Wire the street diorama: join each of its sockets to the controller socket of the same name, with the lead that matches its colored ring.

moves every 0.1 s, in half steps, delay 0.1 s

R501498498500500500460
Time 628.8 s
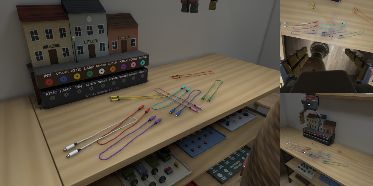C527 R550512406500600499567500574132e582383326

R494506500500506500460
R484522503500516500460
R472548507500528500500
R458574510502542501500
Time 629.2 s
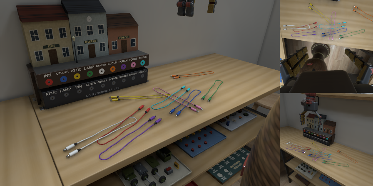C527 R548515407500600499573500568132e580384328

R446590512502550501460
R441596515501556503460
R441598515501558503460
R443598515501558503460
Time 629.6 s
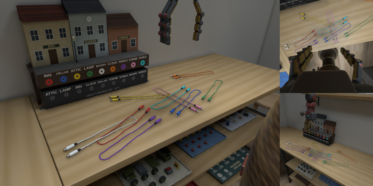C527 R535538411501600499595500531097e569394345

R442598513502556501460
R442598513504556501460
R441598515503558503460
R441598515501558503460
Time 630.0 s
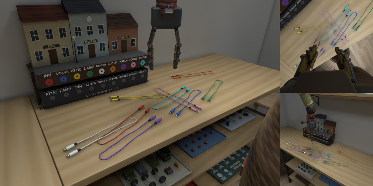C527 R522559414501600499599499489060e556408358

R443594515501556503460
R444590513504554501465
R456574509504544501500
R468552505501532503500
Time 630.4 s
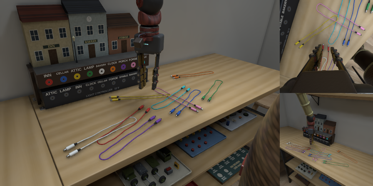C527 R511579418501600500588499453024e545424367

R484526503501518503500
R496508500
hold
hold
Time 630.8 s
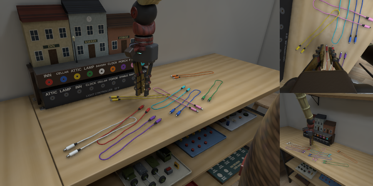C527 R509583418500600500584500446016e543427369

hold
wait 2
R501494498
hold
hold
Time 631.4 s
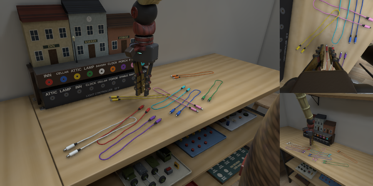C527 R509582418500600500584500446016e543427369

hold
R501498496
R496512488500502500500
R489530477
R484546468500502500500
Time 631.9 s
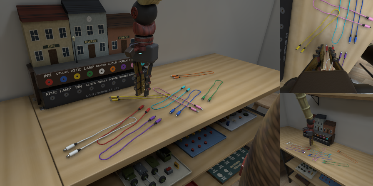C527 R508583417500600500584500446016e543427368

R483552470
R491546479
R497536490
R501518498
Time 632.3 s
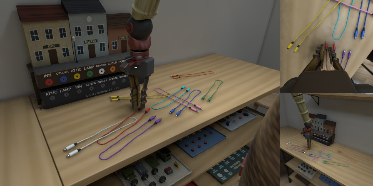C527 R505594412501600500584499445016e538434369

hold
hold
R503500499500500500492
R503498499500500500492
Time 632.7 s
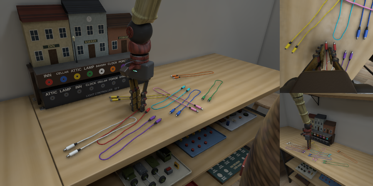C527 R505596412500600500584500445016e537436370

R503498497500500500492
hold
R503496499500500500489
hold
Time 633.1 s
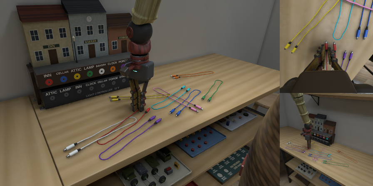C527 R505596412500600500584500445009e537436370

hold
R501496498
hold
hold
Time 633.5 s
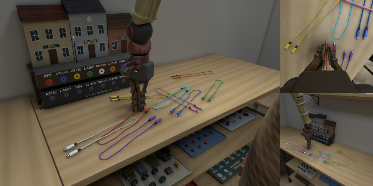C527 R505596412500600500584499445009e537436370

hold
R496476499502498501500
R485454499502490501500
R454440498500466500500
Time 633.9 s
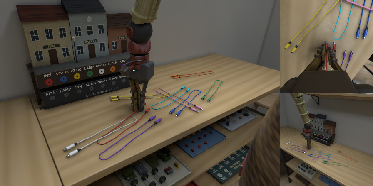C527 R504593412500600500584500446008e538432368

R422440497498444499500
R401446497500432500500
R394454497500428500500
R396466498500426500500
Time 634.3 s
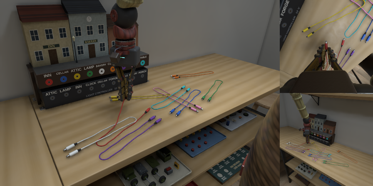C527 R490583412500600500598500478008e533430364

R398476499500426500500
R398490499499426502500
R401500502499430502500
R417520518499448502500
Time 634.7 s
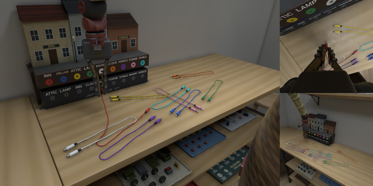C527 R467578411501600500595499532008e523435361

R435536538501470503500
R456536543501488503500
R475520538
R492504523501500503500
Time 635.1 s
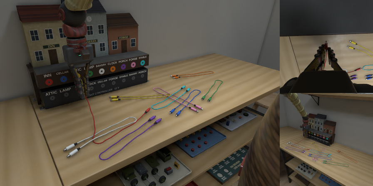C527 R451586419501600500583499556008e515452365

hold
hold
hold
hold
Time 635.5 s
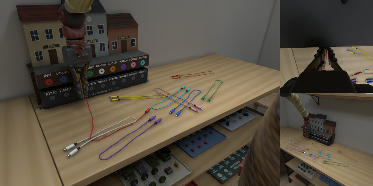C527 R450586420500600500583500556008e515452365

R502498501
hold
R504496501
hold
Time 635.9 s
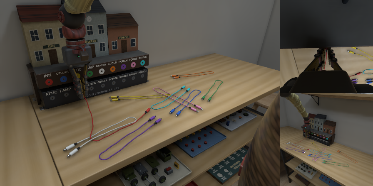C527 R450586420500600500583500556008e515453365

hold
hold
R500498504
R499500508
R496500511502498501500
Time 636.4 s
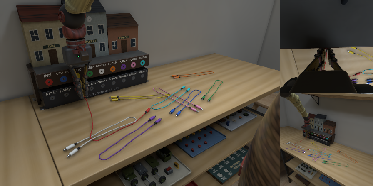C527 R450586421500600500583500556008e514454366

R495498513
R493494514
R493492514503500503500
R490490520
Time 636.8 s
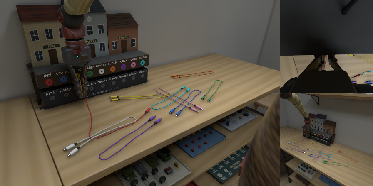C527 R449587423500600500582500557008e514456366

R490490522
R488490521
R493490512
R497494508503500503500
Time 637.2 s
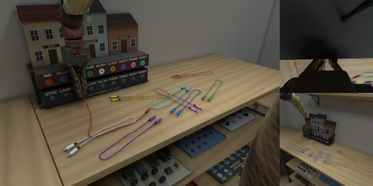C527 R448587424500600500582500557008e513458367

R502496501501500503500
hold
hold
R505496498
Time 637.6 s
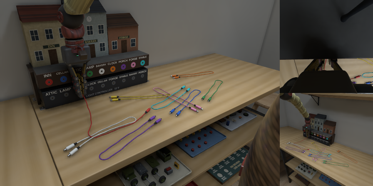C527 R448587424500600500582500557008e514457367

R506496496500502500500
hold
hold
R506496496500500500510
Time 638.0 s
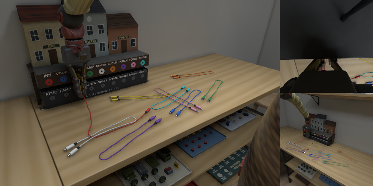C527 R448587424500600500582500557008e514456367

R506496496500500500508
hold
hold
R505496498
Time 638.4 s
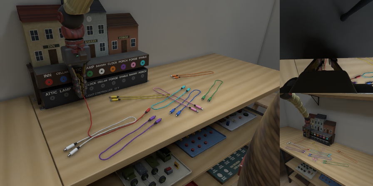C527 R448587424500600501582500557010e514456367

hold
R503494499
R507478492
R517462483500496500500
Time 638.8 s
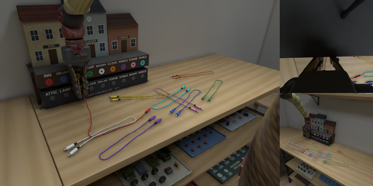C527 R448587424500600500582500557016e514456366

R539456480501478498500
R559468484501458498500
R562486506501442496500
R557500530503430497500
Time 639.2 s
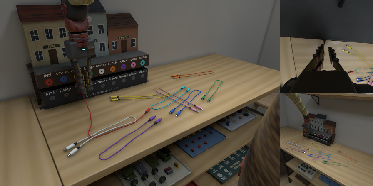C527 R457579420500600501569499573016e519444364

R553508541503426497500
R552506545505426498500
R551504540505426498500
R549504535505432498500
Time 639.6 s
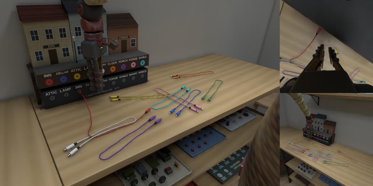C527 R468581429500600504522496598016e525443369

R537502527504446500500
R525500520504464500500
R514498509503482499500
hold
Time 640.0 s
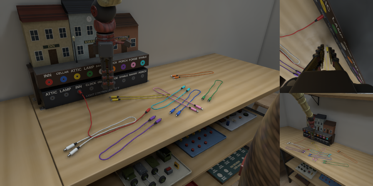C527 R474582434499600507488493599016e528442371

hold
R501496498500500500500
hold
hold
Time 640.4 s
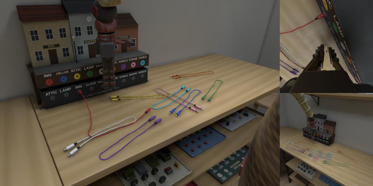C527 R475582435499600507486493599016e528442371

hold
hold
R501496496
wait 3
R515512501
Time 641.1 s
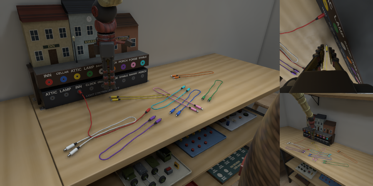C527 R474582434499600507486493599016e528442371

R528528506
R537546509
R534548511
R524544505
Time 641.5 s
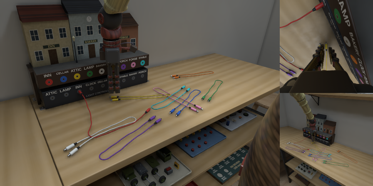C527 R480590436499600507486493599016e529445373

R509530503
R503516499
hold
R501496498500500500484
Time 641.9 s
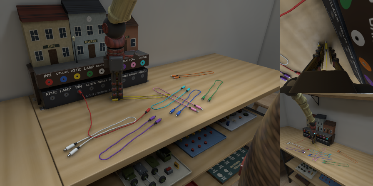C527 R482596437499600507486493599016e529450375

hold
hold
hold
hold
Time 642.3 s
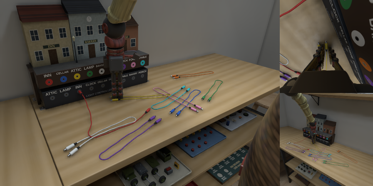C527 R482596437499600507486493599011e529450375

hold
hold
hold
hold
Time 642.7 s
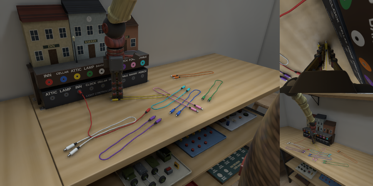C527 R482596437499600507486493599009e529450375

hold
R500478496
R493460489500506500500
R471444470497522501500
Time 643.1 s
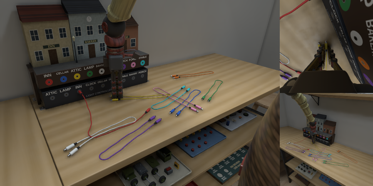C527 R481592436499600507487493599008e529447374

R447444446494538500500
R427444432492550499500
R420450428491554501500
R417462424493558502500
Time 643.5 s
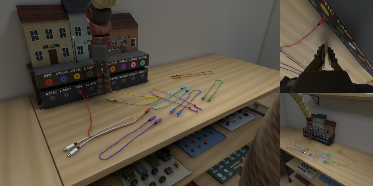C527 R469582425501600503516497599008e525442368

R415474424495560502500
R415488424497562503500
R413494425499562502500
R412500427499562502500
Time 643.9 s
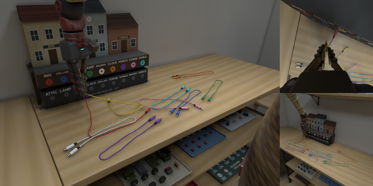C527 R448578407501600501561499579008e514442357

R415506436499558502500
R431522474499540502500
R449538515499520502500
R467536537
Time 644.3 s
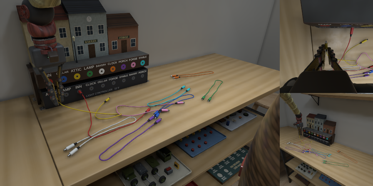C527 R432583401501600500582499557008e505454354

R480518537
R492500521
hold
hold
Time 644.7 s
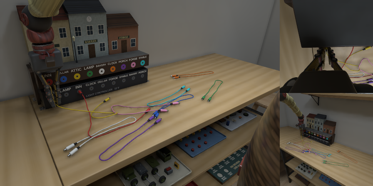C527 R429586406500600500582500557008e504460356

hold
hold
hold
R503498503
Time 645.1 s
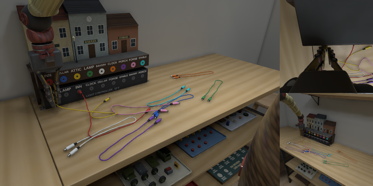C527 R429586406500600500582500557008e504460356

hold
R504496501
R504496500500502500500
R504496500
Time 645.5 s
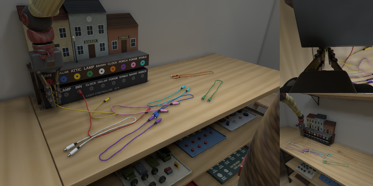C527 R429586406500600500582500557008e504460356

hold
R502496501
R499496504
R497496509499500502500
R495496513
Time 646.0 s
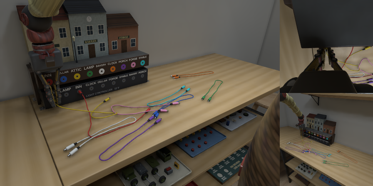C527 R428586407500600500583500556008e504461357

R495496513
R493494514502500501500
R492492516503500503500
R489490519505500504500
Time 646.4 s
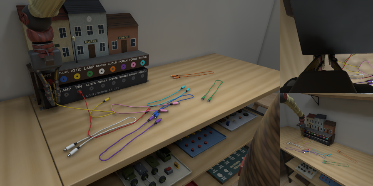C527 R427586409501600500583500556008e503465358

R487490523505500504500
R487490523
hold
R495490513503500503500
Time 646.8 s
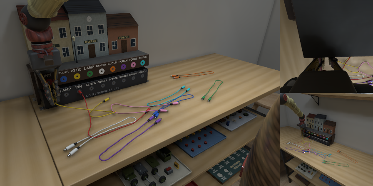C527 R426587410501600500582500557009e503468358

R500492504501500503500
R504494500
R505494498
hold
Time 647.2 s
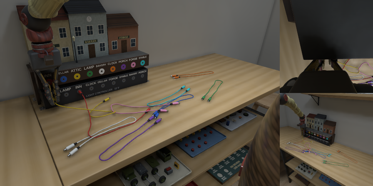C527 R426587410500600500582500557008e503466358

R507494498
hold
hold
R502492505
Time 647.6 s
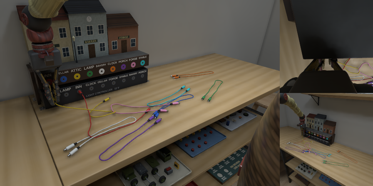C527 R426587410499600500582500557008e504465358

R498490510
R494488515504500501500
R490488520505500504500
R487488523
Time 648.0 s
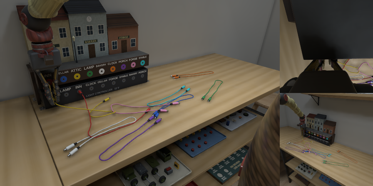C527 R426587410501600500582500557008e503467358

R486488527
hold
hold
R497492509501502503500
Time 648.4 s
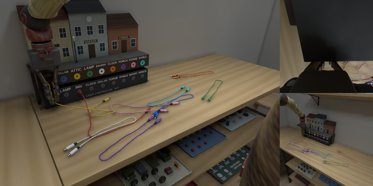C527 R425587411500600500582500557008e503469359

R502496501500502500500
R504496500
hold
hold
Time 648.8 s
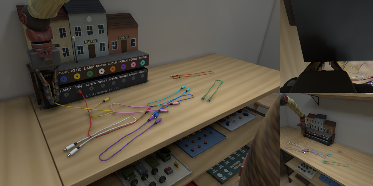C527 R425587411500600500582500557008e503468359

hold
R506496500500500500500
R507496498
hold
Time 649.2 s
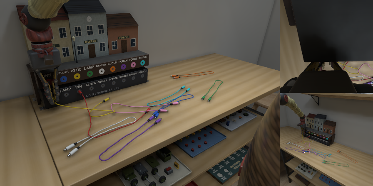C527 R425587411500600500582500557008e503467359

hold
R508496496500500500510
R508496496500500500508
hold
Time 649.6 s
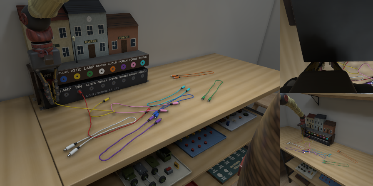C527 R425587411500600500582500557008e503467359

hold
hold
R505494498
hold
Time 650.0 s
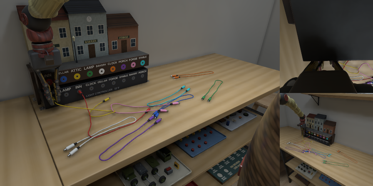C527 R426587411500600500582500557016e503466358

hold
R506488496
R510470489
R528458483501508503500
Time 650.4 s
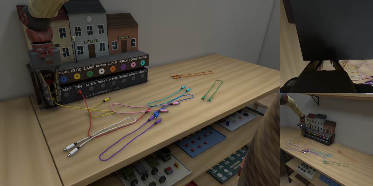C527 R426586410500600500582500557016e504463358

R559460479500524500500
R580472498500544500500
R585488529499560502500
R586502551497568501500
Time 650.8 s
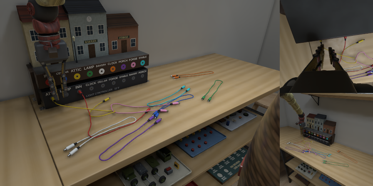C527 R438579409499600501593500537016e511448358

R587508560498570499500
R585506559500572500500
R586502555500572500500
R585500553500570500500
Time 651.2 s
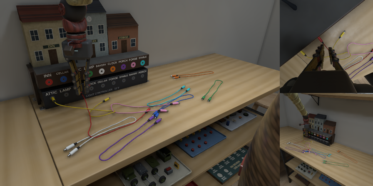C527 R456581421499600500599501485016e520445366

R581502551500566500500
R569504545500556500500
R550500533502542501500
R529498519502524501500
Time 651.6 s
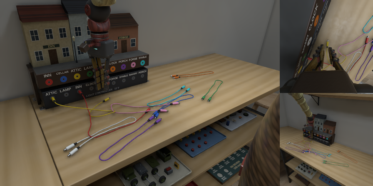C527 R470582430499600500585501447016e526444371

R513498505
R504498500501502498500
hold
hold
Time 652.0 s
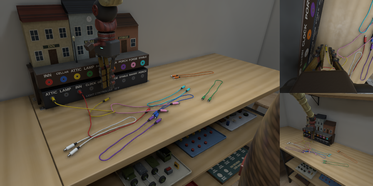C527 R474582433499600501578502437016e528444372

R493512489
R484528479500498500500
R480546473500496500500
R477550475
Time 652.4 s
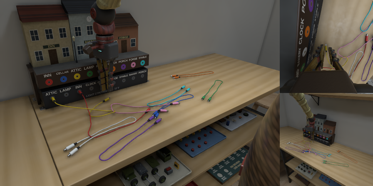C527 R472586431499600501578501438016e526446372

R488546481
R496532492
R501514498
hold
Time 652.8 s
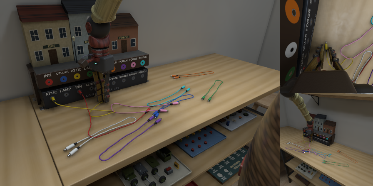C527 R469596428499600501579501439016e523453371

R503498499499500502484
hold
hold
hold
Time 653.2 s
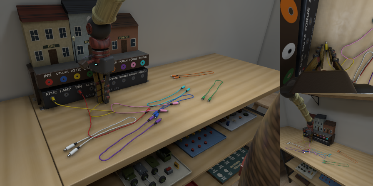C527 R469596428499600501579502439016e523453372

hold
hold
hold
hold
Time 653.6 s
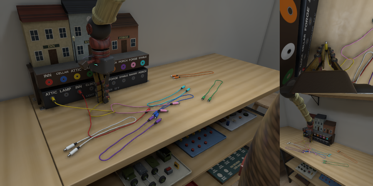C527 R469596428499600501579502439009e523453372

hold
hold
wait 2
R501496496
hold
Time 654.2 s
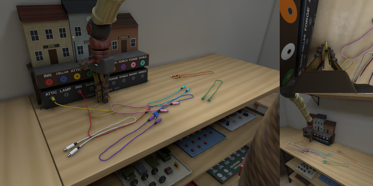C527 R469596428499600501579502439008e523453372

hold
R503494499
hold
R503492499
R503476499500498500500
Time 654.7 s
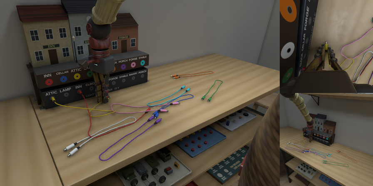C527 R469596427499600501579502439008e523453371

R501454496500494500500
R499420491501484498500
R498398482499470497500
R492386480499458497500
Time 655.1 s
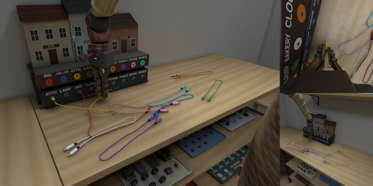C527 R469587426499600501582502443008e524446369

R490394475499448497500
R483424470499440497500
R478456468499434497500
R476482468499430497500
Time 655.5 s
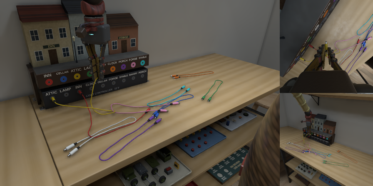C527 R466567422499600501597501476008e526432363

R473490469498428499500
R476496468498430499500
R474500473500432500500
R467512496499444502500
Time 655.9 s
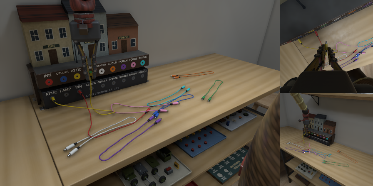C527 R460565415500600500596500528008e524431359

R461524520499460502500
R464524534499478502500
R475514533
R490500520
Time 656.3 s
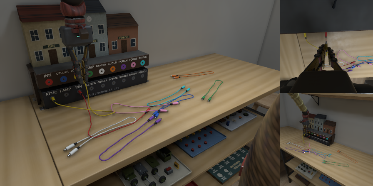C527 R451570418500600499582500557008e518441362

R502494505502500501500
R504492500
hold
hold
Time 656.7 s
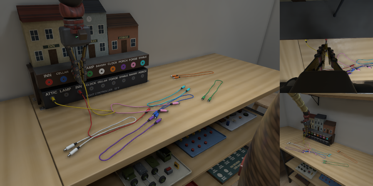C527 R451569420500600500582500557008e518441362

hold
R502498501
R504498501
hold
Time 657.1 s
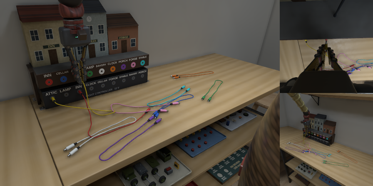C527 R451570420500600500582500557008e518442362

hold
hold
R498496506
R493496512
R493496514
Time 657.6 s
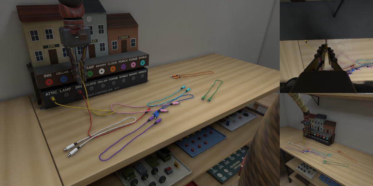C527 R450570421500600500582500557008e517443363

R494496515
R494494515502498501500
R494494515503500503500
R489490517505500504500
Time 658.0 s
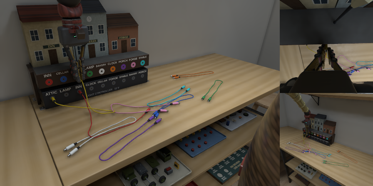C527 R448570424500600500582500557008e517446364

R488490521505500504500
R487490523
R488490521
hold
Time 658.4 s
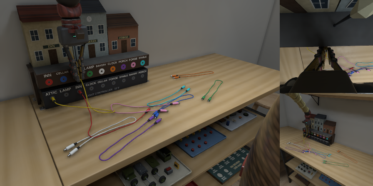C527 R447570425500600500582500557008e516448365

hold
R497492508503500503500
R503496499501500503500
R506496496
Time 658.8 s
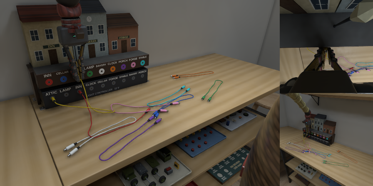C527 R447570425500600500582500557008e516448365

R507496492
R507496492500500500500
hold
hold
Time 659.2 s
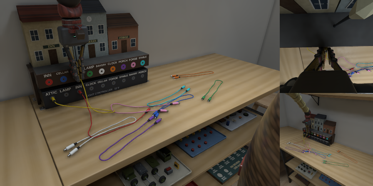C527 R447570425499600501582500557008e517446364

R507496494498500499510
R507496494498500499508
hold
hold
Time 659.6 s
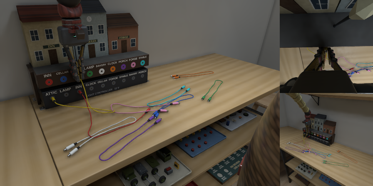C527 R448570424500600500582500557012e517446364

hold
hold
R505490498
R510472489
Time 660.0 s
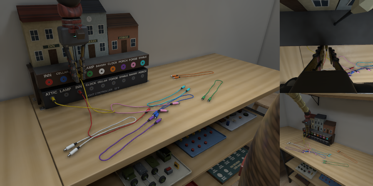C527 R448570424500600500582500557016e517446364

R529458474500508500500
R558456458500522500500
R582470456500538500500
R593484473500556500500
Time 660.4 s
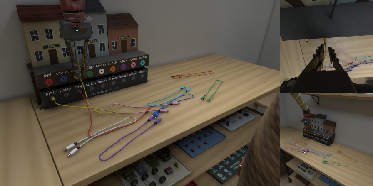C527 R456563418500600500588500548016e524431359

R599496487498568499500
R596500493498572499500
R597498491498570499500
R598496489498570499500
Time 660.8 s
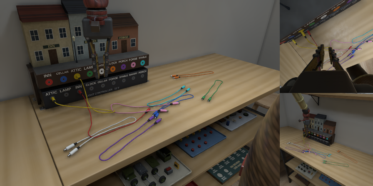C527 R473562415499600501600501507016e531424358

R598496489498570499500
R598498489498570499500
R598504489501570498500
R597512491501570498500
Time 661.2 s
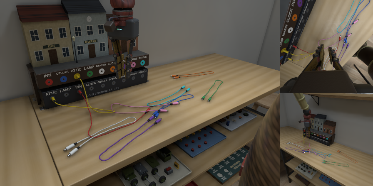C527 R497562412499600500587501451016e544415357

R598528489498570499500
R595546491498570499500
R593560490501568498500
R591564489501566498500
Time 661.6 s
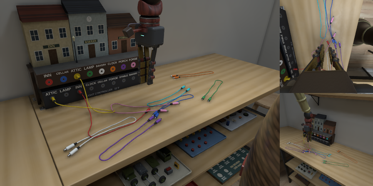C527 R517570411499600500551500414016e552416361

R578556491500556500500
R557540491500540500500
R532522495501524498500
R512508496501510498500
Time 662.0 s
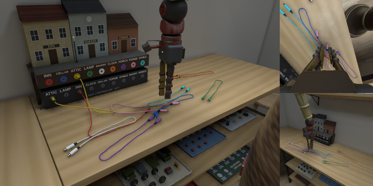C527 R530581409499600500519500402016e556419365

hold
hold
hold
hold
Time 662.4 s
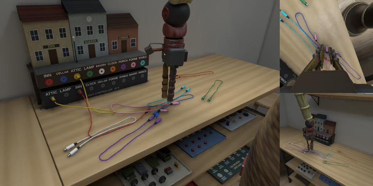C527 R532582409500600500514500401016e556420366

hold
R501496496
Re491496507
R500496496
hold
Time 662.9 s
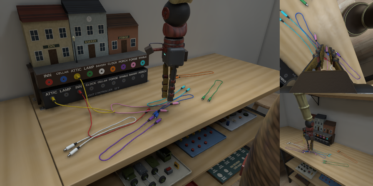C527 R532582409500600500514500401016e556420366

R501496498
R503498497499500502500
R510512497498498512500
R515526499497498520500
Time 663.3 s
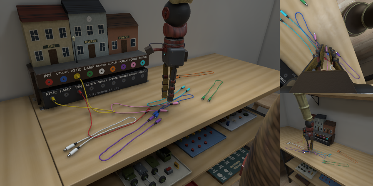C527 R532582409499600499515500401016e556420366

R517538500497500518500
R508544501500500511500
R503542499
R497534497
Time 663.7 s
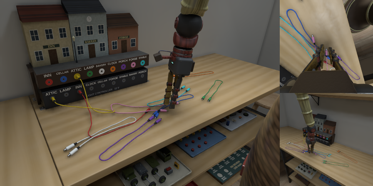C527 R534591409488599498515500401016e560426371

R487518495
R477504492
R469496491
R467498492
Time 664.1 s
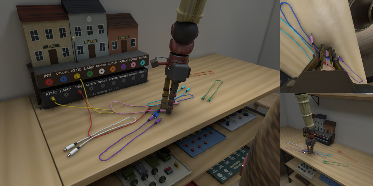C527 R531595408488599498515500401016e558430373

R469498493
R472498494
R485498494
hold
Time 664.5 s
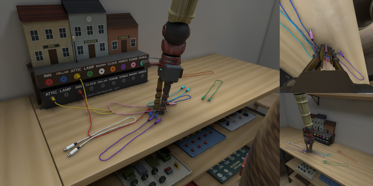C527 R525595407489599498515500401016e553430372

hold
hold
hold
R492498497500500494500
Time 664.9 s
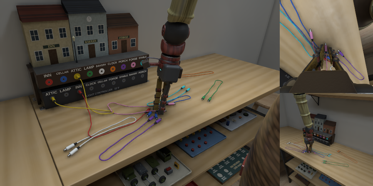C527 R524595407488599498515500401016e553430371

R488500498502500490484
R488498498
hold
R501498498
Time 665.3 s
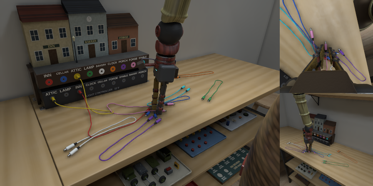C527 R522595407493600499515500401016e549430371

R503498499500500500500
hold
hold
hold
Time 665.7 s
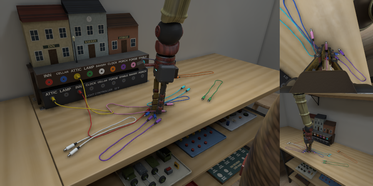C527 R523596407493600499515500401009e549430371

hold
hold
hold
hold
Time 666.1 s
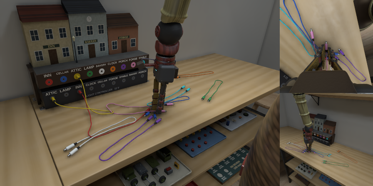C527 R523596407493600499515500401008e549430371

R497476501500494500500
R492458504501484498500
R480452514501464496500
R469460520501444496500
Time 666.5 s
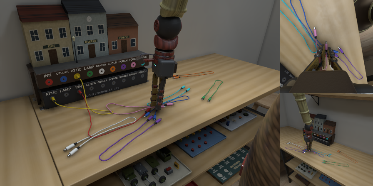C527 R521590408494600499524500403008e550427370

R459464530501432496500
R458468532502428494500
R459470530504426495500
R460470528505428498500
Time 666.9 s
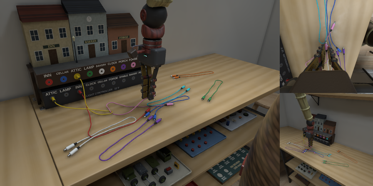C527 R512583415499600498573500431010e546426368

R460472528504428500500
R462478528504428500500
R461484530504428500500
R459488530504428500500
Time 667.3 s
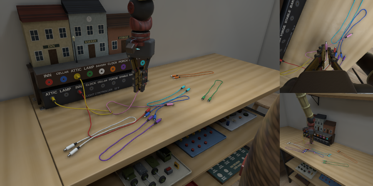C527 R503579422500600501598500478008e542427368

R459492530504428500500
R459494530504428500500
R459500530504428501500
R457506535504430501500
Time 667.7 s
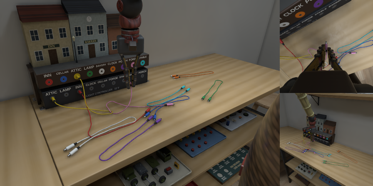C527 R495578428499600502597500524008e539430369

R456524543504446501500
R458540550504466501500
R466536547502484501500
R476520536
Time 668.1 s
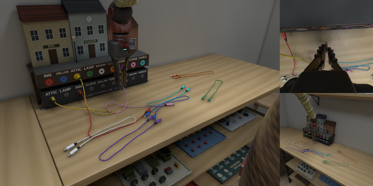C527 R485586439498600503583500556008e533443376

R489504519
hold
hold
hold
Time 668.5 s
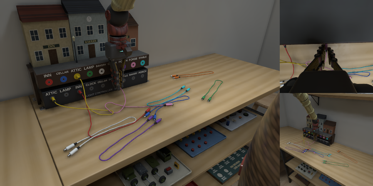C527 R483587441498600504583500556008e533446377

hold
R495500507
R491500514
R490498515
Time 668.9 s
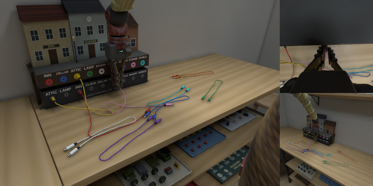C527 R482587443498600504583500556008e532447377

R491494514
R491492514501498503500
R491492514503498503500
R487490519505500504500
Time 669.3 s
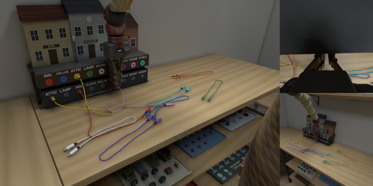C527 R481587445497600503582500557008e532449378

R486490520
R485490522
R485490524
hold
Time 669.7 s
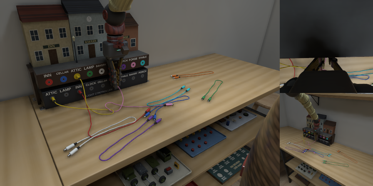C527 R480587446498600503582500557009e531452379

R490490515
R495492507505500504500
R500496500502500501500
R502496494
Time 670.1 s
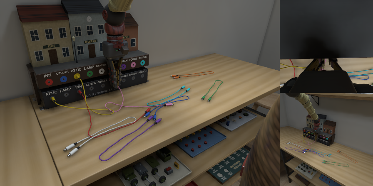C527 R480587446498600503582500557008e531451379

R505496493
hold
R505496493
hold
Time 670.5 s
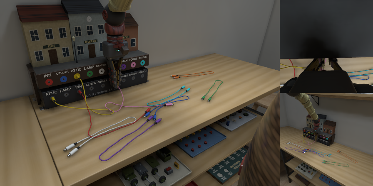C527 R480587446498600504582500557008e531450379

hold
R505496493500500500510
R505496493500500500508
hold
hold
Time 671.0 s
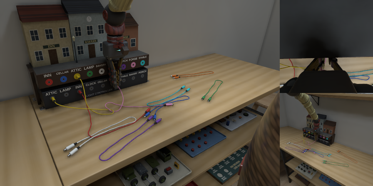C527 R480587446497600504582500557010e532450379

hold
hold
R501486496496500499500
R505466493493500495500
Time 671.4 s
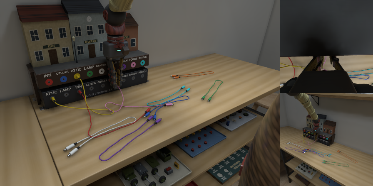C527 R480586445498600503582500557017e532450379

R510436485495500496500
R519408473
R517398453498492499500
R509406431498476499500
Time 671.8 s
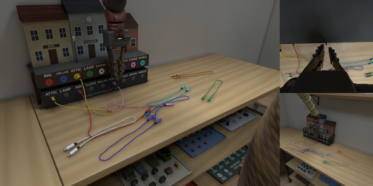C527 R483573442499600501582500557017e534441376

R492436412499458497500
R477470400501442498500
R466494391498430499500
R464500389498428499500
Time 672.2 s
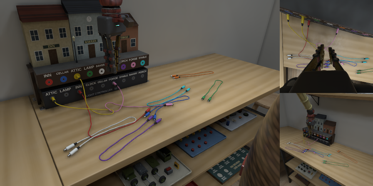C527 R479562420500600501552500585017e534423361

R466498389498428499500
R467496388498428499500
R466496389498428499500
R468496392500430500500
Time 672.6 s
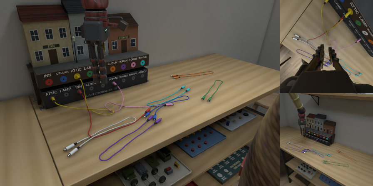C527 R472562399500600500508500600017e531419352

R468504392500430500500
R467510394497428501500
R469528395498430499500
R469544399498432499500
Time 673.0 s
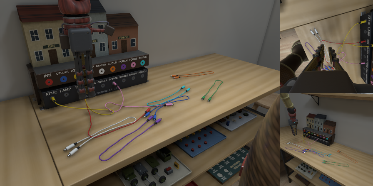C527 R464565374500600501451500587017e524417338

R472560402497436501500
R473566411497442501500
R478560426499452502500
R485542448499464502500
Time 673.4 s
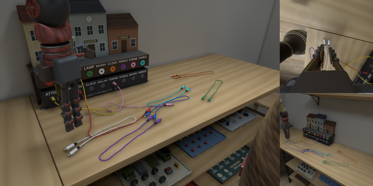C527 R458577356501600500421501562017e517422332

R494522470499480502500
R500504489499492502500
hold
hold
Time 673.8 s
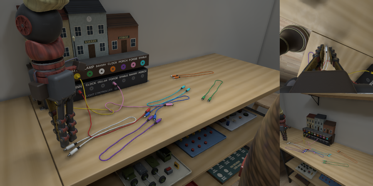C527 R457582351500600500414500551017e513426328

R502498501
hold
hold
hold
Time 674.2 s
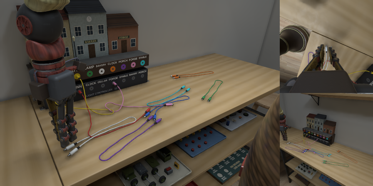C527 R456582351500600500414500551017e513426329

R504496501
hold
hold
R502498501
R503500503
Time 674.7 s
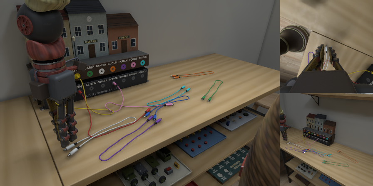C527 R457582351500600500414500551017e513427329

R511512510
R518528521500502500500
R522544527
R519550528499502502500
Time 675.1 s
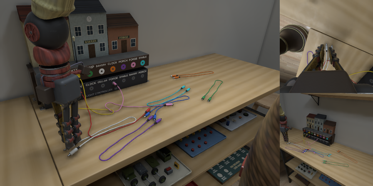C527 R459587354501600500414500551017e513429331

R516546519
R510532508
R504514500
R503504499500500500484
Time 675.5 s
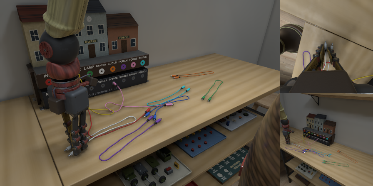C527 R461596357500600499415500552016e511436335

Re484504503
hold
hold
hold
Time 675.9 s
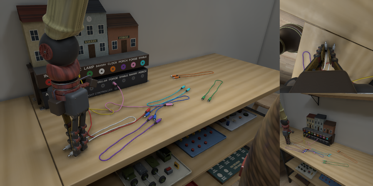C527 R461596357500600499415501552010e510436335

hold
hold
hold
hold
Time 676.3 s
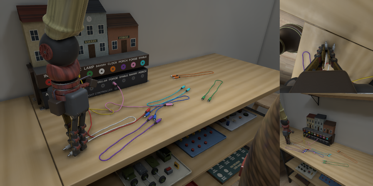C527 R461596357500600499415500552008e510436335

hold
hold
hold
R504496500
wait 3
R504476501502502501500
R505452508502506501500
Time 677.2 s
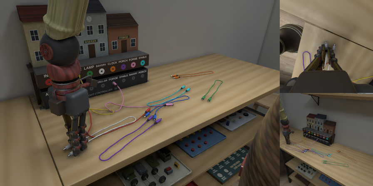C527 R461595357500600500415500552008e510435335

R517426528500520500500
R529410549498536499500
R536402564498544499500
R538402570499548497500
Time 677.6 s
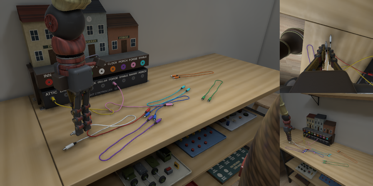C527 R465580364499600500426499567008e517426336

R544412578501554498500
R546426588501558498500
R553454599500562500500
R556476608500564500500
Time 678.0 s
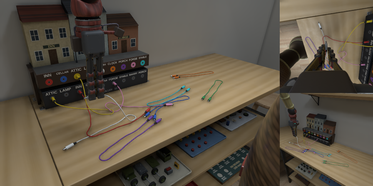C527 R474563381499600500458500591008e529415341

R562492610501566498500
R560494610501566498500
R560496610501564498500
R560496610502564501500
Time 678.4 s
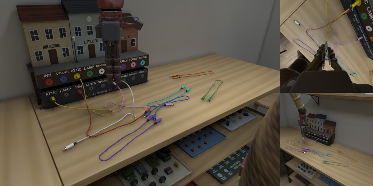C527 R487562408500600499511501599008e538416356

R562498610502564501500
R560498610503564499500
R560498610503566499500
R558498609503564499500
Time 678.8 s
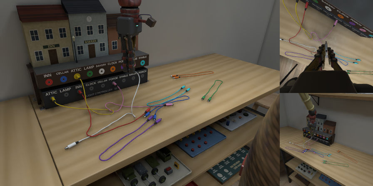C527 R499562432500600499556501583008e544422368

R554510601502560501500
R543524591502552501500
R523552560502532501500
R503574531503514499500
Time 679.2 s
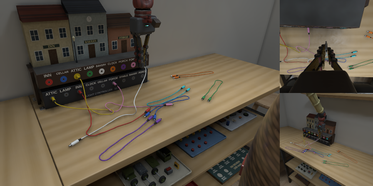C527 R508566450499600499581501559008e548429377

R493584512
R488580510
R484558513
R485532518
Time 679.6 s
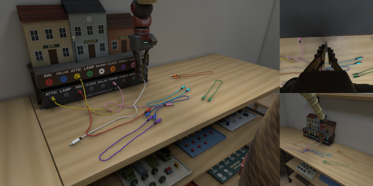C527 R507584454501600500583500556008e546443384

R490508511
hold
R500496496
hold
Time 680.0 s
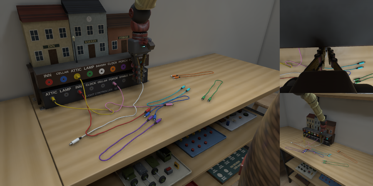C527 R505586456500600500583500556008e544448386

hold
hold
R500498496
R498498495
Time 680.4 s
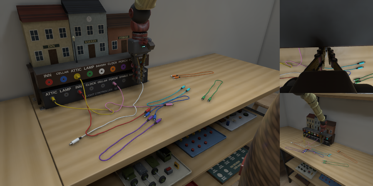C527 R505586456500600500582500557008e544448386

hold
hold
hold
R497496503
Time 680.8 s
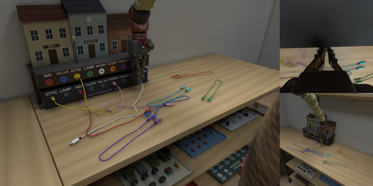C527 R505587456500600500582500557008e544448386

R492496510
R489494513
R489494513
R490492511501500503500
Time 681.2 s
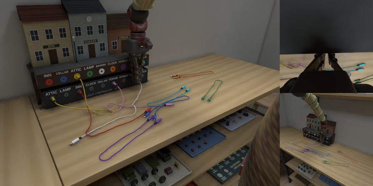C527 R503586459500600500582500557008e543451387

R491492512503500503500
R488490515505500504500
R487490519
R484488520506500502500
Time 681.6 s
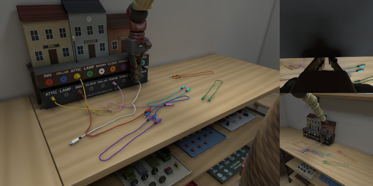C527 R502587460499600500583501556008e543453388

R487488519
hold
R489490513
R493492506503500503500
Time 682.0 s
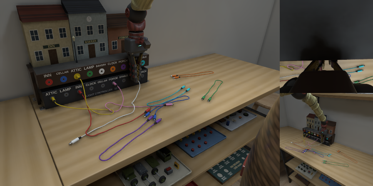C527 R501587461500600500582500557008e542454388

R499496497502500501500
R502496494
R503496491
hold
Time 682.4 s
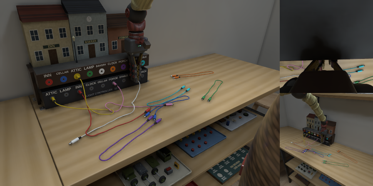C527 R501587461500600501583500556008e543452387

hold
R503496491498500499510
R503496491498500499508
hold
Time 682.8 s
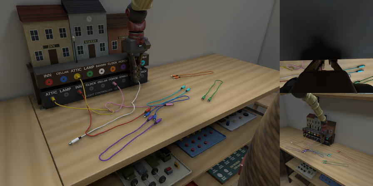C527 R501587461500600500583500556008e543452387

hold
hold
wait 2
R503496492
R501494498
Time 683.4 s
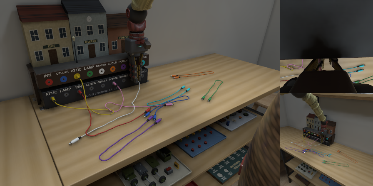C527 R502587460500600500583500556017e543451387

R505482493
R511464483500502500500
R528456459500516500500
R544462438500532500500
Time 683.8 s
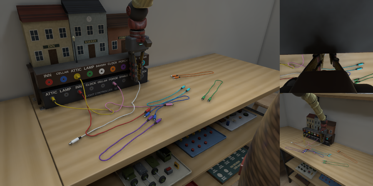C527 R503582458500600500584500555017e545444384

R549478437500550500500
R543492452500564500500
R538504461498570499500
R535504462498570499500
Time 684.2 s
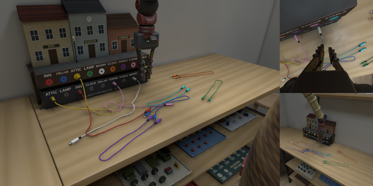C527 R512579447500600501597500525017e548436380

R536500460500568500500
R539498457500568500500
R539500457500570500500
R539502459500570500500
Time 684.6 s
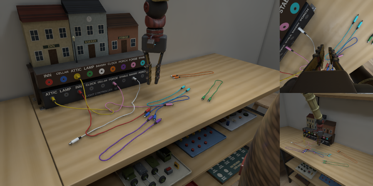C527 R521580438500600501595500468017e553429377

R535502462500570500500
R536500460497570501500
R536500460497570501500
R538500461500570500500
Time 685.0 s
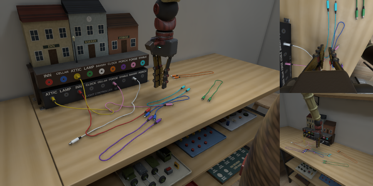C527 R528581431500600500571500430017e556427375

R536502460501566498500
R533500463500562500500
R526500471500548500500
R518500481500532500500
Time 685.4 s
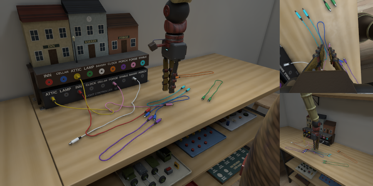C527 R536582423500600500529500404017e559423372

R508498490500516500500
hold
hold
R517508500500498500500
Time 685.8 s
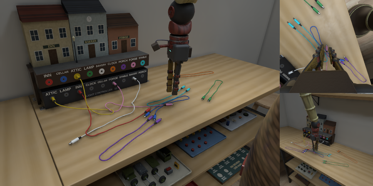C527 R538582421500600500514500401017e560422372

R532522501500496500500
R530540500
R515548499
R505548498
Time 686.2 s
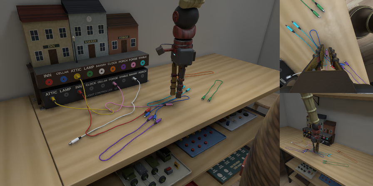C527 R542587422500600500516500401017e562426375

R498536499
R485520494
R471506491
R461500490
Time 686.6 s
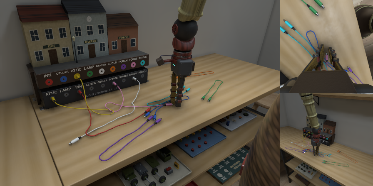C527 R542596422500600500516500401016e560432378

R455500490
R457500490
R463502491
R479502492
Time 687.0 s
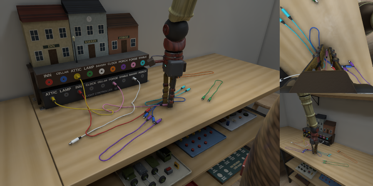C527 R534596420500600501516501401016e555433377

hold
R498500495
Re488506515
hold
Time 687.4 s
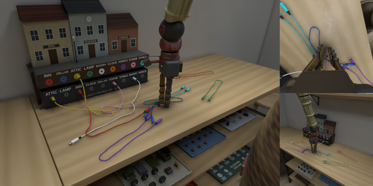C527 R531596420500600501516501401016e553433376

hold
hold
R488500493498502499500
R476500491498504499500
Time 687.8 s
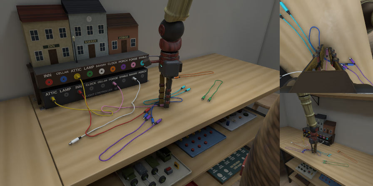C527 R531596420500600501516501401016e553433377

R472502490500504500500
R474502490500504500500
R484500492
hold
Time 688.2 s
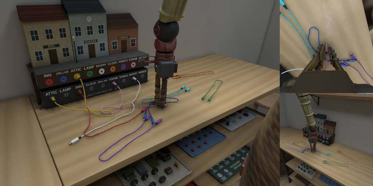C527 R526596419500600501513501401016e550433376

hold
hold
hold
R496502494
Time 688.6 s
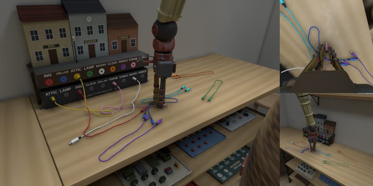C527 R525596419500600501512501401016e549433375

R492502493498500499484
hold
hold
hold
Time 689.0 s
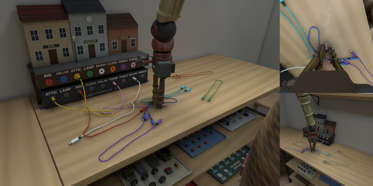C527 R524596418500600500512500401016e549434375

hold
R500500494
hold
hold
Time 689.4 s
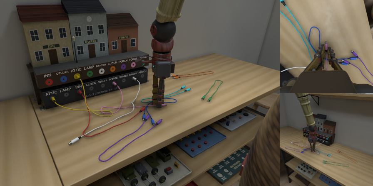C527 R524596419500600500512500401009e549434375

hold
hold
R502478494500496500500
R501450496501490498500
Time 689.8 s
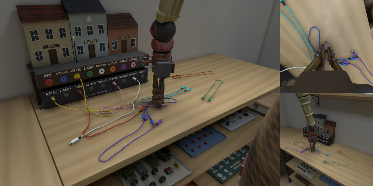C527 R524596419500600500512500401009e549433375

R497414503501470498500
R494392511498448499500
R491392518498434499500
R489410524498428499500
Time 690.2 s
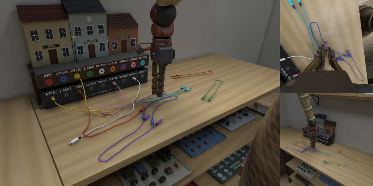C527 R523578420500600501539501408009e553420368

R485436529498426499500
R482456536500426500500
R484476537501426498500
R484484539501426498500
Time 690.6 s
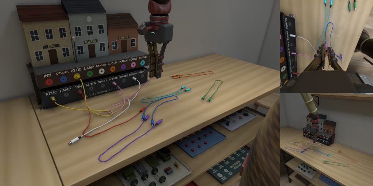C527 R520566426500600500577500436009e554417367

R482490536500426500500
R482492538502426501500
R484496539502426501500
R483496541502426501500
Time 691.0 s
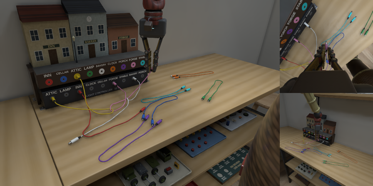C527 R516565435500600500600500492009e552421371

R480496542500426500500
R478500543500428500500
R472514552502440501500
R465522560502456501500
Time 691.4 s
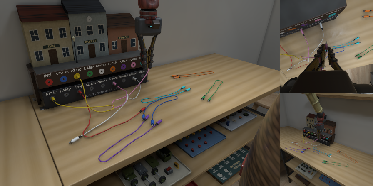C527 R512565444500600499592500538009e550425375

R468522552502476501500
R473512539
R487502519
hold
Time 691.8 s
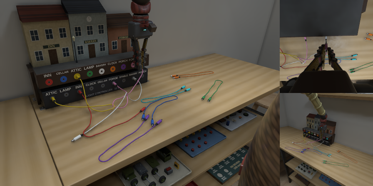C527 R505570455500600499582500557009e547436382

R501494496
hold
hold
R494498504
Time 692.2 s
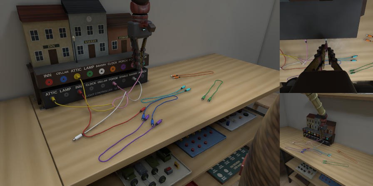C527 R505570456499600500583500556009e546437382

R490498511500498500500
R489498513
R491496512502500501500
R491492512504500501500
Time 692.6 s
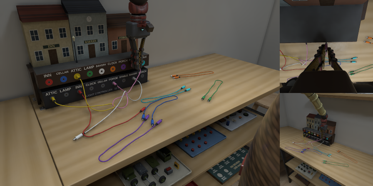C527 R503570458500600500582500557009e545439383

R491490514
R487490519505500504500
R486492520
R486490520
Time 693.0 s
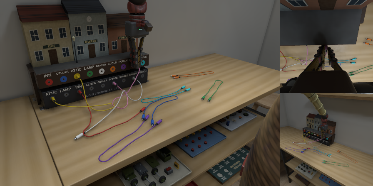C527 R502570460499600500582500557009e545441384

R486490520
hold
hold
R495494507506500502500
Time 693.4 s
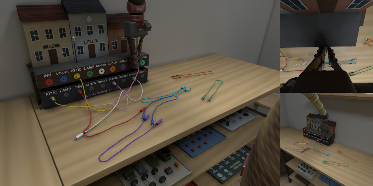C527 R501570461500600500582500557009e544443385

R501496498502500501500
R502498494
R505498491
hold
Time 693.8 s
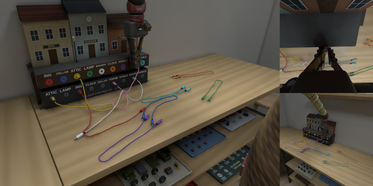C527 R501570461500600500582500557008e545441384

hold
R503498491500500500510
R503498491498500499507
hold
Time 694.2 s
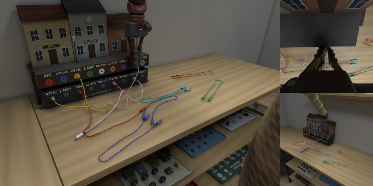C527 R501570461499600501582500557008e545440384

hold
hold
R503496492501500498500
R501490498
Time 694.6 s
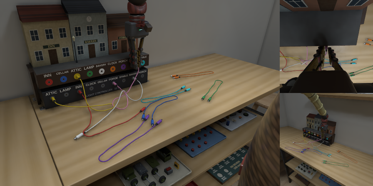C527 R502570460499600500582501557015e545440384

R506478489
R515462478498504499500
R536456456500520500500
R554464441500540500500
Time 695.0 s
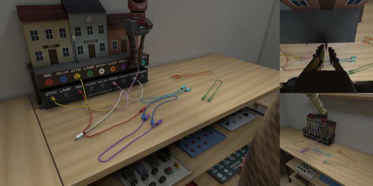C527 R504565457500600500584500555016e547433380

R560480441500558500500
R555490456498570499500
R551498466497574501500
R549500467498576499500
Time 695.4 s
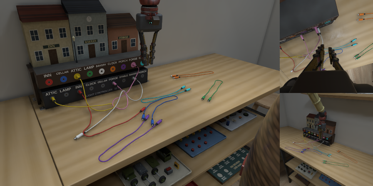C527 R516562447500600501599500514016e554423375

R552498464498576499500
R553496462500574500500
R552494464500574500500
R552496464500576500500
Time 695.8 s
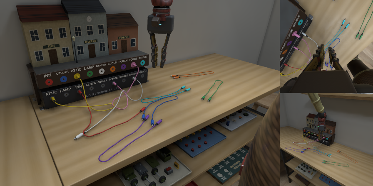C527 R526562441500600500594500466016e558419372

R549502465500576500500
R547514466498572499500
R538542473498556499500
R524570481500536500500
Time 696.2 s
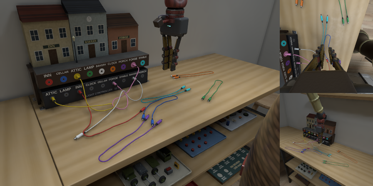C527 R536564434500600500562500422016e563415369

R510586489500518500500
R504588495
R501586496
R501582496
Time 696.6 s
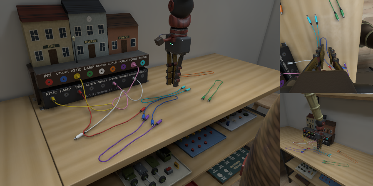C527 R539581432500600499547500412016e562425376

R501562496
R501540498
R501516498
R500502496502500501484
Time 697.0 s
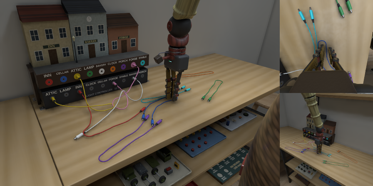C527 R540596431500600499548500412016e560435382

hold
hold
hold
hold
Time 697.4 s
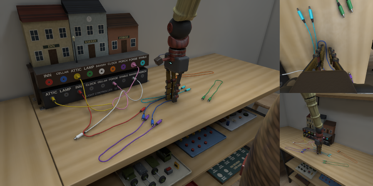C527 R540596431500600500548500412015e560436382

R500498500
hold
hold
hold
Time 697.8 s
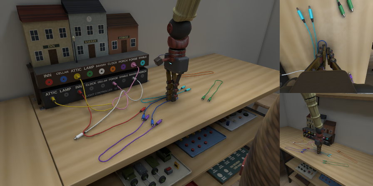C527 R540596431500600500548500412003e560436382

hold
Re490504511
hold
hold
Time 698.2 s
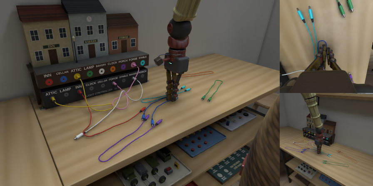C527 R540596431500600500548500412002e560436382

hold
hold
hold
R509478493
R519460490500502500500
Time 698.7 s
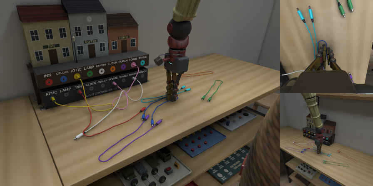C527 R540596431500600500548500412002e559436382

R528446489500506500500
R533446487498508499500
R542454484501508498500
R552470481501510498500
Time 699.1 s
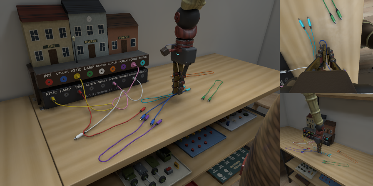C527 R547585429500600501543501410002e565425377

R558484477498510499500
R560492475498512499500
R563498474500512500500
R563498474501512498500
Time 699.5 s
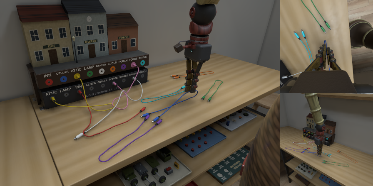C527 R558583425500600500536500407002e571422376

R562496476501512498500
R562498476500512500500
R560504475500512500500
R558514477499512497500
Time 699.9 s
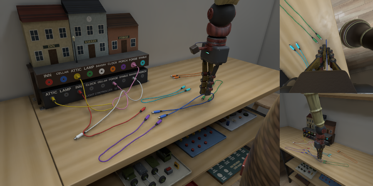C527 R572584420499600500528501404002e579420375

R548532479499510497500
R538544484500506500500
R530544488500504500500
R523534489503504499514
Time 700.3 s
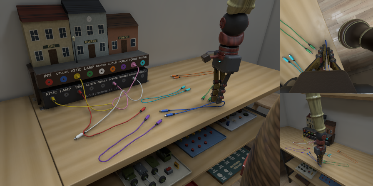C527 R581591416499600499522500402002e585424378

R514520492
hold
hold
hold
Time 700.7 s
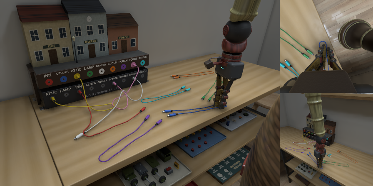C527 R584595416500600500520500402007e587427380

hold
hold
hold
hold
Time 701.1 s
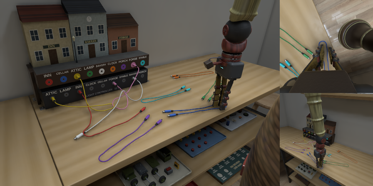C527 R584595416500600500520500402017e587427380

hold
R499474497
R489454496500498500500
R450454496500484500500
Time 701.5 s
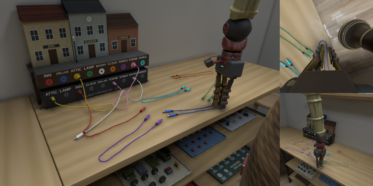C527 R583591416500600501521501402017e586424378

R407470493498470499500
R377480497500464500500
R369484496500460500500
R370486494499458502500
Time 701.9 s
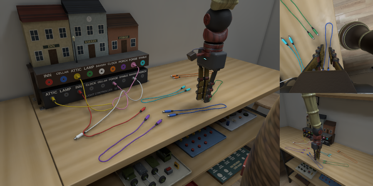C527 R563587415501600500541500409017e576421375

R370486494499458502500
R370484494499460502500
R370484494499460502500
R372486495499460502500
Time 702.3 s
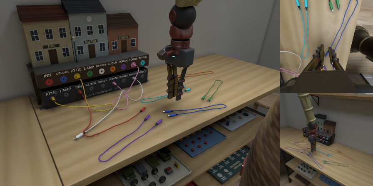C527 R535584415501600500566499425017e559422371

R380488496499462502500
R405488497499470502500
R437492496499480502500
R471494498500490504500
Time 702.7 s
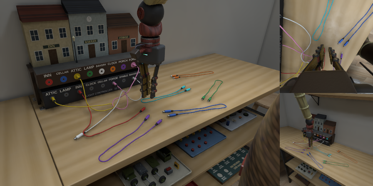C527 R513582414502600500583499444017e546424367

R492496499
hold
R503498499500500500500
hold
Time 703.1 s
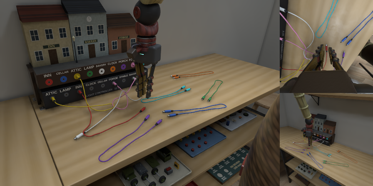C527 R510582414500600500584500446017e544425366

hold
hold
hold
R503494499
R504494500
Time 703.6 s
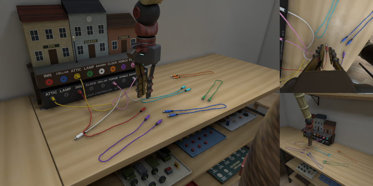C527 R510582414500600500584500446017e544425366

hold
R503498499
hold
hold
R494512487
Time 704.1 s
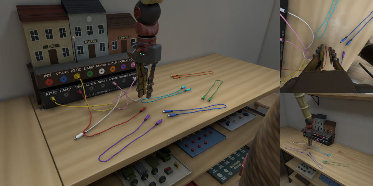C527 R511582414500600500584500446017e544425367

R488530476
R483546470
R483550472
R489546479
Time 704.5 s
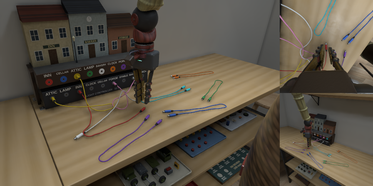C527 R508588410500600500584500446017e541429367

R497534490
R503516497
R503502499
R503498499
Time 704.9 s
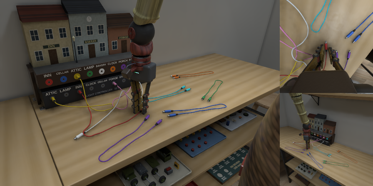C527 R507596408500600500584500446016e538434368

R503498499500500500484
hold
hold
hold
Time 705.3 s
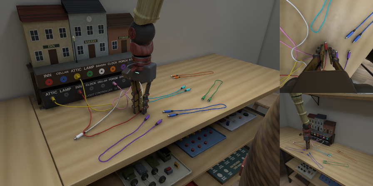C527 R507596408500600500584500446011e538434368

hold
hold
hold
hold
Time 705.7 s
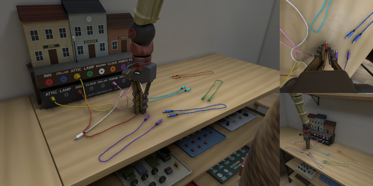C527 R507596408500600500584500446009e538434368

hold
hold
R500476500500498500500
R498450499500496500500
R494416498500486500500
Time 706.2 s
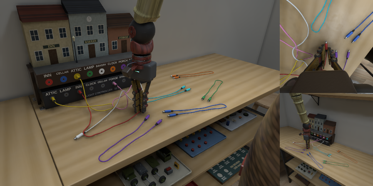C527 R507593408500600500585500447008e538433368

R489394494500474500500
R479382494500464500500
R464386493498460499500
R433414490498454499500
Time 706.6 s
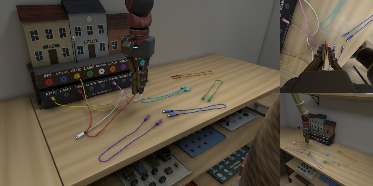C527 R502569407500600501595501469008e543416357

R403446485498452499500
R384476480499452497500
R377490480500452500500
R381496477499454502500
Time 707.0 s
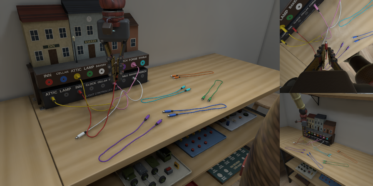C527 R479562404501600500600499503008e533418353

R382494478499454502500
R382494480501454503500
R382496480501454503500
R381498482499456504500
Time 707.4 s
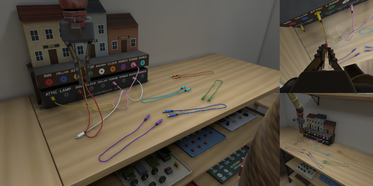C527 R453562399501600500593499537008e520427350

R387504488499460502500
R410524512501472503500
R437540532501484503500
R463536542
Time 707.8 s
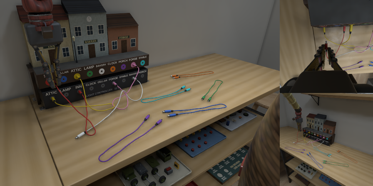C527 R434566399502600500583499555008e510438350

R479516539
R494502523
hold
hold
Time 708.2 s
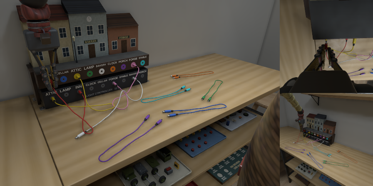C527 R429570406500600500583500556008e507449354

hold
R502498501
hold
R503498503
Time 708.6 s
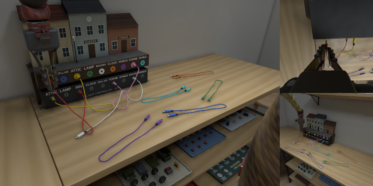C527 R429570406500600500583500556008e507449354

hold
R504496501
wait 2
R498496506499498502500
R496496511
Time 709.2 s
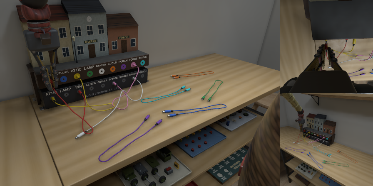C527 R429570406500600500583500556008e507449355

R495496513
R495496513502500501500
R493492514
R492492516503500503500
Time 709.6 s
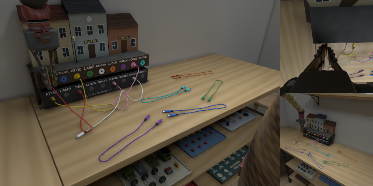C527 R427570409500600500582500557008e506452356

R490492520505500504500
R489490524
R487490525
R487490523
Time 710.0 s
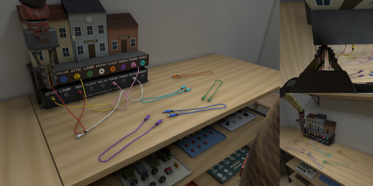C527 R426570410500600501582500557008e505455357

R490490520
R494490517
R500494506503500503500
R505496498501500503500
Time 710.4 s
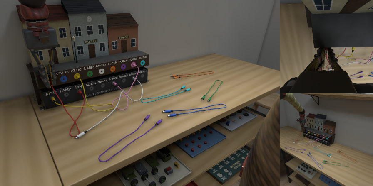C527 R425570411500600500582500557009e505457357

R508498495
R511498493500500500500
hold
R511496493
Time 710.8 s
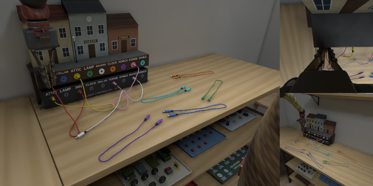C527 R426570411499600501582501558008e506454357

hold
hold
R511496493498502499510
R509496493498502499508
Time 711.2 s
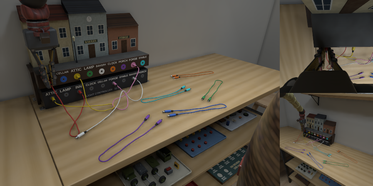C527 R426570411499600501582500558008e506453357

R511498493499500497500
R509498493
hold
R502498501
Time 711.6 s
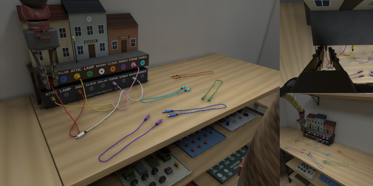C527 R427570410500600500582500557019e506453356

R505488498
R510470491
R531458475500504500500
R561458456500512500500
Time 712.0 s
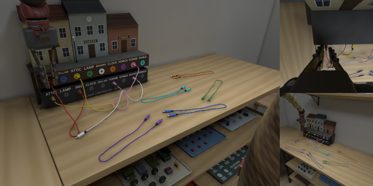C527 R427567409500600500582500557017e508447355

R589468454500524500500
R609480470500538500500
R621494485498546499500
R622500492498550499500
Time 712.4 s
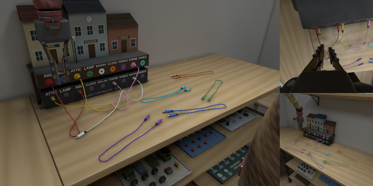C527 R444562401500600501590500543017e516432351

R623500490498550499500
R622498488498550499500
R623496486498548499500
R624496486499548497500
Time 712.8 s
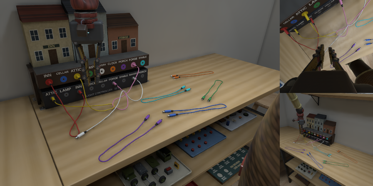C527 R469562399499600500600501507017e529420350

R622502488499548497500
R619512489499548497500
R617530490499546497500
R610548490500544500500
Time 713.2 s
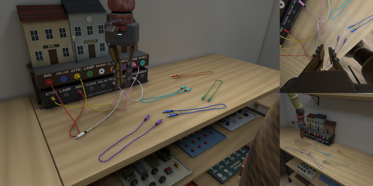C527 R498564396499600500595501467017e544411350

R600562490500540500500
R593564492501536498500
R577556492501530498500
R557540491501522498500
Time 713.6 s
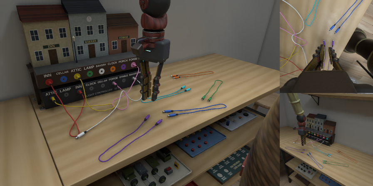C527 R519578394499600500581500442017e549416357

R532522495500512500500
hold
hold
R501496498501500498500
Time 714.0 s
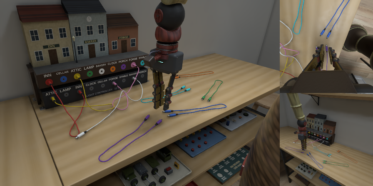C527 R524582393499600500576500436017e550417358

R501496498
hold
hold
hold
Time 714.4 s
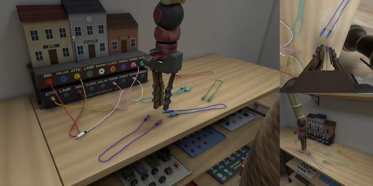C527 R524582393500600500576500435017e550417358

hold
R501496496
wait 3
R493514489500498500500
R486532480500496500500
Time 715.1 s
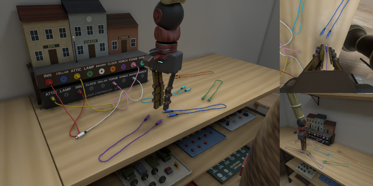C527 R524582393500600500576500435017e550417358

R483548472500496500500
R482550474502496501500
R488544481
R496532492
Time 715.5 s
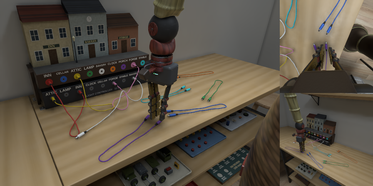C527 R521591388501600500578500438017e544424359

R501516498499500502500
hold
hold
R503500499500500500484
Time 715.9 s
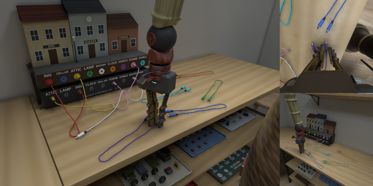C527 R520596387500600500578500438016e542428361

hold
hold
hold
hold
hold
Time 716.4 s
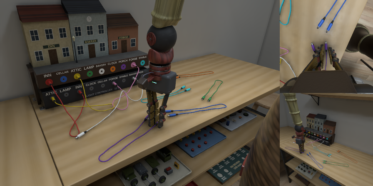C527 R520596387500600500578500438014e542428361

hold
hold
hold
hold
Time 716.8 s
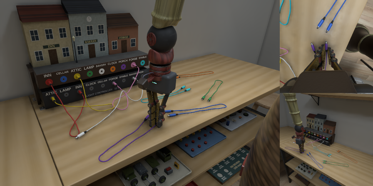C527 R520596387500600500578500438008e542428361

hold
hold
R501476503500498500500
R500450511500494500500
R500422534502482501500
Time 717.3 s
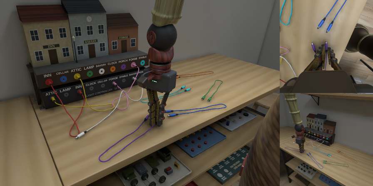C527 R520593388500600500579500439008e542427360

R504408557500470500500
R505398574498462499500
R501400584498458499500
R501412594501452498500
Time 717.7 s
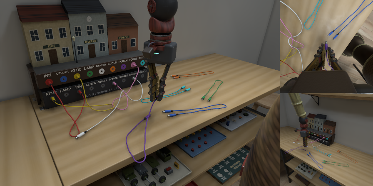C527 R520574400499600500591501458008e550415358

R501430607501444498500
R501458618501438498500
R501480624502434501500
R502494627502434501500
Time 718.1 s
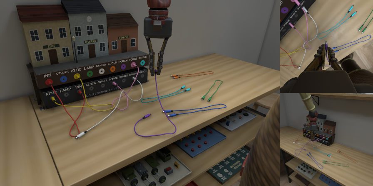C527 R520562424500600499600500499008e555413362

R502498627502434501500
R500506620503436499500
R498518608504442500500
R496546575504462500500
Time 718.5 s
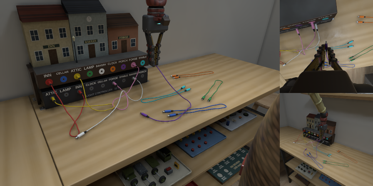C527 R520563451500600498589501545008e555425376

R493572542504482501500
R489588517
R488582510502498501500
R487562512
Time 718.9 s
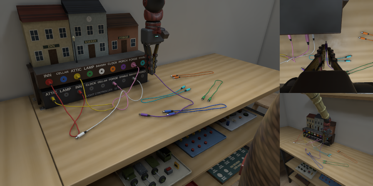C527 R518581461500600499582501557008e552444387

R485536518
R489512513
hold
hold
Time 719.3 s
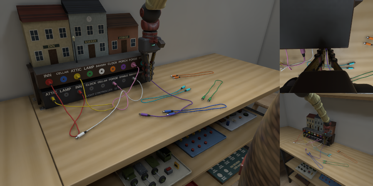C527 R516587464500600499582500557008e550450390

hold
hold
hold
R499498497
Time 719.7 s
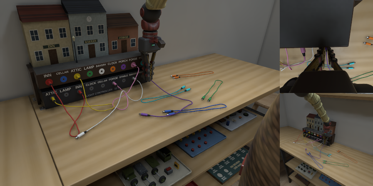C527 R516586464500600499582500557008e550450390

R498496495
hold
hold
hold
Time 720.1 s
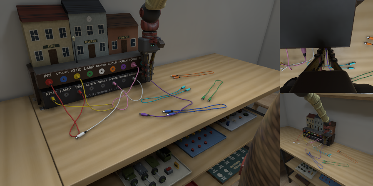C527 R515587463500600499582500557008e550450390

R497496503
R492496510
R491496514502500501500
R491496512
R491494512504500501500
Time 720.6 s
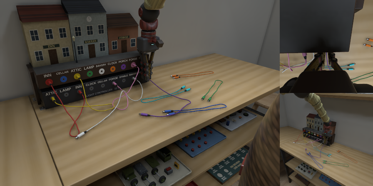C527 R514587465500600500582500557008e550452390

R489490513
R487490517505500504500
R487490519
R489488517
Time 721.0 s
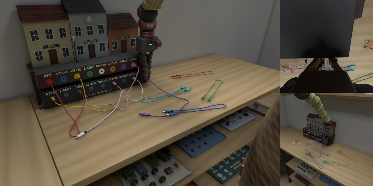C527 R513587467499600500582500557008e549454391

R489488517
hold
R490490515
R495492507504500501500
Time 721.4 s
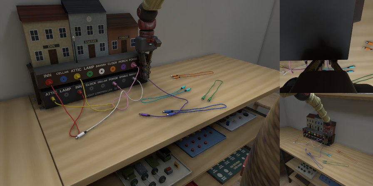C527 R512587468499600499582501557008e549455392

R501496498502500501500
R502496494
R505496491
hold
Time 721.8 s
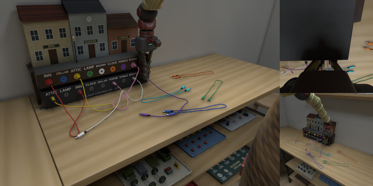C527 R512587468499600500582501557008e549454391

R505496491
R505496491499500497500
hold
hold
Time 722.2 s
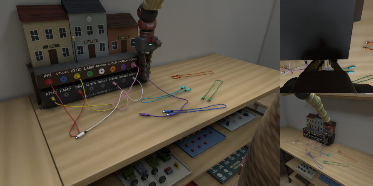C527 R512587468499600501582500557008e549453391

R505496491498500499510
R505496491498500499508
hold
hold
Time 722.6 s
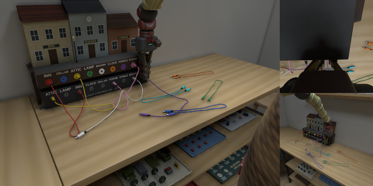C527 R512587468500600500582500557009e549453391

hold
hold
R499496497
R504480489
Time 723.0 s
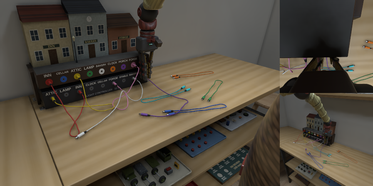C527 R513587467500600500582500557017e549453391

R517460478502504501500
R544454467502520501500
R570464462500538500500
R580484474498556499500
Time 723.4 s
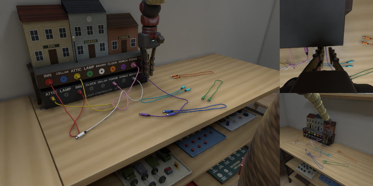C527 R517581464500600501585500552016e552445388

R581498496498570499500
R579506506498574499500
R578506508500576500500
R579502506500576500500
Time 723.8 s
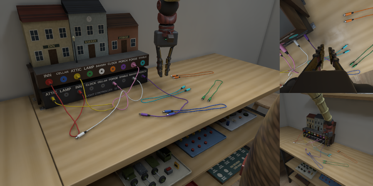C527 R534580462500600500600500507016e561440388

R580500502500574500500
R578500503500572500500
R573502506501568498500
R556502504501552498500
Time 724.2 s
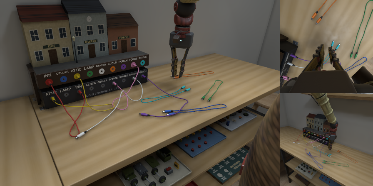C527 R551581463499600500589501454016e570438390

R536502501500536500500
R518498498500518500500
hold
hold
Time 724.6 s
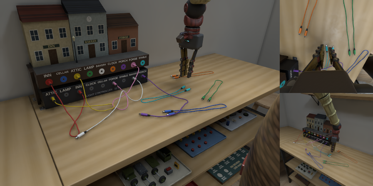C527 R560582464499600500572500430016e575438391

hold
R492512488500498500500
R482530479500496500500
R475548469500492500500
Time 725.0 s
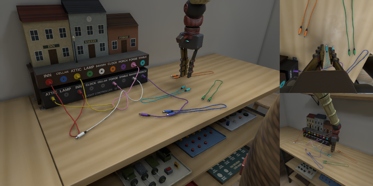C527 R559583464500600500572500431016e574439391

R474550473500492500500
R484544481
R495532490502498501500
R501514496
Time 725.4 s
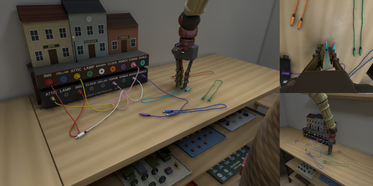C527 R554594459500600499575499434016e571445392

Re493508514
hold
R499498497500500500484
hold
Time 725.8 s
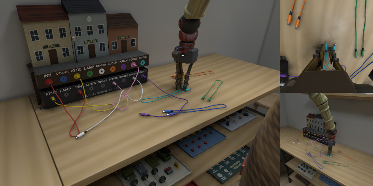C527 R555596459500600500575500434016e571446393

hold
hold
hold
hold
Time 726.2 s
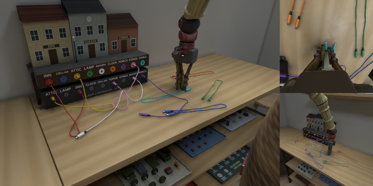C527 R554596459500600500576500434010e570446393

hold
hold
hold
hold
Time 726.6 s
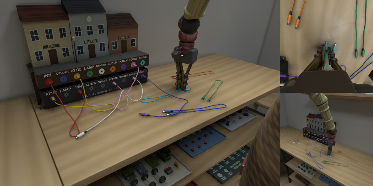C527 R554596459500600500575500434008e570446393

R501474498500498500500
R499448497500494500500
R493412495500484500500
R487392489500470500500
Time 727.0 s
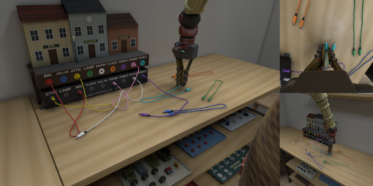C527 R554587458500600500579500439008e571438390

R476378491501458498500
R461384485499450497500
R429414478498442499500
R400450471498434499500
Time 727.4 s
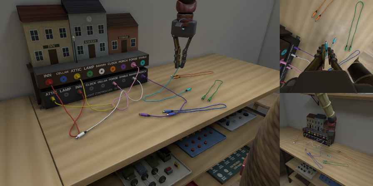C527 R547566457500600501594500465008e570426383

R383480465498432499500
R377490465500432500500
R377496463500434500500
R382498463499436502500
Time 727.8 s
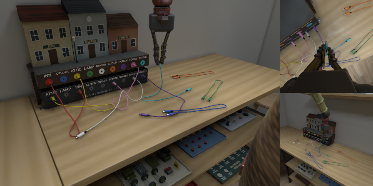C527 R522562450501600500599499514008e558424377

R387506467499438502500
R395520472499444502500
R429548484499464502500
R463574501501484503500
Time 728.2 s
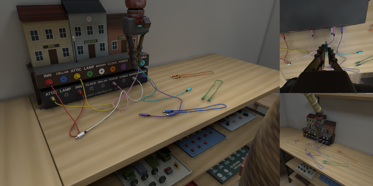C527 R499566444501600500584499554008e545429375

R487586512
R493582514
R491560518
R489534519
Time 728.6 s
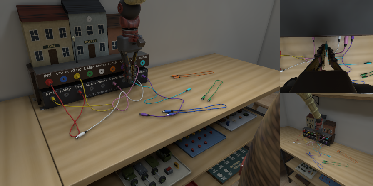C527 R495583446500600499582500557008e539442380

R493512514
hold
hold
R501496496500500500500
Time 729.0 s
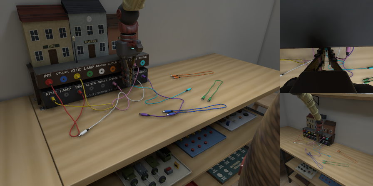C527 R494587449500600500582500557008e538448382

hold
hold
R497496503500498500500
R495496509
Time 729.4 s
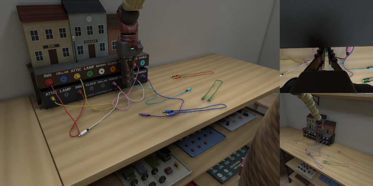C527 R494587449500600500582500557008e538448382

R493496512500498500500
R491496512
R491492514502500501500
R491492514504500501500
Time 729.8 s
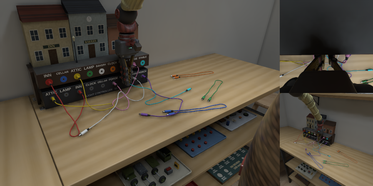C527 R492587452500600499582500558008e537451383

R489490517505500504500
R486488520
R485488522
R485488522
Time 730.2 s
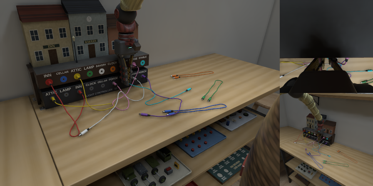C527 R491587453500600499582501558008e537453384

hold
R491490514
R495492507506500502500
R501496498502500501500
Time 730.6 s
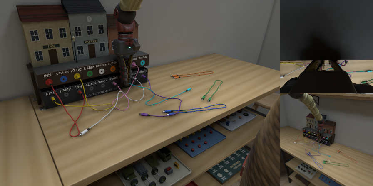C527 R491587454500600499582500558008e537454384

R504496495
R505496493
R505496491
hold
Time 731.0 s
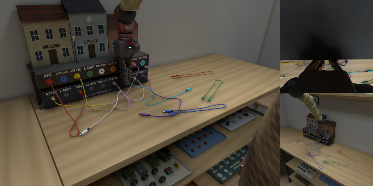C527 R491587453500600500582500558008e537452384

hold
R505496493498500499510
R505496493498500499508
hold
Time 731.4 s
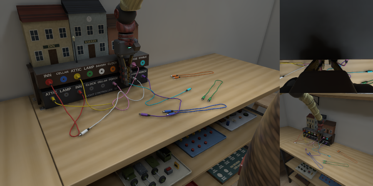C527 R491587453500600500582501558008e537451384

hold
hold
hold
R501486496
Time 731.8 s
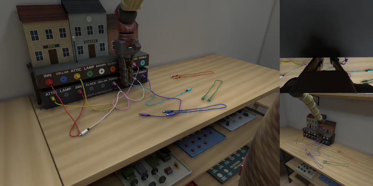C527 R492587453500600499582501558017e537451384

R503466492
R508436484
R519410471
R526400454502494501500
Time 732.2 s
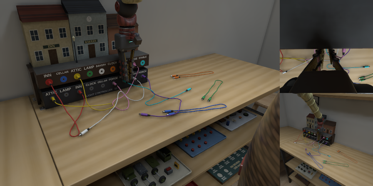C527 R493575450500600500582500558017e540441380

R529408432501482498500
R528442408499468497500
R525482392498454499500
R525522386498448499500
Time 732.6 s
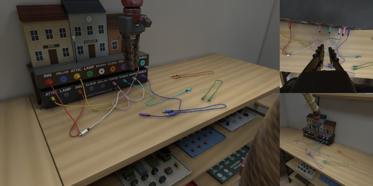C527 R499563432499600501567500574017e544422368

R526548390499448497500
R524564400499452497500
R521568408498456499500
R518558423498464499500
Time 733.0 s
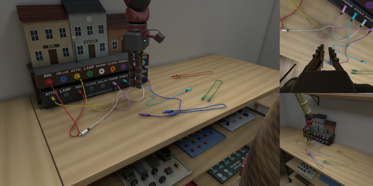C527 R503574413500600501540499591017e543421363

R516542444498474499500
R510522467499486502500
R506506485499494502500
hold
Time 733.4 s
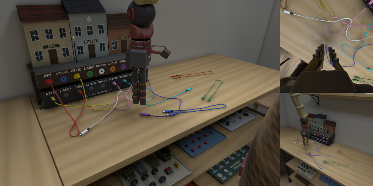C527 R506582403500600500525500597017e541423361

hold
hold
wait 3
R504496501
hold
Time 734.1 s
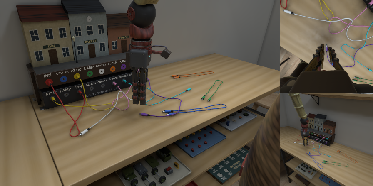C527 R506582403500600500524500597017e541423361

hold
hold
R513514494
R527532491
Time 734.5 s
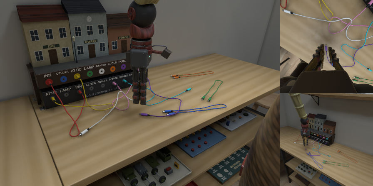C527 R506582403500600500524500597017e541423361

R536548490500498500500
R533550491
R524544494
R510532497
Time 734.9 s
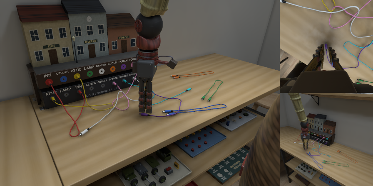C527 R513593401500600500523501597017e541430365

R503516499
R501504498
hold
R501500498500498500492
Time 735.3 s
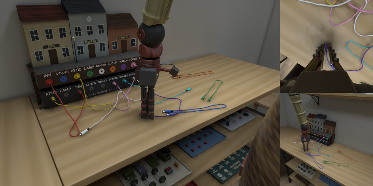C527 R513596401500600500523500597016e541431366

R503500499500500500484
hold
hold
Re488500508
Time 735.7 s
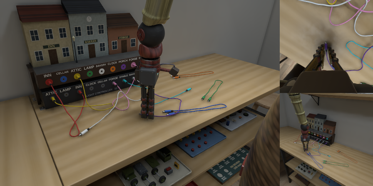C527 R513596401500600500524500597011e541432366

hold
hold
hold
hold
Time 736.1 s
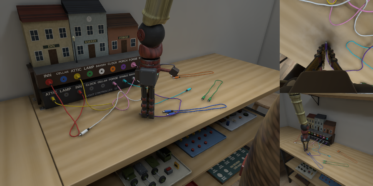C527 R513596401500600500523500597008e540431367

hold
R499476502
R497452508500504500500
R492424527500516500500
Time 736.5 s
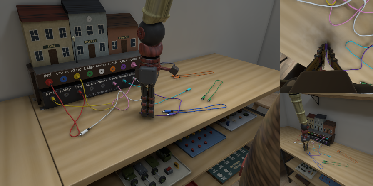C527 R513592402500600500525500597008e541428365

R487408546500528500500
R479398563500534500500
R476398570500538500500
R475410580498544499500
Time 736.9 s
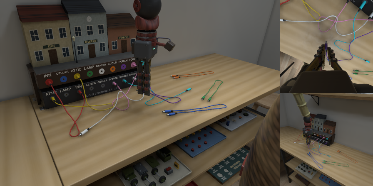C527 R509575412500600500543500590008e545420363

R470426591500550500500
R466460603500556500500
R462490608500556500500
R463522593500540500500
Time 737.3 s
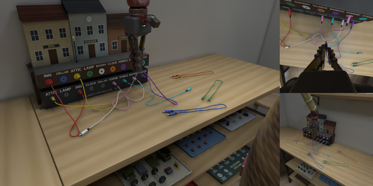C527 R501563435500600499577501564008e545424370

R465538572502520501500
R471534549504508501500
R477518534
R486504516
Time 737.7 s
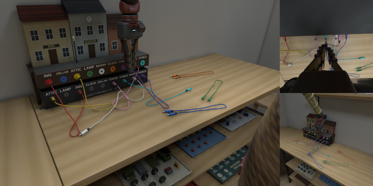C527 R495569448500600499583500556008e541434377

hold
hold
R501498496
hold
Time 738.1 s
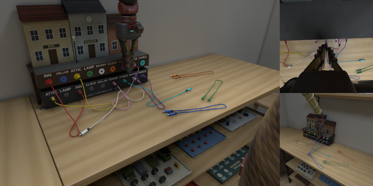C527 R494570449500600500583500556008e541437378

hold
hold
R500496496
hold
hold
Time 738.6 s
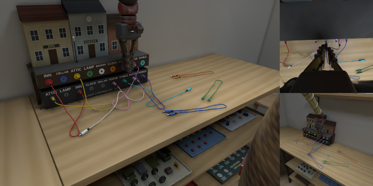C527 R494570449500600500583500556008e540437378

hold
R497498503
R495498509
R491496512
R491496512502500501500
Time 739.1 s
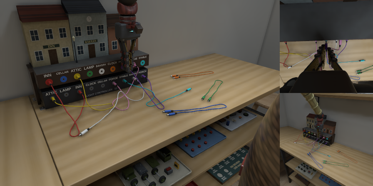C527 R493570450500600500583500556008e540438379

R491494512
R491492514504500501500
R487490517505500504500
R487490519
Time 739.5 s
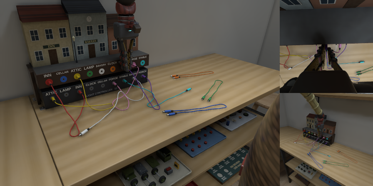C527 R492570452500600500583500556008e539440380

R486490520
R486490520
hold
R490490515
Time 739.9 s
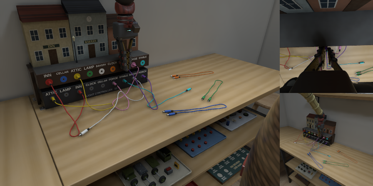C527 R491570453500600499583500556009e539442381

R495494507506500502500
R501496498502500501500
R504498495
R505498491
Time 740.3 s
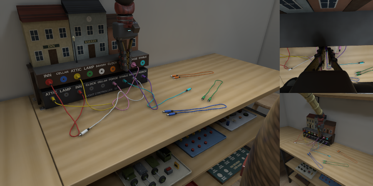C527 R491570453500600500583500556008e538442381

hold
hold
R505498493498500499510
R505498493498500499508
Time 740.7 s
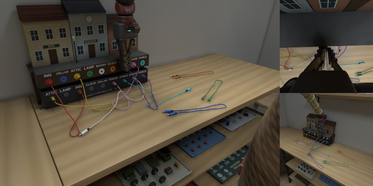C527 R491570453500600501583500556008e539440380

hold
hold
hold
R504496495
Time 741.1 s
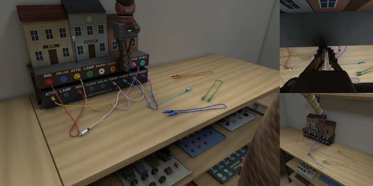C527 R491570453500600500583500556011e539440380

R501492496
R506478489
R516462480500502500500
R552456470500514500500
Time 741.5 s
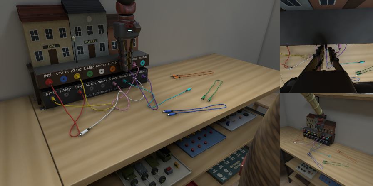C527 R492569452500600500583500556017e540439379

R586464468500530500500
R614478487500548500500
R624490510500562500500
R630500523498568499500
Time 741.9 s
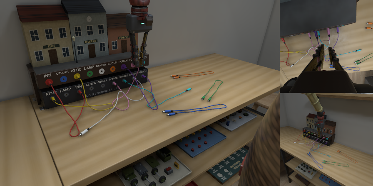C527 R508562447499600501592500538017e549426375

R630500525498568499500
R628496522499568497500
R627498519501568498500
R624510516501570498500
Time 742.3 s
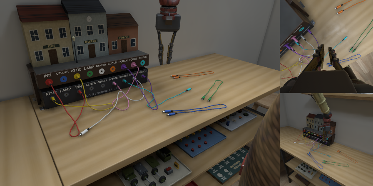C527 R535562453499600500599501489017e563423379

R614530515501572498500
R591562513501570498500
R566584512500564500500
R540578506500548500500
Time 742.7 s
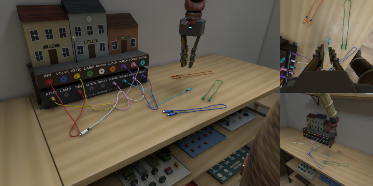C527 R559569456500600500581500441017e575426383

R523554502501532498500
R510524497503516499500
hold
hold
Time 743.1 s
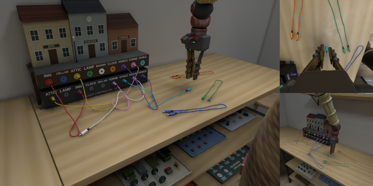C527 R565583458500600500562500421017e578434388

hold
R488514491500498500500
R478532483500494500500
R472546477501494498500
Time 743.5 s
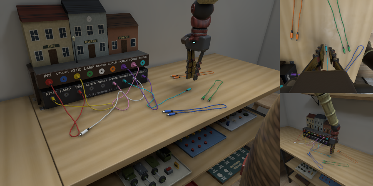C527 R564585457500600500563500422017e576436389

R474550478501494498500
R484546481500496500500
R493532489
R500514496
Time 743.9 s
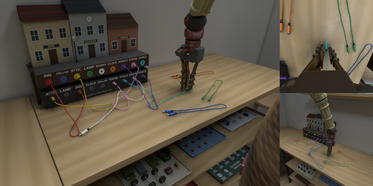C527 R559595453501600500565499424017e573442391

R501502498
hold
R501500498500500500492
R501500498500500500492
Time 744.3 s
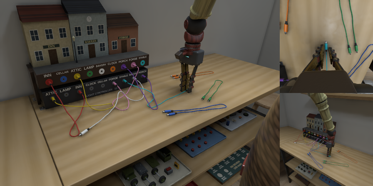C527 R559596453500600500565500424016e573443391

R501500498500500500492
hold
hold
hold
R501498498500500500490
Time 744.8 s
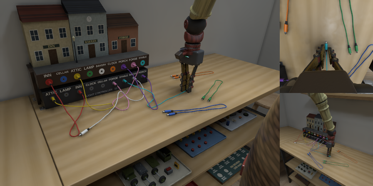C527 R559596453500600499566500424009e573443391

hold
hold
hold
hold
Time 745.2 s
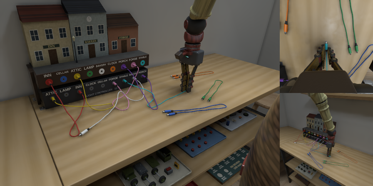C527 R559596453500600499566500425009e573443391

hold
hold
R501498496
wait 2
R501478496
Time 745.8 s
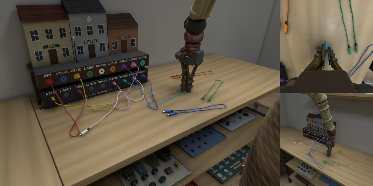C527 R559596453500600500566500425008e573443391

R499454497500496500500
R494418500502482501500
R489396496500468500500
R480382497501456498500
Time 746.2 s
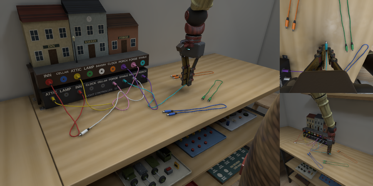C527 R558582453500600501574501433008e573432386

R471386498499448497500
R456412499498440499500
R442442502498432499500
R432470500498430499500
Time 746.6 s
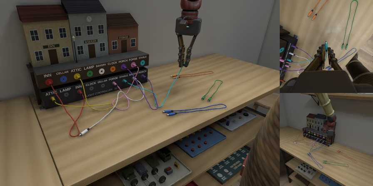C527 R551565453500600501593500464008e572423380

R425484500500430500500
R426494498500430500500
R426496498500430500500
R423498499499430502500
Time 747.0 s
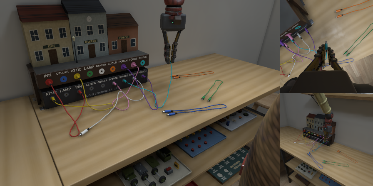C527 R535562454501600500599499516008e564423379

R423502506501434503500
R434522522502452501500
R446538536500472500500
R462536539499488502500
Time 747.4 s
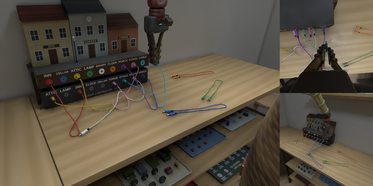C527 R519567458501600499583500555008e554433383

R475518533
R487502517
hold
hold
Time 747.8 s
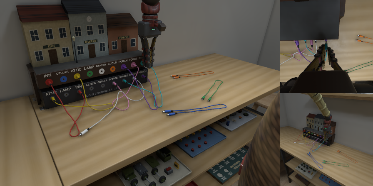C527 R515570464500600499582501557008e552439386

hold
hold
R498498506
R494496511501498498500
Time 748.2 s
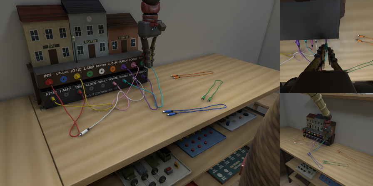C527 R515570463500600500583500556008e552439386

R491496512
R490496511502500501500
R490494509503500503500
R491492512
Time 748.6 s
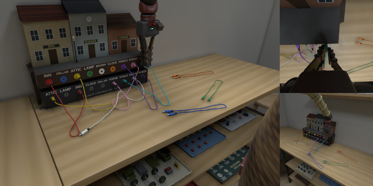C527 R514570466500600500582500557008e551441387

R487490517506500502500
R486490520
R486490520
R489490519505500504500
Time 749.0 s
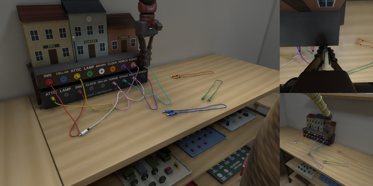C527 R512570468500600500582500557008e550444388

R489490517
R490490515
R496494505504500501500
R503496497500500500500
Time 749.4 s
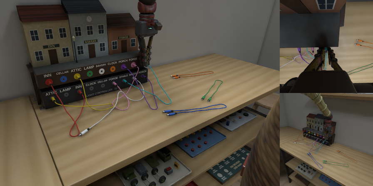C527 R512570468500600500582500557008e550444388

R505496493
R506498489
hold
R506496489
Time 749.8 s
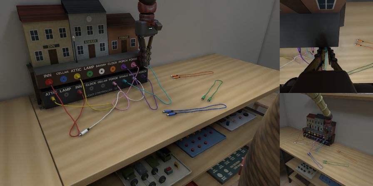C527 R512570468499600500582500557008e551443388

hold
hold
R506496489499500497510
R506496489499500497508
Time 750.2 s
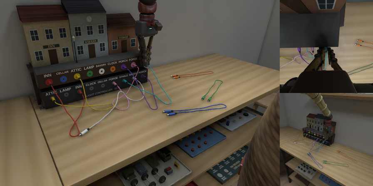C527 R512570468499600501582500557008e551442387

hold
hold
hold
hold
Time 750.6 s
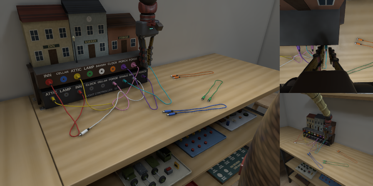C527 R513570467500600500582500557016e551442387

R502490494
R507472486
R527458484500490500500
R553456490500472500500
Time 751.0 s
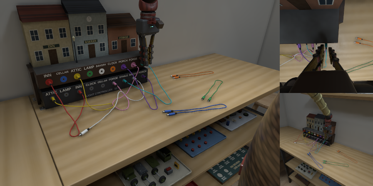C527 R514567466500600500582500558016e551440386

R570470513500452500500
R572484548500436500500
R569498573498428499500
R566502580498426499500
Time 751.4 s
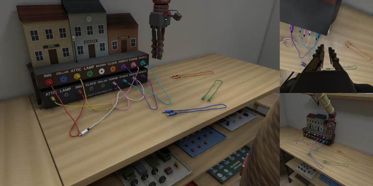C527 R528562472500600500554500584016e559435387

R565506577501426498500
R563516570503426499500
R557542559503428499500
R546574549502432501500
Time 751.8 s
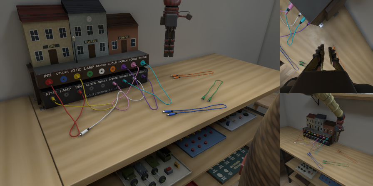C527 R542566489500600499503501600016e566447396

R532584533502444501500
R520568520503462499500
R509534510504480500500
R503510499
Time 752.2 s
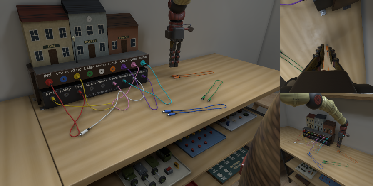C527 R548582496500600499467501594016e569466403

R502498494502498501500
hold
hold
R511512504
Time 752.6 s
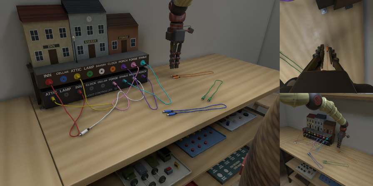C527 R549582496500600500466500594016e570466403

R523530508
R531548509500502500500
R528550510
R519544505
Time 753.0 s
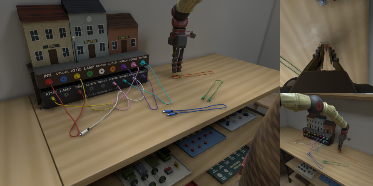C527 R553590499500600499467501594016e572473405

R509530499
R502514494
hold
hold
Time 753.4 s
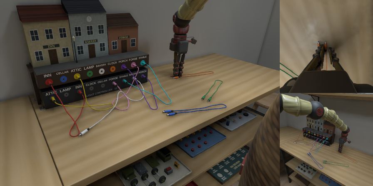C527 R555596500500600500467500594016e573480406

R500498496500500500484
hold
hold
hold
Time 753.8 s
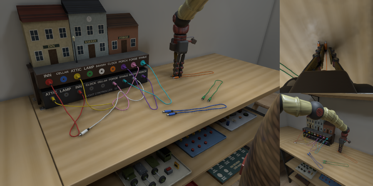C527 R555596500500600500467500594016e573481406

hold
hold
R501498496
hold
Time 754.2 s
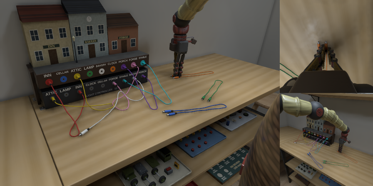C527 R555596500500600500467500594009e573481406

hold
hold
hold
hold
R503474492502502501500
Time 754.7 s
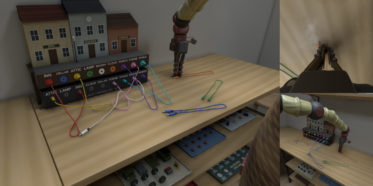C527 R555596500500600499467500594008e573481406

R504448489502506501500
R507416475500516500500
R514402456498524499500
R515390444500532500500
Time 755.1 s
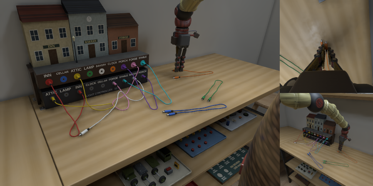C527 R556585496499600500474500597010e573469404

R509386435498538499500
R478404426498540499500
R440434420498540499500
R409468417496538499500
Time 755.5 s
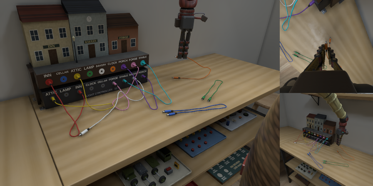C527 R555565482499600501501499600009e574442395

R393486422496536499500
R387496424497534501500
R389496425499534502500
R392496422499532502500
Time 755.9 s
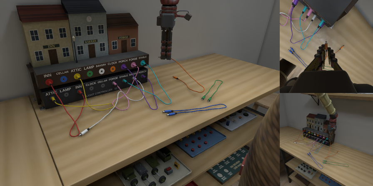C527 R529563464501600500530499595008e560431384

R392494422499532502500
R390494423499532502500
R389496425499532502500
R389498425499532502500
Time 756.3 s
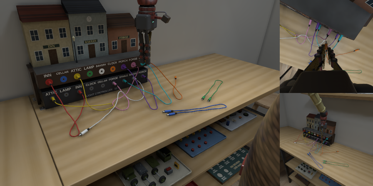C527 R509562450501600501550499587008e551428378

R392496424499534502500
R392496424499534502500
R392496424499532502500
R393500426499532502500
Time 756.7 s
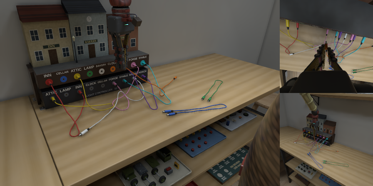C527 R483562433501600500571499570008e536428367

R395506431499530502500
R420534451499522502500
R452566480499514502500
R480588503
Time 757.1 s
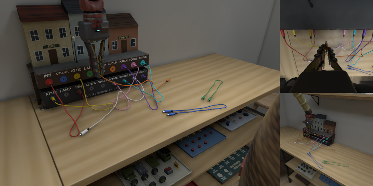C527 R466567422501600500582499558008e527432363

R490590515
R492572521
R489546524
R493518519
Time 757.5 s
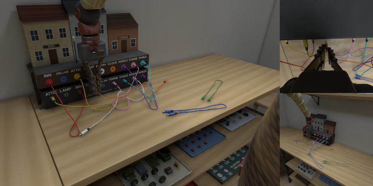C527 R462586426501600500583500556008e521450368

R499504508
hold
hold
hold
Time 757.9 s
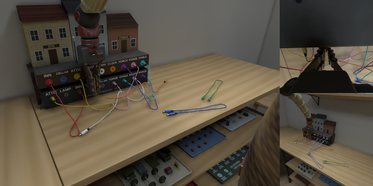C527 R461586427500600500582500557008e520451369

hold
hold
R504496501
R506496502
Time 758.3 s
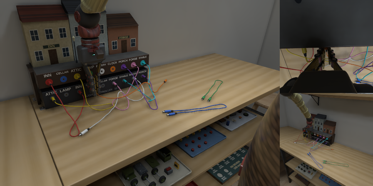C527 R461587427500600500582500557008e520451369

hold
hold
hold
R496496505
R492496510500502500500
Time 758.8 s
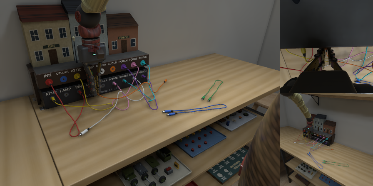C527 R462587428500600500582500557008e521451369

R493496512
R495498513
R493492514501500503500
R493492514503500503500
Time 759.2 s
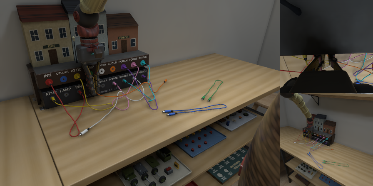C527 R460587430501600500583500556008e520454370

R491490518505500504500
R488490521
R487488523505500504500
R489488519
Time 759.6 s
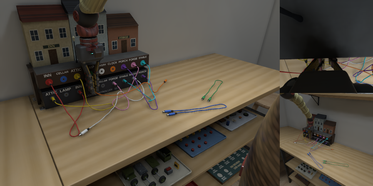C527 R458587432500600500583500556008e519456371

hold
R491490518
R497492509503500503500
R502496501502500501500
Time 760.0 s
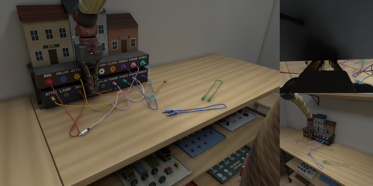C527 R458587432500600500583500556008e519457372

R505496498
R507496494
hold
R508496495
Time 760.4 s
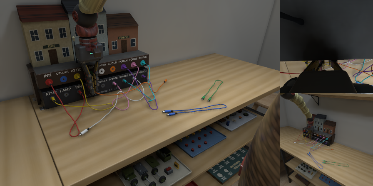C527 R458587432500600501583500556008e519455371

Re492512510
R508496495498502499500
hold
hold
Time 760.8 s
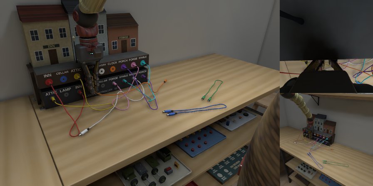C527 R458587432500600501583500556008e519454371

R508496495498500499510
R507496494498500499508
hold
hold
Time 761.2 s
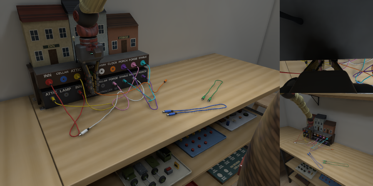C527 R459587432500600500583500556012e520454371

R503494499
R503478497
R507454492
R516418480
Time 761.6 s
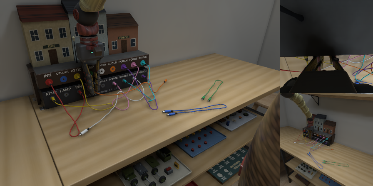C527 R459584431500600500583500556016e520453371

R528398470500502500500
R549400488500508500500
R573424516500516500500
R592460551498524499500
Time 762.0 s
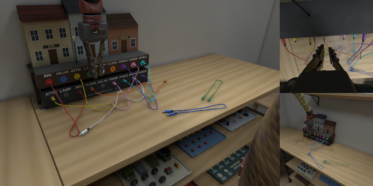C527 R467565428499600501585500553016e526436366

R600486571498530499500
R603500579499532497500
R603498579501532498500
R604496577500532500500
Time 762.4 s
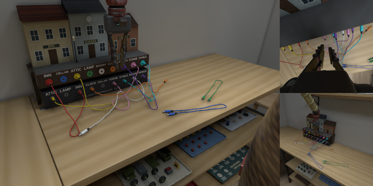C527 R487562443500600500594500533016e537431372

R603494574500532500500
R603496574501532498500
R602498576501532498500
R600496575501532498500
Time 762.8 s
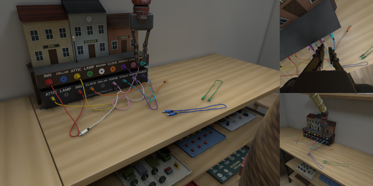C527 R509562459500600500599500510016e548433381

R598498575501532498500
R597512572503534499500
R590532568503538499500
R572562552502540501500
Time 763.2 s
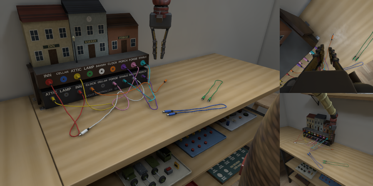C527 R530564476500600499599500485016e559439390

R551584536502540501500
R531576520503532499500
R515552510503522499500
R506520502
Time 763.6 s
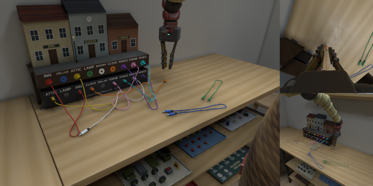C527 R540580484500600499592500460016e564453398

R501504496
hold
hold
hold
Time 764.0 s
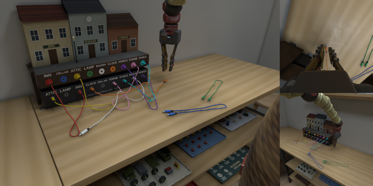C527 R540582484500600500591500458017e565456398

hold
R500496496
R498494493
hold
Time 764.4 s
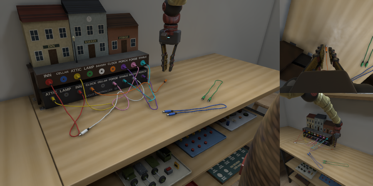C527 R540582484500600500591500458016e565456398

hold
hold
R494514487
R488530474
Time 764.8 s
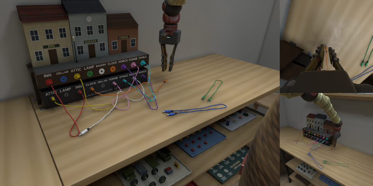C527 R540582484500600500591500458016e565455398

R485546465
R485548467
R490546475
R495532490
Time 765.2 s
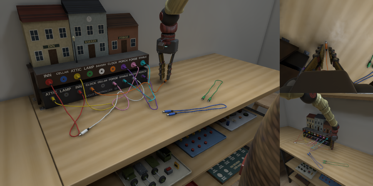C527 R537593478500600500591500458016e562458398

R500516496
hold
hold
R501498496500500500492
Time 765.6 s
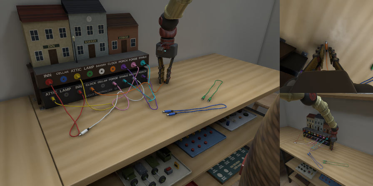C527 R536596477500600500591500458016e562461398

R501498496500500500492
R501498496500500500492
hold
R499498497500500500488
hold
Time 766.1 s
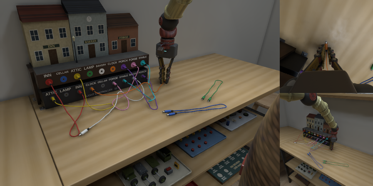C527 R536596477500600500591500458009e562461398

hold
hold
hold
hold
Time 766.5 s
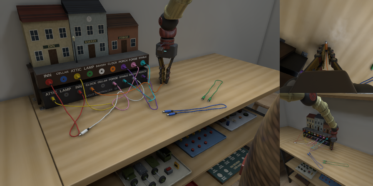C527 R536596477500600500591500458008e561461398

R501474496500498500500
R501448492500496500500
R502410484502486501500
R502388471500476500500
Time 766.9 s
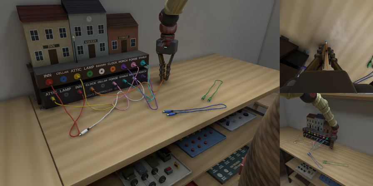C527 R536587476500600500593500462008e562453396

R495376462500468500500
R482384451498462499500
R451416437499456497500
R421448426497452497500
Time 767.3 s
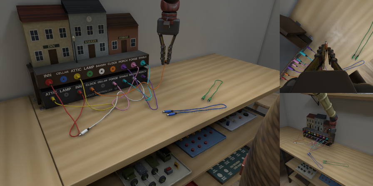C527 R534566468499600501599501484008e563436388

R403478417496450499500
R398490419498450499500
R398496418500452500500
R400496418499452502500
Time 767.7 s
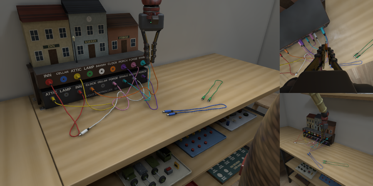C527 R513562452501600500598499520008e553428378

R400496420499452502500
R402502425499456502500
R414520462499466502500
R431538502499480502500
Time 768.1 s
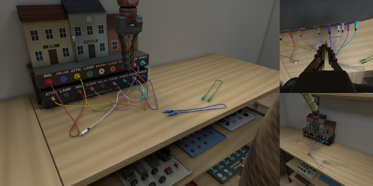C527 R492563436500600501586499551008e542426370

R453538529497492501500
R470522536
R490506522501500503500
hold
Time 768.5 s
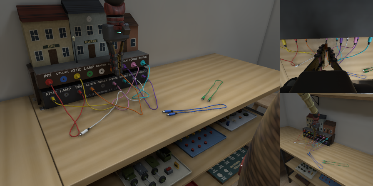C527 R482570441501600499583500556008e535437374

R503492497
R501494498
hold
hold
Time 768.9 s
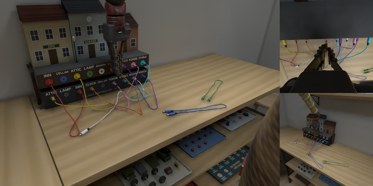C527 R483570441500600500583500557008e535437374

hold
R499496504
R496496511
R493496514
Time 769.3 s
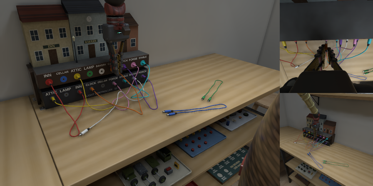C527 R482570442500600500583500556008e535438374

R493496512
R491496512502498501500
R491492514504498501500
R487490519505500504500
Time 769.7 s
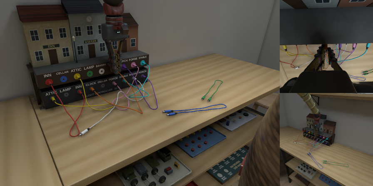C527 R481570445500600500582500557008e534440376

R487490519505500504500
R486490520
R489490517
hold
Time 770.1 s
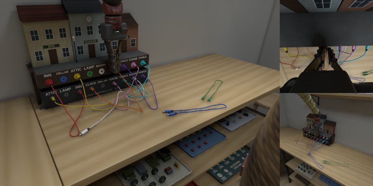C527 R480570446500600500582500557008e533443377

hold
R495494507504500501500
R501496498502500501500
R503498492
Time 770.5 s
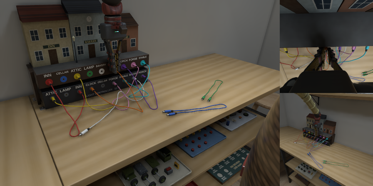C527 R480570447501600500582500557008e533443377

R505498491
hold
R505496491
hold
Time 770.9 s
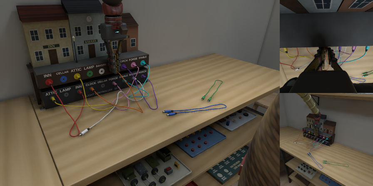C527 R480570446500600501582500557008e533441376

hold
R505496491498500499510
R505496491498500499508
hold
hold
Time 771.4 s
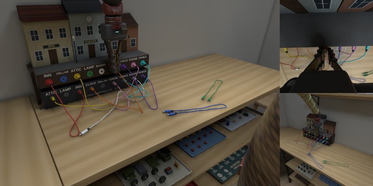C527 R480570446500600501582500557008e534441376

hold
hold
R501490496
R506474489
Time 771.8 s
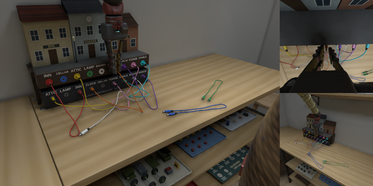C527 R481570445500600500582500557016e534440376

R527460474500494500500
R559456456500480500500
R587466455500462500500
R600482471500444500500
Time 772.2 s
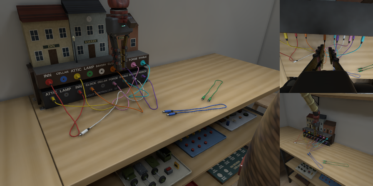C527 R491562438500600501573500568016e541427370

R607496488499432497500
R606502495499428497500
R606500495499430497500
R609498489501430498500
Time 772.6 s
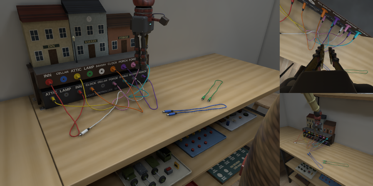C527 R511562437500600500536500593016e549422370

R609494489500428500500
R609496489501428498500
R606502490501428498500
R606512490499428497500
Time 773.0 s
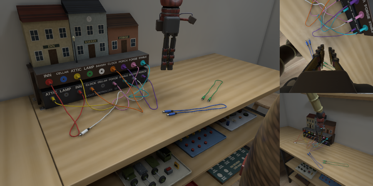C527 R534562435499600501485499599016e561416369

R604528490499430497500
R603546491501430498500
R600560490501434498500
R593564490501438498500
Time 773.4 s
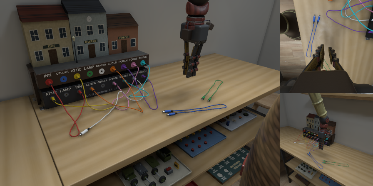C527 R559572433499600500434500575016e574418373

R577558488501448498500
R554542492503462499500
R532522495503478499500
R512506496501490498500
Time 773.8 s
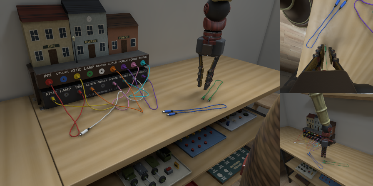C527 R571581432499600500416499554016e580422377

hold
hold
R505514508501502498500
R512532519500504500500
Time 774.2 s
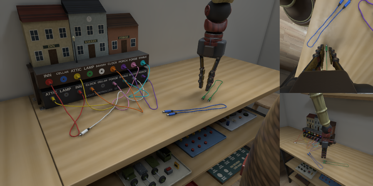C527 R572583433500600500414500552016e580424379

R516548525500504500500
R516550527502504501500
R512544515
R505532504
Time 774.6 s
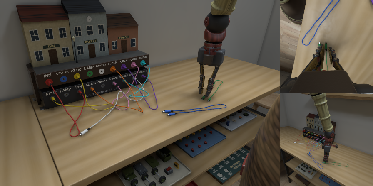C527 R574593438500600499416500554016e582432384

R501514498
hold
R499500497500500500484
hold
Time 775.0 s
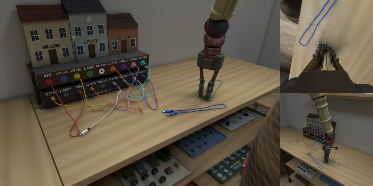C527 R575596438500600500416500554016e582436386

hold
hold
hold
hold
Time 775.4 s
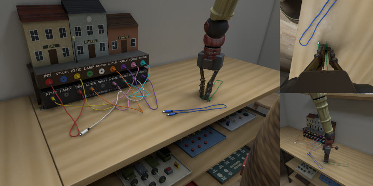C527 R575596438500600500416500554009e582436386

hold
hold
hold
hold
R497478497500502500500
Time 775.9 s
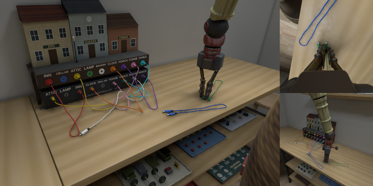C527 R575596438500600500416500554008e582436386

R491454495500506500500
R469424493502520501500
R445408486500536500500
R430400482500544500500
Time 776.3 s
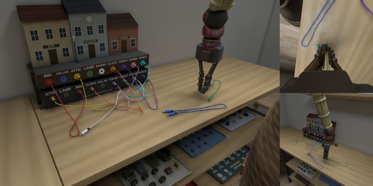C527 R570586438500600501422499562008e581429382

R423402482498548499500
R413412481497552501500
R403426481497556501500
R391452479499560502500
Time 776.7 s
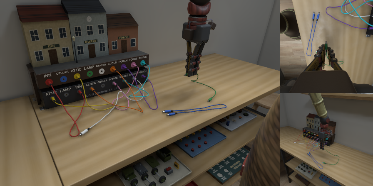C527 R553567434500600501449500586008e573416372

R381474475499562502500
R377490474499562502500
R375496475499560502500
R376498473499560502500
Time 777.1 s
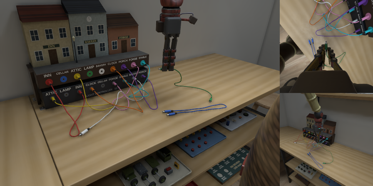C527 R525562429501600500497500600008e557415366

R377496474499562502500
R377496474499562502500
R377498474501562503500
R377498474501562503500
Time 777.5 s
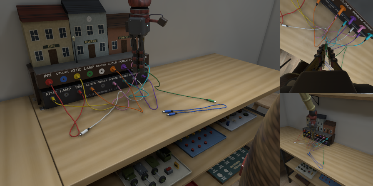C527 R502562425501600500536500593008e547418364

R377498474501560503500
R379498476499560502500
R385504483499556504500
R408522506499540504500
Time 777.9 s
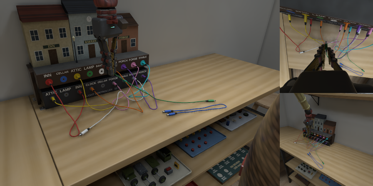C527 R476562420501600500573499568008e533425361

R434540529501522503500
R459536540501510503500
R478520537
R492504523
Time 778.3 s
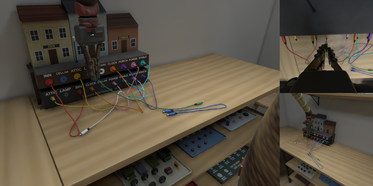C527 R462570425501600500583499556008e524438365

hold
hold
hold
Re487512512
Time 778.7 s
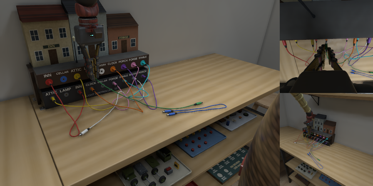C527 R461570427500600500583500556008e523440366

hold
hold
hold
hold
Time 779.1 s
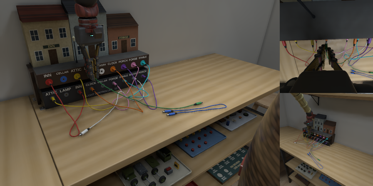C527 R461570427500600500583500556008e523440366

R500496506
R497498514
R494498515
R493496514
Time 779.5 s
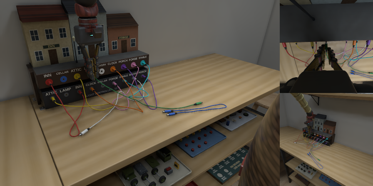C527 R460570429500600500583500556008e523442367

R493492514502500501500
R493492514503500503500
R490490515505500504500
R489490519
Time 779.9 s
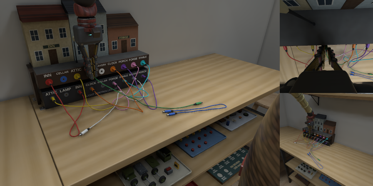C527 R459570431500600500582500557008e522443368

R486490520
R489490517
R489490517
R490490515
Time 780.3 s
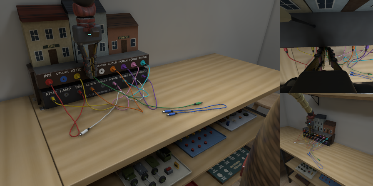C527 R458570432501600500582499557009e521446369

R495492507503500503500
R501496498501500503500
R504496495
R505496491
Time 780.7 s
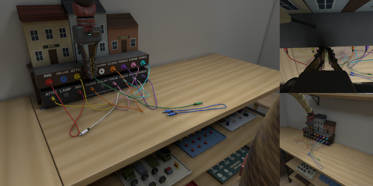C527 R458570432500600500582500557008e522444369

hold
hold
R505496491498500499510
R505496491498500499508
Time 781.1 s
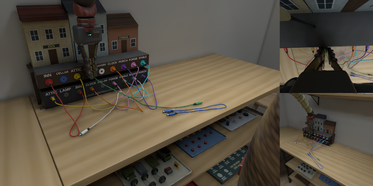C527 R458570432500600501583500556008e522443368

hold
R505496493
hold
hold
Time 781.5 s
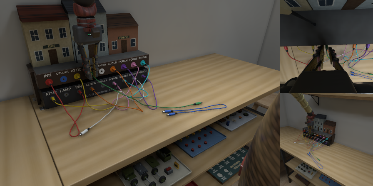C527 R459570431500600500583500556016e522443368

R503496499
R508478490
R520460480500502500500
R553454466500514500500
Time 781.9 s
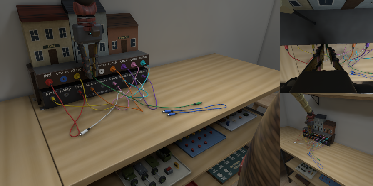C527 R459568430500600500583500556016e522442368

R589464461500530500500
R616478475500546500500
R629492492498558499500
R633500502498564499500
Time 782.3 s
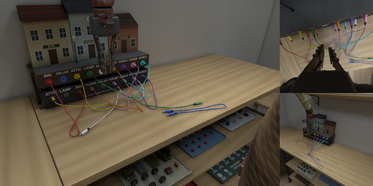C527 R478562424500600501594500534016e532426363

R632500502498566499500
R632498500498566499500
R633496498500566500500
R633496498501566498500
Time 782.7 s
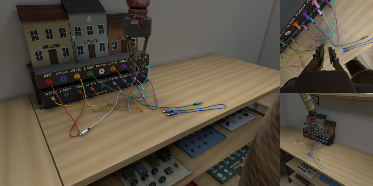C527 R506562424499600500599501486016e546418364

R633498498499566497500
R630504499499564497500
R630512501501564498500
R623532501501562498500
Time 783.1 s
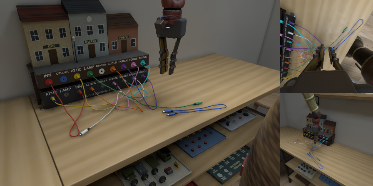C527 R534563424499600500581501441016e561412364

R616552498499560497500
R607566499499554497500
R596570499501548498500
R573556499501538498500
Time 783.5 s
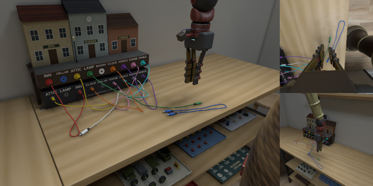C527 R559575424499600499549500413016e572415370

R548538497501526498500
R522516499503512499500
hold
R501496498
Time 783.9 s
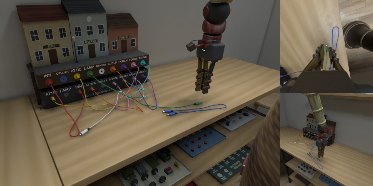C527 R567582425499600500534500406016e578421375

hold
hold
hold
hold
R501498498
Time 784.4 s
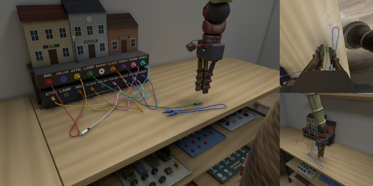C527 R568582425500600500534500406016e578421375

hold
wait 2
R488512491500502500500
R477530487
R470546484
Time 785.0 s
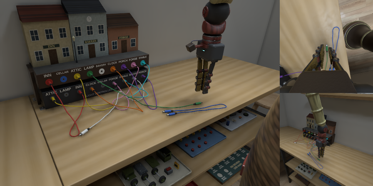C527 R566584424500600500533500406016e576423376

R469550486
R480546490502502501500
R493532495
R501514496
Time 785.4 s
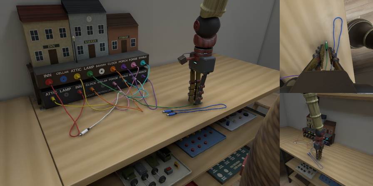C527 R561594422500600500533500406016e572430379

R501502496
hold
R501500496500500500484
hold
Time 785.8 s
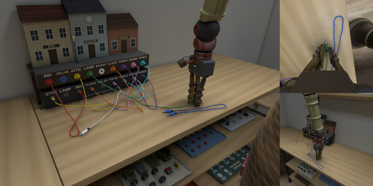C527 R561596422500600500532500405016e572431380

hold
hold
hold
hold
hold
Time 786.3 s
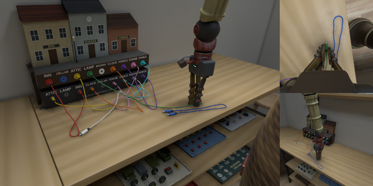C527 R561596422500600500532500405009e572431380

hold
hold
hold
R496478499500498500500
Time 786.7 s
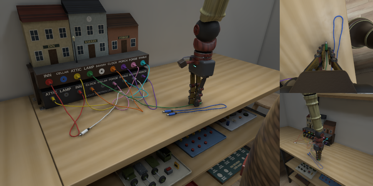C527 R561596422500600500532500405008e572431380

R491454497500494500500
R468426495500482500500
R445410488500468500500
R429400489500458500500
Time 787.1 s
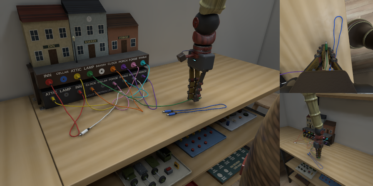C527 R558588422500600500538500408008e571425376

R423402489498454499500
R413412487498452499500
R403426485498450499500
R390450485498448499500
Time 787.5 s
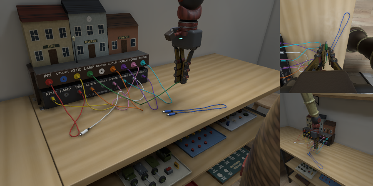C527 R539567419501600500569500428008e563411362

R380472483499448502500
R377490482499448502500
R377496482499448502500
R377498482499448502500
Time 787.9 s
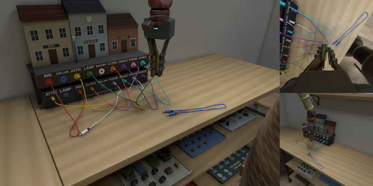C527 R514562416501600500591499459008e550413359

R377496482501448503500
R377496482499446502500
R377498482499448502500
R376498484499448502500
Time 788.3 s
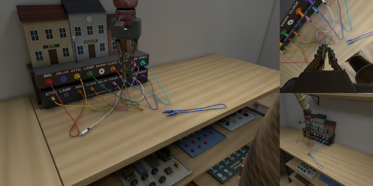C527 R488562412501600500600499496008e536419357

R378496483501448503500
R378496483501448503500
R380498483499450502500
R388510486499452502500
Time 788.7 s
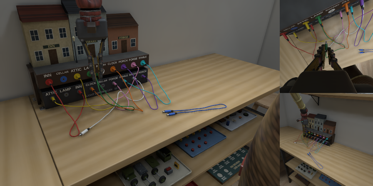C527 R461562409501600500594499534008e523429355

R401524491501458503500
R435550502501474503500
R471572510499488502500
R493586514
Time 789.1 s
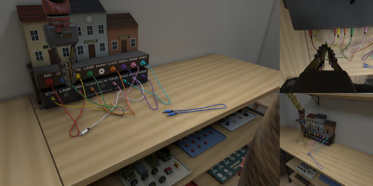C527 R443568408502600500583498555008e514440355

R496582516
R493558519501502503500
R490532522
R494510517
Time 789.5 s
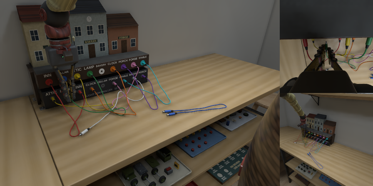C527 R441585411501600499582499557008e510454359

hold
hold
hold
hold
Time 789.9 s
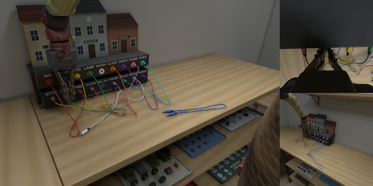C527 R440587413500600500582500557008e509457361

hold
hold
R504496501
hold
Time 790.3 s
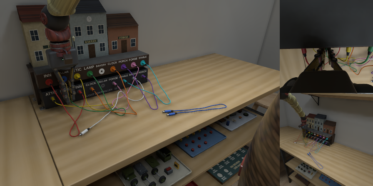C527 R440587413501600500582500557008e509457361

hold
hold
R500496506
R495496513501498503500
R493496514
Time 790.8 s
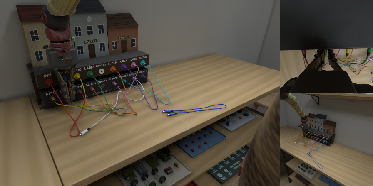C527 R439586414500600500582500557008e509457361

R495496513
R494494515502500501500
R492492516
R490490520505500504500
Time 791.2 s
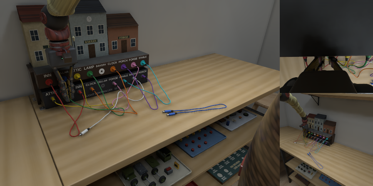C527 R438587416500600500582500558008e509460362

R488490521
R487490523
R488488521
hold
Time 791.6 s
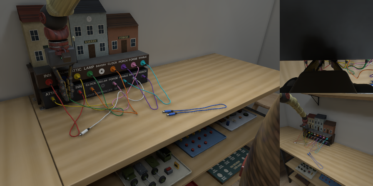C527 R437587418500600500582500558009e508463363

R492490516
R499492508503500503500
R504496500501500503500
R508496496500500500500
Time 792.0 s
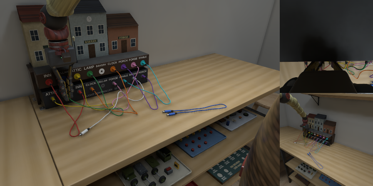C527 R436587418500600500582500558008e508463363

R509496493
hold
R509496493500502500500
hold
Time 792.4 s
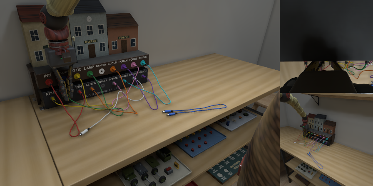C527 R436587418500600501582500557008e509461363

hold
R509496493498500499510
R509496493498500499508
hold
hold
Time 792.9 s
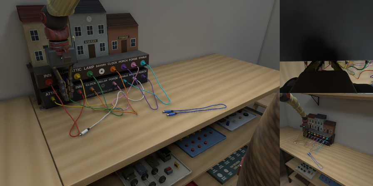C527 R436587418499600501582500557008e509461362

R509496493
hold
R502494501
R505480498
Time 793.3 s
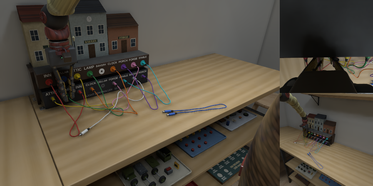C527 R437586417500600500582500557016e509461362

R509454493
R516418480
R529398468500498500500
R552400468500488500500
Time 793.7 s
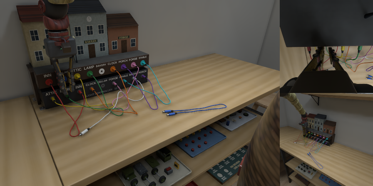C527 R439575414499600500582500557016e511452360

R579422472499478497500
R604456483499466497500
R622484494499456497500
R631500497499452497500
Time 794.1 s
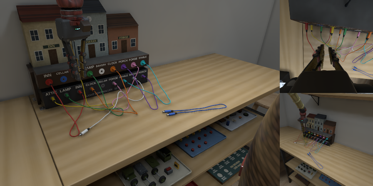C527 R460562409500600501566500575016e524427355

R629498499498452499500
R628498494499452497500
R628498494501452498500
R627506496501452498500
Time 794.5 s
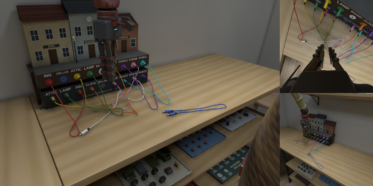C527 R487562409499600500536500593016e538417355

R625516495499452497500
R618536497499454497500
R610554496501458498500
R602566495501462498500
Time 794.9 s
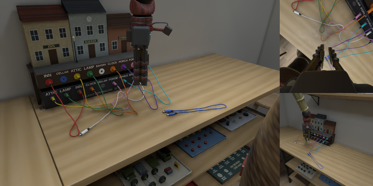C527 R509568408499600500507500600016e547414357

R591566495501466498500
R572552497501474498500
R548534497501482498500
R522514498
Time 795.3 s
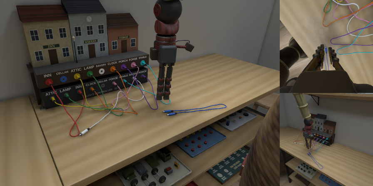C527 R526581408499600500485500599016e553419363

hold
hold
hold
hold
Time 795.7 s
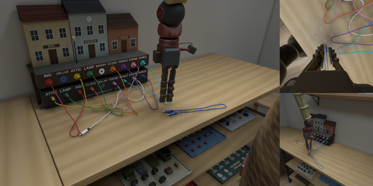C527 R528582407500600500482500598016e554420365

R501498498500498500500
hold
R499496497
hold
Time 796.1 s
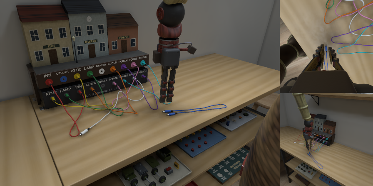C527 R528582407500600500482500598016e553420365

R501496498
hold
R497506497
R489522496
R487536495
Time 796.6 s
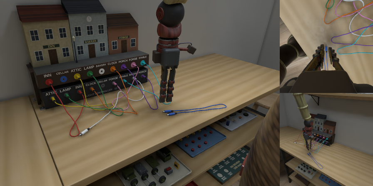C527 R527583407500600500482500598016e553421365

R491544497
R497544497
R501540496
R509526499
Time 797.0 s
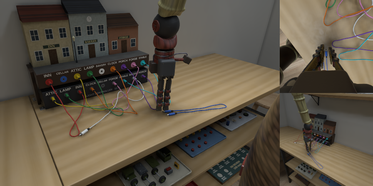C527 R525593407500600499482501598016e549430369

R521512501
R528500504
R535498504
R537500505
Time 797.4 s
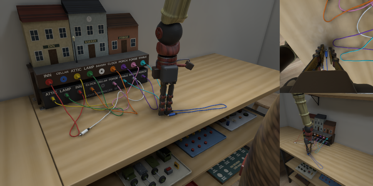C527 R528596407500600500482500598016e550431371

R533500504
R525500503
hold
R505500498
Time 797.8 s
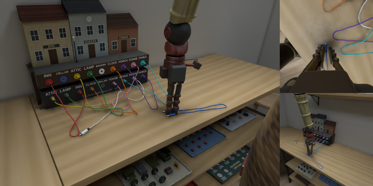C527 R535596409500600500482500598016e554430372

hold
hold
R501500496500500500492
R501500496500500500484
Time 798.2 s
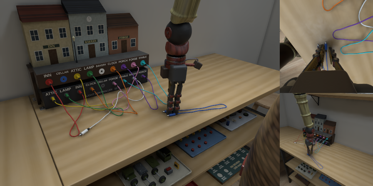C527 R535596409500600500482500598016e555430372

hold
hold
hold
hold
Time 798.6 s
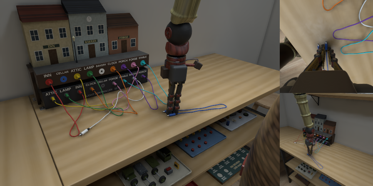C527 R535596409500600500482500598009e554430372

R499478497
R494456500502504501500
R471428510502516501500
R448412515500530500500
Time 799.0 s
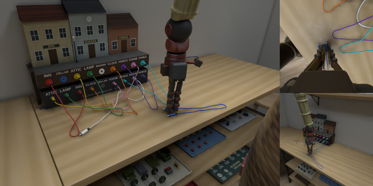C527 R535592409500600500483500599008e555427370

R433402520498536499500
R428404520498540499500
R419412528500544500500
R412424529499550502500
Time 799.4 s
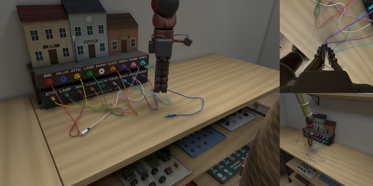C527 R520571414500600500512500599008e552416361

R401450532499556502500
R391472534499562502500
R386488537500564500500
R387496539501564503500
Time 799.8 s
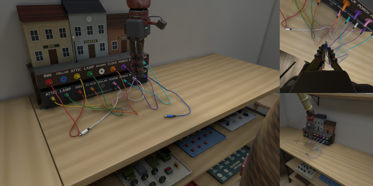C527 R501562420501600500546500589008e545418361

R397512536501560503500
R414528532501550503500
R444554524501530503500
R475572516503512503500
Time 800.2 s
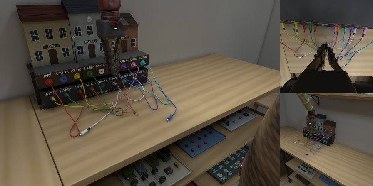C527 R479565428501600499579499561008e533430366

R493582512
R495578513501500503500
R493558519
R490532522
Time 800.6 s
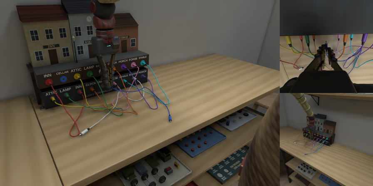C527 R474582431501600499582500557008e528444371

R492508516
R501500503
hold
hold
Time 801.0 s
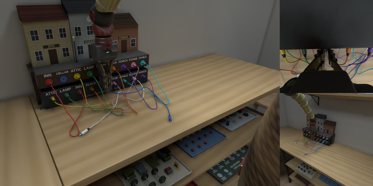C527 R472587435500600500582500557008e526450373

hold
hold
R502498501
hold
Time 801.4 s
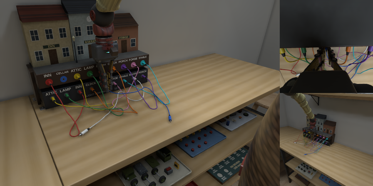C527 R472587435500600500582500557008e526450373

hold
hold
R499496504
R494496511
R491496514
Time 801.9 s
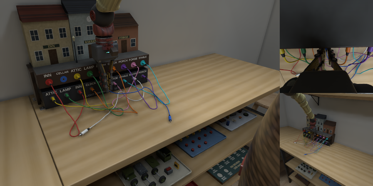C527 R472587436500600500582500557008e526451374

R491496514502502501500
R491494514504502501500
R493492514503500503500
R489490519505500504500
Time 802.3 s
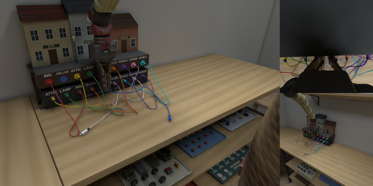C527 R470587438500600500583500556008e525453375

R487490523505500504500
R487490525
R485490524
R487490523
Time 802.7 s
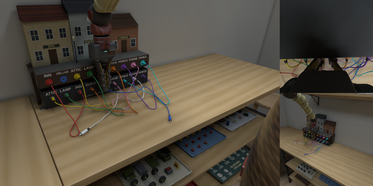C527 R469587439500600500582500557009e525455375

R492488516
R500492506503500503500
R505494498502500501500
R507496494500500500500
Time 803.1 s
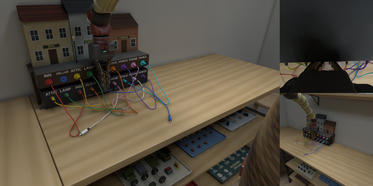C527 R469587440500600500582500557008e525455376

R510496491
R510496491
hold
hold
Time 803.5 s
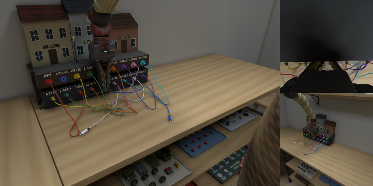C527 R469587440499600501582500557008e525453375

R510496491499500497510
R510496491499500497508e493510508
Re493510508
hold
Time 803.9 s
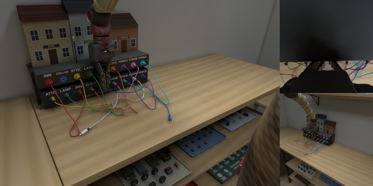C527 R469587440500600501582500557008e525452375

hold
hold
R501486498
R502468494
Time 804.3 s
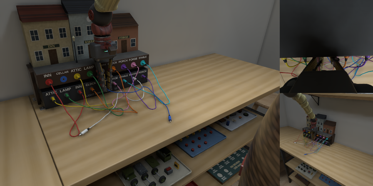C527 R470586438500600500582500557018e525452375

R510434485
R522402470
R520394452500488500500
R511412431500464500500
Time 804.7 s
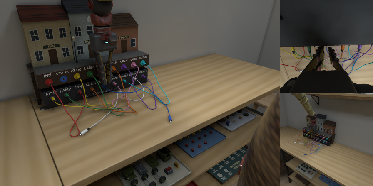C527 R472572435500600501582500557016e529435369

R497446422498444499500
R484476422498432499500
R480496422499426497500
R481498420499424497500
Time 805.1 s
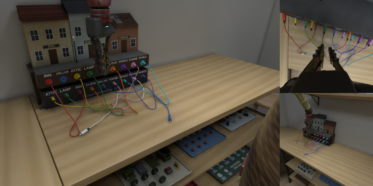C527 R471562419499600501551500586016e529426359

R482498421498424499500
R482502421498424499500
R482512423500426500500
R481522425500426500500
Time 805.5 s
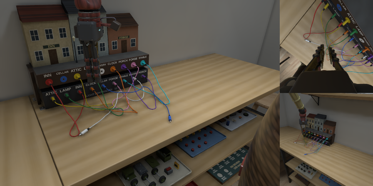C527 R466563402500600500498500600016e526422351

R484536424498426499500
R481546425498426499500
R481554425499426502500
R483556425499428502500
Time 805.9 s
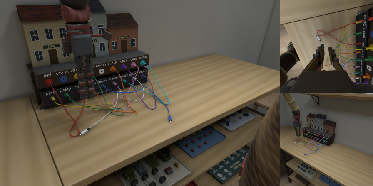C527 R462572386501600500446500584016e520426345

R487546438499438502500
R491532454500456500500
R496516475500474500500
R502506490
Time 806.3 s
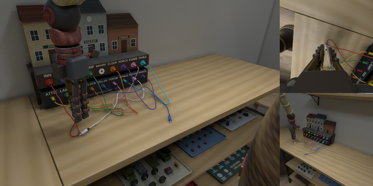C527 R459581375500600500419500558016e516429342

R503498499499498502500
R502496501
hold
hold
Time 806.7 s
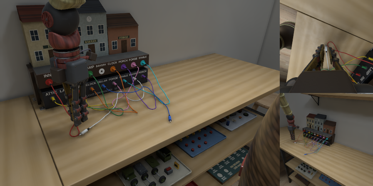C527 R458582373500600500416500554016e515430341

R509512510
R518530521
R524548528
R523550530
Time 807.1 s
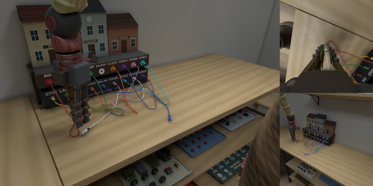C527 R460587376500600500416500554016e515434345

R516544519500498500500
R507530509
R504516501
hold
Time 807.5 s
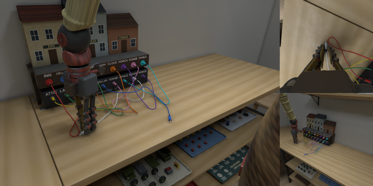C527 R463596380500600500415500553016e514439348

R503500499
R503500499500502500484
hold
hold
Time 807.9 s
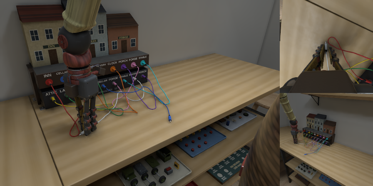C527 R463596380500600500416500554016e513440348

hold
hold
hold
hold
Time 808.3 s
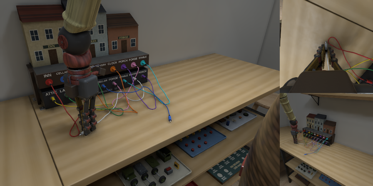C527 R463596379500600500416500554009e513440348

hold
hold
hold
R502476501
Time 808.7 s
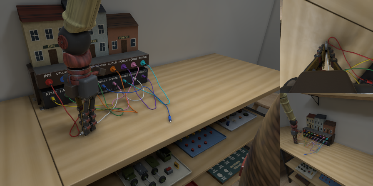C527 R463596379500600500416500554008e513440348

R503448503500508500500
R504410508500528500500
R508388512500548500500
R511380521500560500500
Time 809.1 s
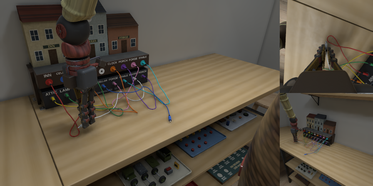C527 R463587380500600500421500561008e517433346

R514392531498568499500
R516420544498572499500
R520450556498574499500
R524476567498576499500
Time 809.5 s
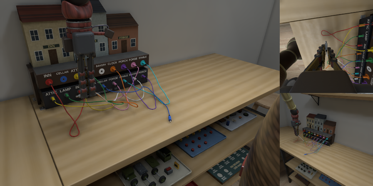C527 R466564388500600500464500593008e526419346

R527488572500576500500
R529494572502574501500
R529494572502574501500
R529496572500574500500
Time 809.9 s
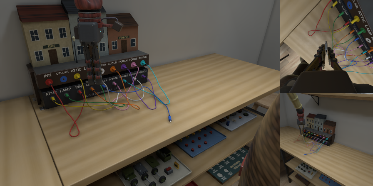C527 R470562401500600500512500599008e529420352

R529498572500574500500
R528498574502574501500
R524502573502570501500
R508520576500554500500
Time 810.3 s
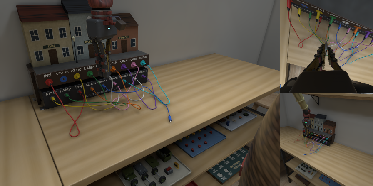C527 R475562417500600500562501578008e532424360

R490538573500536500500
R478536558503518499500
R477520540
R487504519
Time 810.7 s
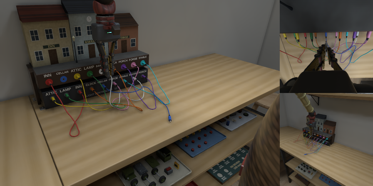C527 R474569432501600499583500556008e530436369

hold
hold
hold
hold
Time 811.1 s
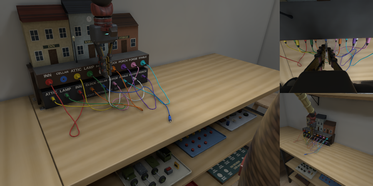C527 R472570435500600501583500556008e529438370

R495500507
R492498510
R491496512
R493494512499500502500
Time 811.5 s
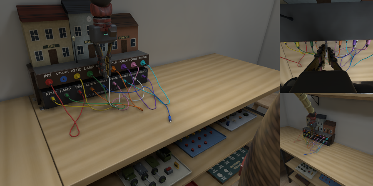C527 R471570436500600500582499557008e528440371

R493494512501500503500
R493494514
R489490519505500504500
R485490522
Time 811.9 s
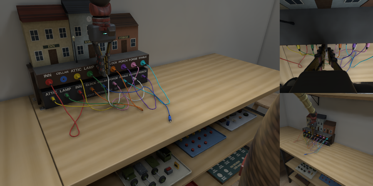C527 R470570438500600500582500557008e528442372

R485490522
R485490524
hold
R493490514
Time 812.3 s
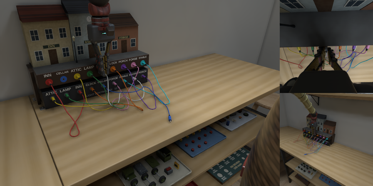C527 R469570439500600500582500557008e527444373

R500492504504500501500
R506496496502500501500
R507496492500500500500
R510496491
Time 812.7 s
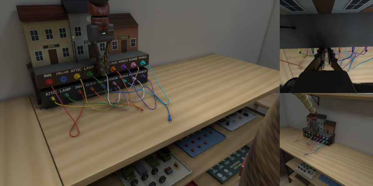C527 R469570440500600500582500557008e527443373

R510496489
hold
hold
R510496491498502499510
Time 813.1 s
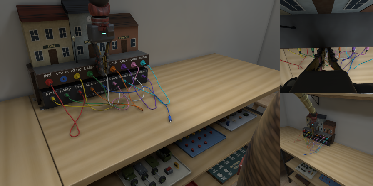C527 R469570440499600501582500557008e528441372

R510496491498502499508
R510496489499500497500
R508496490
hold
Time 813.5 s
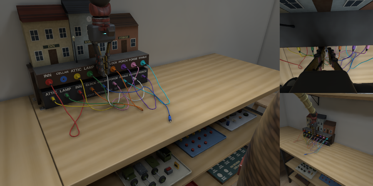C527 R470570439500600500583500556013e528441372

hold
R503490497
R511468487
R530456466500490500500
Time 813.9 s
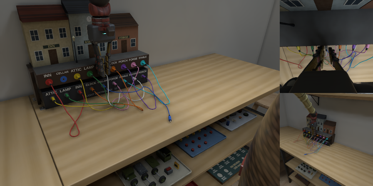C527 R470569438500600500582500557016e529439371

R551458442500470500500
R565472434500450500500
R565484445500434500500
R563496457498426499500
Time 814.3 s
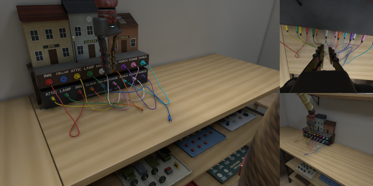C527 R479562428500600501570500572016e534427365

R561500463499424497500
R561500461499424497500
R562496459499424497500
R563496457498424499500
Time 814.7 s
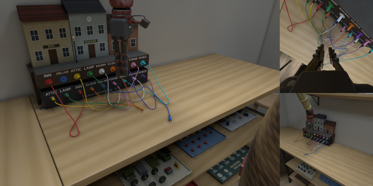C527 R492562420500600500521500598016e540419361

R561496456500424500500
R560502458500424500500
R562508459501424498500
R562518459499424497500
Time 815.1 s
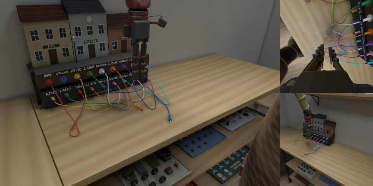C527 R505563411499600500466500594016e547413357

R560526458499424497500
R560536458500424500500
R562546459500422500500
R562550459501424498500
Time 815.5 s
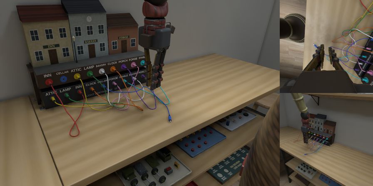C527 R517569402500600500421500562016e552411355

R560550460501426498500
R551544466500438500500
R538532473500454500500
R521516484500472500500
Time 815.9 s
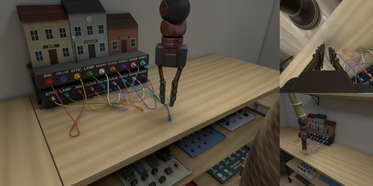C527 R530580394500600500401500514016e554415358

R510506491
hold
hold
hold
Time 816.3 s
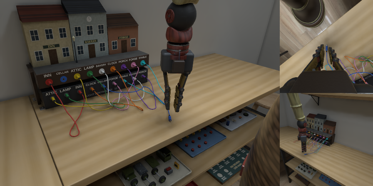C527 R532582392500600500400500502016e554416359

hold
R502512511500502500500
R502530524500504500500
R502548530500506500500
R501552532502506501500
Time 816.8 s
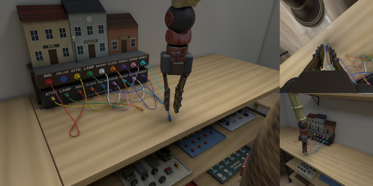C527 R532587396500600499400500504016e553422364

R501546520502504501500
R502532507
R503514499
hold
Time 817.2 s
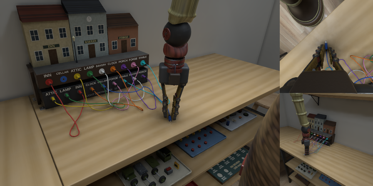C527 R532596400500600499400500506016e551428368

R501500498500500500484
hold
hold
hold
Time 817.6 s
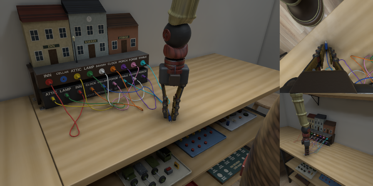C527 R532596400500600500400500506016e551428368

hold
hold
hold
hold
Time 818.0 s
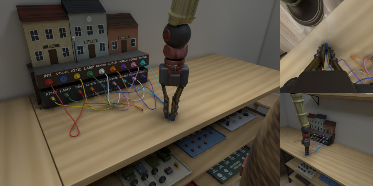C527 R532596400500600500400500506009e551429368

hold
hold
hold
hold
R497478497500504500500
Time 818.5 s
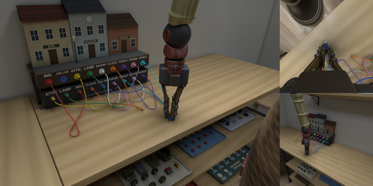C527 R532596400500600500400500506008e551429368

R491452497500510500500
R466424500500528500500
R442406500500548500500
R427398501500560500500
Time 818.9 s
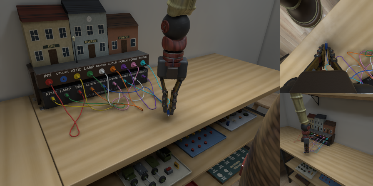C527 R529588400500600500401500516008e552422364

R420400502500564500500
R416414503497568501500
R413432504497572501500
R411458503499574502500
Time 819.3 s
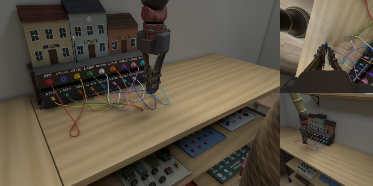C527 R513568400500600500419500558008e549412354

R409476505499574502500
R411490503499574502500
R413494504499574502500
R414498502499574502500
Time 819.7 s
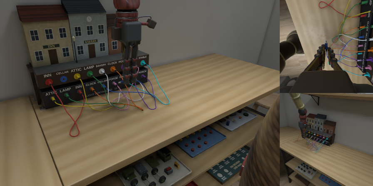C527 R493562402501600500461500592008e541413352

R414496502501574503500
R414496502501574503500
R413496504501574503500
R415496505499574502500
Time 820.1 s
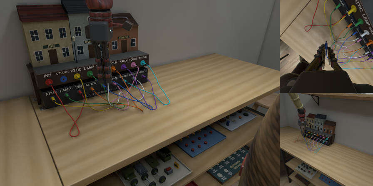C527 R472562402500600500521500598008e529421352

R415496505499574502500
R414498507499574502500
R416502509501570503500
R427520524501552503500
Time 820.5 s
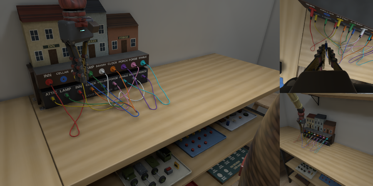C527 R453562404501600500569500573008e519431353

R441538538501532503500
R458536544499516502500
R475520540
R492504523
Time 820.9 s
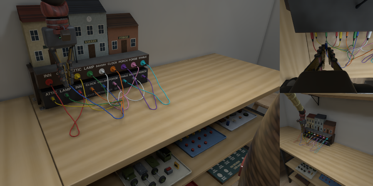C527 R441569410501600499582499557008e513443357

hold
hold
R503496499
hold
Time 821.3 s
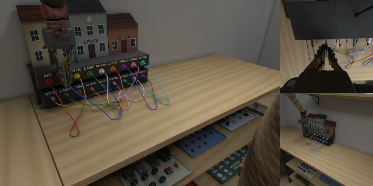C527 R440570413500600500582500557008e512445358

hold
hold
hold
R500496504
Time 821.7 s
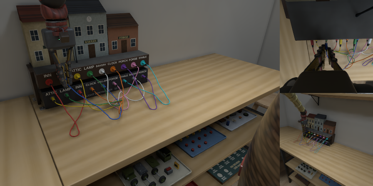C527 R439570413500600500582500557008e512446358

R498498510
R495498513
R494496515502500501500
R494494515503500503500
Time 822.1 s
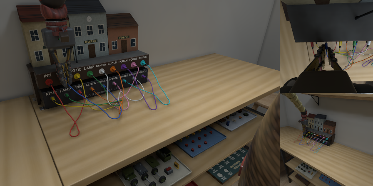C527 R438570415500600500582500557008e512448359

R492492516
R488490521505502504500
R487490523
R488490521505500504500
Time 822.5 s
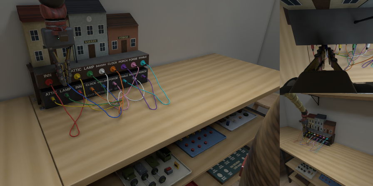C527 R437570417500600500583500556008e511451361

R490490520
hold
R492490516
R497492508503500503500
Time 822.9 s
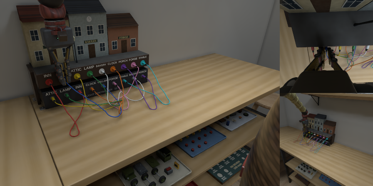C527 R437570418500600500582500557008e511452361

R503496499499500502500
R507496494
R509496493
hold
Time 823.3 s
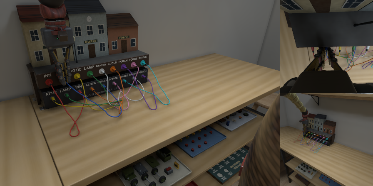C527 R437570418500600500582500557008e511451361

R509496493
hold
hold
R509496493499500497510
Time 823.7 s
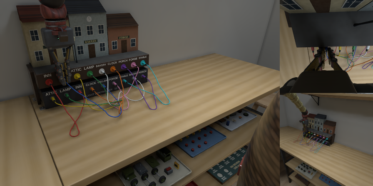C527 R437570418499600501582501557008e512449360

R509496493499500497508
hold
hold
hold
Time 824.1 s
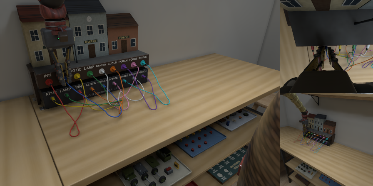C527 R437570417500600500582500557015e511449360

hold
R503490499
R508470490
R524446475500500500507
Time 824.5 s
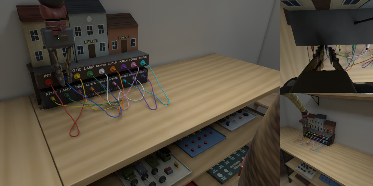C527 R437570417500600500582500557016e511449360

R545430455
R568426448500500500540
R591436451
R604448460498500499540
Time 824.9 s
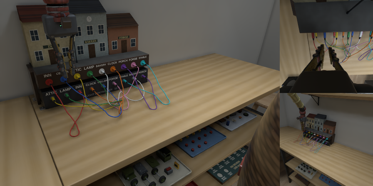C527 R445558409500600501582500557016e518432354

R609452464498500499540
R607452465498502499540
R603452464499500497540
R588460469499500497540
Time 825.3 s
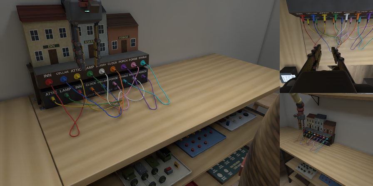C527 R470546399499600501583501556049e537409345

R564470477499500497540
R536482488499500497540
R516492497499500497540
R506498500498500499540
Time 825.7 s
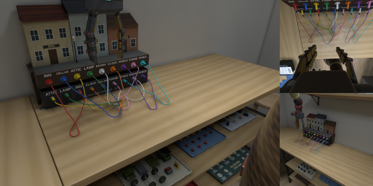C527 R481541395499600501582500557080e542404342

R502498501498500499540
R504496500500500500534
hold
Re488502510
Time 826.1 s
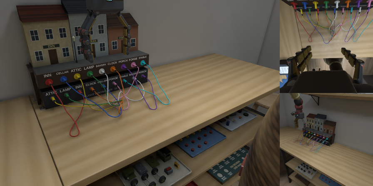C527 R481541395500600500582500557115e543404342

hold
hold
hold
hold
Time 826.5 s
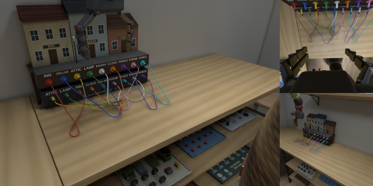C527 R481541395500600500582500557132e542404342

hold
hold
hold
hold
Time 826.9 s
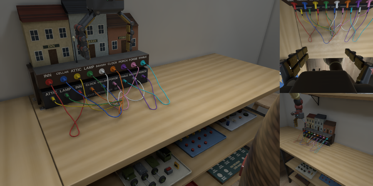C527 R482541395500600500582500557132e542404342

hold
hold
hold
hold
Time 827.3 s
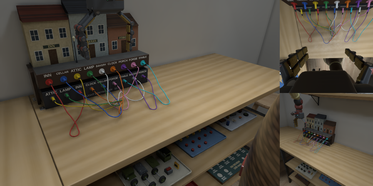C527 R482541395500600500582500557132e542404342

done
